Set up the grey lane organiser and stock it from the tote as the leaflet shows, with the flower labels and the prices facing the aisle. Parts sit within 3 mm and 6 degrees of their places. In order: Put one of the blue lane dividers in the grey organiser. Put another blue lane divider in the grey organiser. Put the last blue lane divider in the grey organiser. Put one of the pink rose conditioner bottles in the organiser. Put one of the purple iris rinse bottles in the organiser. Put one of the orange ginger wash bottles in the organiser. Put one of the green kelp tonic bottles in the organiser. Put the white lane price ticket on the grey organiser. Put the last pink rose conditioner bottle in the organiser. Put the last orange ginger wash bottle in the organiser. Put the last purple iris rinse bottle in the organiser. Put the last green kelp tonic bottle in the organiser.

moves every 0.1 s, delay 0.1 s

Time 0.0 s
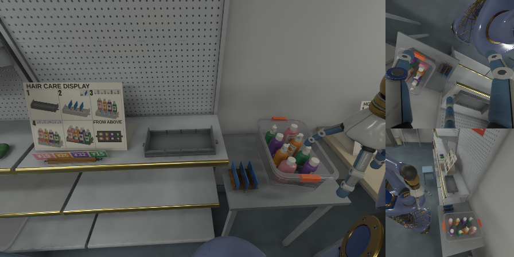C541 R585583315500600500400500500142t500418647i571541647m429541647e533532253

hold
Rt500506500i495497500m505497500
Rt500512500i490494500m510494500
R500500500500501500500t500511500i490494500m510494500
Rt500509499i491495499m509495499
Rt500506500i491495500m509495500
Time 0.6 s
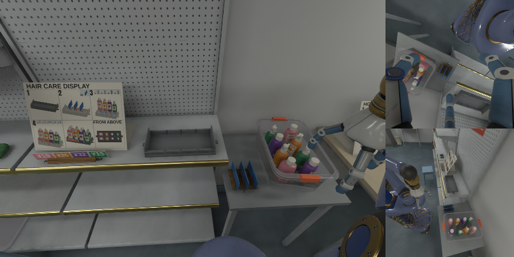C541 R585583315500600500400500501123t500430647i560535647m440535647e533532253

Rt500505500i490495500m510495500
Rt500506500i490494500m510494500
Rt500507500i490494500m510494500
R500496500t500508500i490494500m510494500e500496500
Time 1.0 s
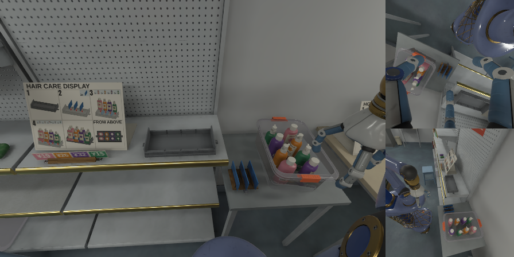C541 R585583315500600500400500501099t500438647i548528647m452528647e532532253

R500488500t500508500i490494500m510494500e500489500
R500481500t500508500i490494500m510494500e500482500
R500479500t500508500i490494500m510494500e500479500
R500482500t500508500i489494500m511494500e500480500
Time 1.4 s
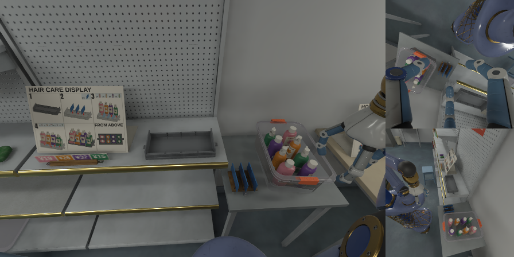C541 R585582315501600500400501501074t500448647i536521647m464521647e533533253

R500489500t500511500i489494500m511494500e500487500
Rt500512500i489494500m511494500
Rt500512500i495497500m505497500
R500500500t500512500i495497500m505497500
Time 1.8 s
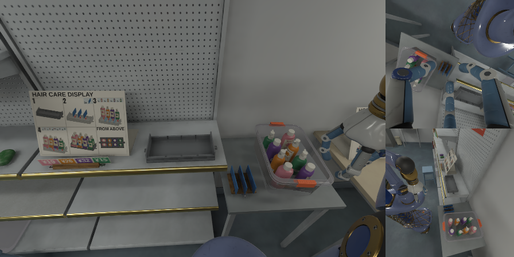C541 R585583315500600500400500501046t500462647i524514647m476514647e532532253

Rt500513500
Rt500503499i495497498m505497498
Rt500508496i487492494m513492494
Rt500502500i499499500m501499500 B503498501
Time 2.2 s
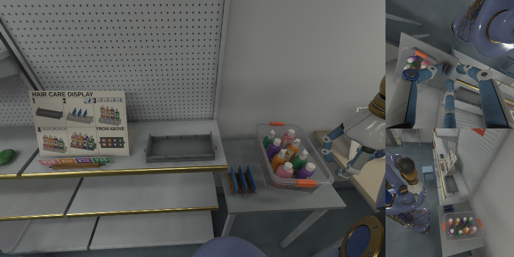C541 R585583315500600500400500501030t500473646i519511646m481511646e532532253

Rt500508499i494497498m506497498 B510491503
Rt500512496i488493494m511493494 B520482506
Rt500500501i505503502m495503502 B530475509
B536470511
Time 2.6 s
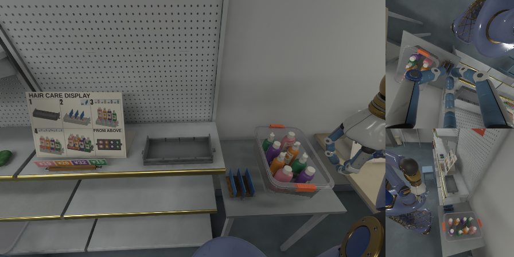C541 R585583315501600500400501501007t500485643i508505642m492505642e531532252

Rt500493503 B539468512
B537469512
B533473510
B525479508
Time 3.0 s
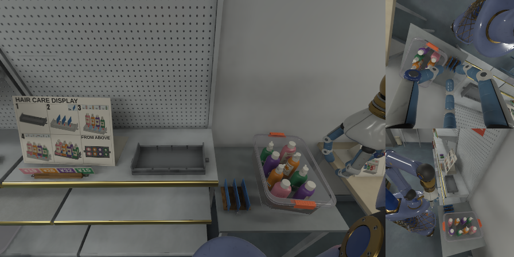C541 R585583315500600500400500501028t500477646i519511647m481511647e531532251

B514488504
hold
hold
hold
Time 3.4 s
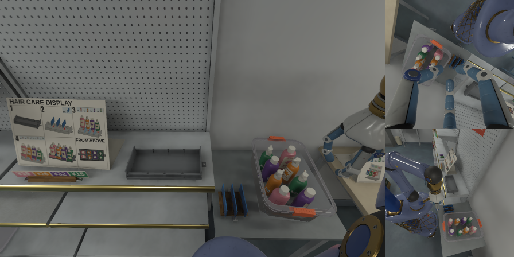C541 R585583315500600500400500501029t500477646i519511647m481511647e533532254

hold
hold
hold
hold
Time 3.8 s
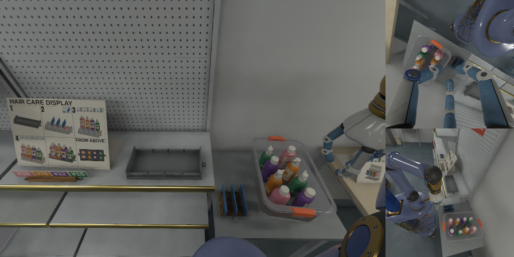C541 R585583315500600500400500501029t500477646i519511647m481511647e533532253

hold
R496507504
R490516509
R482528517
R476539523
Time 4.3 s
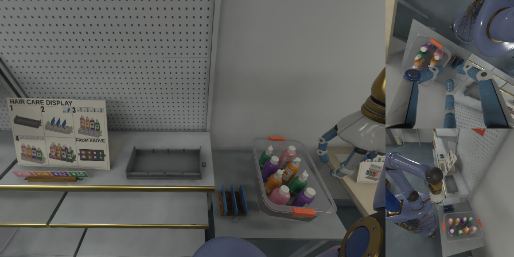C541 R583586317500600500400500501029t500477646i520511647m481511647e532532253

R472547527500499500500
R470550529
R469550530
R469550529
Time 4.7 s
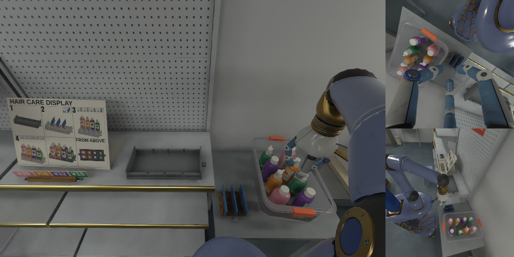C541 R572606328501600499400501500029t500477646i520511647m480511647e534531257

R469550529
R469551530501499501500
R469551529
R471551528
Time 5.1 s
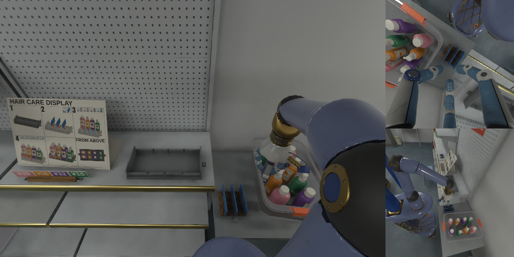C541 R558628341500600499400500499029t500477646i520511647m480511647e537532270

R476552523
R482552517
R489549510
R495544504
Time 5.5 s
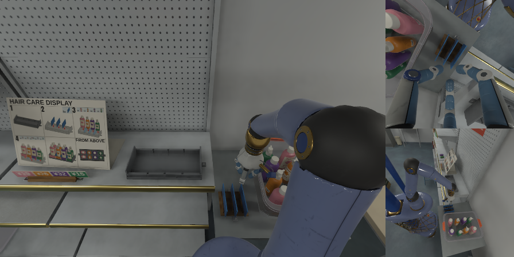C541 R547650351500600499400500499029t500477646i520511647m480511647e540536288

R498532501
R500520501
R500509500
hold
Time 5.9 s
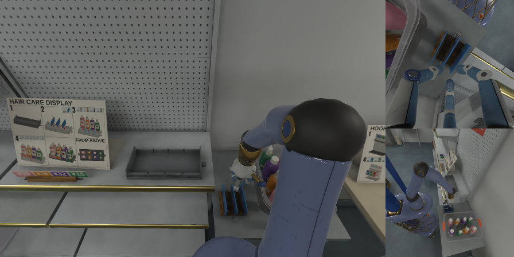C541 R546665352500600499400500499029t500477646i520511647m480511647e542541298

hold
hold
R500505500
R500513500
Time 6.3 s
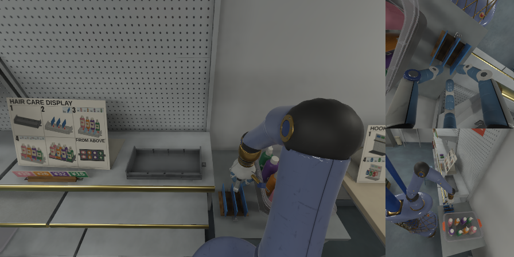C541 R546665352500600500400500499029t500477646i520511647m480511647e542541298

R500523501
R499532501
R499538500
R499539500501501500500
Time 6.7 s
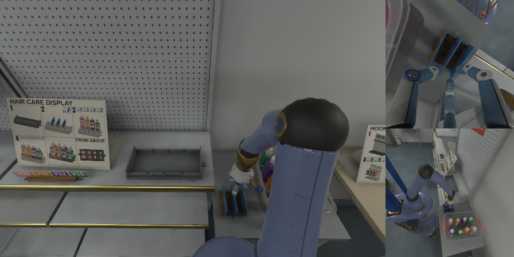C541 R546675352500600500400500499029t500477646i520511647m480511647e543545305

R499534500
R500527500
R500521500
R500518500
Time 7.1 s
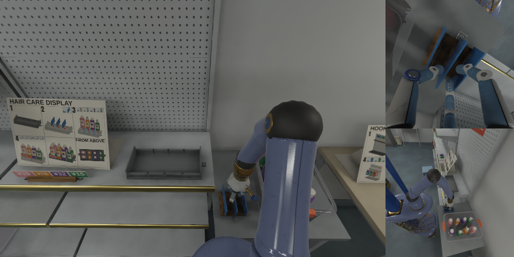C541 R545690352500600500400500500029t500477646i520511647m480511647e544553316

R500513500
R500508500
R500503500
hold
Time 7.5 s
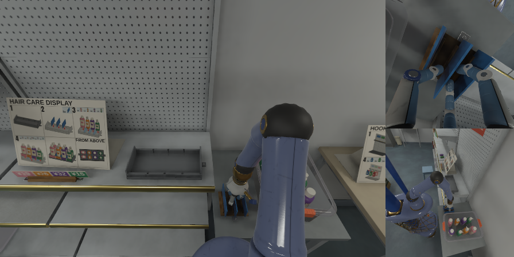C541 R545696352500600500400500500029t500477646i520511647m480511647e545558320

hold
Rt500504500i496497500m504497500
hold
Rt500504500i495497500m505497500
Rt500504500i495498500m505498500
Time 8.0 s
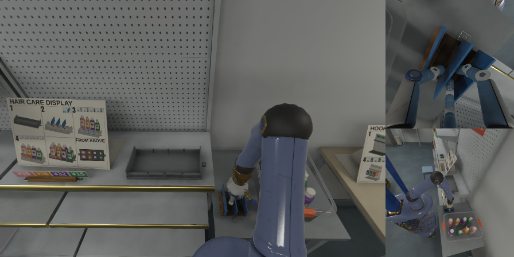C541 R545696352500600500400500500023t500480646i517510647m483510647e544558320

Rt500504500i495498500m505498500
Rt500504501i495497500m505497500
Rt500504501i495497500m505497500
Rt500505500i495497500m505497500
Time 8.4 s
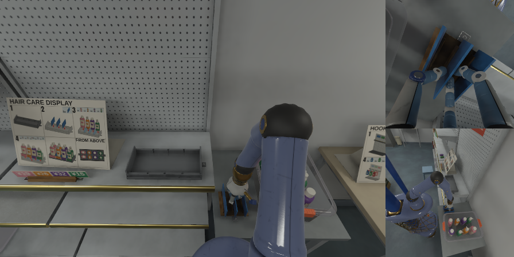C541 R545696352500600500400500500012t500485647i512507647m488507647e544558320

Rt500506499i495497499m505497499
Rt500501499i499499499m506497499
Rt500507496i493495495m507495495
Rt500512493i486491490m513491490
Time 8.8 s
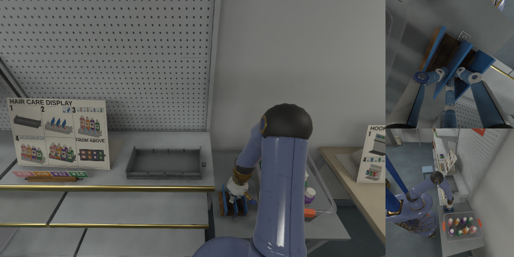C541 R545696352500600500400500500004t500488647i508505647m493505647e544558320

Rt500517491i481489487m517489487
Ri483489488m516489488
Ri483489488
Rt500515492
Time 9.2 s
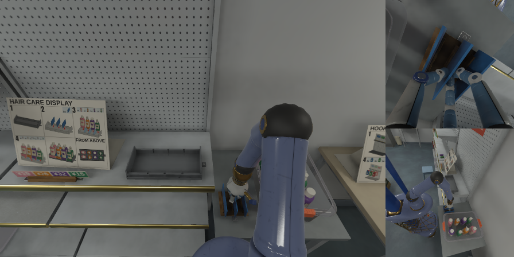C541 R545696352500600500400500500000t500489646i506504646m495504646e544558320

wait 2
R500497500
R500493500
R500485500
R500477500m515489489
R501465499
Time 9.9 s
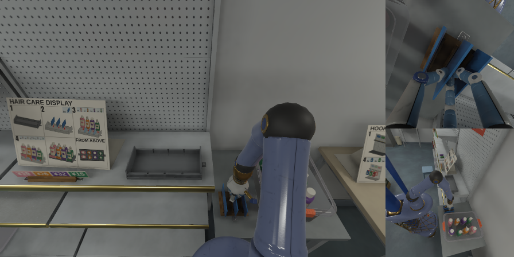C541 R545693352500600501400500500000t500489646i506504646m495504646e544555318

R501454499
R501447499m517489488
R500444499
R501443500
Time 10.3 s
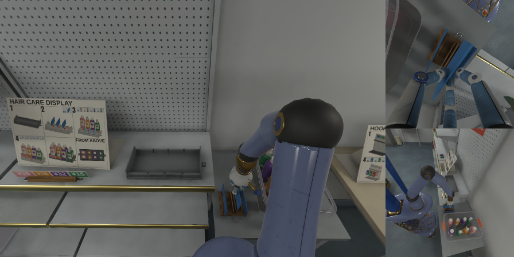C541 R545674352500600501400500500000t500489646i506504646m495504646e543545304

R501444500
R501444500
R498444500
R487447503
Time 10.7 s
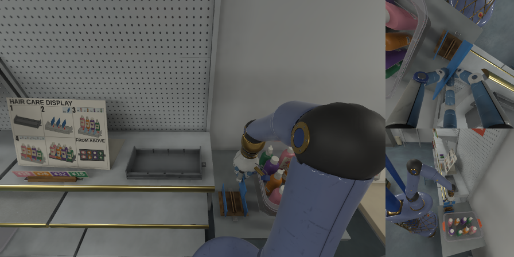C541 R546650352500600501400500500000t500489646i506504646m495504646e540536287

R474453506
R458469510
R446484512
R440494514
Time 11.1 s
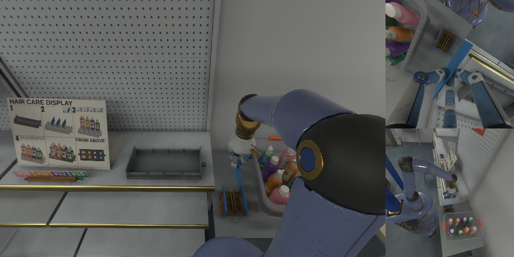C541 R535631354500600501400500500000t500489646i506504646m495504646e536534280

R438498514
R438499513
R438499513
R439499513500500501500
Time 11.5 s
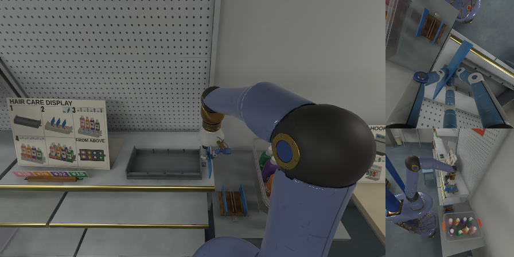C541 R509629360500600500400500500000t500489646i506504646m495504646e532536288

R439499514
R440499514
R439499513500500501500
R439499513
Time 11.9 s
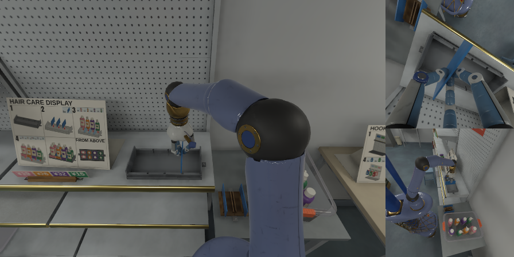C541 R482629366500600500400500500000t500489646i506504646m495504646e524542300

R441501513
R451508510
R463516507
R478516504
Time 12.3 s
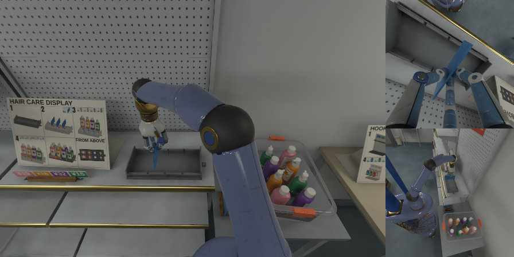C541 R458630371500600499400500500000t500489646i506504646m495504646e511553311

R490511502
R498505500
R500501500
hold
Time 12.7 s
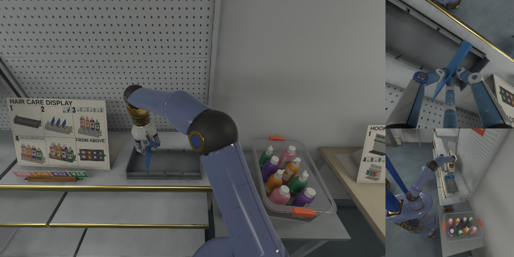C541 R451635372500600500400500500000t500489646i506504646m495504646e506557314

hold
hold
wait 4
R500503501500501499500
R498506502500501498500
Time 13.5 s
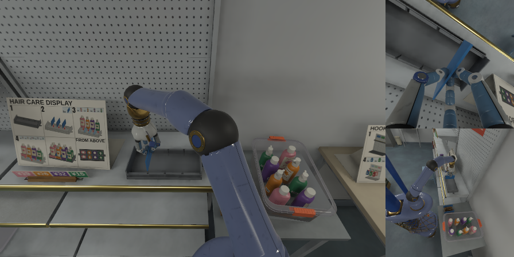C541 R451635372500600500400500500000t500489646i506504646m495504646e507557314

R496509503500500497500
R496510504501499497500
R497509503501500498500
R498507502501500498500
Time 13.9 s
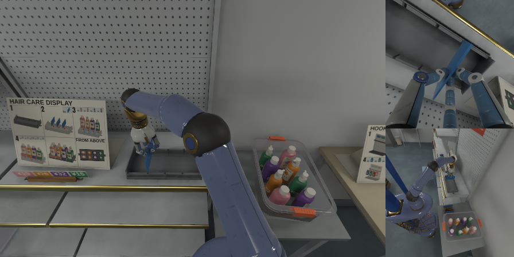C541 R450639374504600501400504500000t500489646i506504646m495504646e504560315

R499505502
R500504501
R500504500
R500505500
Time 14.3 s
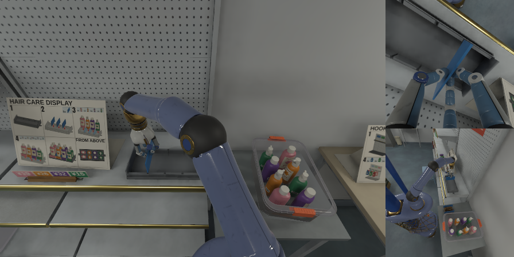C541 R450641374505600501400505500000t500489646i506504646m495504646e502562316

R500507500
R500508500
R500508500
R500509500
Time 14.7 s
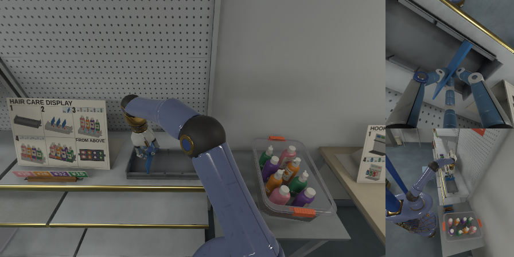C541 R450645374505600501400505500000t500489646i506504646m495504646e502562317

R500509500
R501508500
hold
hold
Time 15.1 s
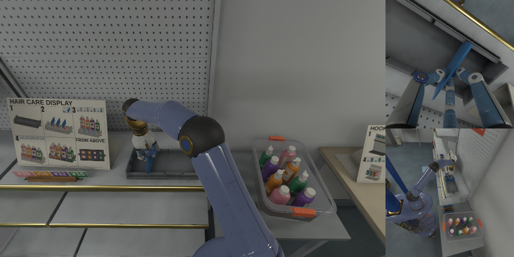C541 R450648374505600501400505500000t500489646i506504646m495504646e502563317

hold
Rt500508496i491494494m509494494
Rt500500501i499500500m501500500
Rt500499500i501500500m499500500
R500502500t500499500i501500500m499500500
Rt500498499i502500499m498500499
Rt500498499i502501499m498501499
Rt500495499i506503500m493503500
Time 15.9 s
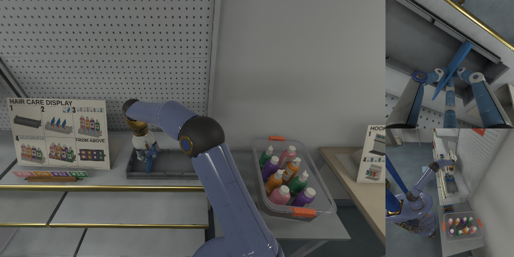C541 R450649374505600501400505500005t500487647i508505646m493505646e501563317

Rt500496500i506503501m493503501
R500499500t500498500
Rt500501501
hold
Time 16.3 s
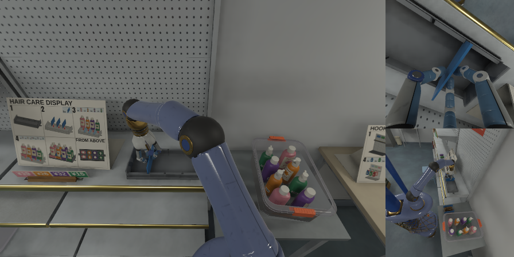C541 R450649374505600501400505500016t500483646i513508646m486508646e501563317

R500498500
hold
hold
hold
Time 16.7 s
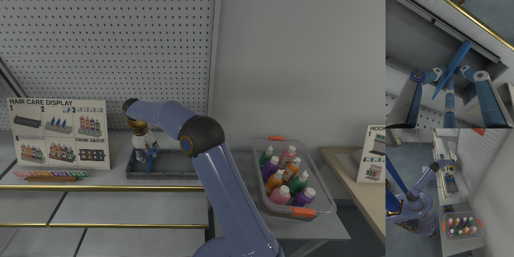C541 R450648374505600501400505500016t500484647i514509646m486509647e501563317

R500492500500500501500
R502483499499500502500t500499499
R510470498499500503500
R520463497499500504500t500498500i502501500m498501500
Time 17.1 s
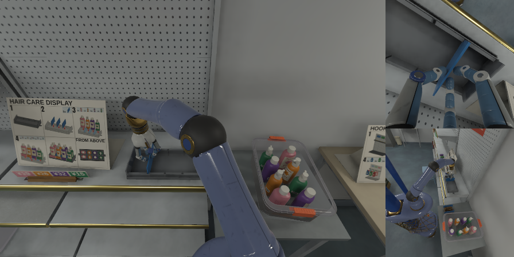C541 R450645374504600501400504500017t500484647i514509646m486509647e503562317

R539474493
R556490490t500497500i503501500m498501500
R564499489t500498500
R565503488t500497500i502501500m498501500
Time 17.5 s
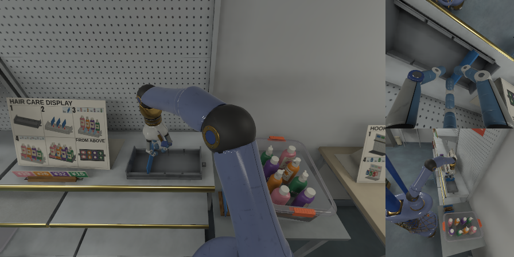C541 R465634372500600500400500500021t500481647i516509646m484510647e515550310

R565504488m498501500
R565504488t500498500i502501500m497501500
R565505488499500501500m498501500
R565507487499500502500t500499500i502501500
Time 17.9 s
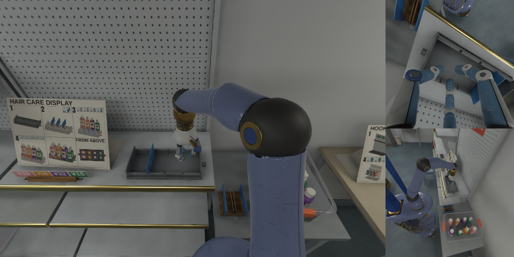C541 R493636366499600500400499500026t500479647i518510646m482511647e528541299

R564510485500500505500t500499500
R562514482500500508500
R560518480499500511500
R557523480499500513500
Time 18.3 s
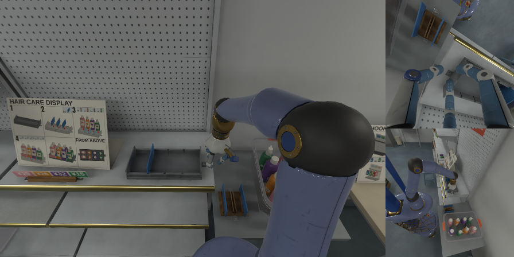C541 R521640360491600500400491500029t500477647i520511646m481511647e538537289

R543533484500500511500
R528542489500500508500
R511547495e516514526
R500547499500500501500e511516529
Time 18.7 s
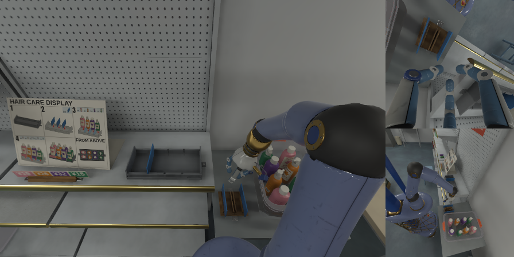C541 R539654352475597500403475500029t500477647i520511646m481511647e548539292

R494546500
R494542500
R495531500
R496518500
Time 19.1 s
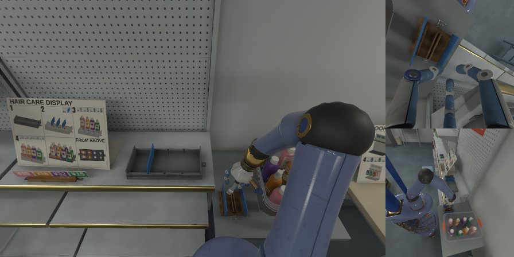C541 R539674352473596499404473500029t500477647i520511646m481511647e553547305

R498508500
hold
hold
hold
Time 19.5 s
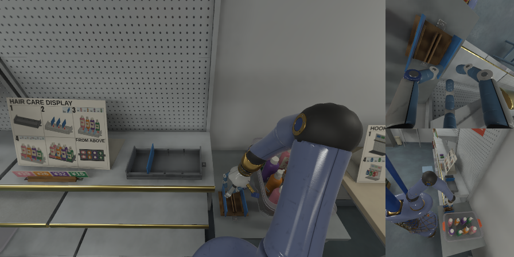C541 R538679352474597500403474500029t500477647i520511646m481511647e554549308

R497506500
R494514500
R493522500501500500500
R493527499
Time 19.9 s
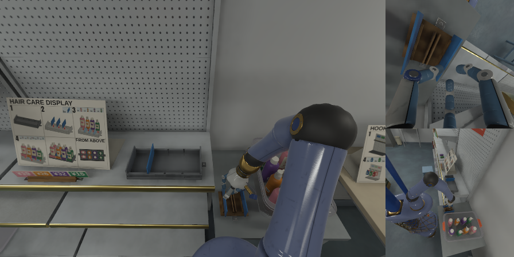C541 R536683352474597500403474500029t500477647i520511646m481511647e555551310

R496527499
R499523500
R500516500
R500510500
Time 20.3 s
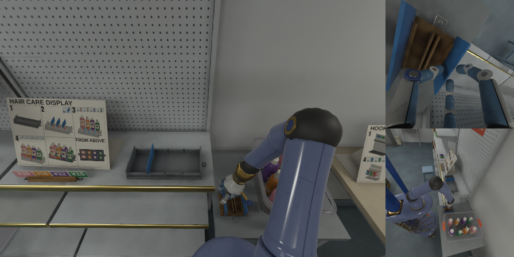C541 R534694351474597500403474500029t500477647i520511646m481511647e557558317

R500505500
hold
hold
Rt500503500i498499500m502499500
Rt500505500i496498500m504498500
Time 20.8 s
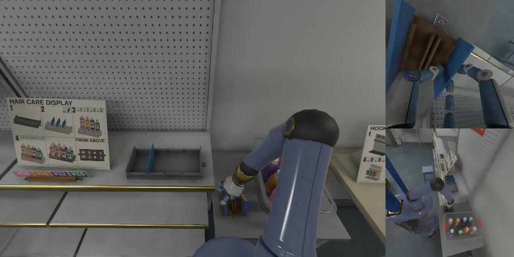C541 R535696352474597500403474500029t500477647i520511646m481511647e558560319

Rt500505500m504498500
Rt500505500i496498500m504497500
Rt500505500i496498500m504497500
Rt500505500i496498500m504497500
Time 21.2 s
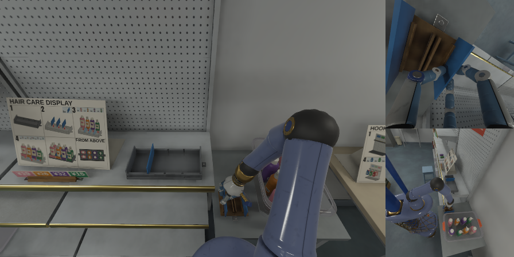C541 R535696352474597500403474500019t500483647i516509646m485509647e558560319

Rt500505500i496498500m505498500
Rt500505500i496498500m505498500
Rt500501500i496497500m505497500
Rt500499500i496497500m505496500
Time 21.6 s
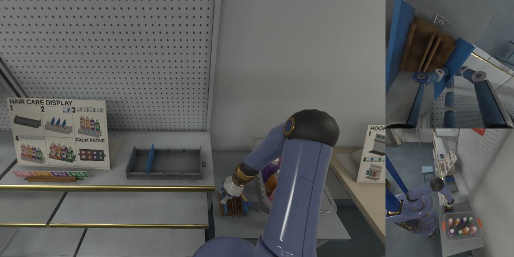C541 R535696352474597500403474500009t500488647i512507647m489507647e558560319

Ri495497500m506496499
Ri495497500m505496499
Ri495496499
Rt500507497i493495495m509494495
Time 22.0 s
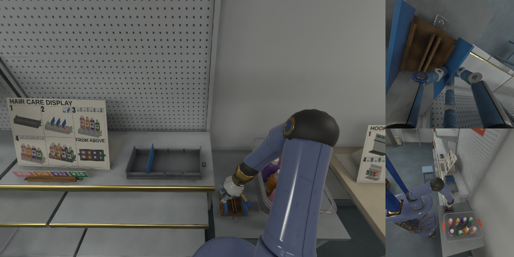C541 R535696352474597500403474500004t500487647i508505648m493505648e558560319

Rt500513494i486492490m516491489
Rt500517490i481489485m521488484
Rt500516491i482490486m520488485
hold
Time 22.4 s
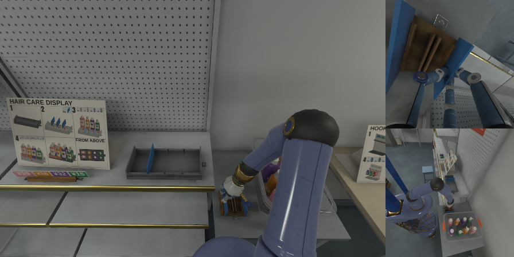C541 R535696352474597500403474500001t500488647i506504646m495503647e558560319

hold
R500496500i483490487
R500492500
R500484500
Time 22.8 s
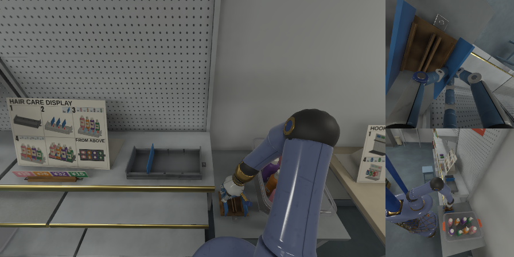C541 R535695352474597500403474500000t500489646i506504646m495503647e558560319

R501475500
R503461499500499499500
R505450499500499498500e480468467
R506445499499500497500
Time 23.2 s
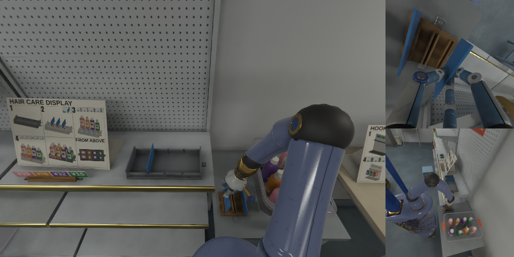C541 R536681351475597501403475499000t500489646i506503646m495503647e555552311

R506443500499500497500
R507442500499500497500
R507441500499500497500
R505441500499500497500
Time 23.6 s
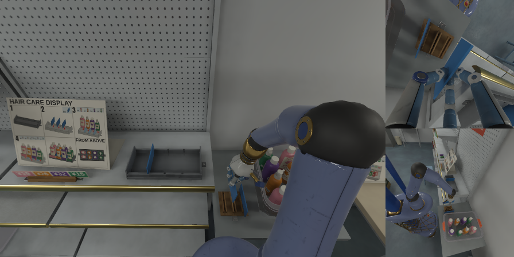C541 R538657352480598501402480500000t500489646i506503646m495503647e546540294

R501443502499499497500
R484450507499499496500
R466461512499500496500
R450478517499500496500
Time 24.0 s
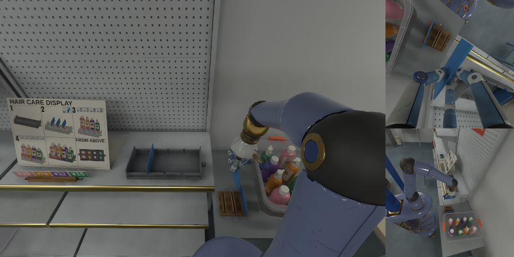C541 R535634354485599500401485500000t500489646i506503646m495503647e540534282

R441492519500500496500
R437500520500500496500
R436501519500500496500
R437501519500500497500
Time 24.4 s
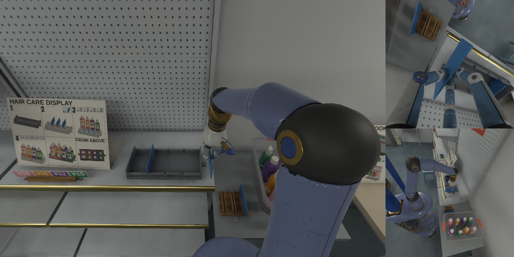C541 R510631362492600500400492500000t500489646i506503646m495503647e535536287

R437501520501500497500
R437501520501500497500
R439503519501500497500
R448510514500500498500
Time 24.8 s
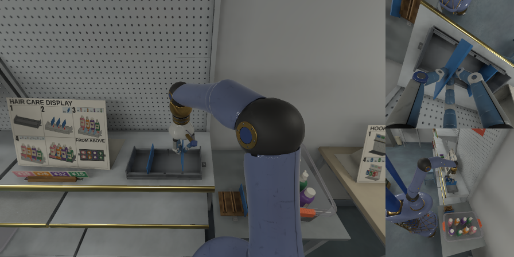C541 R482631370498600499400498500000t500489646i506503646m495503647e525543302

R460517510500500499500m519489486
R475516505
R488512502
R497506500
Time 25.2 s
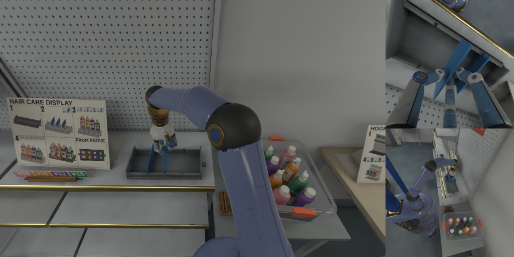C541 R467637374500600499400500500000t500489646i506503646m495503647e515552311

R500502500501500500500
hold
hold
R501502500501500502500
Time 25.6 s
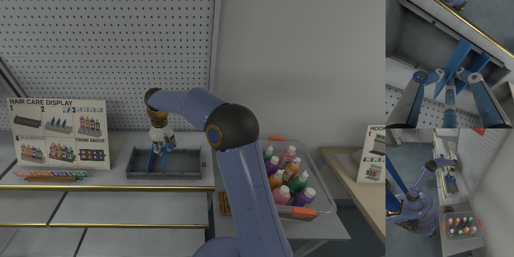C541 R467638374500600500400500500000t500489646i506503646m495503647e515552312

R501504500502501504500
R501504500503501504500
R501504500503501504500
R500504500
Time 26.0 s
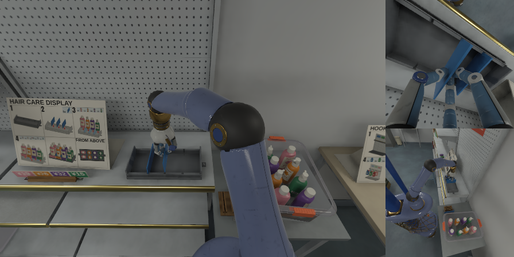C541 R467640374495600503400495501000t500489646i506503646m495503647e516551311

R500503500
R500504500
R500505500
R500506500
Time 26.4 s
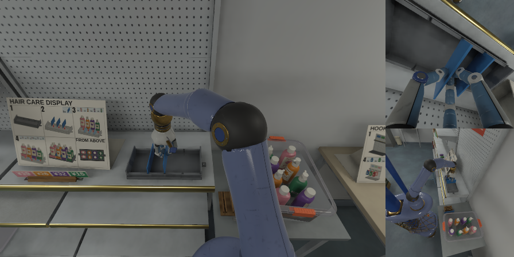C541 R467642374494600504400494501000t500489646i506503646m495503647e517550310

R500508500
R500509500
R501510502
R501510503
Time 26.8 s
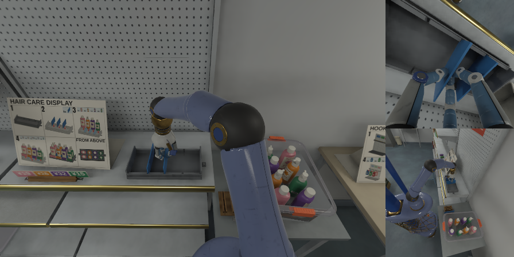C541 R467645374494600504400494501000t500489646i507503646m496503646e517551312

R501510504
hold
hold
hold
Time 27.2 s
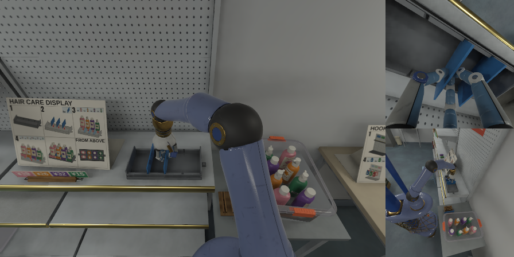C541 R467648374494600504400494501000t500489646i507504646m496504646e516552312

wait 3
Rt500507497i491495495m509494494
Rt500501500i499500500m501500500
Rt500499500i501500500m499500500
R500501500t500499499i501500499m499500499
Rt500498499i501500499m499500499
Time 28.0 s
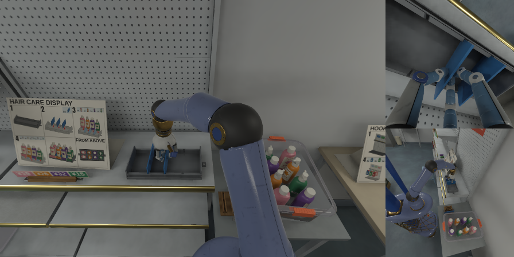C541 R467648374494600504400494501003t500488647i508505647m495505647e516552312

Rt500498499i502501499m498501499
Rt500495500i504502500m492503500
Rt500495501i504502501
Rt500498501i504502501
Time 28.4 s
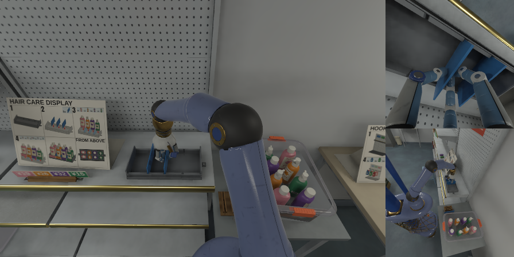C541 R467648374494600504400494501008t500485645i510506645m492506646e516552312

Rt500501501
R500499500
R500498500m499500500
R500498500
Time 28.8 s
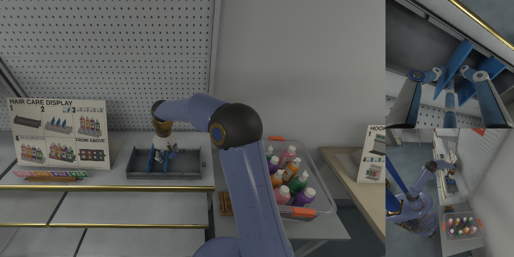C541 R467648374494600504400494501016t500483647i514508646m487508647e516552312

hold
hold
R500491500500500499500
R502482499499500498500t500499500i501500500m499500500
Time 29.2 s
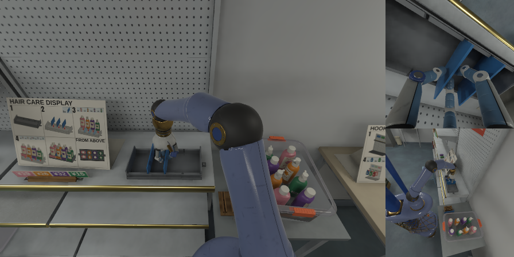C541 R467648374494600504400494501016t500484647i514508646m486508647e516552312

R511470497497503496500
R523463494496508496500t500498500i502501500m498501500
R542475489497515497500t500498500
R559493485499521498500t500498500i502502500m498501500
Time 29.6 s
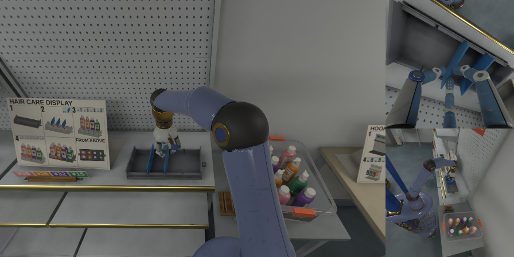C541 R472636373498600501400498507018t500482647i515508646m485508647e518549308

R567503484499523499500t500497500i503502500m497502500
R568505484499523499500
R567507483500524497500t500497500i503501500m497502500
R567510482500524495500
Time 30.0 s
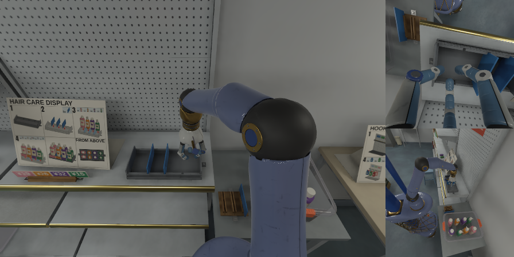C541 R499635366500600501408499538025t500479647i518510646m482510647e528540297

R566513482500524492500
R565515482501524489500
R563517482502523488500
R561520483503522488500
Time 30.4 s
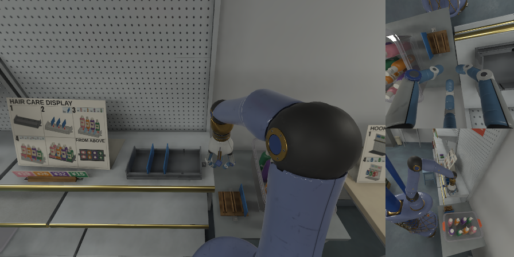C541 R528641358510600501427507568029t500477647i520511646m480511647e533536288

R552529487503518489500
R540540490503513491500
R525547495502507495500
R514549499501503497500
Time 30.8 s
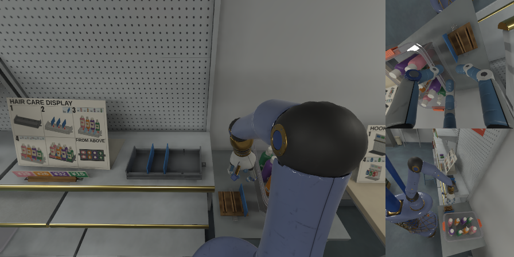C541 R550653352524597500449512585029t500477647i520511646m480512647e534537291

R508549500
R505546500
R504534500
R503522501
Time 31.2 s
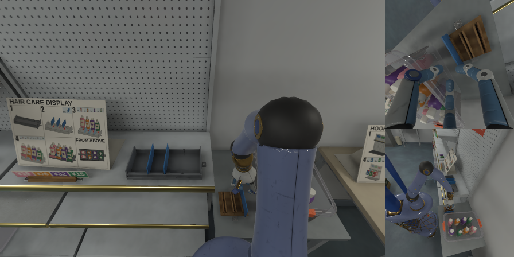C541 R555674352526597500452513587029t500477647i520511646m480512647e534545306

R501510500
R500503500
hold
hold
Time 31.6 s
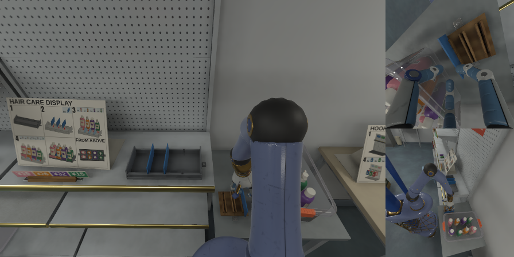C541 R556679352526597500452513587029t500477647i520511646m480512647e533548311

R502506500
R504514500
R505522500
R505526500500499500500
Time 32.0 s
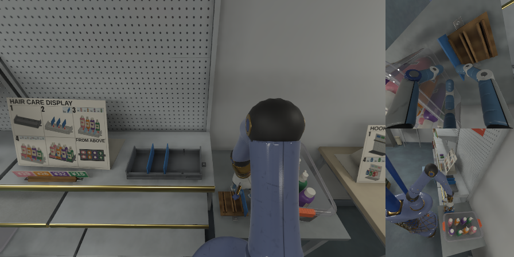C541 R556682352526597500452513587029t500477647i520511646m480512647e533550313

R503526500
R501522500
R500515499
R500509499
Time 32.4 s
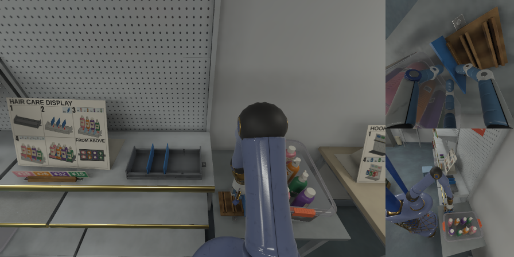C541 R558693352526597500451513586029t500477647i520511646m480512647e532557321

R500505500
hold
hold
Rt500504500i498499500m502499500
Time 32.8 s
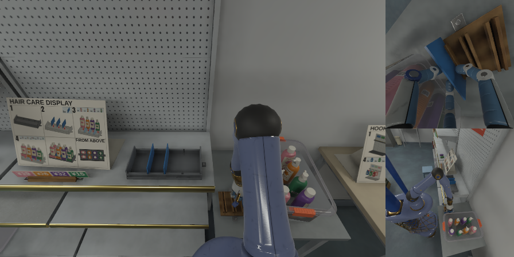C541 R558696352526596500451513586029t500477647i520511646m480512647e531559323

Rt500506500i496498500m504497500
Rt500506500i496498500
Rt500506500i496498500m504497500
Rt500506500i496498500m505498500
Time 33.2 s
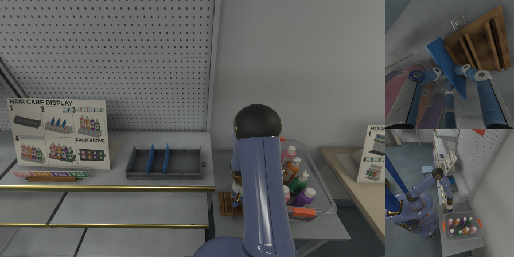C541 R558696352526596501451513586020t500483647i516509647m484509647e531559323

Rt500506500i496498500m505498500
Rt500506500i495498500m505498500
Rt500506500i495498500m505497500
Rt500506500i495497500m505497500
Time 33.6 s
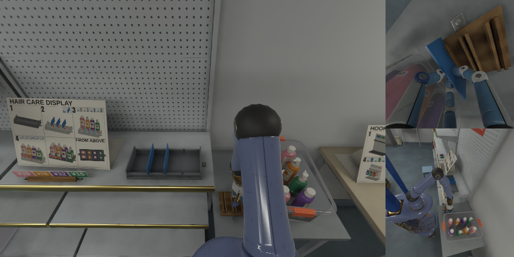C541 R558696352526596501451513586008t500491647i512507647m489507647e531559323

Rt500505499i500500499m505497499
Rm505497500
Rt500506497i493495496m505497497
Rt500511494i485491493m512493492
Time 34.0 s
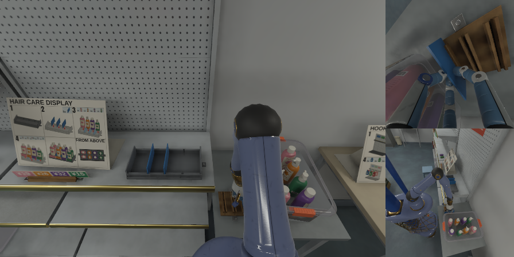C541 R558696352526597500451513586003t500493648i512508647m493504648e531559323

Rt500516490i479487487m518489486
Rt500517490i479487487
hold
hold
R500496500
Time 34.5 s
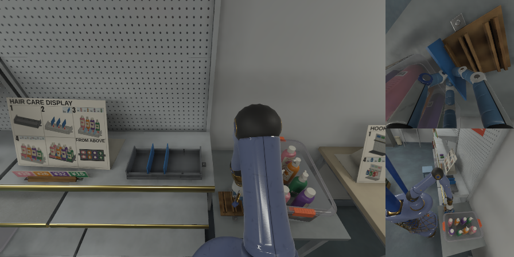C541 R558696352526597501451513586000t500495647i510507647m494504646e531559323

R500492500
R500486500
R500478499
R499465499499500501500
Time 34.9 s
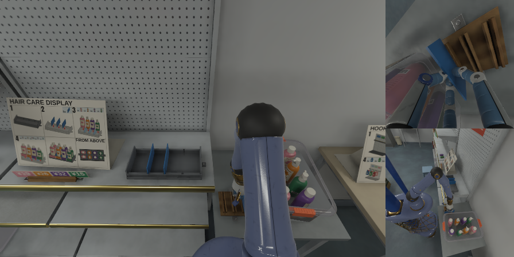C541 R557693352526597501451513586000t500495647i510507647m494504646e532557320

R496454499499500502500
R495448500500500503500i480487486
R494445500500500503500
R494444499499500503500
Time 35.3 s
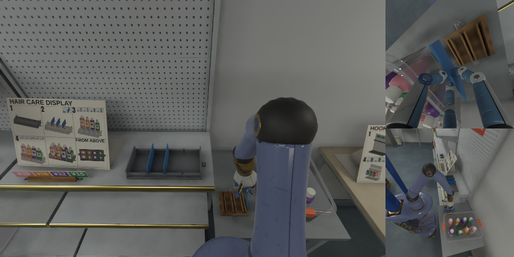C541 R556674352524597501451511586000t500495647i510507647m494504646e536545306

R493445499499500503500
R493445500499500503500
R492445501499500503500
R484448504499500504500
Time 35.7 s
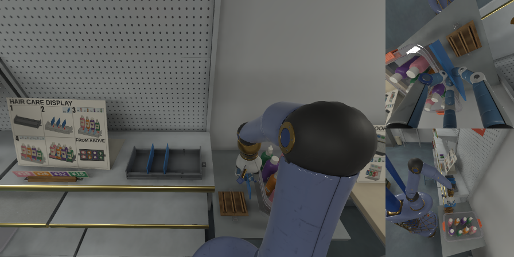C541 R553651351520598501450509586000t500495647i510507647m494504646e537536288

R474454507499500504500
R460468513499500505500
R449483519499500505500
R443495522500500505500
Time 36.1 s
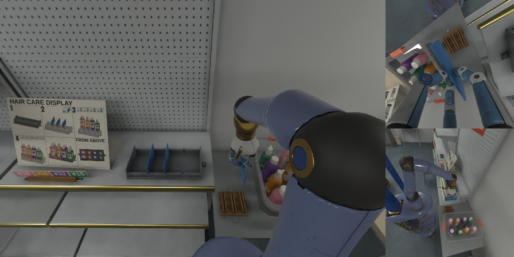C541 R542631355514599500450507586000t500495647i510507647m494504646e535534281

R441500522500500505500
R442501522500500505500
R442502522500500505500
R441502522500501506500
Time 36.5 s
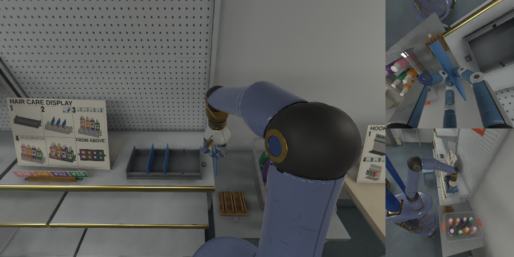C541 R517630364508600500450504586000t500495647i510507647m494504646e531537291

R443503521500501506500
R453510516501500504500
R464518510501500503500
R478517505
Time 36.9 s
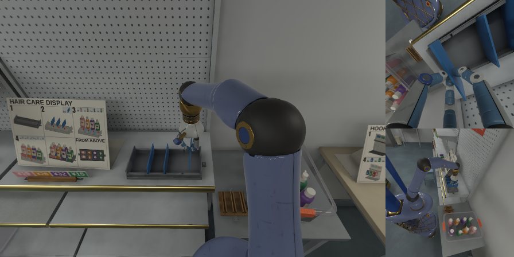C541 R494633372501600499450501587000t500495647i510507647m494504646e525543302

R489511502
R496505500
hold
hold
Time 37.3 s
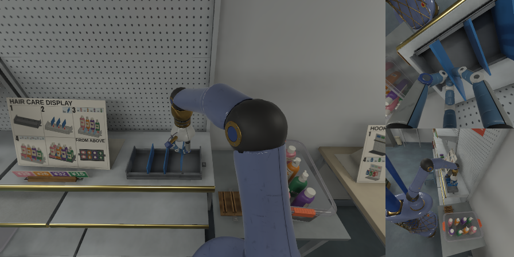C541 R488638374500600500450500587000t500495647i510507647m494504646e522546305

hold
R501502500501498499500
R500505499501497498500
R500506499501497498500
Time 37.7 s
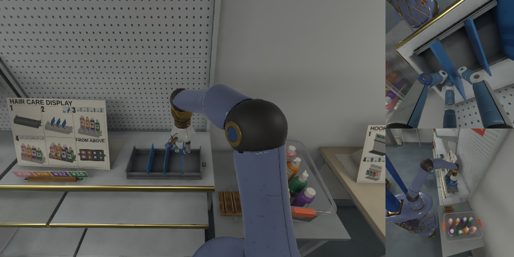C541 R488639374501600501449500586000t500495647i510507647m494504646e522546305

R500506499501497498500
R500505499501498499500
R500504500
R500503500
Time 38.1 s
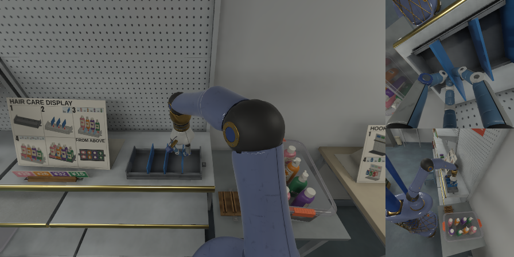C541 R488641373503600502446500584000t500495647i510507647m494504646e521546306

R500504500
R500506500
R500508500
R500510500
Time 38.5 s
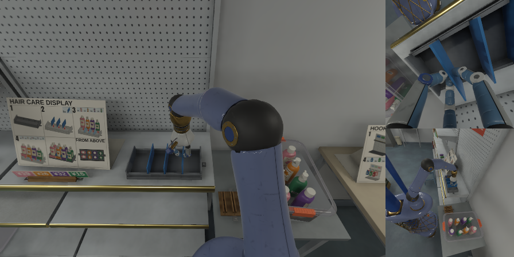C541 R488644373503600502446500584000t500495647i510506647m494504646e521547306

R500511501
R500510502
R501510503i479490487
hold
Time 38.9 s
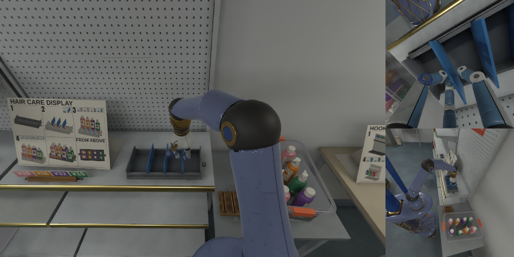C541 R488647373503600502446499584000t500495647i510506647m494503646e521547308

Ri480489487
R500501499
hold
R500500500
hold
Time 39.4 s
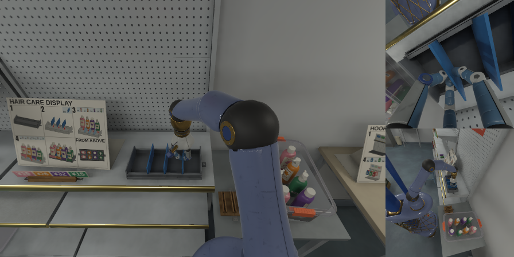C541 R488648374503600502446500584000t500495647i510506647m494504646e521548308

hold
hold
R500500500
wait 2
Rt500515490m517491487
Rt500514491i481489488m516492488
Rt500506496i490494495m507497495
Rt500498500i499500500m499502500
Rt500497500i501500500m498503501
Rt500496500i501501499m497503500
Rt500497500i501501499
Rt500497500i502501499m497502500
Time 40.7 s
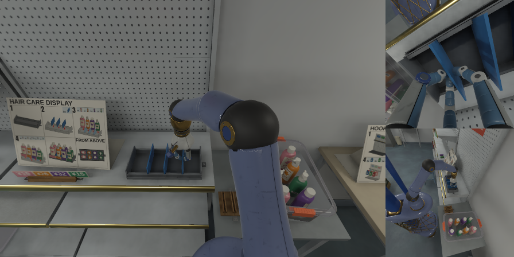C541 R488648374503600502446500584005t500492646i512507647m491506646e521548308

Rt500493500i505502500m495503501
Rt500495500i504502500m496502501
Ri501500500m498501500
Ri498499500
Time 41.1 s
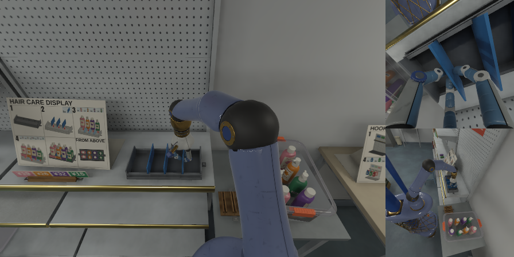C541 R488648373503600502446500584016t500485646i516509646m487508647e521548308

Ri497498500m501499500
Rt500501500
hold
hold
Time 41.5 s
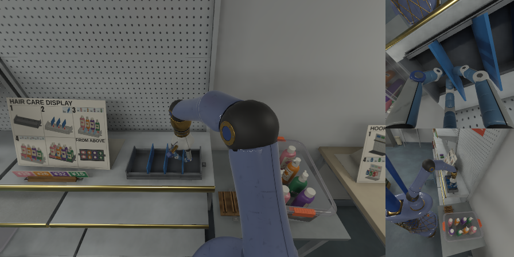C541 R488648374503600502446500584014t500485646i513508646m487508647e521548308

R501498500
R501492500
R502483500499499501500t500497500i502501500m498501500
R508471503499498502500
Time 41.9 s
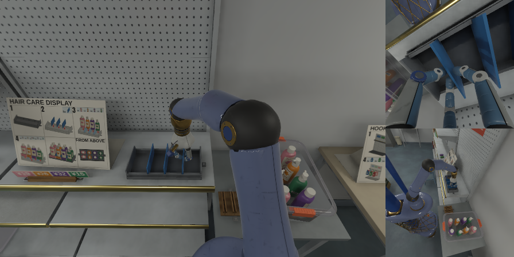C541 R488646373503600502446500584013t500486646i513507646m487508647e521547307

R519464507498496502500t500497500i502501500m497501500
R538475514498491501500t500493500i506504500m493503500
R554493521499487501500t500497500i503502500m497501500
R561504524500485500500t500494500i506504500m494504500
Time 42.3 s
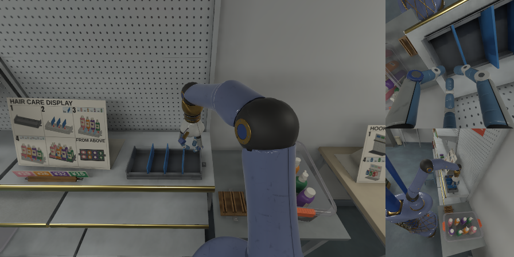C541 R500634378500600500438500578024t500479647i517510646m483510646e526545305

R563506524500485500500t500498500i503501500m498502500
R563507524500485500500t500493500i507504500m493504500
R563508524501485500500t500493500i506504500m494503500
R562508523501485500500i505503500m495503500
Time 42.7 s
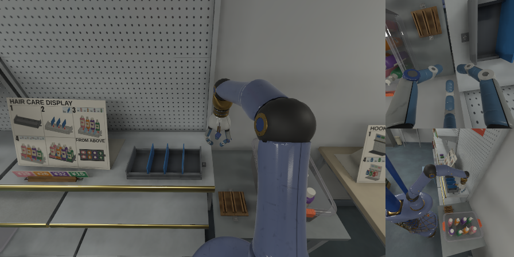C541 R527637388499600499421500562036t500474647i523513646m477513646e537549311

R562508523501485499500
R562508524501485499500
R560509523501486500500
R553513520501487500500
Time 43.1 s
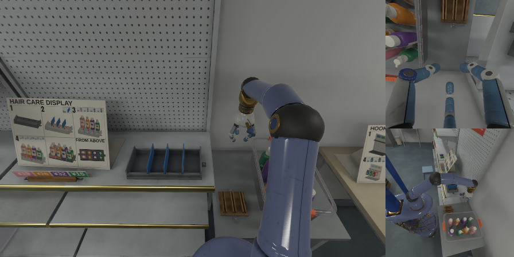C541 R554641398500600499410500543044t500470647i526515646m474515647e549557318

R542517516501490499500
R524516509501494499500
R508512504
hold
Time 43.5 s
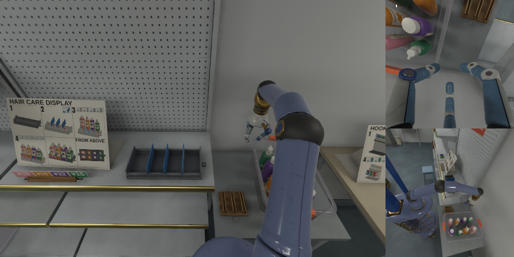C541 R569648404499600499405500531044t500470647i526515646m474515647e557567325

R499501500
hold
hold
R500500500
hold
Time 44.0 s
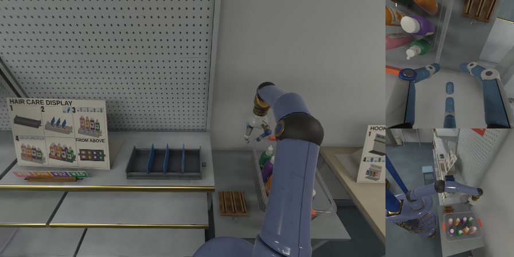C541 R569648404500600500405500531044t500470647i526515646m474515647e557567325

B500497500
B501490500
B502479501
B503469501
B503460501
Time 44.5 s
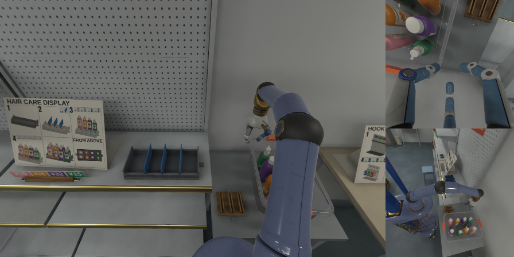C541 R569648404500600500405500531044t500470647i526515646m474515647e558567325

B504453501
B504447501
B504444501
B504445501
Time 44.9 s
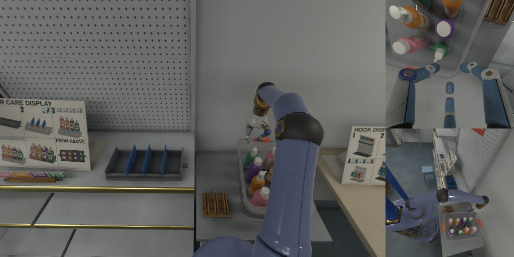C541 R569648404500600500405500531044t500470647i526515646m474515647e557567325

B505447501
B504452501
B503459501
B503467501
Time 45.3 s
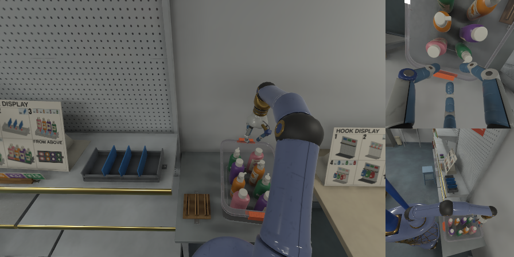C541 R569649404500600500405500531044t500470647i526515646m474515647e557567325

B502477501
B501489500
hold
hold
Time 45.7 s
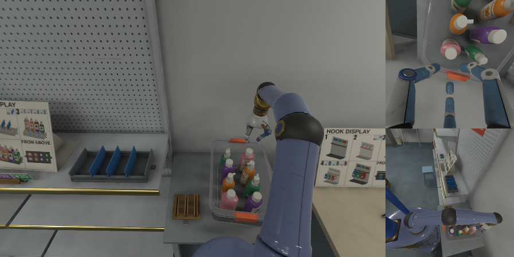C541 R569649404500600500405500531044t500470647i526515646m474515647e557567325

hold
hold
hold
R500504498500501500500
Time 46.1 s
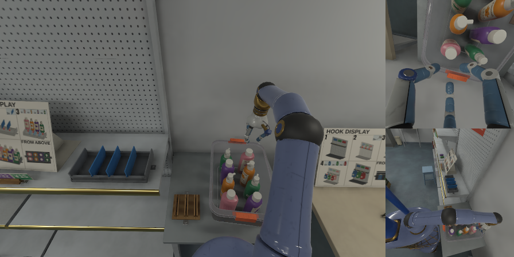C541 R569648404500600500405500531044t500470647i526515646m474515647e557567325

R501509496500502500500
R501516492500503500500
R501522489500504500500
R501526490500504500500
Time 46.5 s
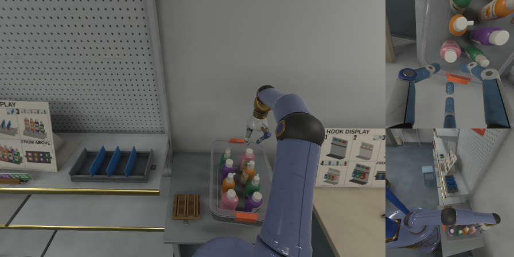C541 R569652402500600500406500533044t500470647i526515646m474515647e558567324

R500527492500503500500
R500525496
R500521499500501500500
R500515500
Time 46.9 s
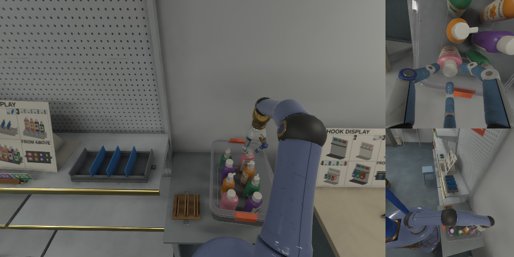C541 R569664399500600500407500537044t500470647i526515646m474515647e559567325

R500510500
hold
R500501500
Rt500503500i498499500m502499500
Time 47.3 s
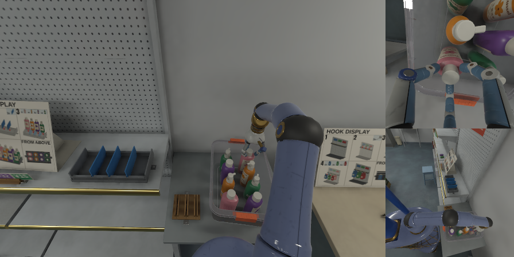C541 R569668399500600500407500538044t500470647i526515646m474515647e559570326

Rt500505500i496498500m504497500
Rt500505500
Rt500505500i496498500m504498500
Rt500505500i496498500m504498500
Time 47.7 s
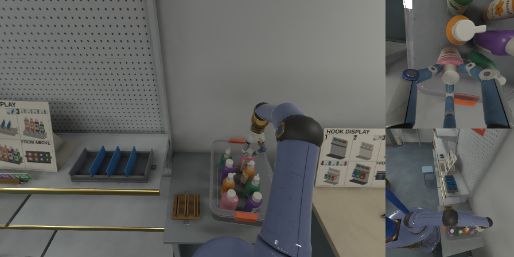C541 R569669399500600500407500538036t500475647i523513646m477513647e559570326

Rt500505500i496498500m504498500
Rt500501500i501500500m504498500
Rt500501499i499499499m501499499
Rt500509496i488493495m511494495
Rt500516493i480488490m518489490
Rt500516493i480489490m518489490
hold
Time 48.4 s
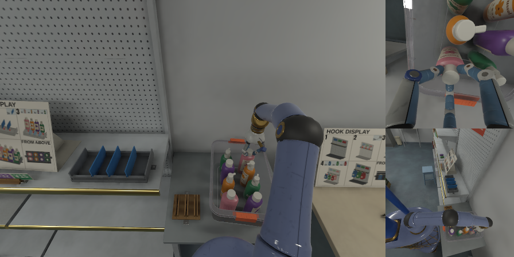C541 R569669399500600500407500538027t500479646i520512646m481510646e559570326

hold
R500493500
R500485500i482489490
R500471499t500516493i481488490m519490490
R500457499t500518491i478486487m522488487
R500446499500501500500t500520490i476485485m524487485
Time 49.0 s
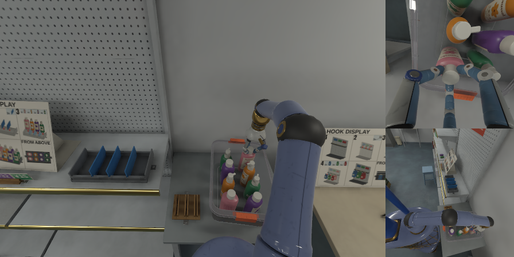C541 R569663399500600500407500538027t500479646i520512646m481510646e558567324

R500440499i474484484m525486484
R499437499500501500500
R497436499499502500500
R487439496499502500500
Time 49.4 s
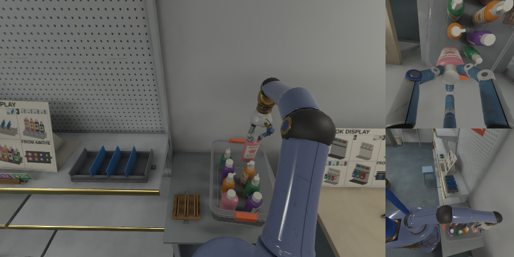C541 R569638399500600501408500539027t500480646i520512646m482511646e556559319

R475446493500502500500
R460460489500502501500
R447474487499502501500
R441483486499502500500
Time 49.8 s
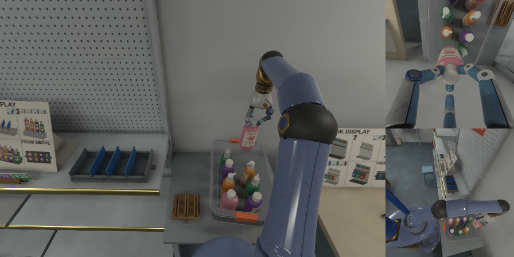C541 R559616396500600501409500542027t500480646i520512646m482510646e550553314

R440486485499502500500
R440488484499502500500
R441488484
R440488484500502501500
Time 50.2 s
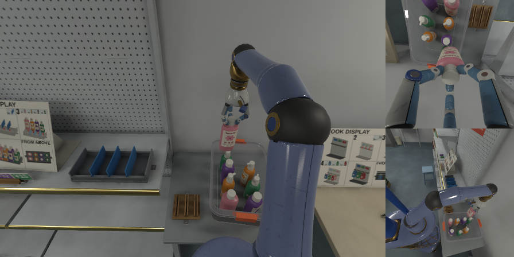C541 R533610390501600500411500545027t500480646i520512646m482510646e540547308

R440487485500502501500
R441487485499502500500
R441487485
R441488485500502501500
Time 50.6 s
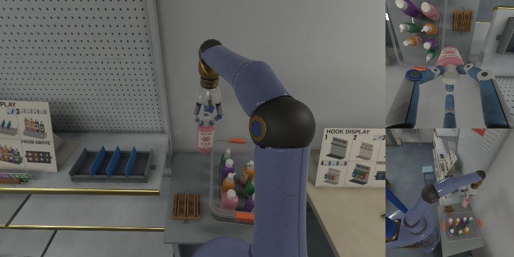C541 R507605384501600500412501548027t500480646i520512646m482510646e531545305

R442488485500502501500
R444488485
R448489487500501500500
R461492490500502501500
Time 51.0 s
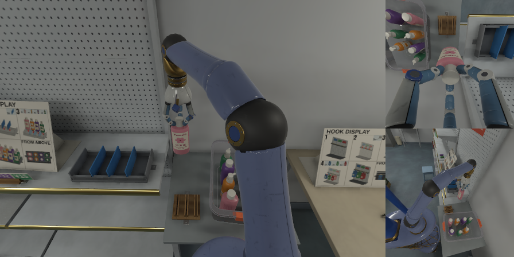C541 R482600377500600500413500550027t500480646i520512646m482510646e521546306

R475495494
R489496497
hold
hold
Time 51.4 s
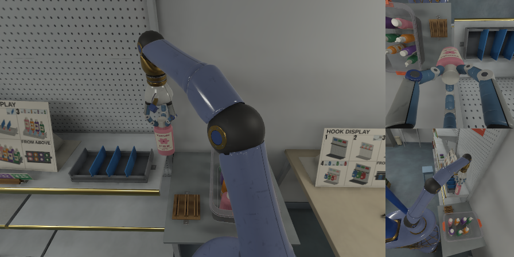C541 R469598374500600500414500552027t500480646i520512646m482510646e515549308

hold
B500501500
B500505500
B500511500
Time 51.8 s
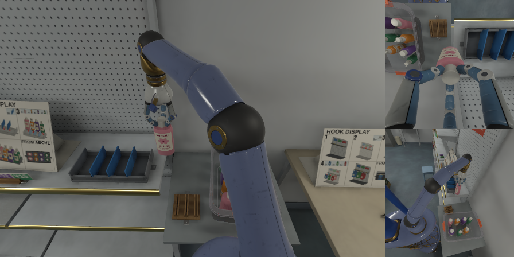C541 R469598374500600500414500551027t500480646i520512646m482510646e515549308

B500518500
B500524500
B499529500
B499533499
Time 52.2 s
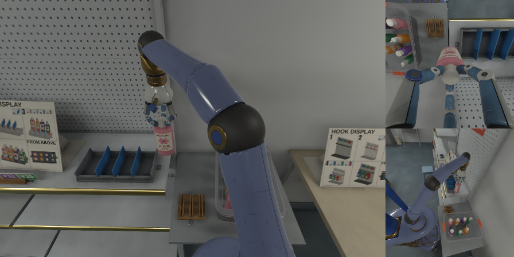C541 R469598374500600500414500551027t500480646i520512646m482510646e515549308

B500538499
B500542500
B499546500
B499548500
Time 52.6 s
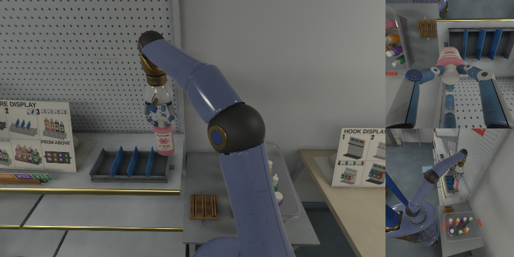C541 R469598374500600500414500551027t500480646i520512646m482510646e515549307

B500549500
R500499500 B500549499
Rt500521489m524487485 B499549499
B499548500
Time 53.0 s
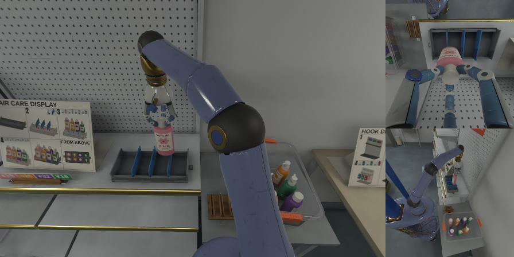C541 R469598374500600500414500551027t500480646i520512646m482510646e515549307

B499547500
B500544500
B500541499
B499537499
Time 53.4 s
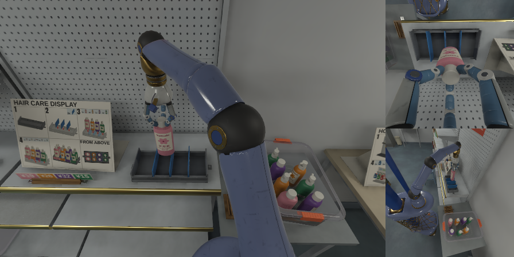C541 R469598374500600500414500551026t500480646i520512646m482511646e515549308

B499533500
B500528500
B500522500
B500515500
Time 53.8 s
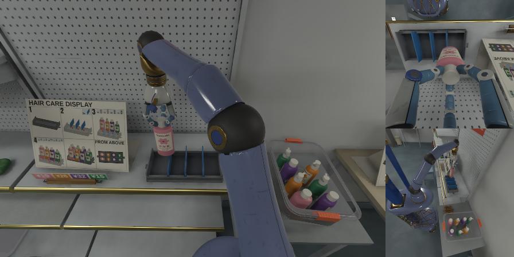C541 R469598374500600500414500551026t500480646i520512646m482511646e515549308

B500509500
hold
hold
hold
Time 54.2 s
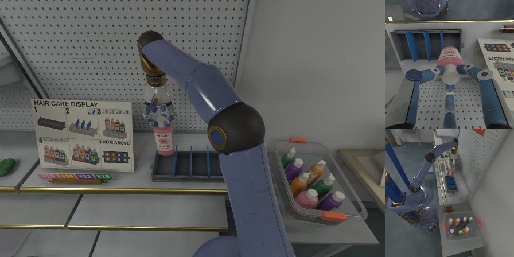C541 R469598374500600500414500551026t500480646i520512646m482511646e515549308

hold
R500499500
R499501503
R497505506500501500500
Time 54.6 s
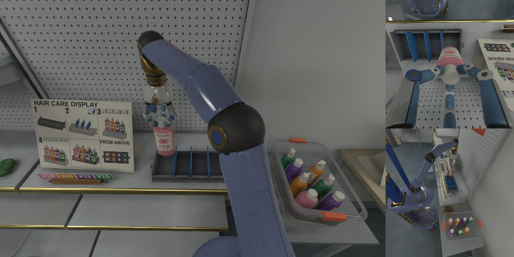C541 R469598374500600500414500551026t500480646i520512646m482511646e515549308

R495512508500502500500
R496518508
R498522505501501501500
R499524502
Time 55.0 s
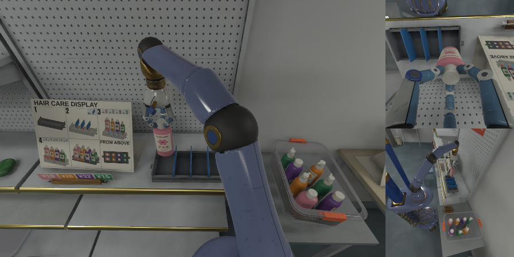C541 R468603377500600500415500553026t500480646i520512646m482511646e514552311

R500523500
R500522500500500500500
R501516500
R501509500
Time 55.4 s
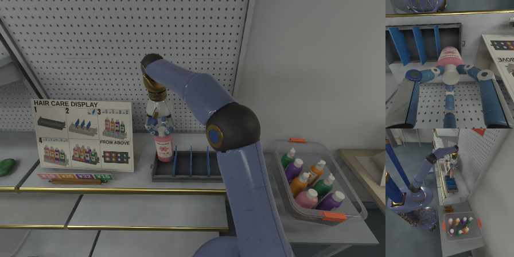C541 R467614378499600500415499553026t500480646i520512646m482511646e515551311

hold
hold
hold
R500499499
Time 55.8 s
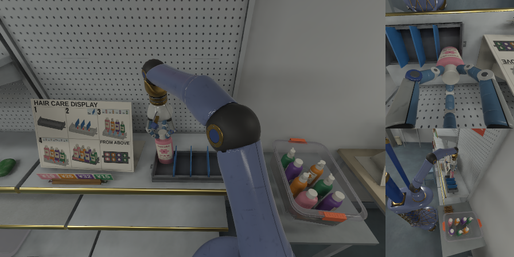C541 R468617378499600501415499553026t500480646i520512646m482511646e515551311

hold
R500500499
R501501499
R501502499
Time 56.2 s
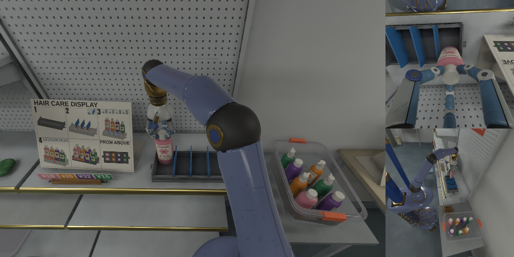C541 R467618378499600501415499553026t500480646i520512646m482511646e515551311

R500503499t501516493i480487489m519490490
R500502500t500505498i493495497m507496497
R500502500t500499500i501500500m499500500
Rt500499500i501501500
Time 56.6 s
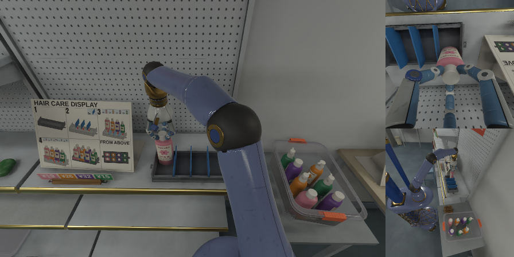C541 R467619378499600501415499553027t500479646i520512646m482511646e515551311

R500501499t500498500i501501500m499501500
R500500499t500498500i501501500m499501500
Rt500494500i504502500m496502500
Rm496503500
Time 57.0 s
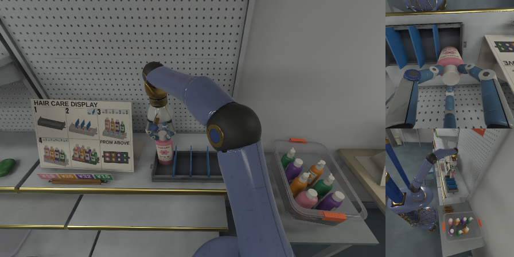C541 R467619378499600501415499553032t500477646i522513646m479512646e515551311

Ri502501500m496502500
Rm498501500
Rt500499500
R500495500
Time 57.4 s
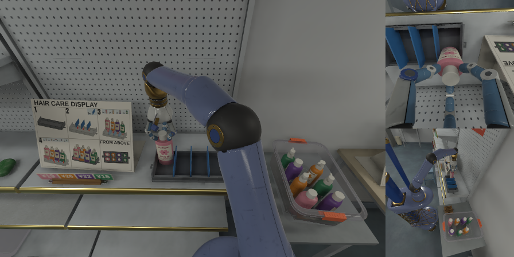C541 R467619378499600501415499553041t500472646i525515646m475515646e515551311

R501488500
R506477499
R516466496499498499500
R533469493499496499500
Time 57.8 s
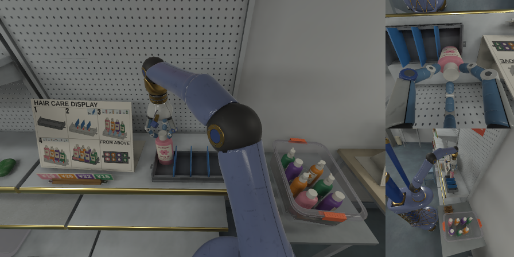C541 R468614378499600501415499553042t500471646i525515646m475515646e515550310

R551484489500495500500
R562496486500494500500
R565501485500493499500
R565503486500493499500t500499500i501500500m499500500
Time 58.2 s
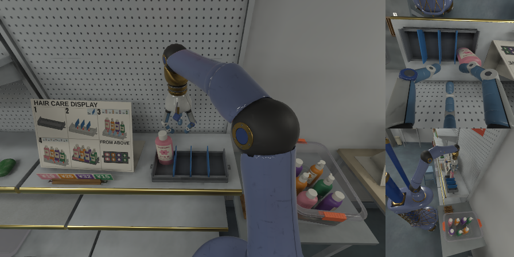C541 R488605374499600501412499547042t500471646i525515646m475515646e525542300

R566503487499493499500
R566502487499493499500
R566503487499493499500
R565506486499493499500
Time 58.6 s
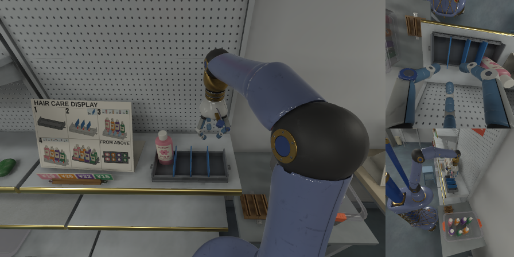C541 R517607367499600501407499537043t500470646i526515646m474515646e534536287

R566509487500494499500
R565512487500494500500
R564515487500493500500
R563519488500493499500
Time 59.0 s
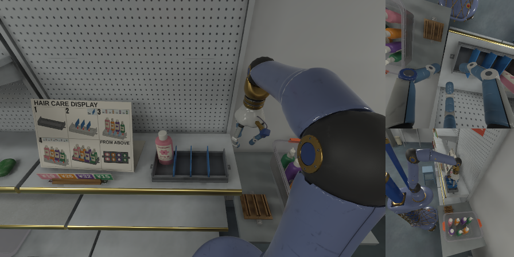C541 R545610361499600500404499528043t500470646i526515646m474515646e539534281

R561522488500493499500
R561524488500493499500
R561525488500494499500
R561527488500494499500
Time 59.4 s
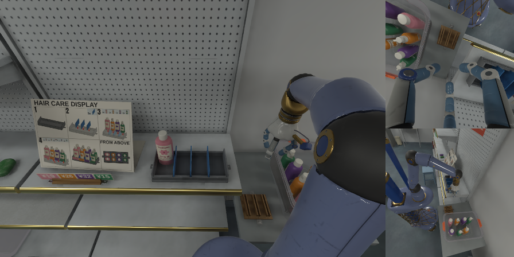C541 R572620356499600500402499517044t500470646i526515646m474515646e545535282

R561527488500493499500
R561526488500493499500
R561526489501494499500
R560527489501493499500
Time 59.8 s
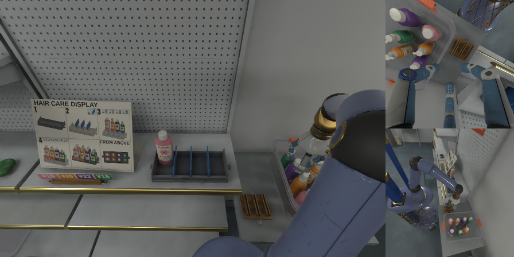C541 R599631350499600499400499507044t500470646i526515646m474515646e555539288

R561527488501493499500
R561526488501494499500
R561526488500494499500
R556528490500494498500
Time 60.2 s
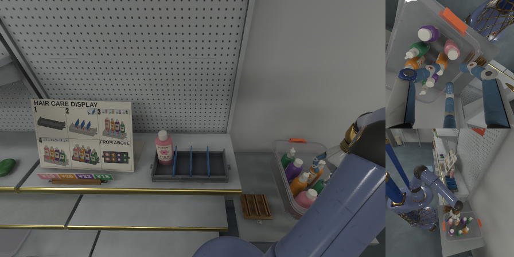C541 R625643344499600500400499497044t500470646i526515646m474515646e571547293

R546530492501495498500
R531526495501496499500
R514518499
R503510501
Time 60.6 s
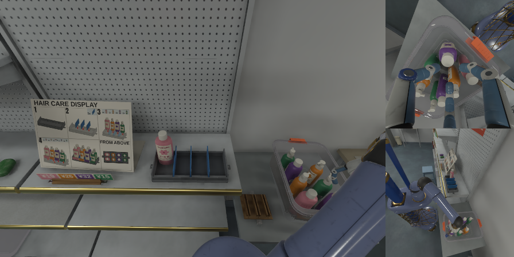C541 R645655340499600500401499489044t500470646i526515646m474515646e585559296

R500504501
hold
hold
hold
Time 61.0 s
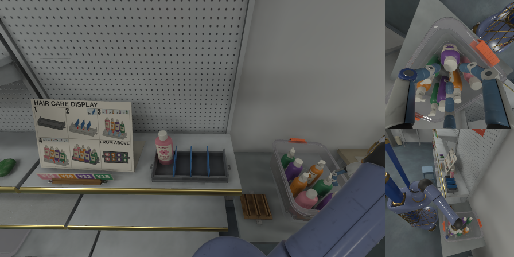C541 R646657340500600500401500489044t500470646i526515646m474515646e586560296

hold
R499500500
hold
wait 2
R500505498
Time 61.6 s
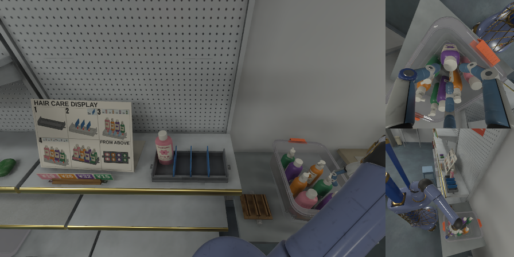C541 R646657340500600500401500489044t500470646i526515646m474515646e586560296

R500511497500501500500
R501517497
R501521499
R500518500
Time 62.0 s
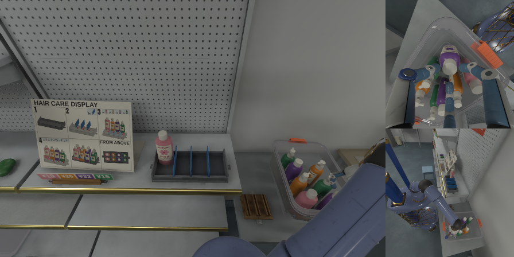C541 R646662339500600500401500490044t500470646i526515646m474515646e587561297

R500512500
R500505499
hold
hold
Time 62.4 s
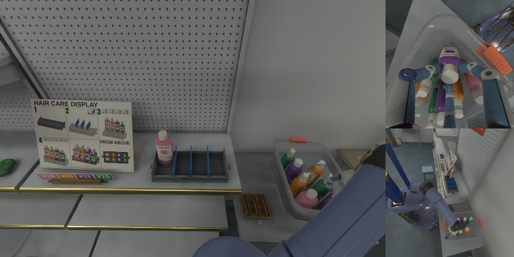C541 R646668339500600500401500490044t500470646i526515646m474515646e589563298

Rt500502500i498499500m502499500
Rt500504500i496498500m504498500
Rt500504500i496498500
Rt500504500i496498500m504498500
Rt500504500i496498500m504498500
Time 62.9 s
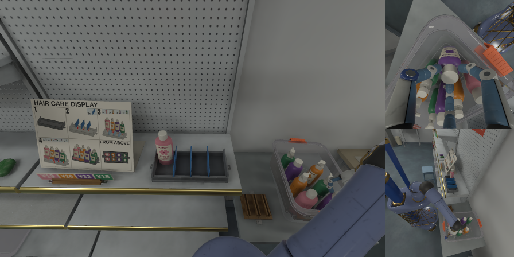C541 R646668339500600500401500490037t500474646i523513647m477513646e589563297

Rt500504500i496498500m504498500
Rt500504500i496498500m500501500
R500500500t500503499i496497498m505497498
Rt500511496i486492493m515491493
Rt500514493i481489489m521488489
Rt500514493m519489490
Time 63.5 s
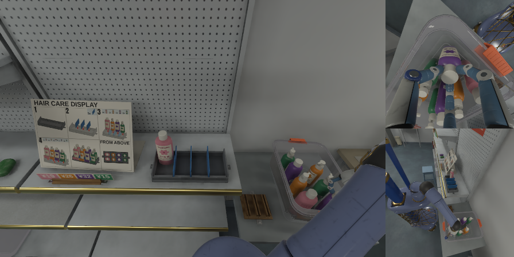C541 R646668339500600500401500490027t500479646i519511646m480511646e589563297

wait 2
R500493500
R500484500
R500468500t500514493i481489489m520488489
R500454500500501500500t500516492i479488488m522487487
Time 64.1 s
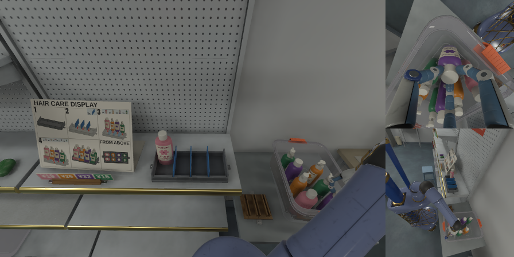C541 R646665339500600500401500490027t500479646i519511646m480511646e588562297

R500442499500503500500t500518491i476486486m524486485
R499436499500505500500t500519490i475486484m526485484
R498433500500506500500
R495434501499507500500i476486485
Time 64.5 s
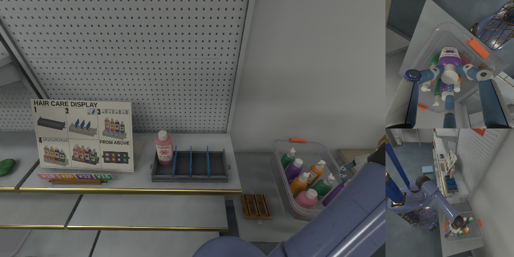C541 R646642339500600500400500494027t500479646i518511646m481511646e582555293

R483440506499507501500
R468449512500507501500
R453464518500507501500
R444477521499507501500
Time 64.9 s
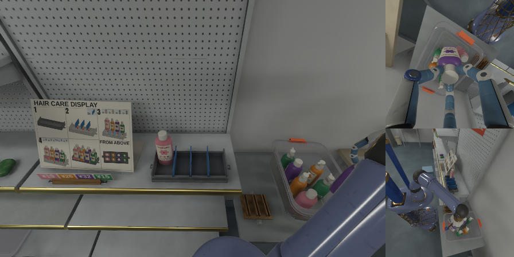C541 R639617341501600500400501505027t500479645i518511646m481511646e574548291

R440485523499506501500
R439487522500506501500
R439487522500506501500
R439487522499506500500
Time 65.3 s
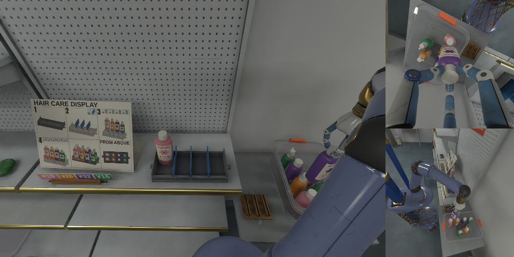C541 R614610351500600500401500515027t500479645i518511646m481511646e561541289

R439488523499506500500
R440488523500506501500
R440487522500506501500
R440487522500506501500
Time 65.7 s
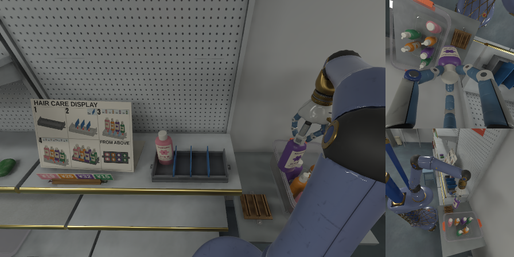C541 R588605361501600500403501524027t500479645i518511646m481511646e551538288

R440488521500506501500
R440489520500506501500
R440490517500506501500
R441493514500506501500
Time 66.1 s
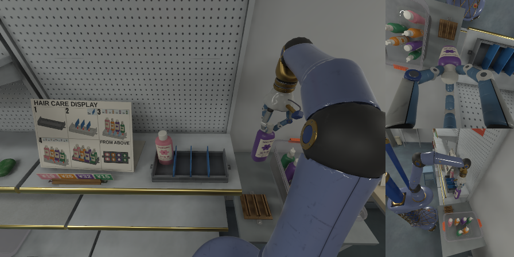C541 R562600371501600500406501533027t500479645i518511646m481511646e544538291

R441496510500506500500
R441497507500506500500
R442498505500505501500
R443500503500505501500
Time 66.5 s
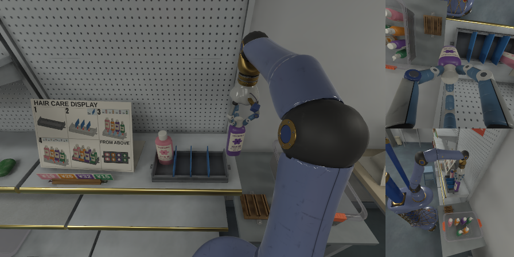C541 R536598376501600500409501542027t500479645i518511646m481511646e538539294

R445501502500505501500
R448500501500505501500
R461499501501504500500
R476500501
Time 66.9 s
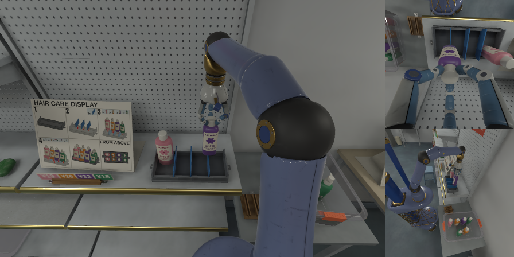C541 R511599377500600500413500548027t500479645i518511646m481511646e531541298

R489499500500501501500
hold
hold
hold
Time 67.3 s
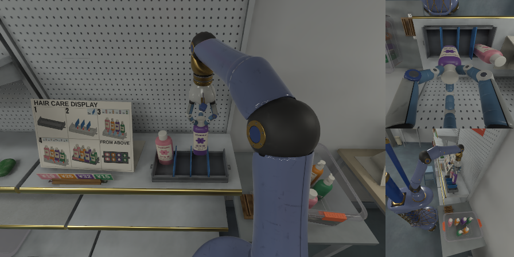C541 R505599377500600500414500551027t500479645i518511646m481511646e529541299

hold
hold
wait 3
R501502499502499500500
R500506499503498501500
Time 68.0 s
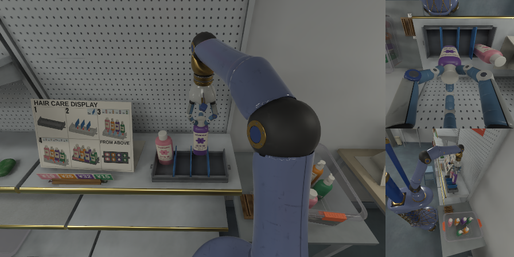C541 R505599377500600500414500550027t500479645i518511646m481511646e529541299

R500511499
R500516500501499500500
R500520501
R500521500
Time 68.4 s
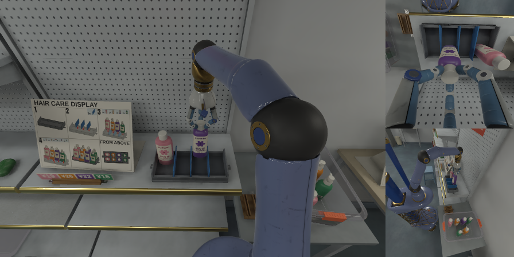C541 R505605377499600503413498548027t500479645i518511646m481511646e530540297

R501521500
R501519500
R500513500
R500507500
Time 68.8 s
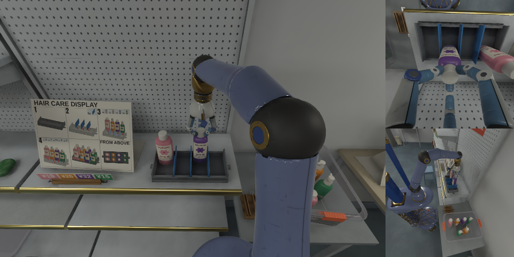C541 R505614377499600503412498548027t500479645i518511646m481511646e530541298

hold
hold
Rt500519491i475486485m525484484
hold
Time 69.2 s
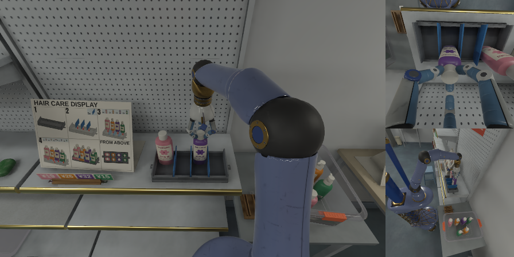C541 R505617377499600503412498548027t500479645i518511646m481511646e530541299

hold
R499499499
R498500498
hold
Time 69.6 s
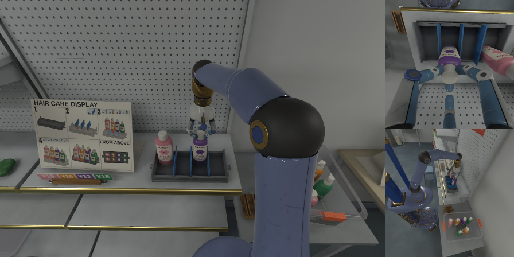C541 R505617377499600503412498548027t500479646i518511646m480511646e530541299

R500499500
R500501500
R500504500t500515493i481489489m520488489
R500503499t500505498i493496497m507496497
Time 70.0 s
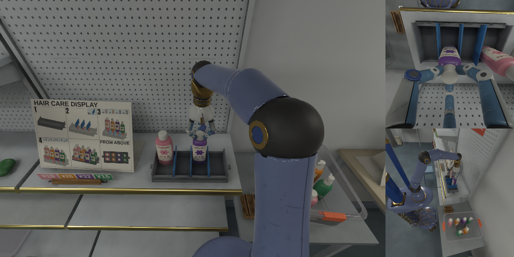C541 R504618377499600503412498548027t500479646i518511646m480511646e530541299

Rt500499500i501500500m499500500
Rt500499500i501500500m499500500
R500501500t500498500i501501500m499500500
Rt500498500i502501500m499501500
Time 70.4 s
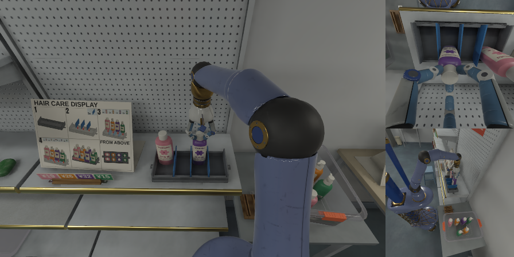C541 R504618377499600503412498548031t500477646i519512646m478512646e530541299

Rt500494500i505503500m496502500
Ri505502500m496503500
hold
R500498500i502501500m499501500
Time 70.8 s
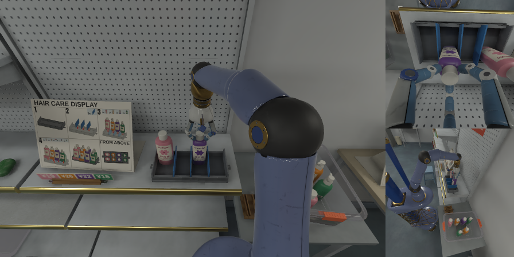C541 R504618377499600503412498548040t500472646i523514646m475514647e530541299

R501491500t500499501
R502483500499502500500
R512473498498512500500
R524469496498523500500t500501500m501500500
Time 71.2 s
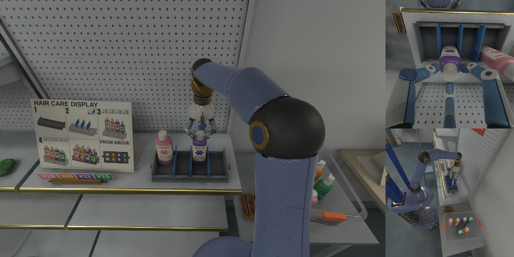C541 R505614377499600502413498549043t500470647i525515646m474515647e530541298

R535479495498534500500
R540493495498541500500
R543502495499543500500
R544504494500544499500i500499500
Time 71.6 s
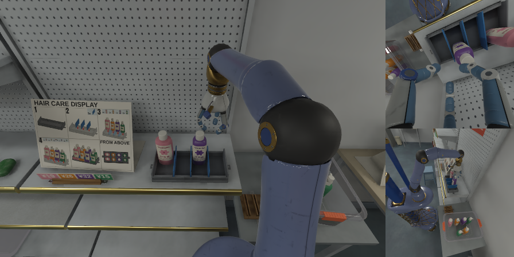C541 R518606375499600500445500584042t500471647i525515646m475515647e532539295

R544505493499544499500
R543507495499544500500
R542510495500544500500
R542512494500544499500
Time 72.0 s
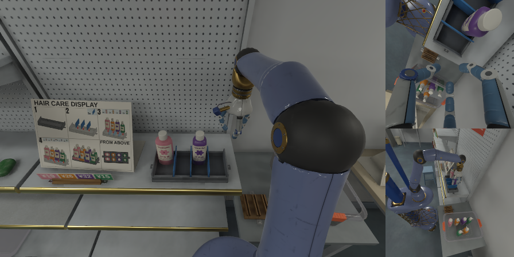C541 R537608373499600500509500600042t500471647i525514646m475515647e536537291

R541514494499544499500
R540516495499543500500
R539518496500543500500
R539518495500544499500
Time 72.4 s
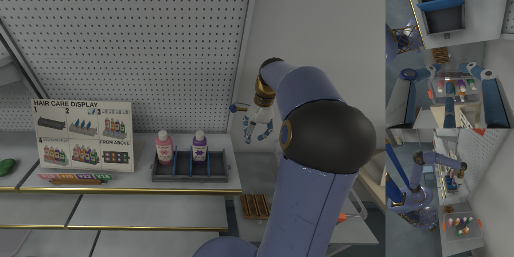C541 R555614370499600500568501573042t500471647i525514646m475515647e538538291

R539520494500544499500
R539521495500544500500
R539521495500544500500
R539521495500544500500
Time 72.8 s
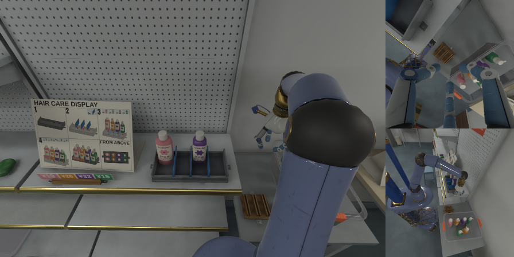C541 R572623368499600500599501515042t500471647i525514646m475515647e542539295

R538521495500544499500
R539521495499544499500
R539522495499543500500
R539522495500544500500
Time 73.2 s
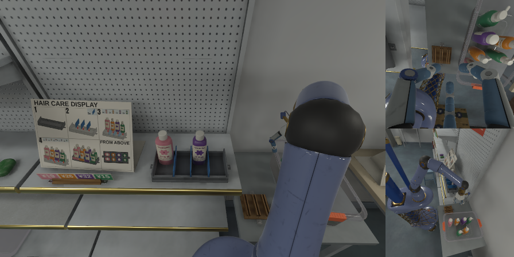C541 R589632365500600500587500451042t500471647i525514646m475515647e546543302

R538521495500544499500
R538521495500544499500
R539522496500544500500
R538523496500543500500
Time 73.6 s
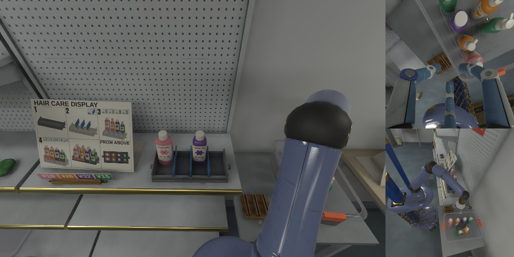C541 R606642363500600500538500408042t500471647i525514646m475515647e552550310

R535525495500539500500
R529527496500533499500
R518522498500521499500
R507515499
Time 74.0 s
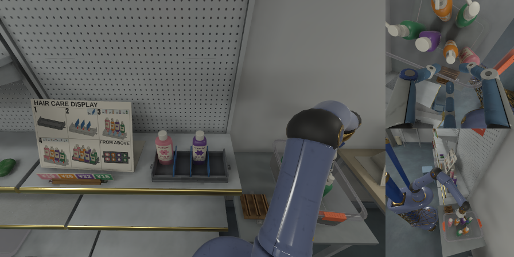C541 R621653361499600500480500402042t500471647i525514646m475515647e559560318

R501507499
R499502500500500500500
hold
hold
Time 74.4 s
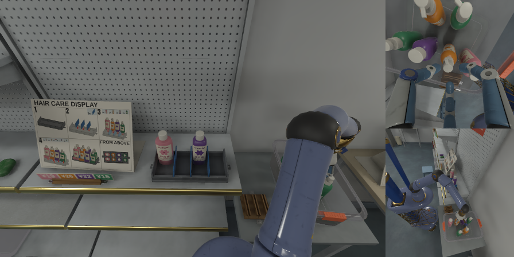C541 R623657361500600500473500404042t500471647i525514646m475515647e560562320

hold
hold
R501503501501499499500
R501508502
R500514502500499500500
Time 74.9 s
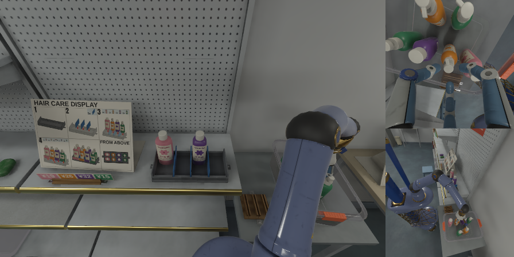C541 R623658361500600501474501403042t500471647i525514646m475515647e560562320

R500520501
R500522501
R500521500
R500516500
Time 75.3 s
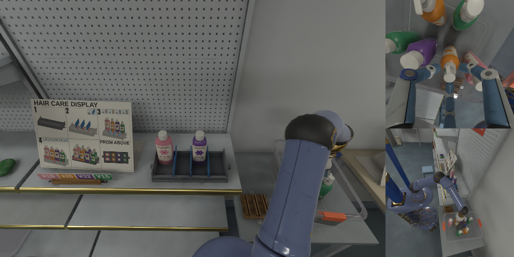C541 R623666362500600500475500403042t500471647i525514646m475515647e562566322

R500510500
hold
hold
hold
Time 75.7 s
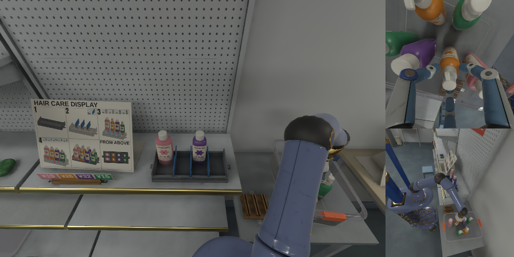C541 R623670361500600500475500403042t500471647i525514646m475515647e563568323

Rt500505500i496498500m504497500
hold
Rt500505500m504497500
Rt500505500i496498500m504498500
Rt500505500m504498500
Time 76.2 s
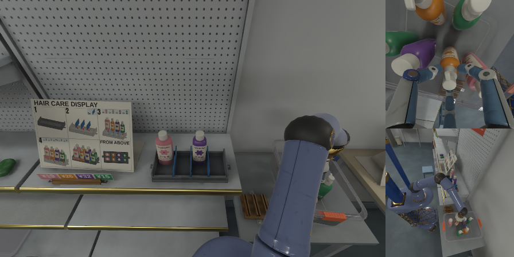C541 R623670361500600500475500403033t500476647i522513646m478512647e563568323

Rt500505500i496498501m501500500
Rt500501500i496498501
Ri496498500
hold
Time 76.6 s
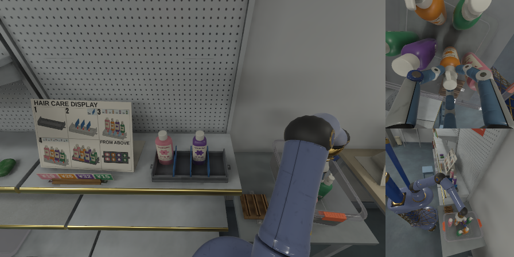C541 R623670362500600500475500403027t500480647i518510647m479512647e563568323

Rt500510496i490494495m511493495
Rt500517492i483490490m519489490
Rt500517492i482489489m520488489
Ri482489489
Ri481489489m520488489
Rt500516492
Rt500517492i481489488m521487488
Ri480488488
R500496499t500518491i479488487m522487487
R500490499m523486487
R500479500500497500500
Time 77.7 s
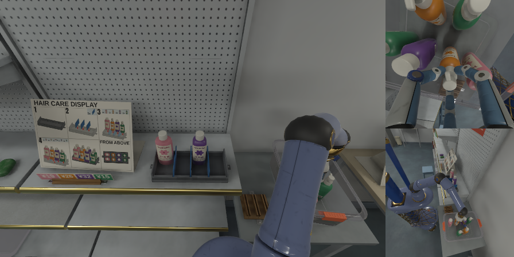C541 R623669361500600500475500403023t500482646i516509646m481512646e562567323

R500465500500493500500t500519490i478487486m524486486
R500456499500483500500t500521489i476486484m526484484
R500454499500469500500
R500456500500460500500i475486484
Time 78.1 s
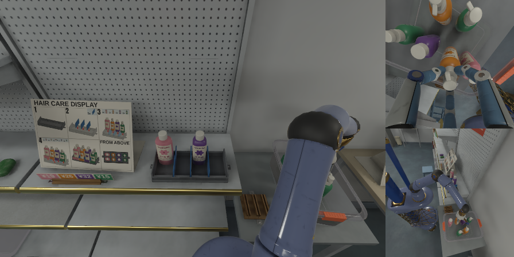C541 R623654361500600500494500400023t500482646i516509646m481512646e561562319

R500458499500457500500
R500459499500457500500
R500459499501458500500
R498461500501458500500
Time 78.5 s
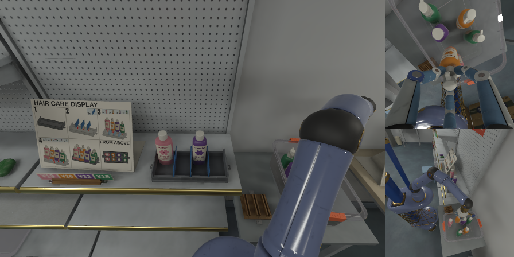C541 R623636361500600500555500416022t500482646i516509646m481512646e561555312

R494463499500457500500
R489467499500457500500
R483472499500457500500
R478477498500457500500
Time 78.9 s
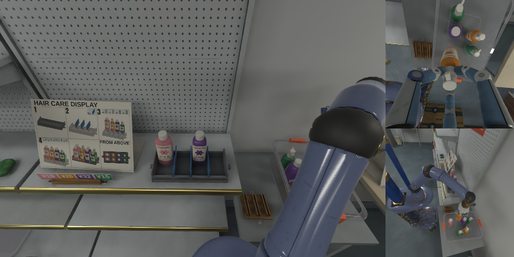C541 R620621361500600500594500466022t500482646i516509646m481512646e561550306

R473481498500458500500
R467484498500458500500
R463487498500457500500
R461489498500457500500
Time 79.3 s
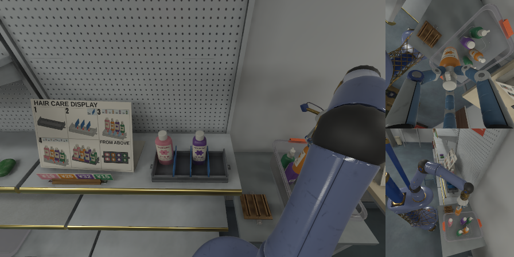C541 R607614360501600500596499529022t500482646i516509646m481512646e556544298

R462489498500458500500
R461489497500457501500
R461489497500457501500
R461489498500458500500
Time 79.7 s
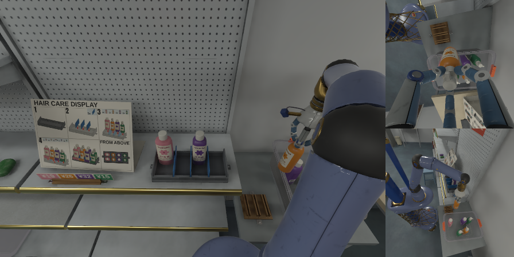C541 R590610360500600501558499581022t500482646i516509646m481512646e549538290

R461490498499458500500
R461490498499457500500
R461489497500457500500
R458489497500457501500
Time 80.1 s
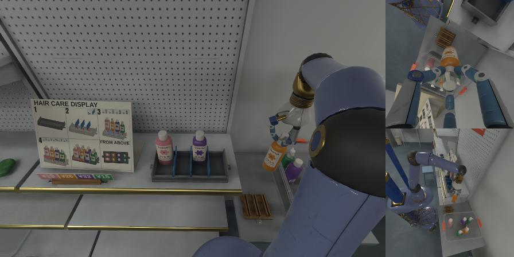C541 R573606359501600500498500600022t500482646i516509646m481512646e544535283

R454489498500457501500
R449491498500460500500
R443492498500465500500
R439493498499473500500
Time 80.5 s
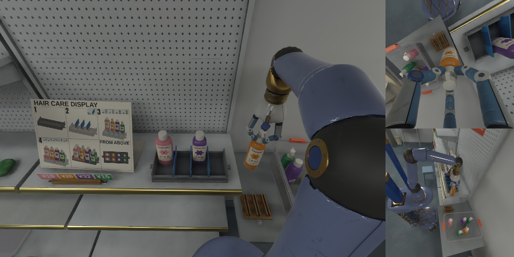C541 R552602358501600501440500580022t500482646i516509646m481512646e539533278

R438496499499483501500
R438498500500492501500
R438499499
R438499499m526483483
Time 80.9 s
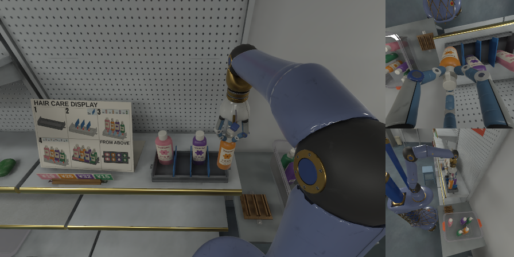C541 R525601358501600500424500565022t500482646i516509646m481512646e535533276

R438500500
R439500503
R441500505
R453500514
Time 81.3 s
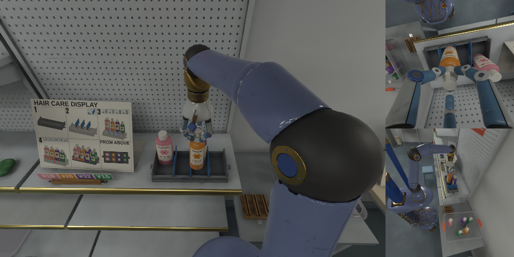C541 R498601359501600500424501565022t500482646i516509646m481511646e531534282

R472500526
R488500533
R498500533
R501500527
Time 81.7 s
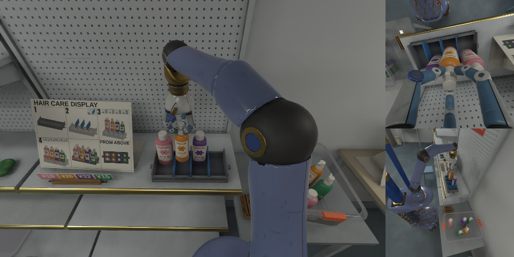C541 R486602369501600500424500565022t500482646i516509646m481511646e526540296

R501500519
R501499510
R501499503
hold
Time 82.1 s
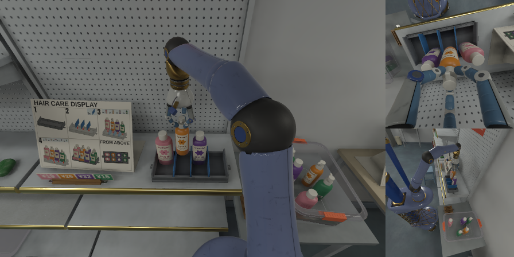C541 R487602376500600500424500565022t500482646i516509646m481511646e524544304

hold
hold
R499502501500498499500
R499506502501497499500
R499512503501497499500
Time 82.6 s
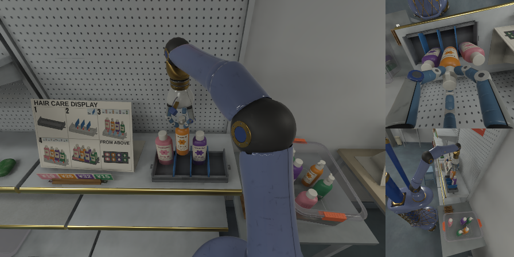C541 R487603377501600500423500564022t500482646i516509646m481511646e524545304

R500517502
R500521501
R500522500
R500521500
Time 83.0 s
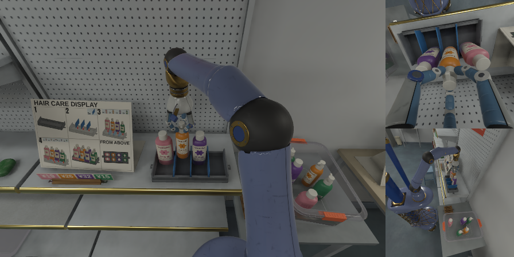C541 R486610378502600501421501562022t500482646i516509646m481511646e524545305

R500519500
R500514500
R500508500
R500503500
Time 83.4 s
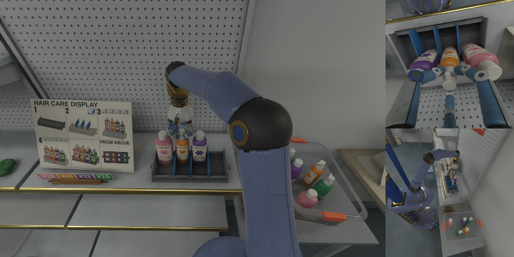C541 R486619378502600501421501562022t500482646i516509646m481511646e524546305

hold
hold
hold
R501499499
R501500498
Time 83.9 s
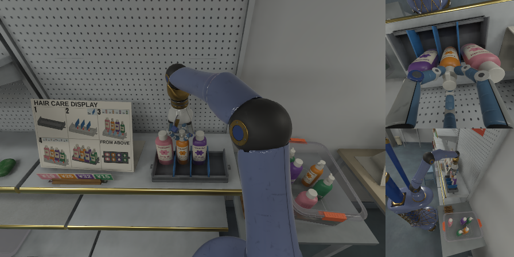C541 R486620378502600501421501562022t500482646i516509646m481511646e524546306

R501502498
R500504499t499516492i481489488m520487488
R500504500t500505498i493496497m507495497
Rt500499500i501500500m499500500
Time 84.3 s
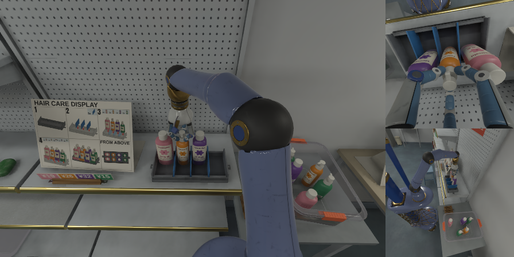C541 R486621377501600502421500562023t500482646i516509646m481511646e524545305

Rt500499500i501500500m499500500
R501503500t500498500i501501500m499501500
R501501500t500498500i501501500m499501500
Rt500494500i505503500m496502500
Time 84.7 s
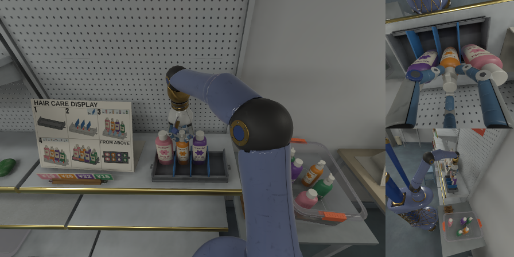C541 R487621377502600501421500562028t500480646i518511647m478513646e524545305

Ri505503500m496502500
Rm498501500
R500498500m501500500
R500492500m502499500
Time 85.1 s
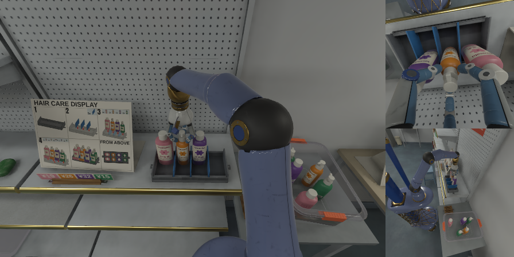C541 R487621377502600501421500562038t500474646i523513647m475514646e524545305

R500483500
R502469499499501501500
R509460499499505501500t500499500
R528466497499516501500
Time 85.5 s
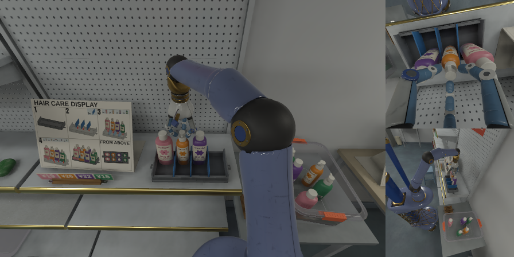C541 R487611377501600501422500563037t500474646i523514647m477513646e524545304

R547479495499528501500t500498500i501500500m499500500
R560491494499536500500t500499500
R564499494500539500500t500499500m499501500
R565503494500539499500
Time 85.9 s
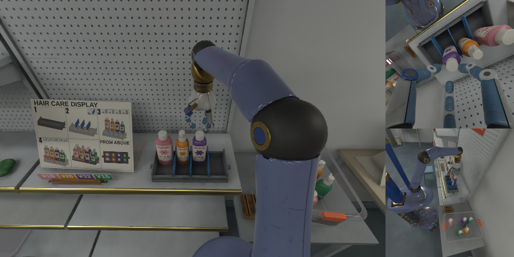C541 R508604375500600500457500590039t500472646i524514647m476513646e530540298

R565505494499539499500t500499500i501501500m499501500
R565507494499540500500
R564510494499540500500
R564513494500540499500
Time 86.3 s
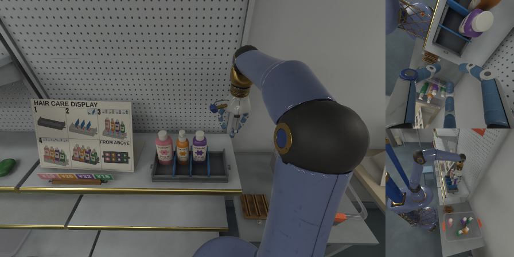C541 R537606372499600500515500599041t500471646i525514647m476514647e536537291

R563517494500540499500
R561520494499539499500
R561522495499539499500
R560524495500539499500
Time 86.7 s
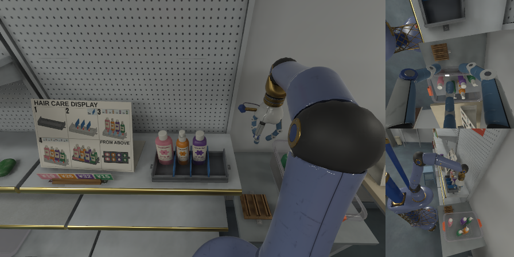C541 R564614370499600499568501573041t500471646i525515647m475515647e541538292

R559525494500539499500
R559526494500539499500
R560526495500539499500e523513516
R560526495500539499500
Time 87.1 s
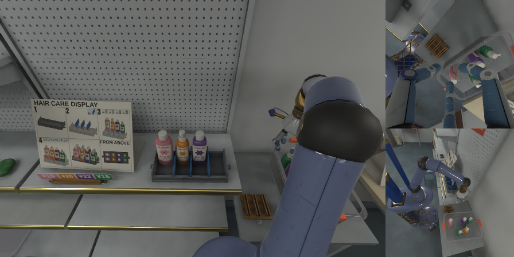C541 R590625367500600499598501522041t500471646i525515647m475515647e549542298

R560526495501539500500
R559526496501539500500
R560526495500539499500
R560526495500539499500
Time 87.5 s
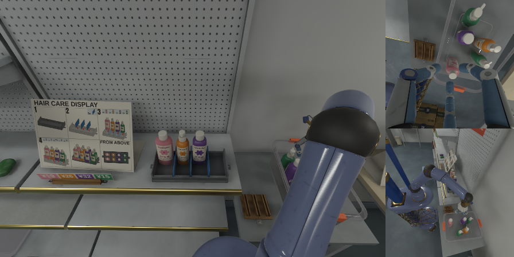C541 R616637364499600500593501463041t500471646i525515647m475515647e560550307

R558527495500537499500
R549528496500531499500
R537528498501524499500
R520521499501514499500
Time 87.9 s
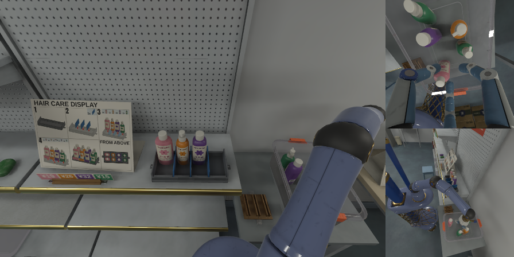C541 R639649361499600499563500422041t500471646i525515647m475515647e574565314

R506514500
R500506502
hold
hold
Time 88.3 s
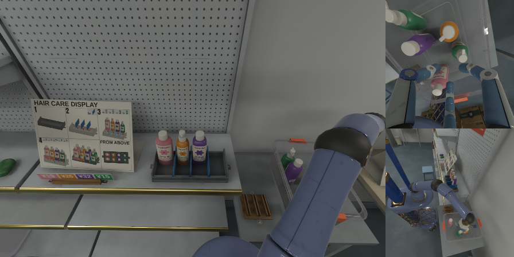C541 R643654361500600500556500417041t500471646i525515647m475515647e578570316

R499500500
hold
hold
B502493501
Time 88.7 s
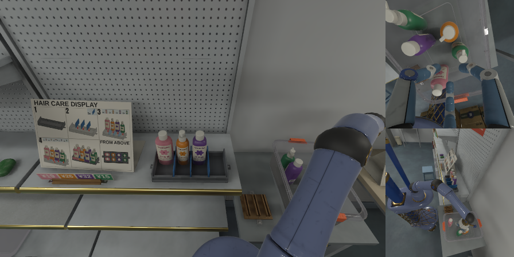C541 R642654362500600500556500417041t500471646i525515647m475515647e578570316

B504482501
B505476501
B504481501
hold
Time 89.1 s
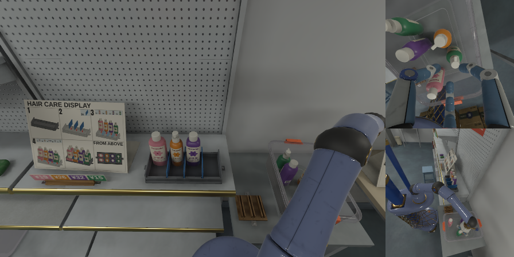C541 R642654361500600500556500417041t500471646i525515647m475515647e576570316

hold
hold
hold
hold
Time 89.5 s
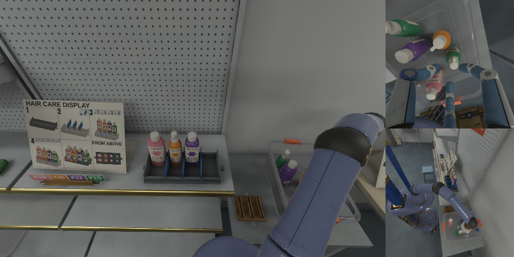C541 R642654362500600500557500418041t500471646i525515647m475515647e578570316

hold
R501504497
R503509494
R504516492
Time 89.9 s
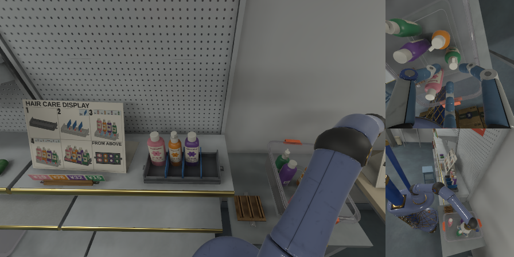C541 R643655361500600500557500418041t500471646i525515647m475515647e578570316

R504522492
R503526495
R501526498
R500525500
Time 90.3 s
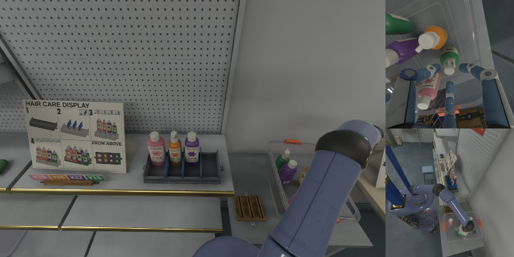C541 R644665358500600500557500418041t500471646i525515647m475515647e580572316

R500523500
R500517500
R500510500
R500505500
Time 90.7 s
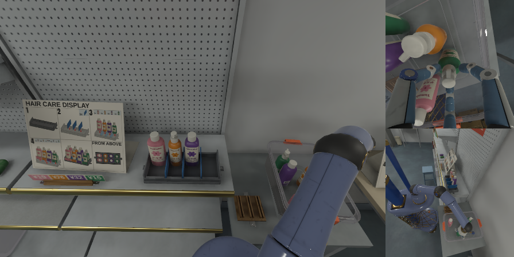C541 R644674358500600500557500418041t500471646i525515647m475515647e582577318

hold
hold
Rt500503500i497498500m502498500
Rt500505500i496497500m504497500
Ri496497500
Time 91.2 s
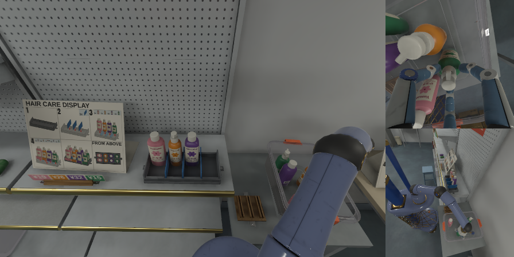C541 R644674358500600500557500418040t500472646i524514647m476514647e582577318

Rt500505500i495497500m504498500
Rt500505500i495498500m504498500
Rt500505500i495498500m504498500
Rt500499500i495497500m501500500
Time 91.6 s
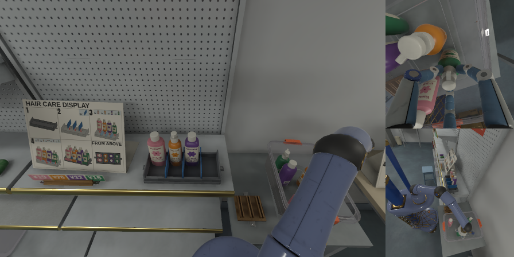C541 R644674358500600500557500418028t500478647i519511647m480512647e582577318

Rt500504498i495497498m505497498
Rt500513494i486492492m515491492
Rt500518492i481489488m520488488
Rt500516493i482490489m519489489
hold
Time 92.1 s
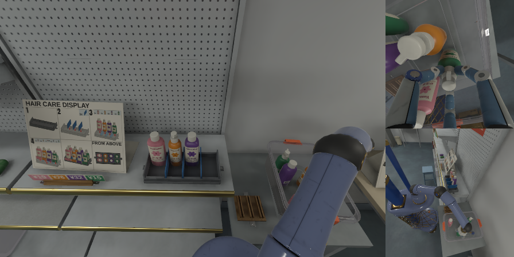C541 R644675358500600500557500418024t500480646i516509646m482511646e582577318

hold
R500493500i483489490
R500484500500499500500
R499470500500497500500t500516492i482488489m520488489
R499457499500493500500
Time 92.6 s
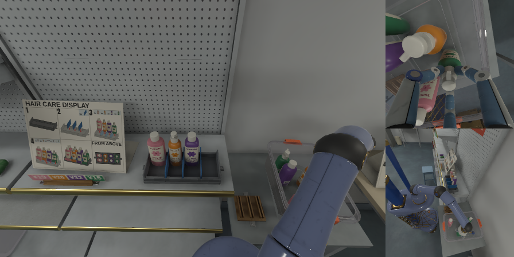C541 R644672358500600500557500418023t500480646i516509646m482511646e581576318

R500445499500481500500t500519491i479487487m522486487
R500438499500469500500t500520490i477486485m524485485
R499435499500463500500t500521489i476485483m525484484
R497436499500461500500
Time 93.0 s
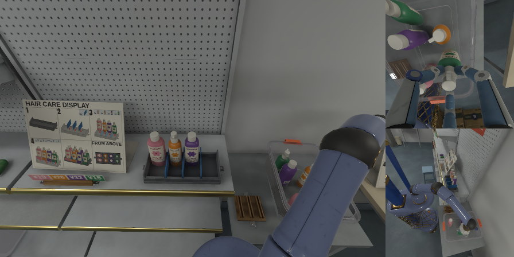C541 R644650358500600500577500436023t500480646i516509646m482511646e579567313

R487441501500459500500
R474449503500457500500
R458463506500457500500
R446475508500458500500
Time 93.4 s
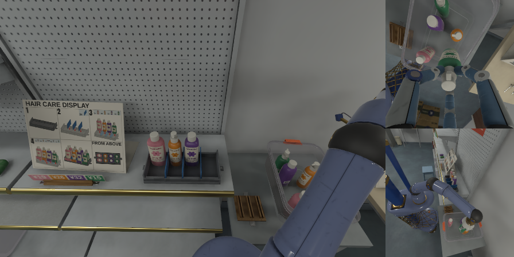C541 R638625359501600500600499491023t500480646i515509646m482510646e575558306

R439483509499459501500
R436486509499460501500
R436488509500461500500
R436488508500461500500
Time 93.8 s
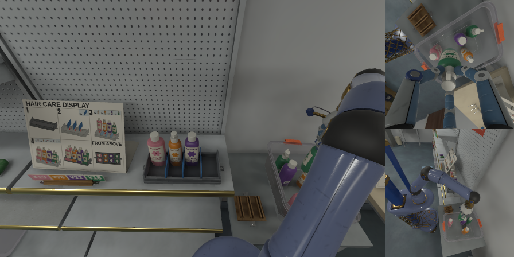C541 R614617362501600500587499550023t500480646i515509646m482510646e561547300

R436487509499461501500
R436487509499461501500
R437488509500462501500
R437488508500462501500
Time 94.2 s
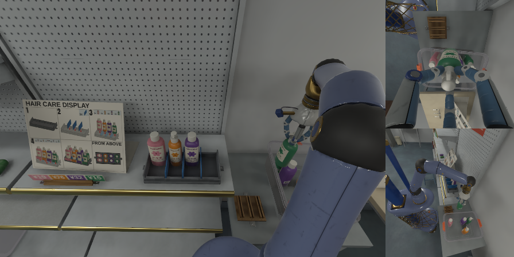C541 R587612366501600500545500589023t500480646i515509646m482510646e550540293

R437488508500462501500
R438489509500462501500
R439490508499462500500
R439492507500463500500
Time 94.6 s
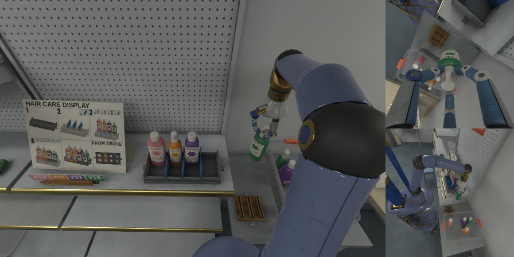C541 R559607370500600500489500599023t500480646i515509646m482510646e543537290

R440494506500464501500
R442496505500465501500
R444499505500466501500
R449501504500469501500
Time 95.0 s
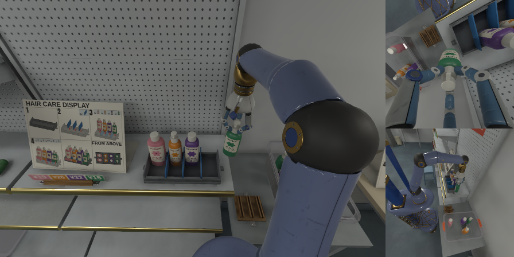C541 R533605373501600500438500579023t500480646i515509646m482510646e538538292

R462501503500477501500
R477500502500486500500
R490499500500493500500
Rt500522489i477484484m524484484
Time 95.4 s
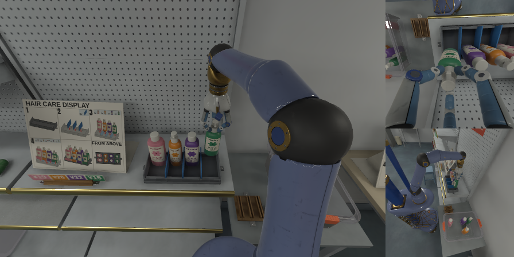C541 R516606375501600500415501552023t500480646i515509646m482510646e535539295

hold
R500499500
hold
R499502501501499499500
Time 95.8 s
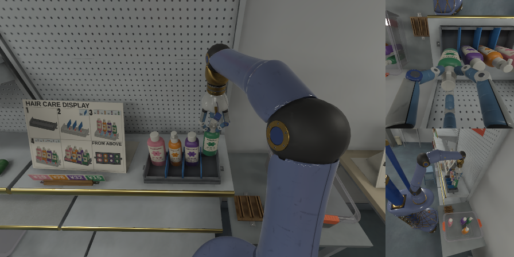C541 R515606375500600500414501550023t500480646i515509646m482510646e535539295

R499507501501498498500
R499513501
R500518501501499499500
R501521501
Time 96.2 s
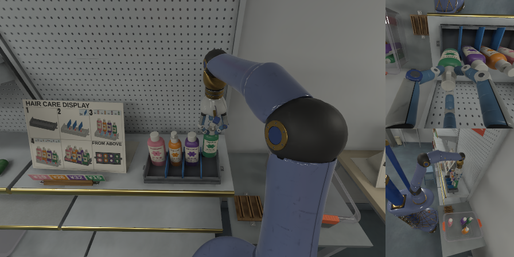C541 R515610375502600501413502548023t500480646i515509646m482510646e535540296

R500522500
R500522500
R500520500
R501514500
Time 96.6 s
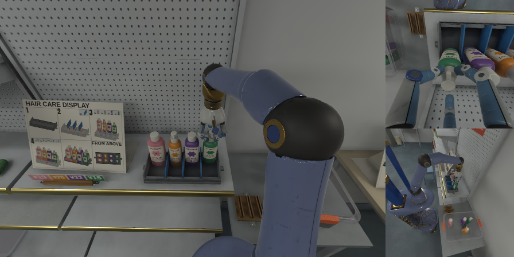C541 R515620375503600501412502548023t500480646i515509646m482510646e535540297

R501508500
hold
hold
hold
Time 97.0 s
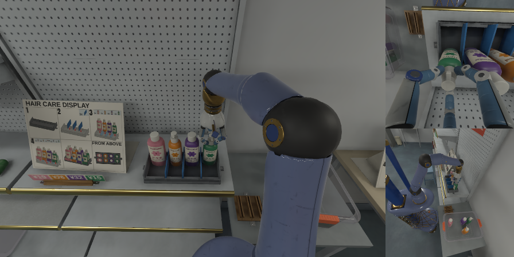C541 R515624376503600501412502548023t500480646i515509646m482510646e535541298

R500500498
R500501497
hold
hold
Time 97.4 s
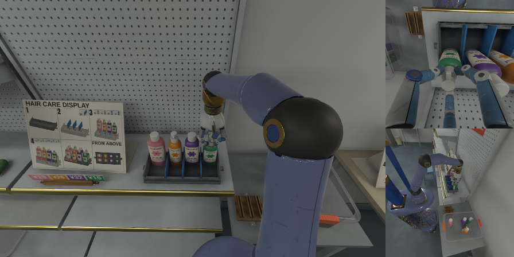C541 R515624375503600501412502548023t500480646i515509646m482510646e535540298

R500501500
R500503500t499517492i483487489m519487489
R500503500t500506498i494495497m507495497
R500503500t500499500i501500500m499500500
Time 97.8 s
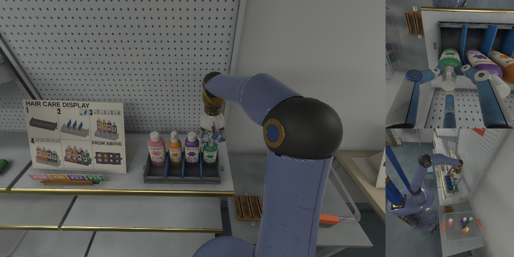C541 R515625375503600502412502548023t500480646i516509646m482510646e535540298

R500502499t500499500i501500500m499500500
R500501499t500498500i501501500m499501500
Rt500498500i502501500m499501500
Rt500495500i506503500m496502500
Rt500496500m496502500
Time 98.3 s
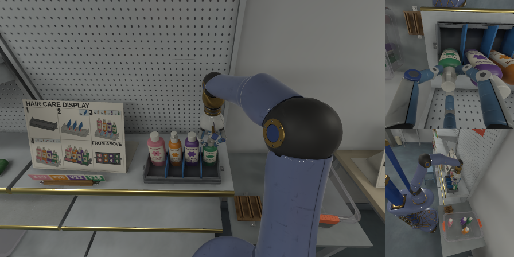C541 R515625375503600502412502548029t500477647i518511646m479512647e535540298

hold
R500498500m499500500
R500492500
R500482500m501500500
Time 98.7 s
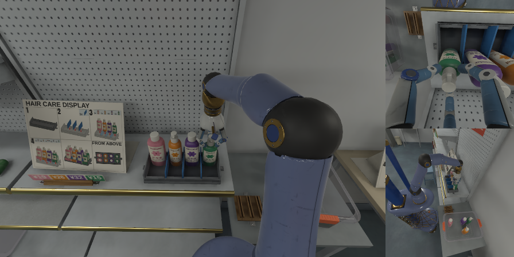C541 R515625375503600501412502548038t500473647i523513646m476514647e535540298

R500467500499500501500
R497456498499500502500t500501500
R481458492499500502500
R462467486
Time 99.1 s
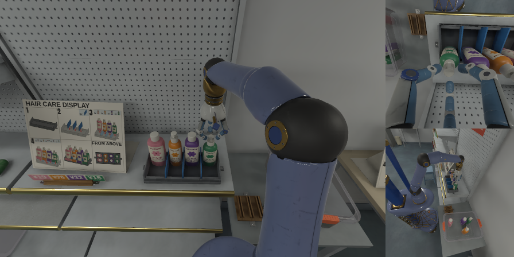C541 R514612375501600501412501548037t500473647i523513646m476514647e535539295

R447483481t500503499i495497499m505497499
R440496478499501500500t500501500i498499500m502499500
R437502477t500503499i496498499m504498499
R436503477t500500501i500500501m500500501
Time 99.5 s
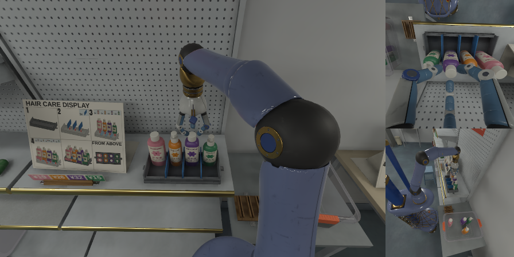C541 R494604367501600500413500549032t500475646i521512646m479512646e529539294

R437502477t500502499i497498499m503498499
R437503477t500500501i500500501m500500501
R437505478500501501500e476511513
R437509481t500500501
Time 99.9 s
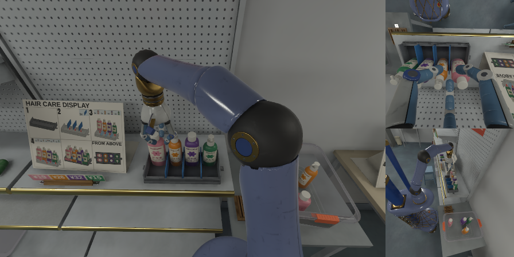C541 R466605357501600500413501549028t500477646i519511646m481511646e520541296

R438515486
R439524490
R444534498500501501500
R450542504
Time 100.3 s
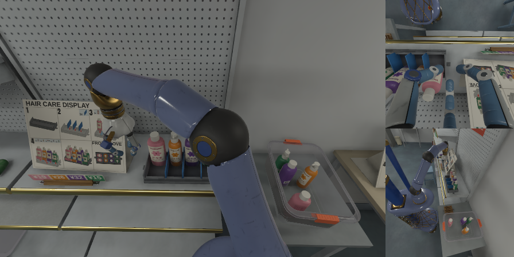C541 R438611350501600500413501550030t500477647i520512647m480512647e505550304

R462544506
R474541506
R488528505
R497516503
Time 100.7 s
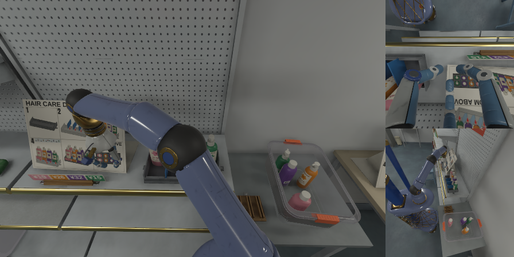C541 R421629352501600499414501550030t500477647i520512647m480512647e491564310

R501507501
hold
hold
hold
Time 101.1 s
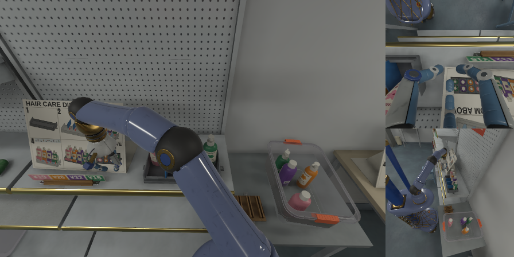C541 R420634352500600500414500550030t500477647i520512647m480512647e490565310

hold
hold
B500504500
B500512500
B499520500
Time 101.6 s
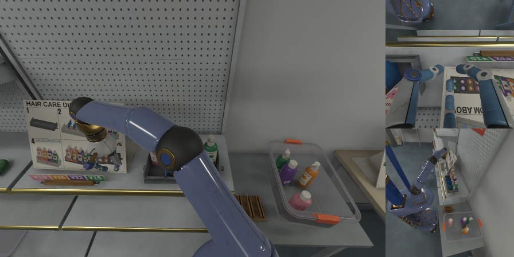C541 R420634352500600500414500550030t500477647i520512647m480512647e490565310

B499527500
B499533500
B498538500
B498540500
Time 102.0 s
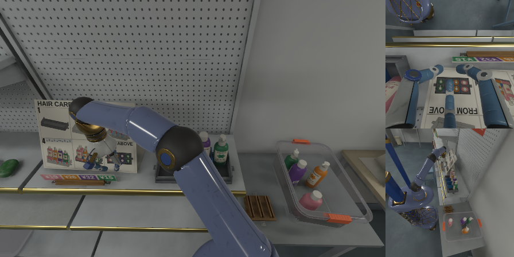C541 R420634352500600500414500550030t500477647i520512647m480512647e492565310

B499541500
B499541500
B498538499
B498532499
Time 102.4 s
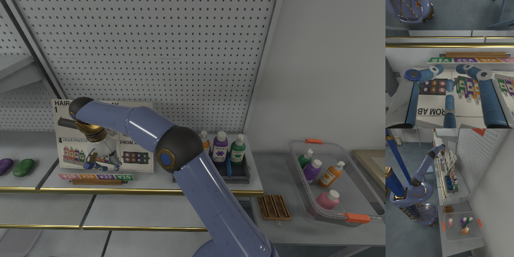C541 R420634352500600500414500550030t500477647i520512647m480512647e492565310

B499526500
B500519500
B500510500
hold
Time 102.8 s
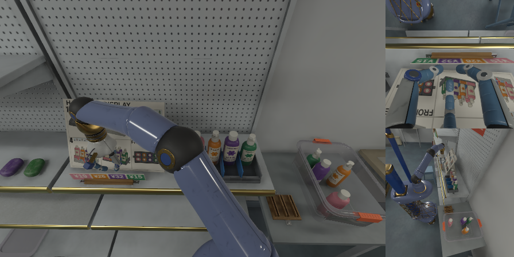C541 R420634352500600500414500550030t500477647i520512647m480512647e491565310

hold
hold
hold
R501503500
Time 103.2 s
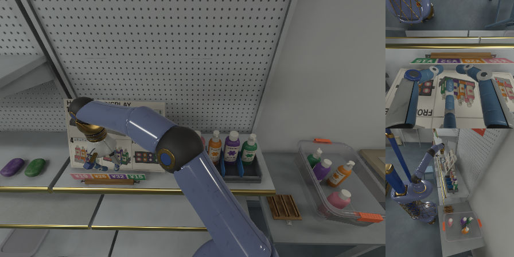C541 R420634352500600500414500550030t500477647i520512647m480512647e490565310

R501508500
R501515500
R502521499
R502521500
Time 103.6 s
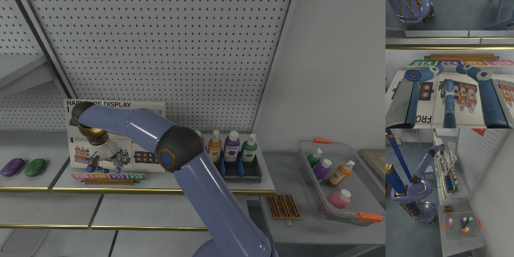C541 R421639352500600500414500550030t500477647i520512647m480512647e490565311

R501519500
R500517500
R500514500
R500509500
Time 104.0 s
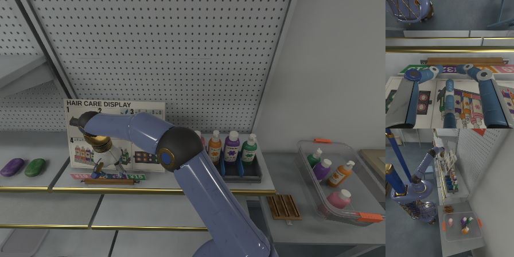C541 R421647352500600500414500550030t500477647i520512647m480512647e490566312

R500505500
hold
hold
Rt500504500i497498500m503498500
Rt500506500i495497500m505497500
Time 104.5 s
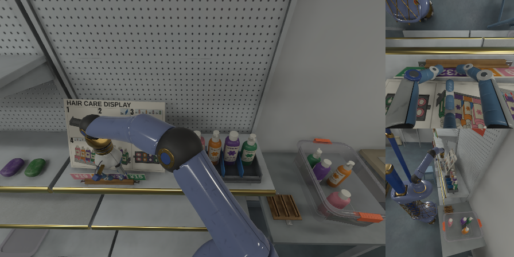C541 R421649352500600500414500550030t500477647i520512647m480512647e490567312

Rt500506500i495497500m505497500
Rt500506499i495497499m506497499
R501500500t500506499i495497499m506497499
Rt500505500i495497500m505497500
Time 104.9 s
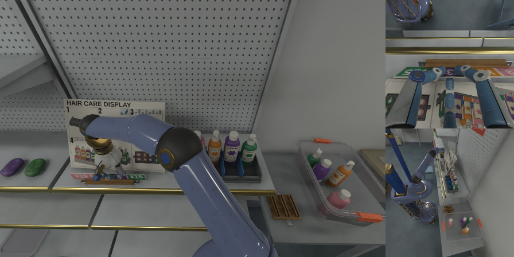C541 R421649352500600500414500550017t500484647i515509647m485509647e490567312

Rt500504500i496498500m504497500
Rt500504500i496498500m504497500
Rt500505500i495497500m505497500
Rt500499500m501500500
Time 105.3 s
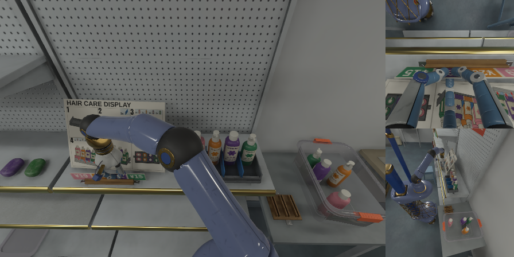C541 R421649352500600500414500550006t500490647i510506647m490506647e490567312

Rt500499500i495497500
Rt500505498i496498497m507496496
Rt500510496i490495493m513492493
Rt500514493i485492488m519489488
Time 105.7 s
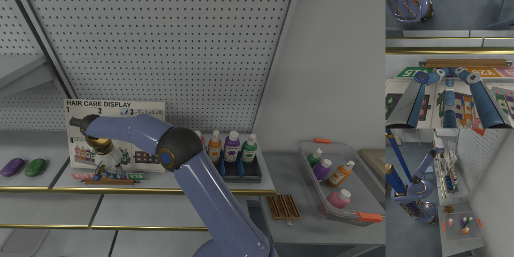C541 R421649352500600500414500550002t500490647i507503647m491505647e490567312

Rt500513493i484492489
hold
hold
R500496500
R500492500
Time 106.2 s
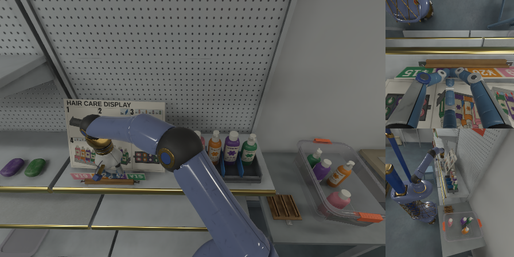C541 R421649352500600500414500550000t500493646i506503646m492505647e490567312

R500486499
R503481499
R516479497
R532481495i485492490
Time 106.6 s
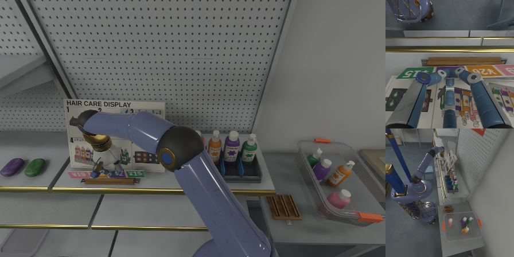C541 R422644352500600500414500550000t500493646i506503646m492505647e491565311

R546485494
R553491492
R557495492
R558496492
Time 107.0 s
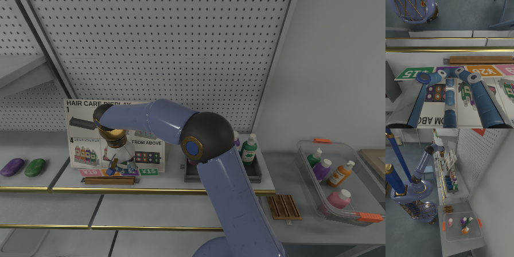C541 R439638349499600500414499550000t500493646i506503646m492505647e505551306

R558496494
R558497495
R558498497500499499500
R558499499
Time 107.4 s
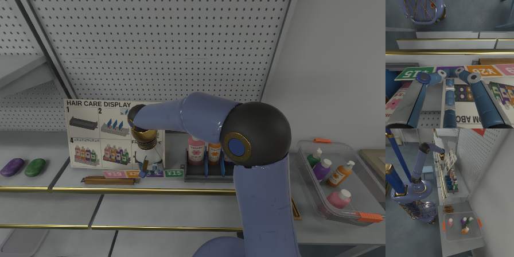C541 R464636347499600500414499551000t500493646i506503646m492505647e520541296

R558500500499500499500
R558501501
R558501501
R558501501
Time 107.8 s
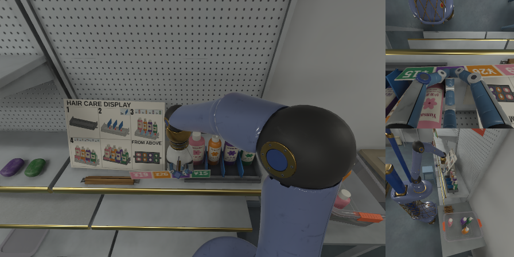C541 R489636347499600500413499550000t500493646i506503646m492505647e529535285

R558501501
R558501502
R557500502
R555502501
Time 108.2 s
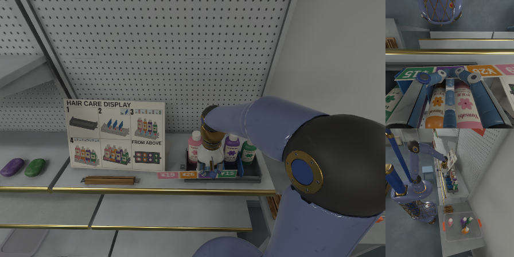C541 R515636347499600500413499550000t500493646i506503646m492505647e533533278

R547508503
R536513505
R521513504
R509509503
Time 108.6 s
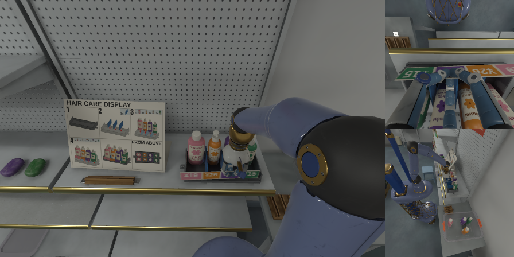C541 R535640348500600500413500550000t500493646i506503646m492505647e537534279

R503504501
hold
hold
hold
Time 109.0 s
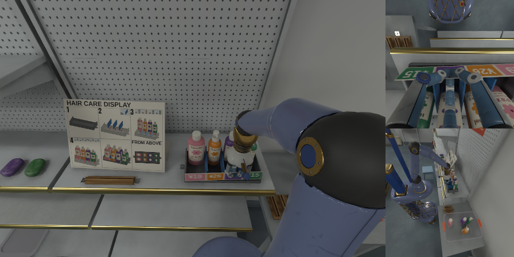C541 R537642348500600500413500550000t500493646i506503646m492505647e538534281

R501501500502501500500
R501504501503501501500
R501507500505502501500
R502509501506503501500
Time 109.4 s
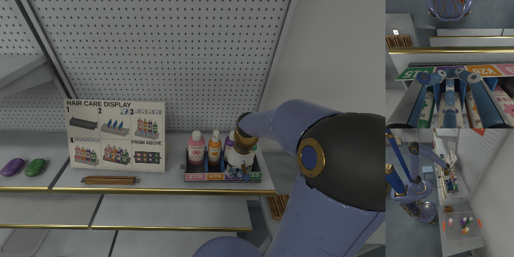C541 R538643349500600503414498551000t500493646i506503646m492505647e538534280

R502507503505502500500
R501505506502501500500
R500506504
R500507502
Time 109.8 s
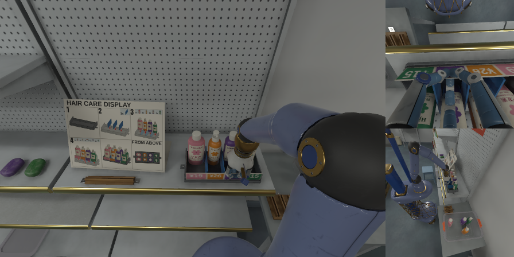C541 R538646350499600508416495553000t500493646i506502646m492505647e538534280

R500507500
R500507500
R500506500
R500504500
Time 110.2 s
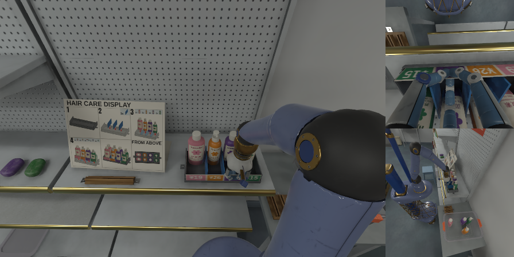C541 R538650350499600508415495553000t500493646i506502646m492505647e539535282

hold
hold
R500500500
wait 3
R500500500
hold
hold
Rt500511493i485493490
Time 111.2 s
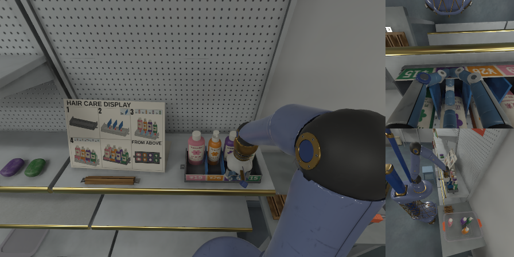C541 R538650350499600508415495553000t500493646i506502646m492505647e539535283

Rt500508495i490496493m513492492
Rt500501499i498500498m504498498
Rt500498500i501502500m499500500
Rt500497500i502502500m499501500
Rt500497500i502502500m499501499
Rt500497500i502502500m498501499
Rt500496501i504503501m496502500
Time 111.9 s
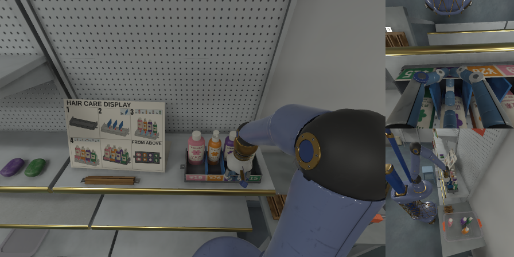C541 R538650350499600508415495553004t500490646i509504645m491506647e539535283

Ri504503501m497501500
hold
Rt500499500i501501500
hold
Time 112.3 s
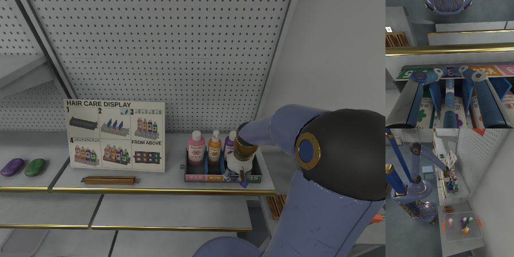C541 R538650350499600508415495553012t500486647i513507646m487508647e539535283

hold
R500498500
R500492500
R500482500
R500466500498500500500
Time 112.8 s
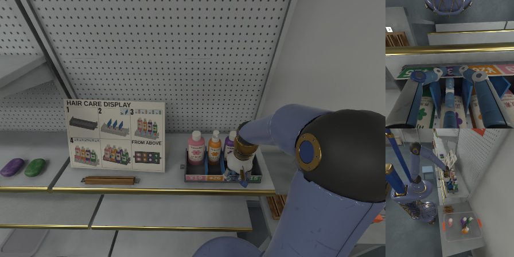C541 R538649350499600508415495553013t500485647i513507646m487508647e538534282

R500453500497500500500
R499445500497500500500
R500442500497500500500
R501442500496500500500
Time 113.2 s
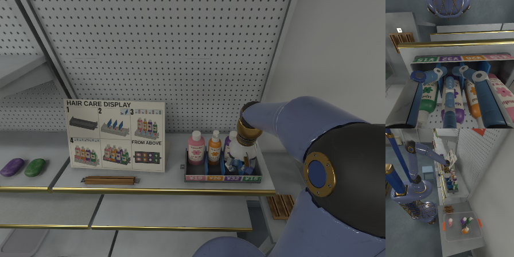C541 R538630350500600506416497553013t500485647i513507646m487508647e536532273

R505444500496503500500t500497500i503502500m498501500
R523456499497515500500t500495500i504503500m496502500
R545471497498527500500t500498500i502501501m498501500
R561488496499536500500t500494500i506503501m494503500
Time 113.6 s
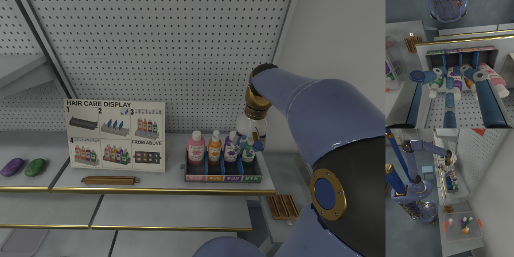C541 R543607350500600501421499561017t500483647i515509646m486509647e535532269

R567502496499541500500t500497500i503501500m497501500
R568511496499543500500t500493500i507504500m493504500
R568517496499543500500t500498500i502501500m498501500
R566523495500543499500t500494500i505503500m494504500
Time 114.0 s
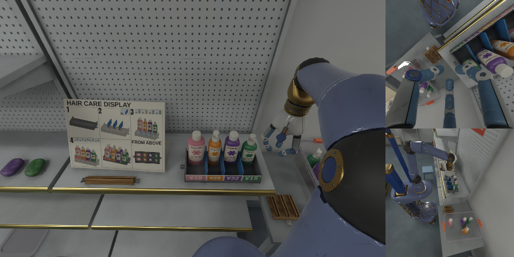C541 R570606348499600500468500595028t500477647i519511647m481511647e540533273

R564528496500544499500t500494500i505503500m494503500
R563531496500543499500i505503500m495503500
R562534496500542499500
R561536496500543499500
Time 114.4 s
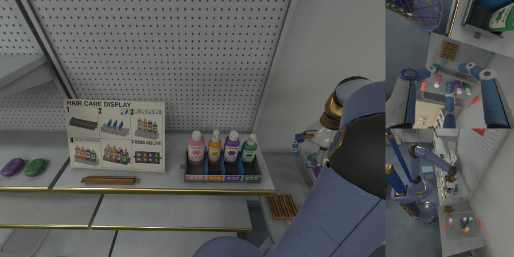C541 R598618346499600500531501595042t500471647i525514647m475514647e550536283

R560537497500543499500
R560537497500542499500
R560536496500542499500
R560536496501543499500
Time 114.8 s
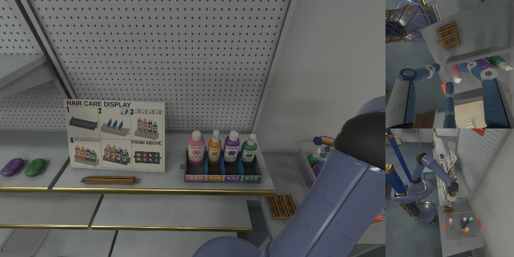C541 R624633344499600499582502558044t500470647i526515647m474515647e564545295

R559537497501541499500
R551537497500536499500
R540536498500528499500
R523527499501516498500
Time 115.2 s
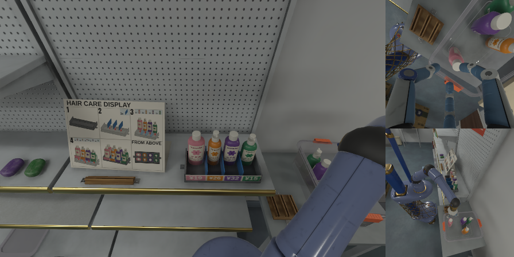C541 R648649342498600499600502502044t500470647i526515647m474515647e580561305

R508517500501506498500
R501507500
hold
hold
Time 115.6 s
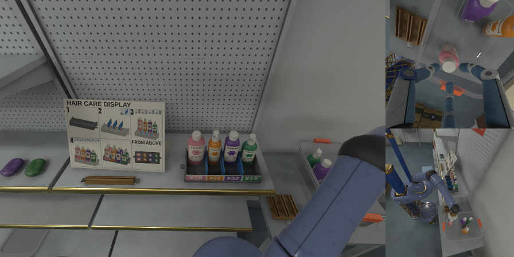C541 R654657341500600500599500487044t500470647i526515647m474515647e585567307

hold
hold
hold
R500503499
R500508499500501500500
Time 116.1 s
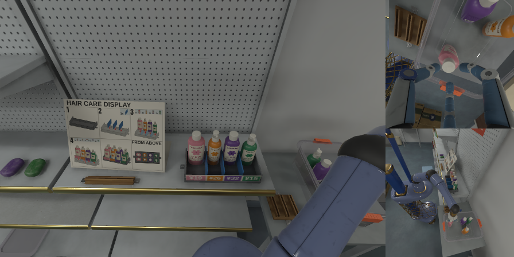C541 R654657341500600500599500487044t500470647i526515647m474515647e585567307

R500514498
R499519498500502501500
R500520498
R500518499
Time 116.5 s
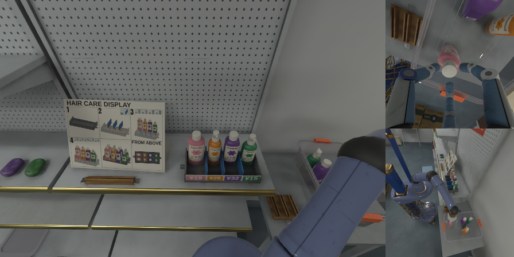C541 R654664341499600500599501485044t500470647i526515647m474515647e586569308

R500513500
R500508500
hold
hold
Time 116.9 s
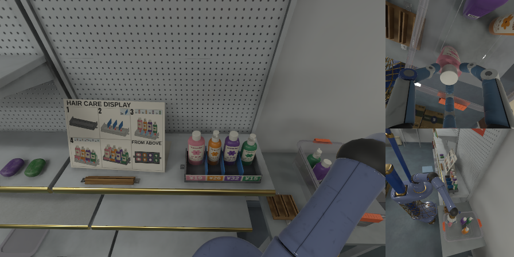C541 R654669341499600500599501485044t500470647i526515647m474515647e587572308

Rt500503500i497498500m503499500
Rt500505500i495497500m505497500
R500500500t500505500
Rt500505500i495497500m505497500
Rt500505500i495497500m505497500
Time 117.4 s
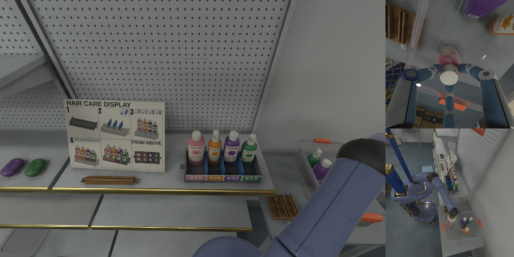C541 R654669341499600500599501485035t500474647i523513647m477513647e587572308

Rt500500499i495497500m505497500
Rt500501499i498499499m501499499
Rt500510496i489494494m510494494
Rt500519493i479489488m520489489
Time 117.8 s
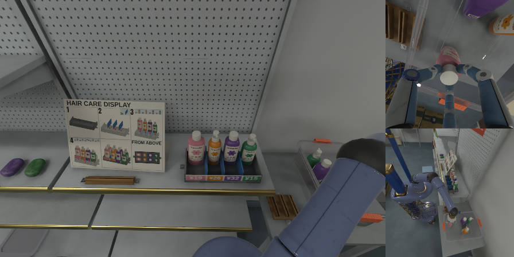C541 R654669341499600500599501485030t500475647i520511647m480511647e587571308

Rt500524489i473485483m526485484
Rt500522489i474484483
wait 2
R500492500
R500484500500499499500
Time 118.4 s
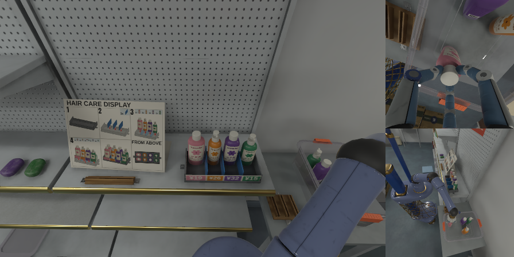C541 R654669341499600500599501485027t500478646i518511646m482511646e587572308

R500469500500497499500
R499454499500493500500
R499442499500484500500
R499436499500474500500
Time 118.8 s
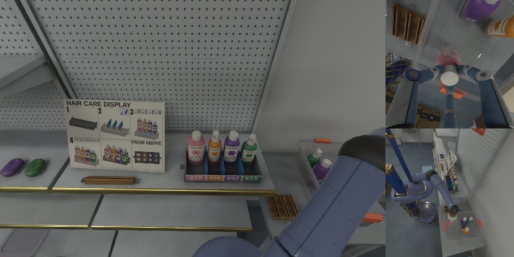C541 R654657341500600500599500490027t500478646i518511646m482511646e585566306

R499434499500469500500
R496435500500467500500
R484438503500464500500
R470445506500462500500
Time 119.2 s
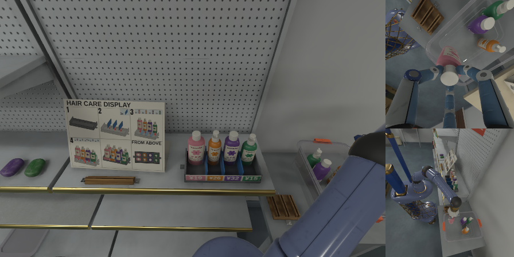C541 R653629341500600500595499532027t500478646i518511646m482511646e582559300

R454459510500463500500
R443472512500465500500t500521490i475483483
R438479514499466501500
R437481514499467501500
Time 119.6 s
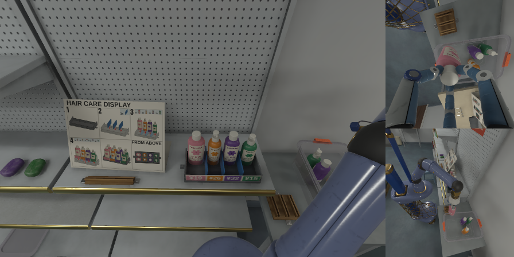C541 R635612344501600501564499576027t500478646i518511646m482511646e570547294

R437482514500467501500
R437481513500468500500
R437482513499468500500
R437484513499468501500
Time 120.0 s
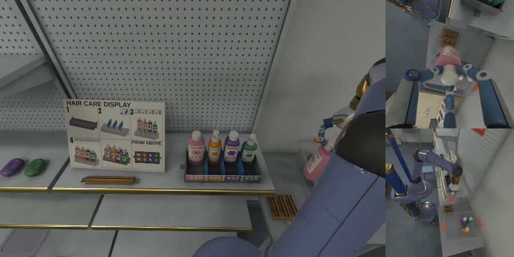C541 R609604350501600501521499598027t500478646i519511646m482511646e555539288

R437486511500468501500
R438489508500468501500
R439492506500469501500
R440495505500470501500
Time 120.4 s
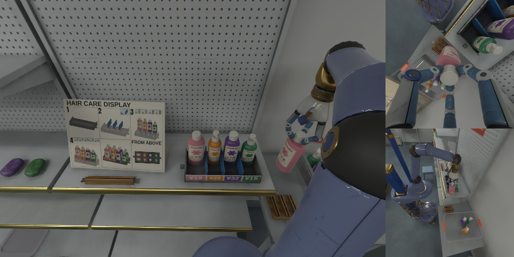C541 R582598355501600500474500597027t500478646i519511646m482511646e546535281

R441498504499471501500
R441499503499471501500
R442500502500471501500
R442500501500472501500
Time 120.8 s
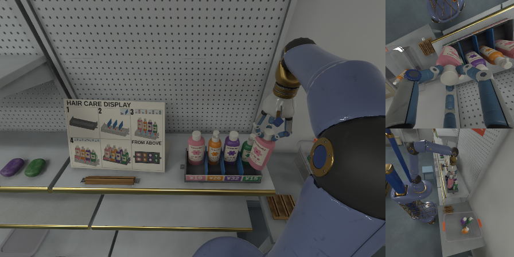C541 R556597357501600500435501576027t500478646i519511646m482511646e540533277

R442499502500472501500
R442500502500472501500i475482483m524484484
R442500502500472500500
R443499502500472500500
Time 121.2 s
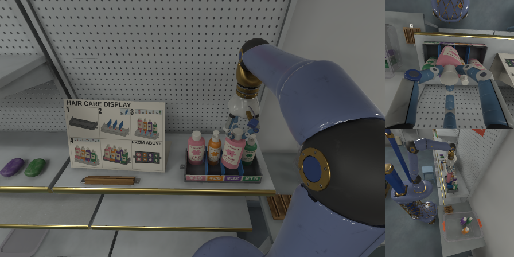C541 R531598358500600500409500542027t500478646i519511646m482511646e536533277

R445499502500472501500
R449500502500474501500
R461500501500481501500
R475499500500488501500
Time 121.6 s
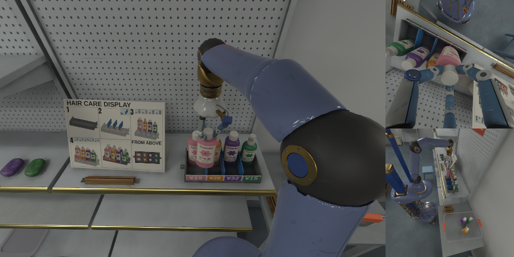C541 R507598359501600500400501502027t500478646i519511646m482511646e533534282

R489498500500494501500
hold
hold
hold
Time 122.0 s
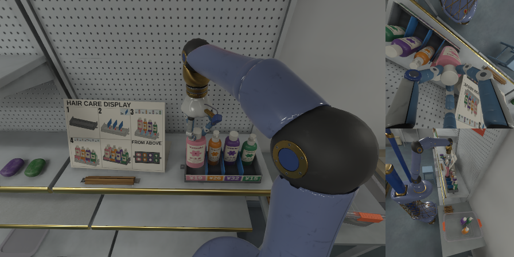C541 R500598359500600500401500490027t500478646i519510646m482511646e532535284

R501502503501500499500
R500506506501500498500
R500513508501500498500
R500519508501500498500
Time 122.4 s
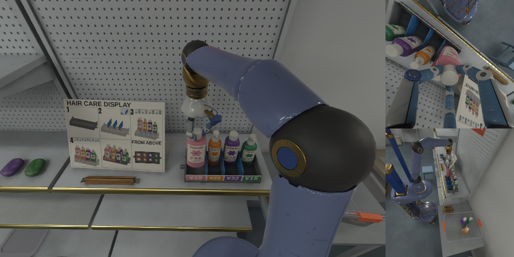C541 R500600361502600500401502490027t500478646i519510646m482510646e532535286

R500522504
R500524501e503502506
R501524500
R501521500
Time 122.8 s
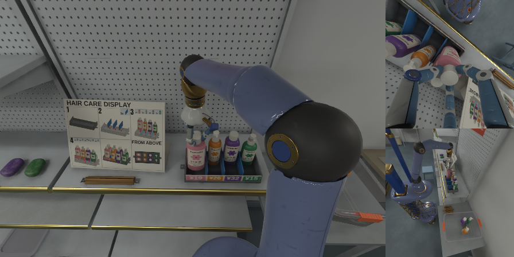C541 R500610363504600501401504490027t500478646i519510646m482510646e532537289

R500515500
R500509500
R500503500
hold
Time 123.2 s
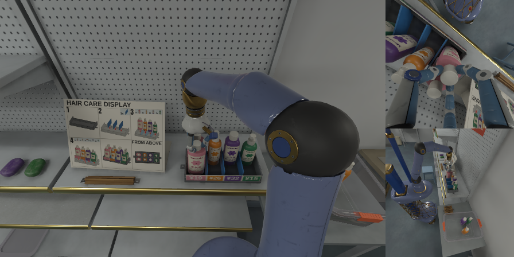C541 R500618363504600501401504490027t500478646i519510646m482510646e532537290

hold
R500500499
R500501498
R500502498
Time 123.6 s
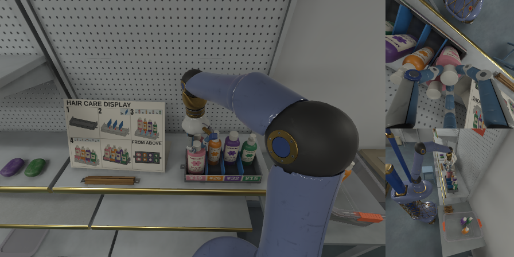C541 R500618363503600501401504490027t500478646i519510646m482510646e532537290

R500503499t500517492i481486488m518487489
R501503500t500506498i493495497m506495497
R501503500t500499500i501500500m500501500
Rt500499500i501501500m499501500
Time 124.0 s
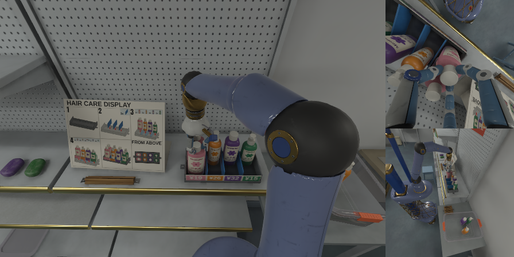C541 R500619363503600501401504490028t500477647i519511646m481511646e532537290

R500501499t500498500i502501500m499501500
Rt500498500i502501500m499500500
Rt500495500i504502500m496502500
Rt500496500i504502500m495502500
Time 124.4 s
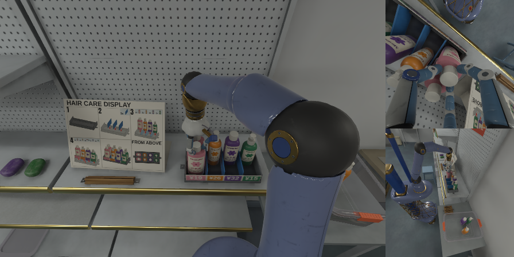C541 R500619363503600501401504490034t500474647i521512646m479512646e532537290

Rt500498500m496502500
R500499500m498501500
R500493500
R501484500
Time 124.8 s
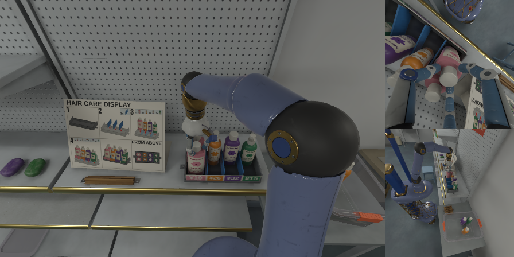C541 R500619362503600501401504490041t500471647i525514646m475514647e532537290

R506470500499501502500
R513461502499504503500t500499500i502501500m499501500
R533470504499510502500
R552485507499515501500t500497500i502501500m498501500
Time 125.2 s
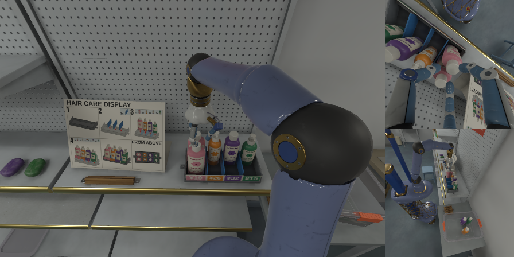C541 R504606363501600501400501494043t500471647i526515646m474515647e533536287

R562495509500518501500i502501500
R564500508500518500500t500498500i502501500m498501500
R565502508500518499500t500498500i502501500m498501500
R565502509500519499500t500498500i502501500m498501500
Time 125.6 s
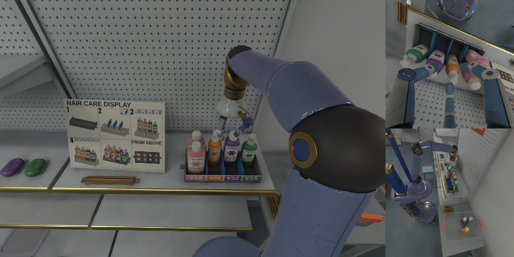C541 R531604366500600500402500520048t500468647i528516647m472516647e538535285

R564503509500519500500t500498500i502501500m498501500
R564504508500519500500t500498500i502501500m498501500
R564508508500519499500t500498500i502501500m498501500
R562512508500519499500t500498500i502501500m498501500
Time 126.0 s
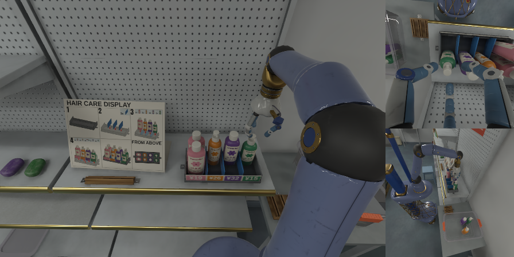C541 R559606370499600500412499547053t500465647i530517647m470517647e544537289

R560520508500519499500
R558527508500520499500
R555534508501520499500
R550540507501520499500
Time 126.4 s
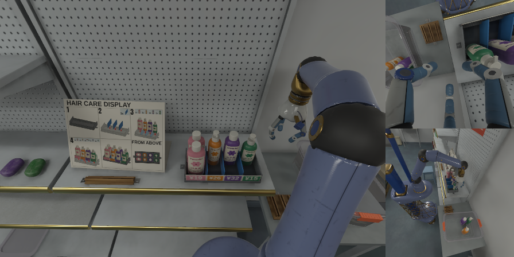C541 R585615373500600499430500571056t500464647i532518647m468518647e553542297

R546544506501519499500
R544547507501518500500
R544548507500519500500
R542548506500518499500
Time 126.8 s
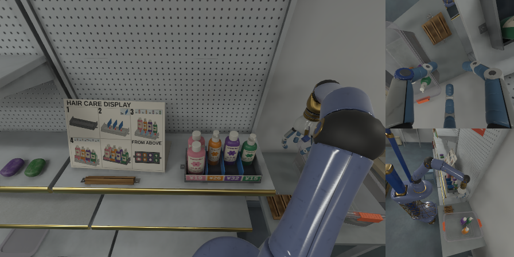C541 R605635376499600500452500588056t500464647i532518647m468518647e564552306

R534544505501515499500
R524538504501510499500
R512527503501505499500
R503516502501502499500
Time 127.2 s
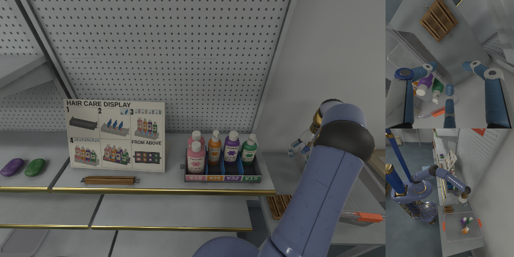C541 R619653377499600499470501595056t500464647i532518647m468518647e573564314

R500506500
R499501500
hold
hold
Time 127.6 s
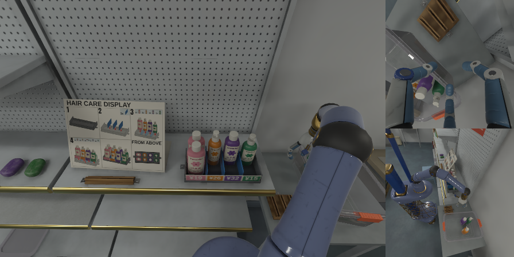C541 R619655377500600500471500596056t500464647i532518647m468518647e574565315

R500500500
hold
B500498500
B500492500
B500483500
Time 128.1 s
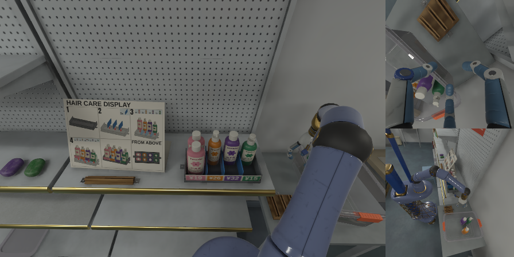C541 R619655377500600500471500596056t500464647i532518647m468518647e574565315

B501475500
B501467500
B501460501
B501455501
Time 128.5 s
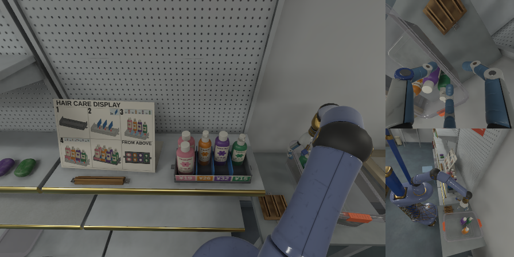C541 R619655377500600500471500596056t500464647i532518647m468518647e572565314

B501451500
B501448500
B501446500
B501448500
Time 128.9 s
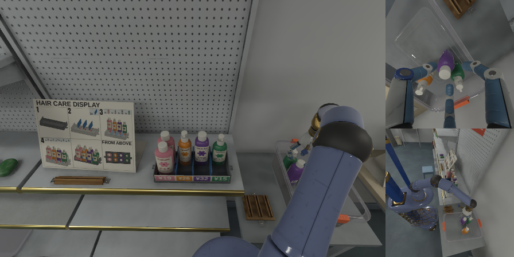C541 R619655377500600500471500596056t500464647i532518647m468518647e571565315

B501450501
B501454501
B501459500
B500466500
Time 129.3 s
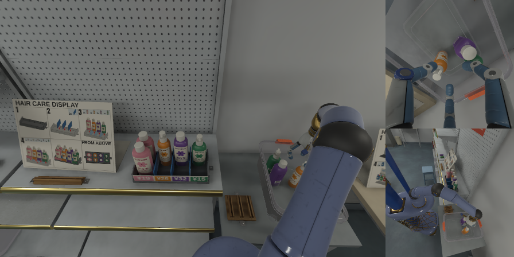C541 R619655377500600500471500596056t500464647i532518647m468518647e571565315

B500474500
B500482500
B500491500
hold
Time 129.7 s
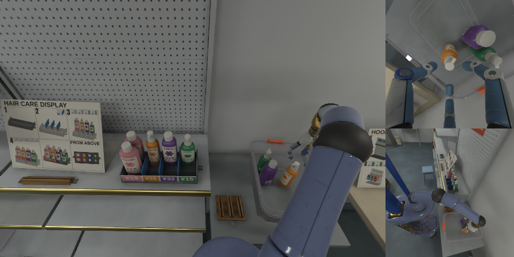C541 R619655377500600500471500596056t500464647i532518647m468518647e573565315

hold
hold
hold
hold
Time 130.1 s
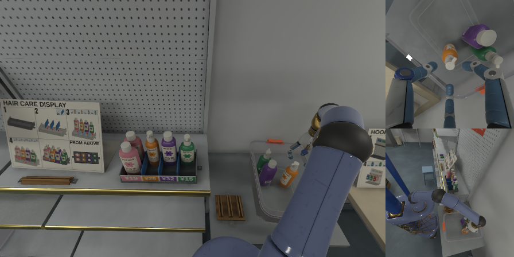C541 R619655377500600500471500596056t500464647i532518647m468518647e574565315

R500505500
R500512500
R500519500
R499524500
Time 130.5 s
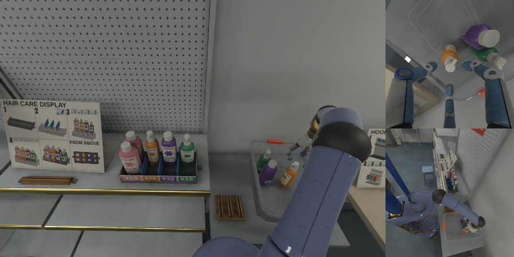C541 R619659377500600500471500596056t500464647i532518647m468518647e574566315

R500526499
R500524500
R500518500
R500511500
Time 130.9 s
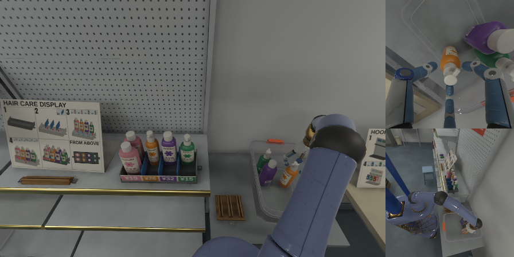C541 R619669377500600500471500596056t500464647i532518647m468518647e576570317

R500505500
hold
R500500500
Rt500506500i495498500m505498500
hold
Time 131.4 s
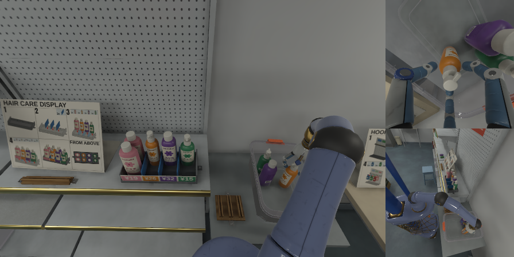C541 R619672377500600500471500596056t500464647i532518647m468518647e577571318

Rt500506500i495498500m505498500
Rt500506500i496497500m504497500
Rt500506500i496497500m504497500
Rt500506500i496497500m504497500
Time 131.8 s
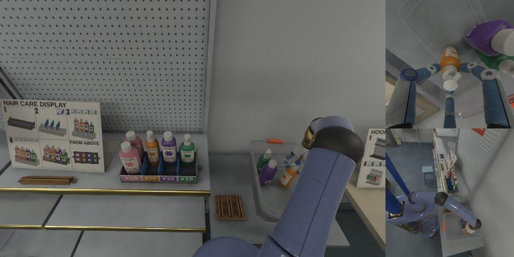C541 R619672377500600500471500596041t500473647i526515647m474515647e577571318

Rt500506500i495497500m505497500
Rt500505500i495498500m505497500
Rt500506500i495498500m505497500
Rt500501500i495497500m505497500
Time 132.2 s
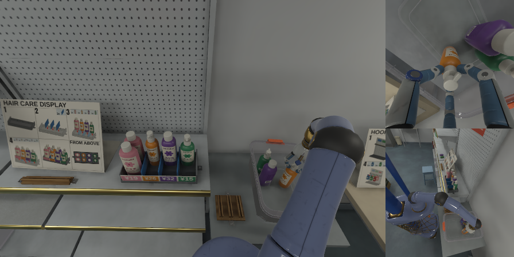C541 R619672377500600500471500596029t500479647i521512647m480511647e577571318

Ri500499500m505497500
Rt500503499i498498499m502499499
Rt500512495i487493494m510495495
Rt500518492i479489489m518490490
Ri479488488m518490489
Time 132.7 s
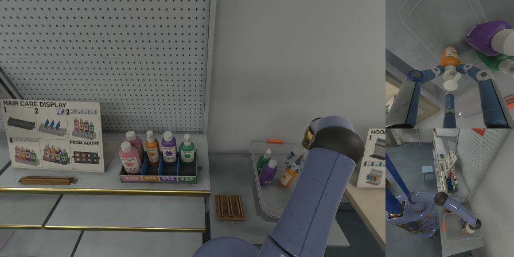C541 R619672377500600500471500596025t500481647i520512647m483510647e577571318

Rt500516492
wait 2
Rt500508497i490493496m509495496
Rt500499500i499500500m501500500
Ri501500500m499500500
Rt500499500i501501500m499501500
Rt500499499i501501499m499501499
Rt500498499i502501499m498501499
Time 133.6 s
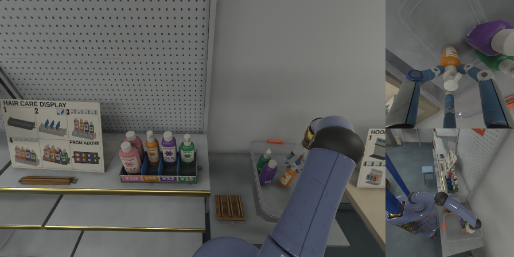C541 R619672377500600500471500596028t500479647i521513647m481510647e577571318

Rt500490500i507504500m493504500
Rt500484500i511506500m488507501
Ri510505500m489507501
Rt500493500i505502500
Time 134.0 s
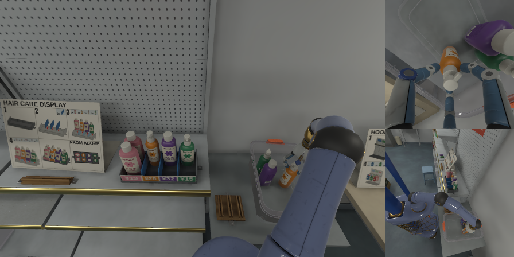C541 R619672377500600500471500596049t500467647i529517647m473515647e577571318

hold
hold
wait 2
R500496500
R500491500
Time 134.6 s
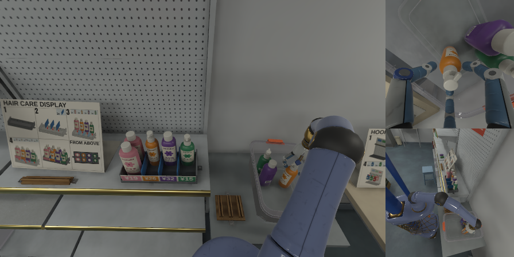C541 R619671377500600500471500596057t500463647i532518647m468518647e577571318

R500483499
R500478499
R499475500
R499475500
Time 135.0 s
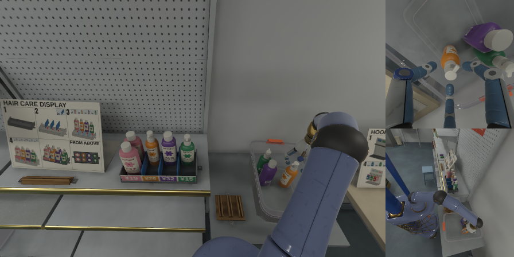C541 R619664377500600500471500596057t500463647i532518647m468518647e575568316

R498481500
R498489500500501501500
hold
R500499500
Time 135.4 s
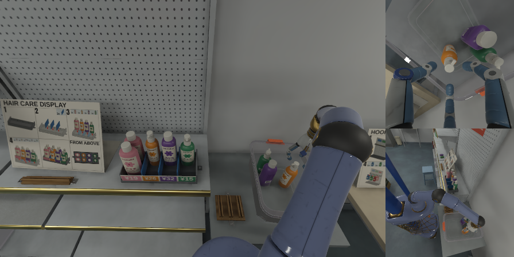C541 R618657377500600500472500596057t500463647i532518647m468518647e574565315

hold
hold
R501504500
R502510500
R502517500
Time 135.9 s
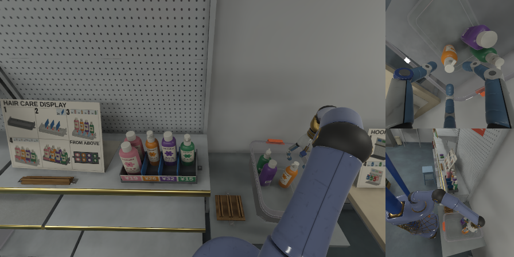C541 R618658377500600500472500596057t500463647i532518647m468518647e574566315

R501521500500501500500
R500523500
R499522500
R500517500500500499500
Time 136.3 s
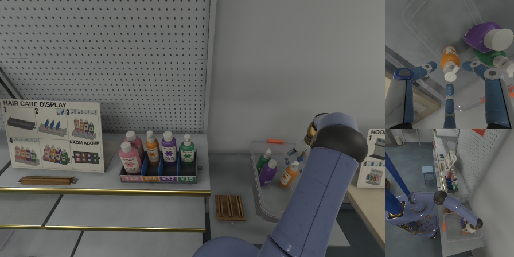C541 R619667377499600500472500596057t500463647i532518647m468518647e576569317

R500511500
R500505500
hold
hold
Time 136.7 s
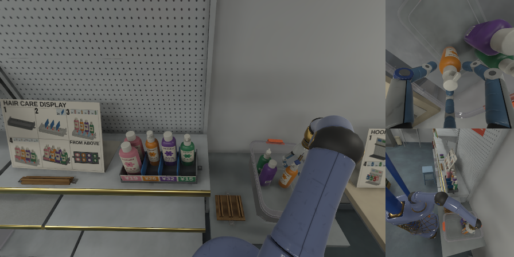C541 R619671377500600500472500596057t500463647i532518647m468518647e576571318

Rt500505500i495497500m505497500
hold
Rt500505500i495497500m505497500
Rt500505500i495497500m505497500
Rt500505500i495497500m505497500
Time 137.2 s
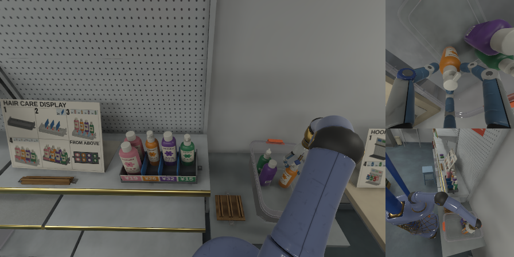C541 R619671377500600500472500596046t500468647i527515647m473516647e576571318

Rt500505500i495497500m505497500
Rt500505500i495497500m505497500
Rt500505500i495497500m505497500
Rt500505500i495497500m505497500
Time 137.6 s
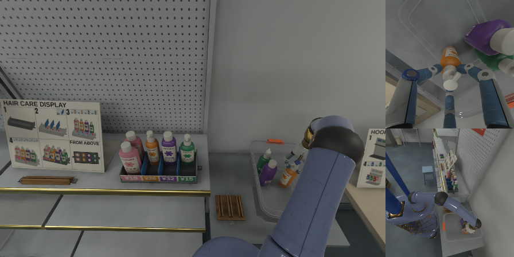C541 R619671377500600500472500596032t500475647i521512647m479512647e576571318

R500500500t500505500i499499500m505497500
Rt500505500m503498499
Rt500504498i492495496m507496496
Rt500511494i481489490m516490490
Rt500514492i478487487m520488488
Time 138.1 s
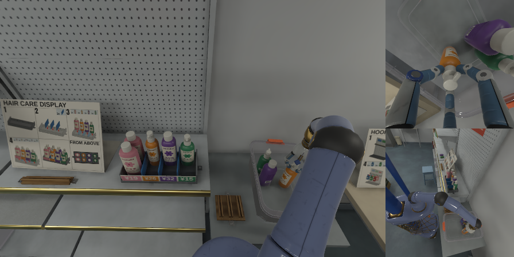C541 R619671377500600500472500596026t500479647i519511647m483510647e576571318

Ri479489489
Ri480489489m519490489
Rt500514494m519490490
hold
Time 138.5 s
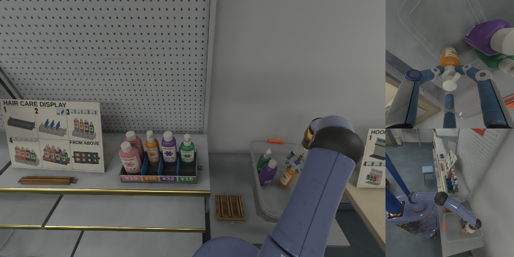C541 R619672377500600500472500596023t500480646i518510646m483509646e576571318

hold
R500493500
R500485500
R500471500500499500500t500515493i479488488m521490488
R500457499500498500500
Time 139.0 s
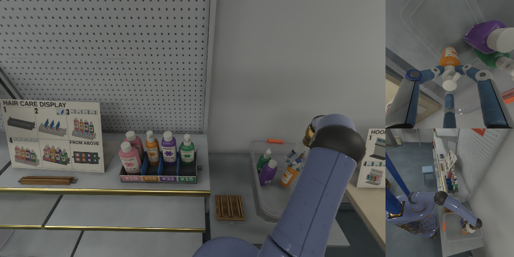C541 R619667377500600500472500596023t500480646i518510646m483509646e576570317

R500446499500494500500t500517491i477487486m523489486
R499439499500490500500t500519490i474486484m525487484
R498436500500489501500t500520490i473485483m526486483
R496437499499488501500
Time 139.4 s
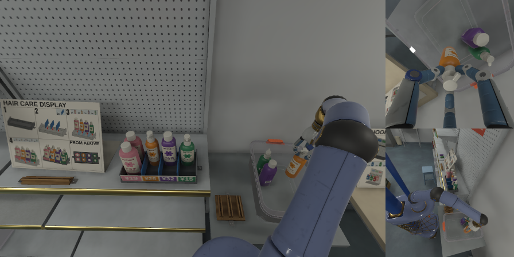C541 R619644377500600501462500593023t500480646i518510646m484509646e573562312

R484442496499487500500
R470449493500486500500
R454462490500486500500
R445475489499487500500
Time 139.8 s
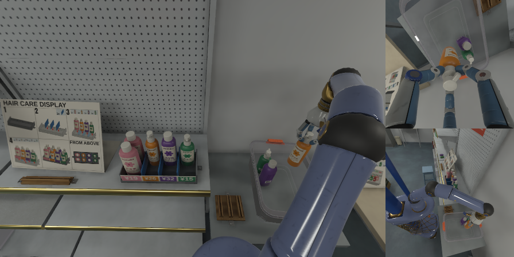C541 R610621375501600501445500584023t500480646i518510646m484509646e568554307

R439483488499488501500
R438486487499488501500
R438487486499488500500
R438487487499488500500
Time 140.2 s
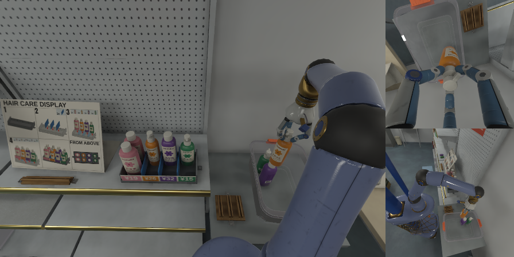C541 R584614370500600500431500573023t500480646i518510646m484509646e554542296

R439487487499488501500
R439486487499489501500
R439486487500489501500
R438487487500488501500
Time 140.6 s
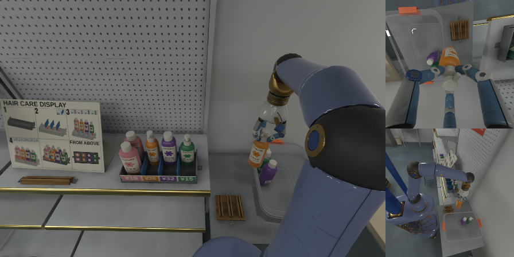C541 R558608365501600500420500560023t500480646i518510646m484509646e544536286

R438487487499488501500
R439487487499488501500
R439489489499488501500
R439491492500489500500m526487483
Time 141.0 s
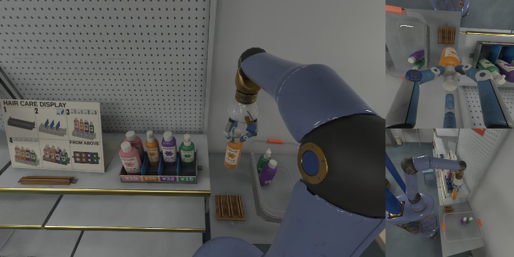C541 R532603359500600500411500545023t500480646i518510646m484509646e537533278

R440493495500489500500
R442496497499489501500
R443498499499489501500
R443499501500490501500
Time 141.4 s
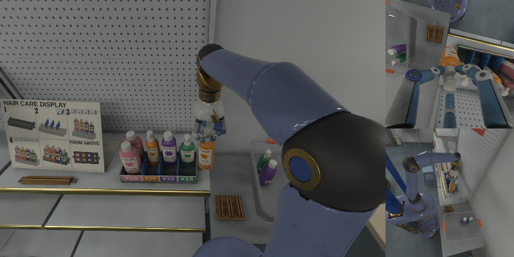C541 R506601358501600500404501529023t500480646i518510646m484510646e533534280

R444499502500490501500
R444500502500490501500
R445500503501489501500
R445500503500489501500
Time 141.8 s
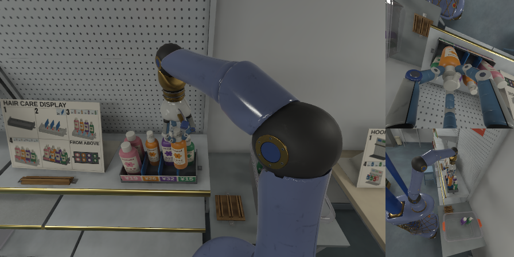C541 R481601358501600499401501514023t500480646i518510646m484510646e528537290

R447500503500490501500
R451501503500491501500
R464500502501494501500
R477499501501496501500
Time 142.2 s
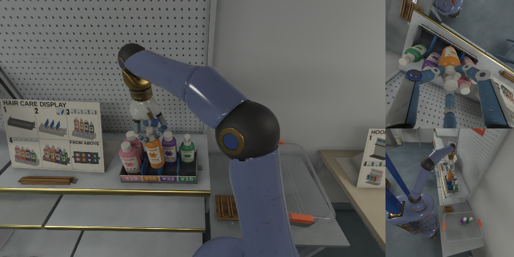C541 R459602360501600499400501500023t500480646i518510646m484510646e518544302

R490499500
R497499500
hold
hold
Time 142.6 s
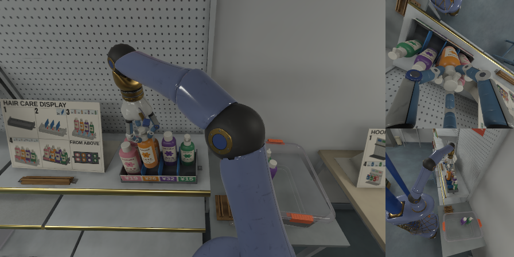C541 R454602360500600500400500498023t500480646i518510646m484510646e514547304

hold
hold
R500502502500499501500
R500506505
R500513506500499501500
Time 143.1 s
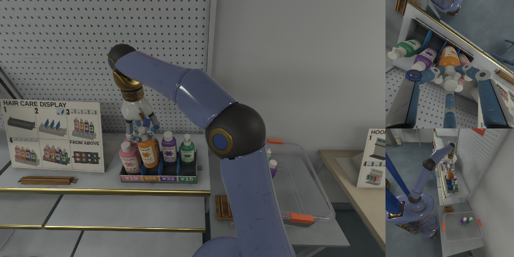C541 R454602360500600500400500497023t500480646i518510646m484510646e514547304

R500518505
R500522502i472485482m527488483
R500523501
R501523501
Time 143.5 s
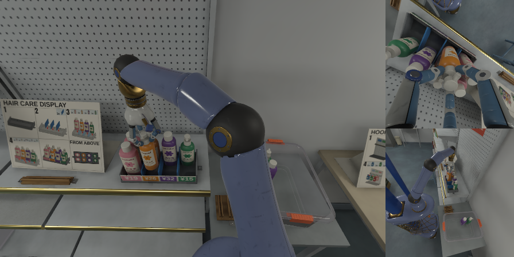C541 R454610362499600500400499496023t500480646i518510646m484510646e514548306

R501521501
R500515500
R500508499
R500503499
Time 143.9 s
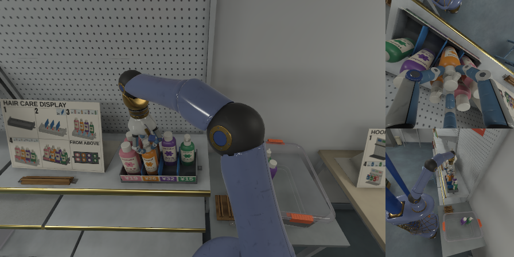C541 R454620363499600500400499496023t500481646i518510646m484510646e515549307

hold
hold
hold
R501499500
R500501499
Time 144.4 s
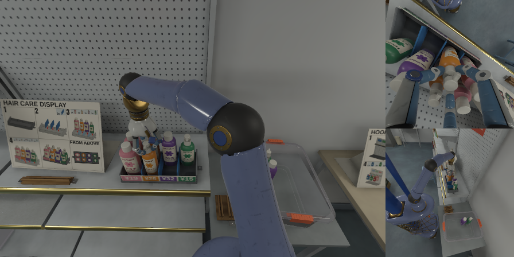C541 R454621362499600500400499496023t500481646i518510646m484510646e515549307

R500502499
R500503500t501515493i478489488m521490488
R501503500t500505498i492496497m507496497
Rt500499500i501500500m499500500
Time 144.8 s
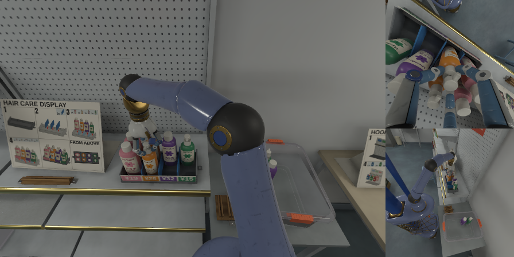C541 R454622362499600500400499496023t500480646i518510646m484510646e515549307

Rt500499500i501500500m499501500
R500501500t500498500i501501500m499501500
R500499500t500498500i502501500m499501500
Rt500494500i505503500m494503500
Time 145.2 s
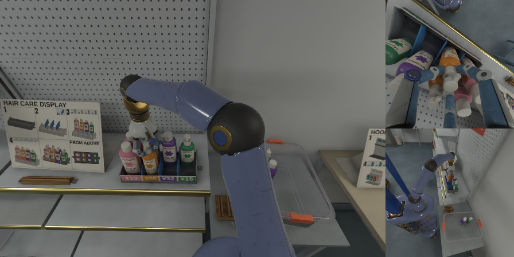C541 R454622362499600500400499496028t500478646i520511647m482511647e515549307

Rt500489501i509505500m489506500
R500499500t500489501i509505500m489506500
hold
hold
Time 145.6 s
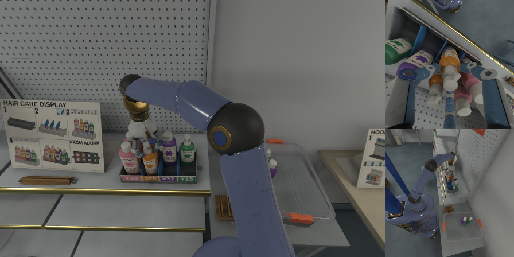C541 R454622362499600500400499496047t500468647i527516647m473516647e515549307

R500492500
R501482500
R503469500500501500500
R509460500500505499500t500501500i499500500m501499500
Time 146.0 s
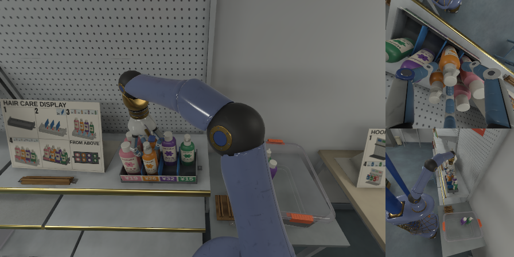C541 R454618362499600500400499496054t500465647i530517647m469518647e515548307

R528466503500516499500
R548478506499526499500t500502500i498499500m502499500
R560491507499533499500i499499500
R564500508499536499500t500502500i498499500m502499500
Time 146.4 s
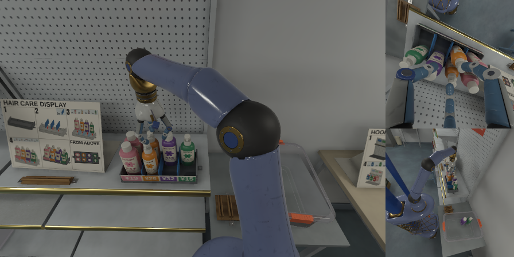C541 R466604364499600500402499518052t500466647i529517647m470517647e519544302

R565504508500537499500t500504499i495497499m504497499
R565505508500537499500t500502500i498499500m502499500
R564508508499537500500
R563512509499537500500i500499500
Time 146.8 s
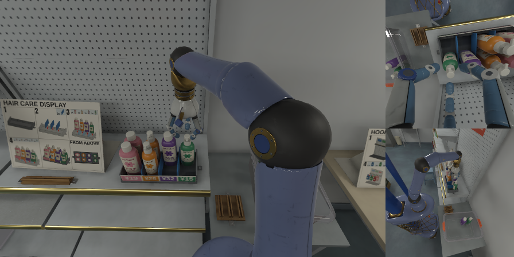C541 R494605367500600500426500567044t500470646i526515646m474515646e529538293

R563517509500537499500i501500500
R562521508500537499500
R559526507500537499500
R558530508500537499500
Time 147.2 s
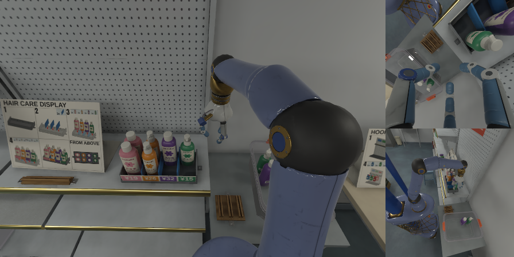C541 R522612371499600500474500596045t500469647i527515647m473516647e535537291

R557532508500536499500
R556533507500536499500
R556533507500536500500i499500500
R556533508500536500500
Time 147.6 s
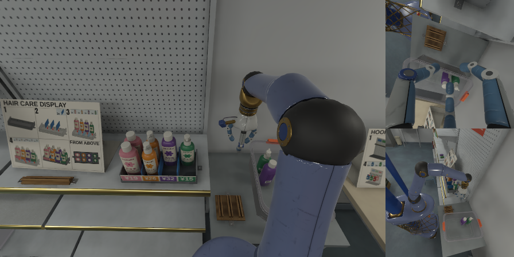C541 R547626374500600500529500596046t500469647i527515647m473516647e540540296

R556534508500536499500e520515522
R556534508500536499500
R556533508500537499500
R554533508501536499500
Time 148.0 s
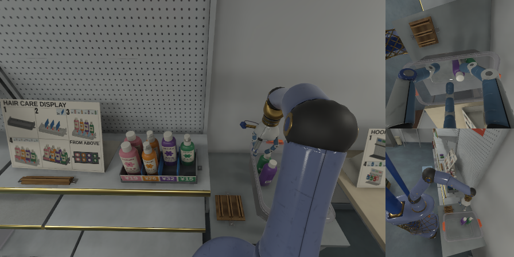C541 R571641377499600499574501567045t500469647i526515647m473516647e548546306

R545534507501529499500
R534532505501521500500
R518523503501512500500
R506514502
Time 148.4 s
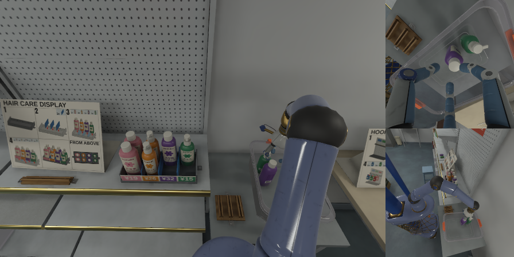C541 R591655379499600499596501528045t500469647i526515647m473516647e556556315

R500506501
R499502500500500499500
hold
hold
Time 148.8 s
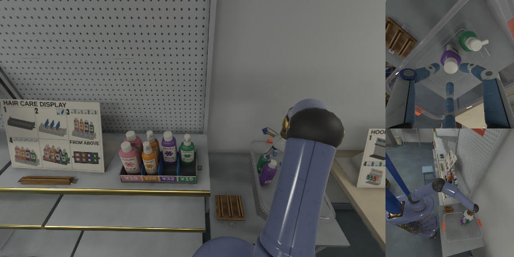C541 R593659379500600500597500524045t500469647i526515647m473516647e557558317

R500504502501498500500
R501510503
R501516502500498500500
R501519501
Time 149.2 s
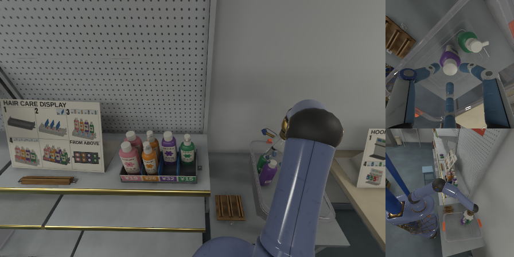C541 R593661380500600500597500525045t500469647i526515647m473516647e558559318

R501516500
R500510500
R500505500
hold
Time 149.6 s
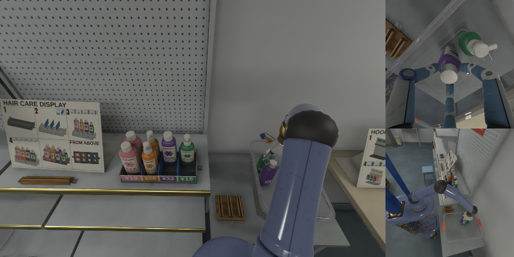C541 R593668380500600500596500526045t500469647i526515647m473516647e559562320

R500500499
Rt500503500i498499500m502498500
Rt500506500i496498500m504497500
Ri496497500m504497500
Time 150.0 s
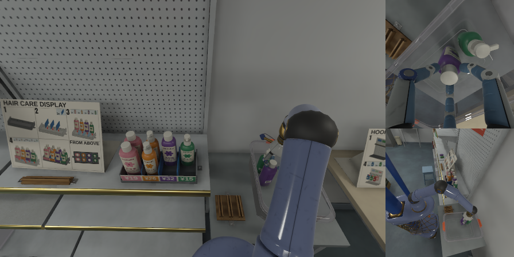C541 R593668380500600500596500527044t500470647i526515647m474515647e559562320

Rt500506500i496497500m504498500
Rt500506500i496497500m504498500
Rt500501500i496498500m504498500
Ri499500500m504498500
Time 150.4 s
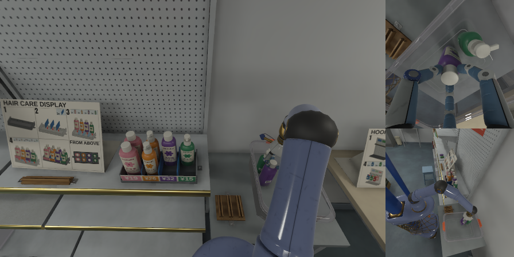C541 R593668380500600500596500527032t500477647i521512647m478512647e559562320

Rt500506498i495497498m504498498
Rt500515494i485492493m514492493
Rt500519492i480489489m518489490
Rt500517492m518489490
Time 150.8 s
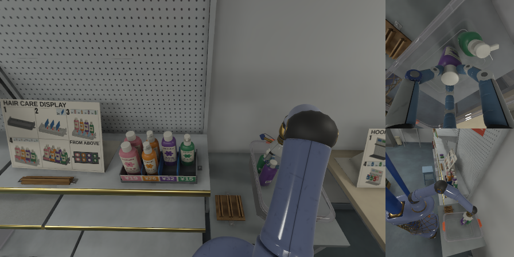C541 R593668380500600500596500527028t500479647i519512646m481511646e559562320

Rt500516493i481488490
Ri482488490
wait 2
R500493500
R500485500
R500472500500498500500t500516492i481487489m519489489
R500458500500494500500t500518491i478485487m522487487
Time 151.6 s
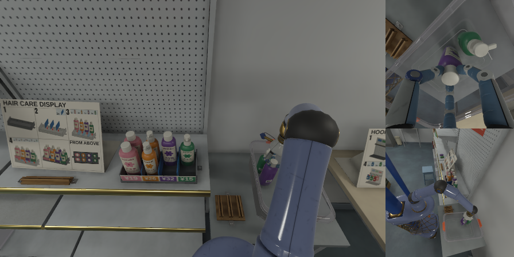C541 R593666380500600500596500526027t500479646i519512646m481511646e558561319

R500447500500485500500t500521490i476484485m524486486
R500440499500475500500t500521489i474484484m525485485
R499437499500469500500
R496437498500467500500
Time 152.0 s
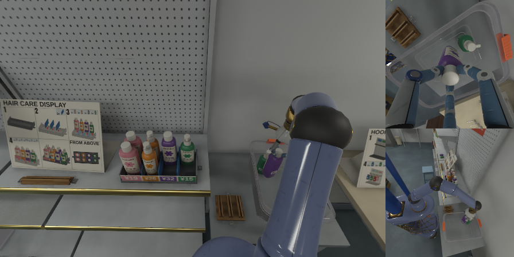C541 R593645380500600500588500547027t500480646i520511646m482511646e557554312

R485442494500464500500
R472448490500462500500
R457460486500463500500
R448472483499465500500
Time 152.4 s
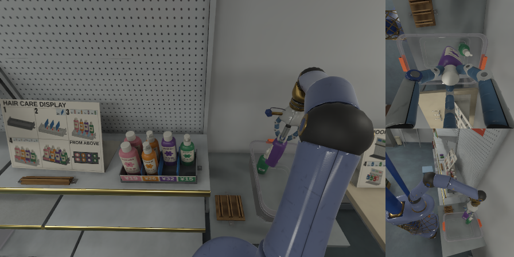C541 R587621378500600501553499585027t500480646i520511646m482511646e554546303

R444479482499467500500
R443481482499467500500
R442481481499467501500
R442481481499467501500
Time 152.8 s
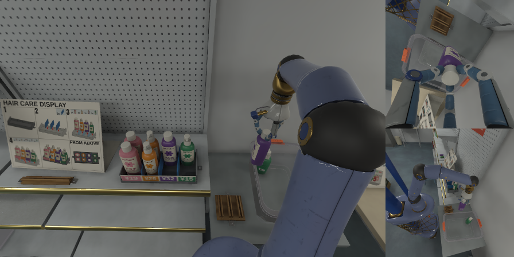C541 R564611371501600500505499600027t500480646i520511646m482511646e545538291

R442482482500468501500
R442482482500468501500
R442483483499467500500
R442485485499467500500
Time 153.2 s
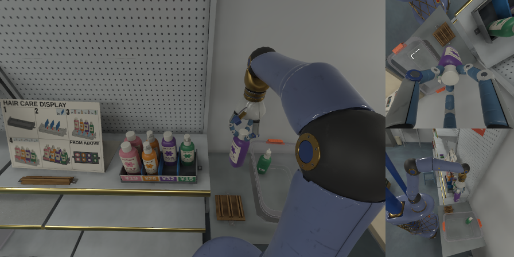C541 R539603363500600501458499591027t500480646i520511646m482511646e538534281

R442488489499468501500
R443490493500469501500i474483483m524485485
R443494496500470501500
R444497499500470501500
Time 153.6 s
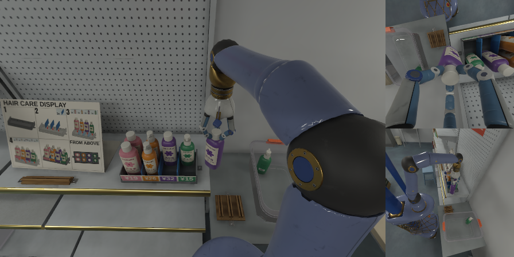C541 R514598358501600500421500561027t500480646i520511646m482511646e533534279

R445499502500471501500
R446500503500472501500
R448500503500473501500
R452500503500475501500
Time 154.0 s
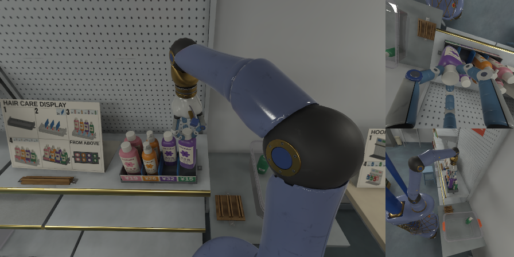C541 R489598359500600500402500521027t500480646i520511646m482511646e529536287

R465500503500481501500
R478499502501488501500
R491498500
R497498499500499501500
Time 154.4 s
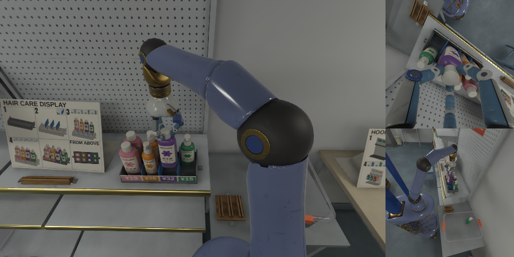C541 R473599360500600500400500492027t500480646i520511646m482511646e524540296

hold
R501499500500500500500
R501499500
R500502502500501500500
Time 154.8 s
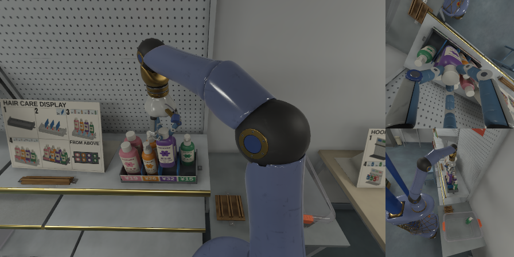C541 R473599360500600500400500491027t500480646i520511646m482511646e524540296

R500506504500502499500
R500513504500502499500
R500519503
R501522502500501500500
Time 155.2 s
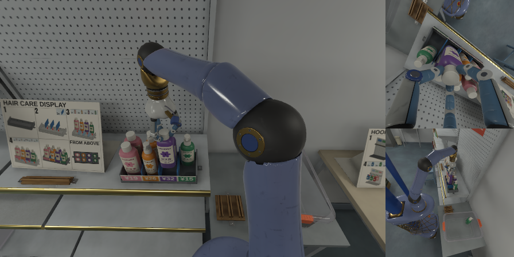C541 R472602361501600500400501493027t500480646i520511646m482511646e523541298

R501523501
R500522501
R500520500
R500514500e503501504
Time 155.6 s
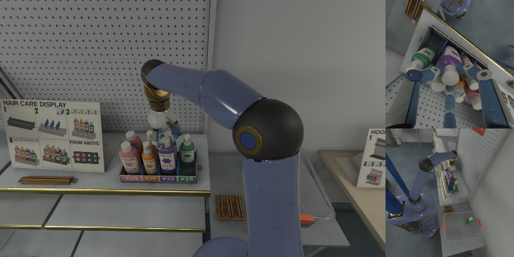C541 R473613362501600500400501493027t500479646i520511646m482511646e524542299

R500508500
hold
hold
hold
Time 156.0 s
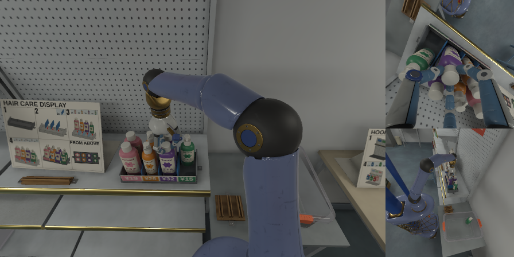C541 R472618362501600500400501493027t500480646i520511646m482511646e524543300

R501499500
hold
R501499499
R501499499
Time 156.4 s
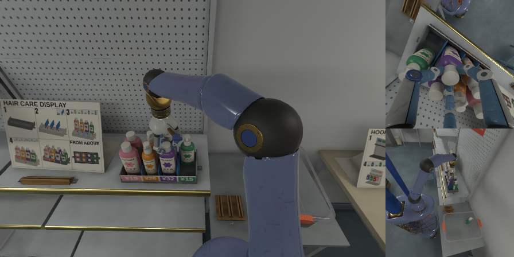C541 R473618362501600500400501493027t500480646i520511646m482511646e524543300

R501501499
R501504500t500516493i480487489m518488490
R500503500t500506498i493495497m507496497
R500502499t500499500i501500500m499500500
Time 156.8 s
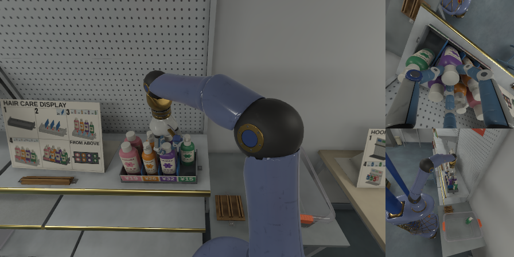C541 R473619362501600500400501493027t500479646i520511646m482511646e524542300

Rt500499500i501501500m499501500
R501501500t500498500i501501500m499501500
R501500500t500498500i502501500m499501500
Rt500495500i504502500m496502500
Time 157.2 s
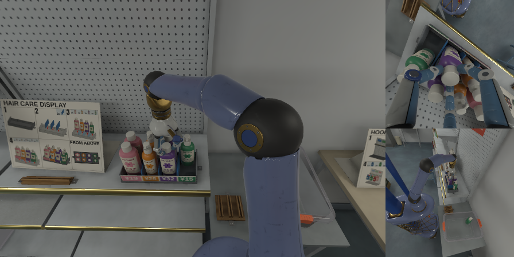C541 R473619362501600500400501493032t500477647i522513647m479512646e524542300

Rt500495500m495502500
Ri502501500m497501500
R500498500
R500492500
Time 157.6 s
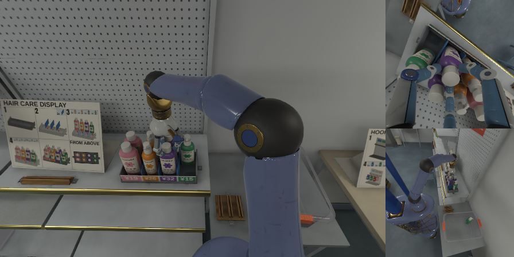C541 R473619362501600500400501493041t500472647i525514647m475514646e524542300

R501483500500501500500t500499500m499500500
R507469501501506500500
R516460504500513500500t500497500i502501500m498501500
R532471509500525501500m498502500
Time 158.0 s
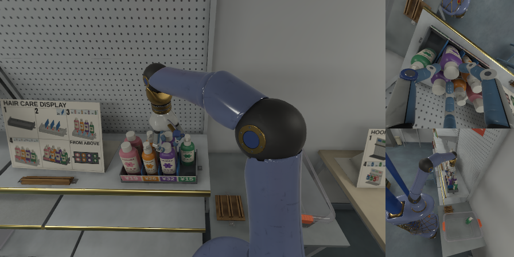C541 R474612362501600500400501497042t500471647i525514647m475514646e525541298

R546489515500537500500i502501500
R553500517500543500500t500497500i503502500m497502500
R553504517500543500500
R552508517500543500500t500496500i503502500m497502500
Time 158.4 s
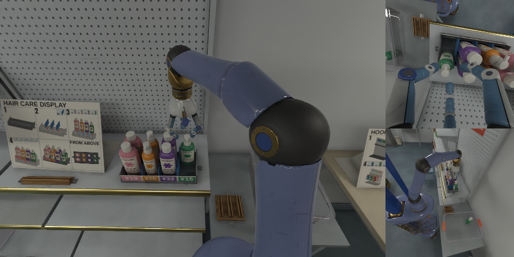C541 R492604368500600500411500545047t500468647i527516647m472516646e529539295

R552512517500543500500t500498500m498501500
R550515516500543499500t500498500i502501500m498501500
R549518516500543499500t500498500i502501500m498501500
R548522516500543500500
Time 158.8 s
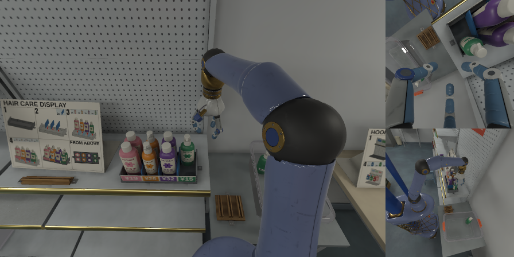C541 R514609375500600500457500590054t500464647i530518647m470518647e534539295

R548524516500543500500
R547526515500543500500
R546527515500543499500
R546528515500543499500
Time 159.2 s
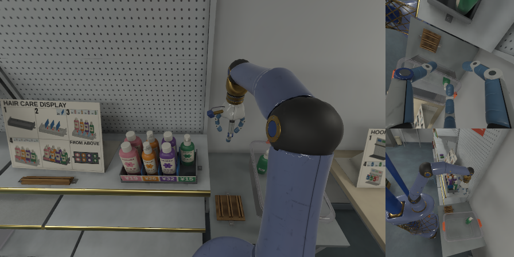C541 R535620382499600500521500598057t500463647i532518647m468519647e538542301

R547529515500543500500
R547529515501543500500
R546528515501543499500
R546528515500543499500
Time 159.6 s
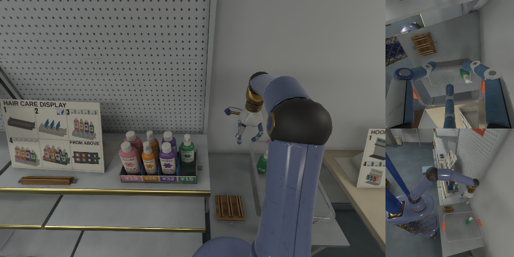C541 R556632388499600500576501565057t500463647i532518647m468519647e543549310

R546528515500543500500
R546529515501543500500
R545529515501542499500
R539530514501537499500
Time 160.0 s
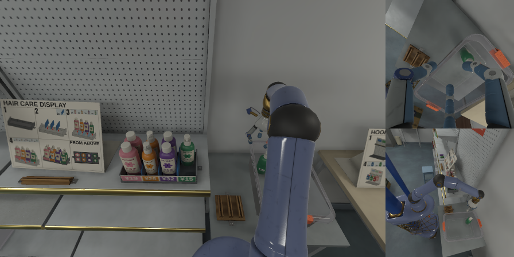C541 R576645394500600499600501505057t500463647i532518647m468519647e549559321

R532531511501530500500
R519524506501517500500
R507515503501506499500
R500507501
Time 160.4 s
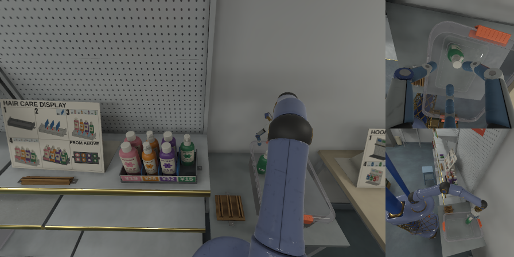C541 R590657398500600500593500462057t500463647i532518647m468519647e555571328

R499502500500500500500
hold
hold
B500499500
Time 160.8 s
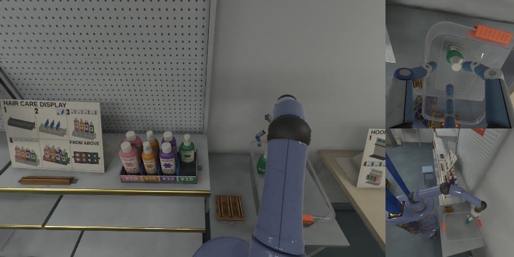C541 R590659398500600500592500461057t500463647i532518647m468519647e555572329

B500494501
B500488501
B499487501
hold
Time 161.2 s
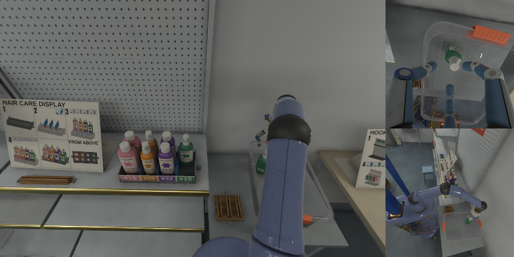C541 R590659399500600500592500461057t500463647i532518647m468519647e555572329

hold
hold
hold
hold
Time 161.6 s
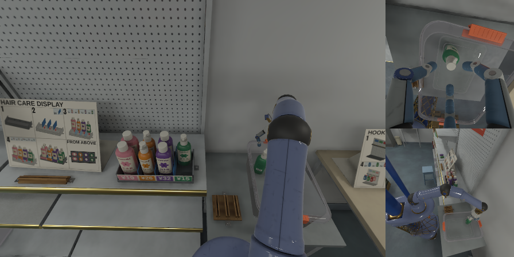C541 R590659398500600500592500461057t500463647i532518647m468519647e555572329

hold
hold
hold
R501503500
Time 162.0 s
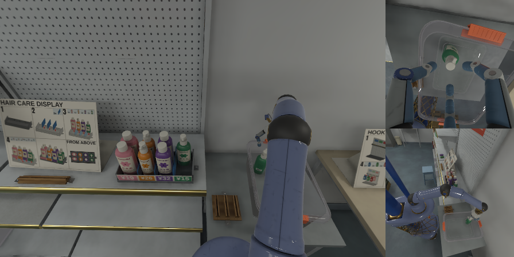C541 R590659398500600500592500461057t500463647i532518647m468519647e555572329

R501508500
R501514500500501500500
R501518500
R501521500
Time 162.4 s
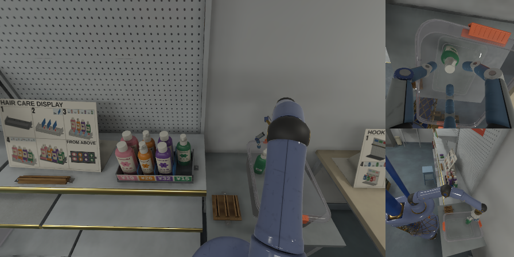C541 R590663398500600500592500460057t500463647i532518647m468519647e555573330

R501521500
R500520500
R500517500
R500513500
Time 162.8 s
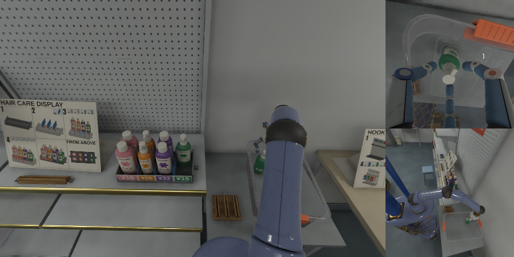C541 R591672399500600500592500461057t500463647i532518647m468519647e556577332

R500508500
hold
hold
Rt500503500i497498500m502498500
Rt500506500i495497500m504497500
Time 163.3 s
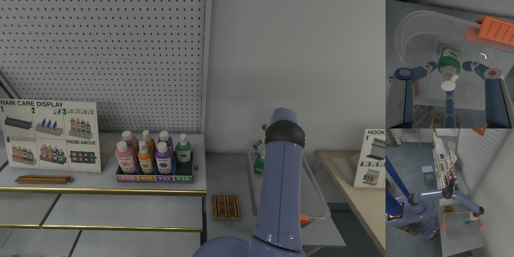C541 R591675398500600500592500461057t500463647i532518647m468519647e556579333

hold
Rt500506500i495497500m504498500
Rt500506500i495497500m504498500
Rt500506500i495497500m504498500
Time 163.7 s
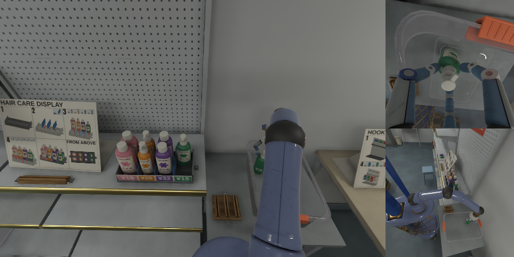C541 R591675398500600500592500461044t500470647i526515647m473516647e556579333

Rt500506500i495497500m504498500
Rt500506500i495497500m504498500
Rt500506500i495497500m504498500
R500500500t500501500i495497500m504498500
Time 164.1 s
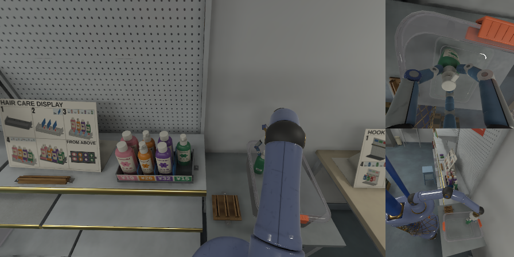C541 R591675399500600500592500461031t500478647i520511647m477513647e556579333

Ri495497500m504498500
Ri500500499m504497500
Rm504497500
Rt500507497i492496496m505497497
Rt500514494i483491492m513493493
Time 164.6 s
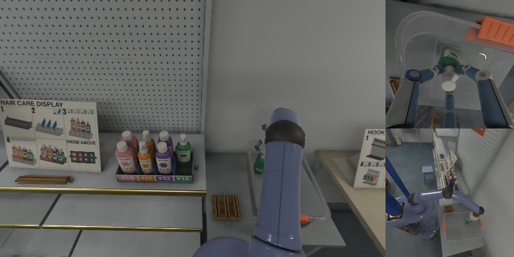C541 R591675399500600500592500461027t500477647i518510646m481511647e556579333

Rt500518492i478488489m518490490
Rt500516493i480488489m518490490
hold
hold
R500493500
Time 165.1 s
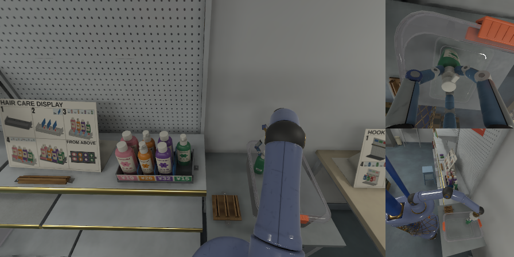C541 R591675399500600500592500461023t500479646i516510646m482510646e556579333

R500485500
R500471500500498500500t500517492i480487488m520489489
R500458499500493500500
R500447499500480500500t500519491i478485486m522488487
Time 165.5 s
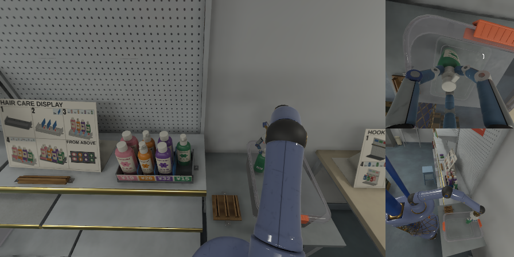C541 R591669399500600500592500462023t500480646i516510646m482510646e556576331

R500441499500467500500t500521490i476484484m524487485
R498439498500460500500t500521489i474483483m525486484
R495440495500457500500t500521489
R485448491500457500500
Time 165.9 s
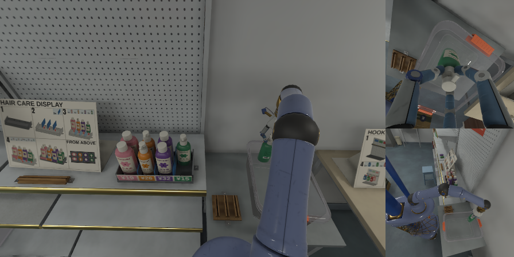C541 R590645398500600500600500503023t500480646i516509646m482511646e556567325

R475457486500457500500
R463467479500457500500
R454475474500457500500
R449479472499457500500
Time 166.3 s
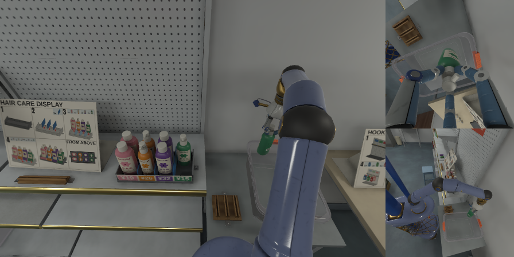C541 R580627393500600501578499562023t500480646i516509646m482511646e552555316

R447481471499457500500
R447481470499457500500
R447481470499458500500
R447482471499458501500
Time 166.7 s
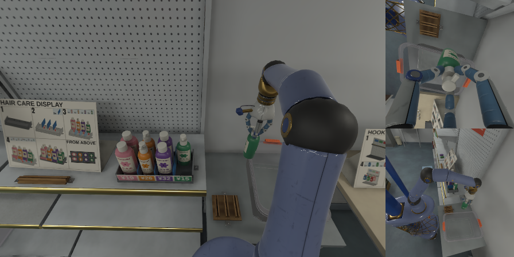C541 R558618381501600501525499597023t500480646i516509646m482511646e544542300

R446482471499457501500
R446482471499457500500
R446483472499457500500
R446485476499457500500
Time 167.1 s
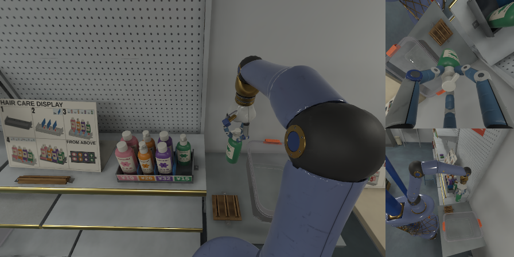C541 R535611368501600501463499593023t500480646i516509646m482511646e537536287

R444488480499457501500
R443492486499458501500
R443494493499459501500
R445497499500462501500
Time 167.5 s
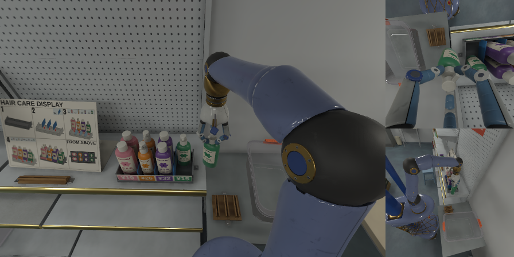C541 R511606360500600500415500552023t500480646i516509646m482511646e533534281

R451500502500466501500
R464501503500475500500
R477500503500484500500
R489499501500492501500
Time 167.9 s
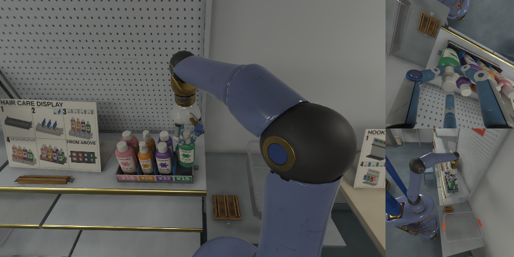C541 R490606360501600500400501505023t500480646i516509646m482511646e529537289

Ri475483483
hold
hold
R500503502500500500500
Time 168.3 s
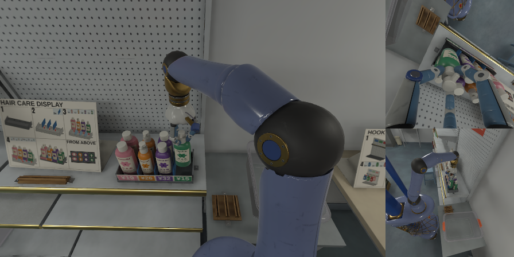C541 R487606360500600500400500498023t500480646i516509646m482511646e529537290

R500507503500499500500
R500513502
R500518501500499500500
R500522501
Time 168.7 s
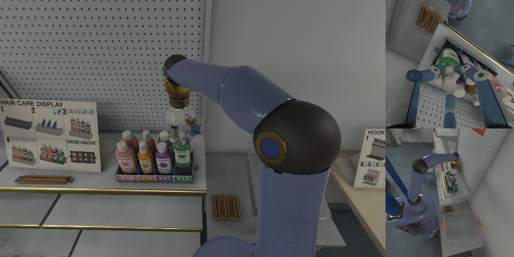C541 R487609361500600500400500497023t500480646i516509646m482511646e529538291

R500523501
R500522501
R501520500
R501514500
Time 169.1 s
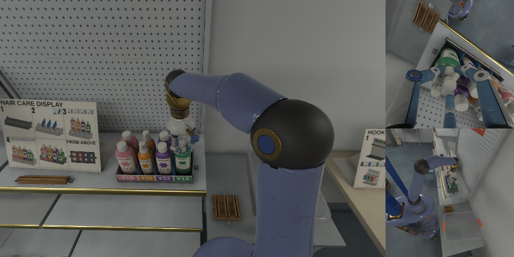C541 R487619362500600499400500496023t500480646i516509646m483511646e529539294

R500508500
R500503499
hold
hold
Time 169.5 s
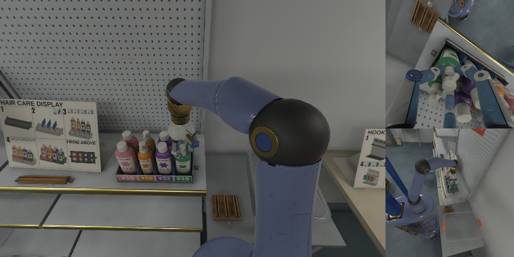C541 R487624362500600499400500496023t500480646i516509646m483511646e528539295

R500499499
R501500498
R501502498
R500504499t500516493i481486488m519489489
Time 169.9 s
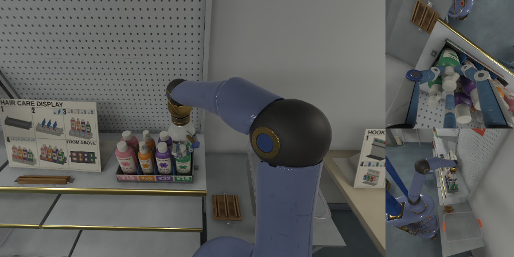C541 R487625361500600500400500496023t500480646i516509646m483511646e529539294

R500503500t500506498i493495497m507496497
R500502500t500499500i501500500m499500500
Rt500499500i501501500m499501500
R501500500t500498500i501501500m499501500
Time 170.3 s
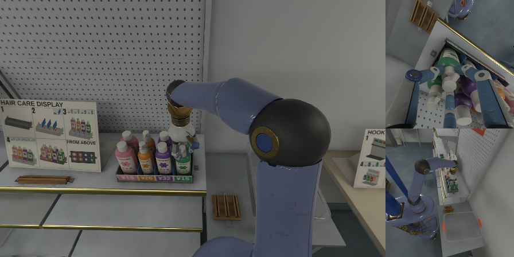C541 R487625361500600500400500496026t500478647i517510647m481512646e528539295

Rt500498500i502501500m499501500
R500498499t500495500i506503500m496502500
Rt500490500i511506500m489505500
R500499500t500490500i511506500m489505500
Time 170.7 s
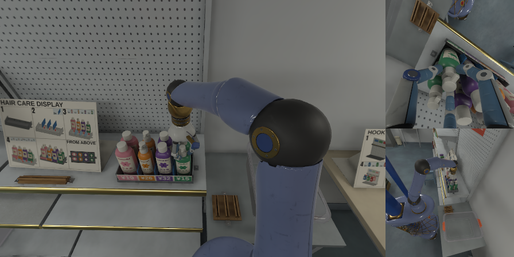C541 R487625361500600500400500496034t500474647i521512647m478514646e529539295

Rm494503500
hold
R500498500
R500491499
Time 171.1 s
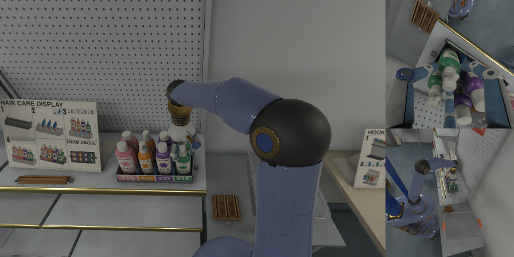C541 R487625361500600500400500496053t500465647i530517647m470517647e529539295

R500482499
R500466499
R502455495
R506458479
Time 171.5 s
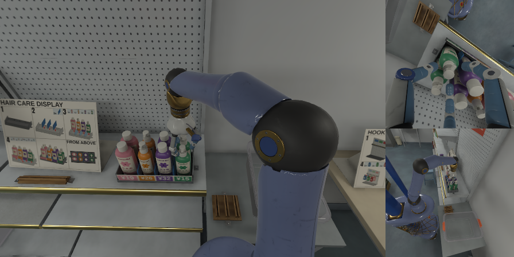C541 R487614361500600500400500497053t500465647i531517647m470517647e529538292

R511468460
R515482446500500499500
R517494439
R518500439
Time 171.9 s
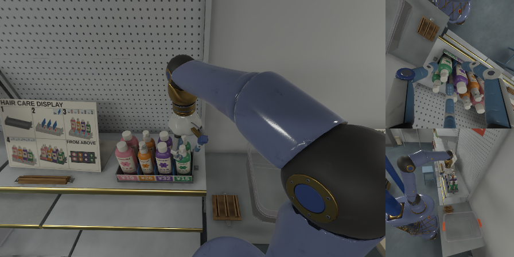C541 R492603343500600501400500497053t500465647i531517647m470517647e530533274

R517501443
R512501457
R508500473e497504470
R504501488
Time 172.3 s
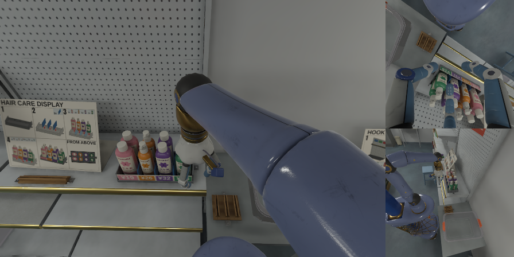C541 R498603322500600501400500497053t500465647i531517647m470517647e530532248

R502501496
hold
R500500500
hold
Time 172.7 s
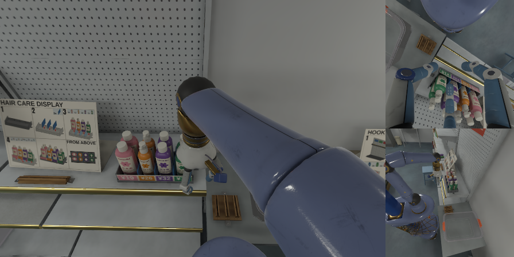C541 R499603320500600500400500497053t500465647i531517647m470517647e529533244

hold
hold
hold
hold
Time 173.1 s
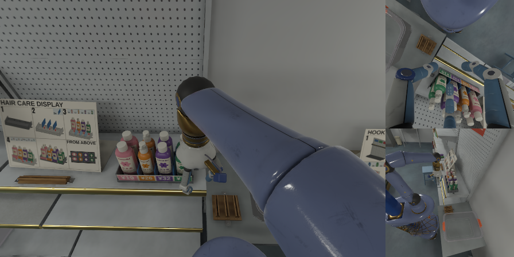C541 R499603320500600500400500497053t500465647i531517647m470517647e529533244

hold
hold
hold
hold
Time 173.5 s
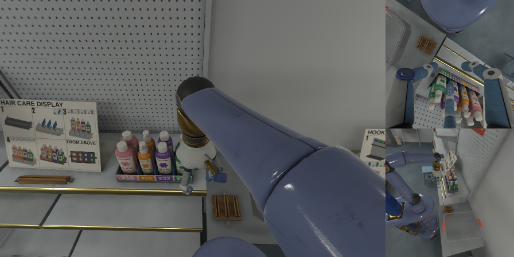C541 R499603320500600500400500497053t500465647i531517647m470517647e529533244

done
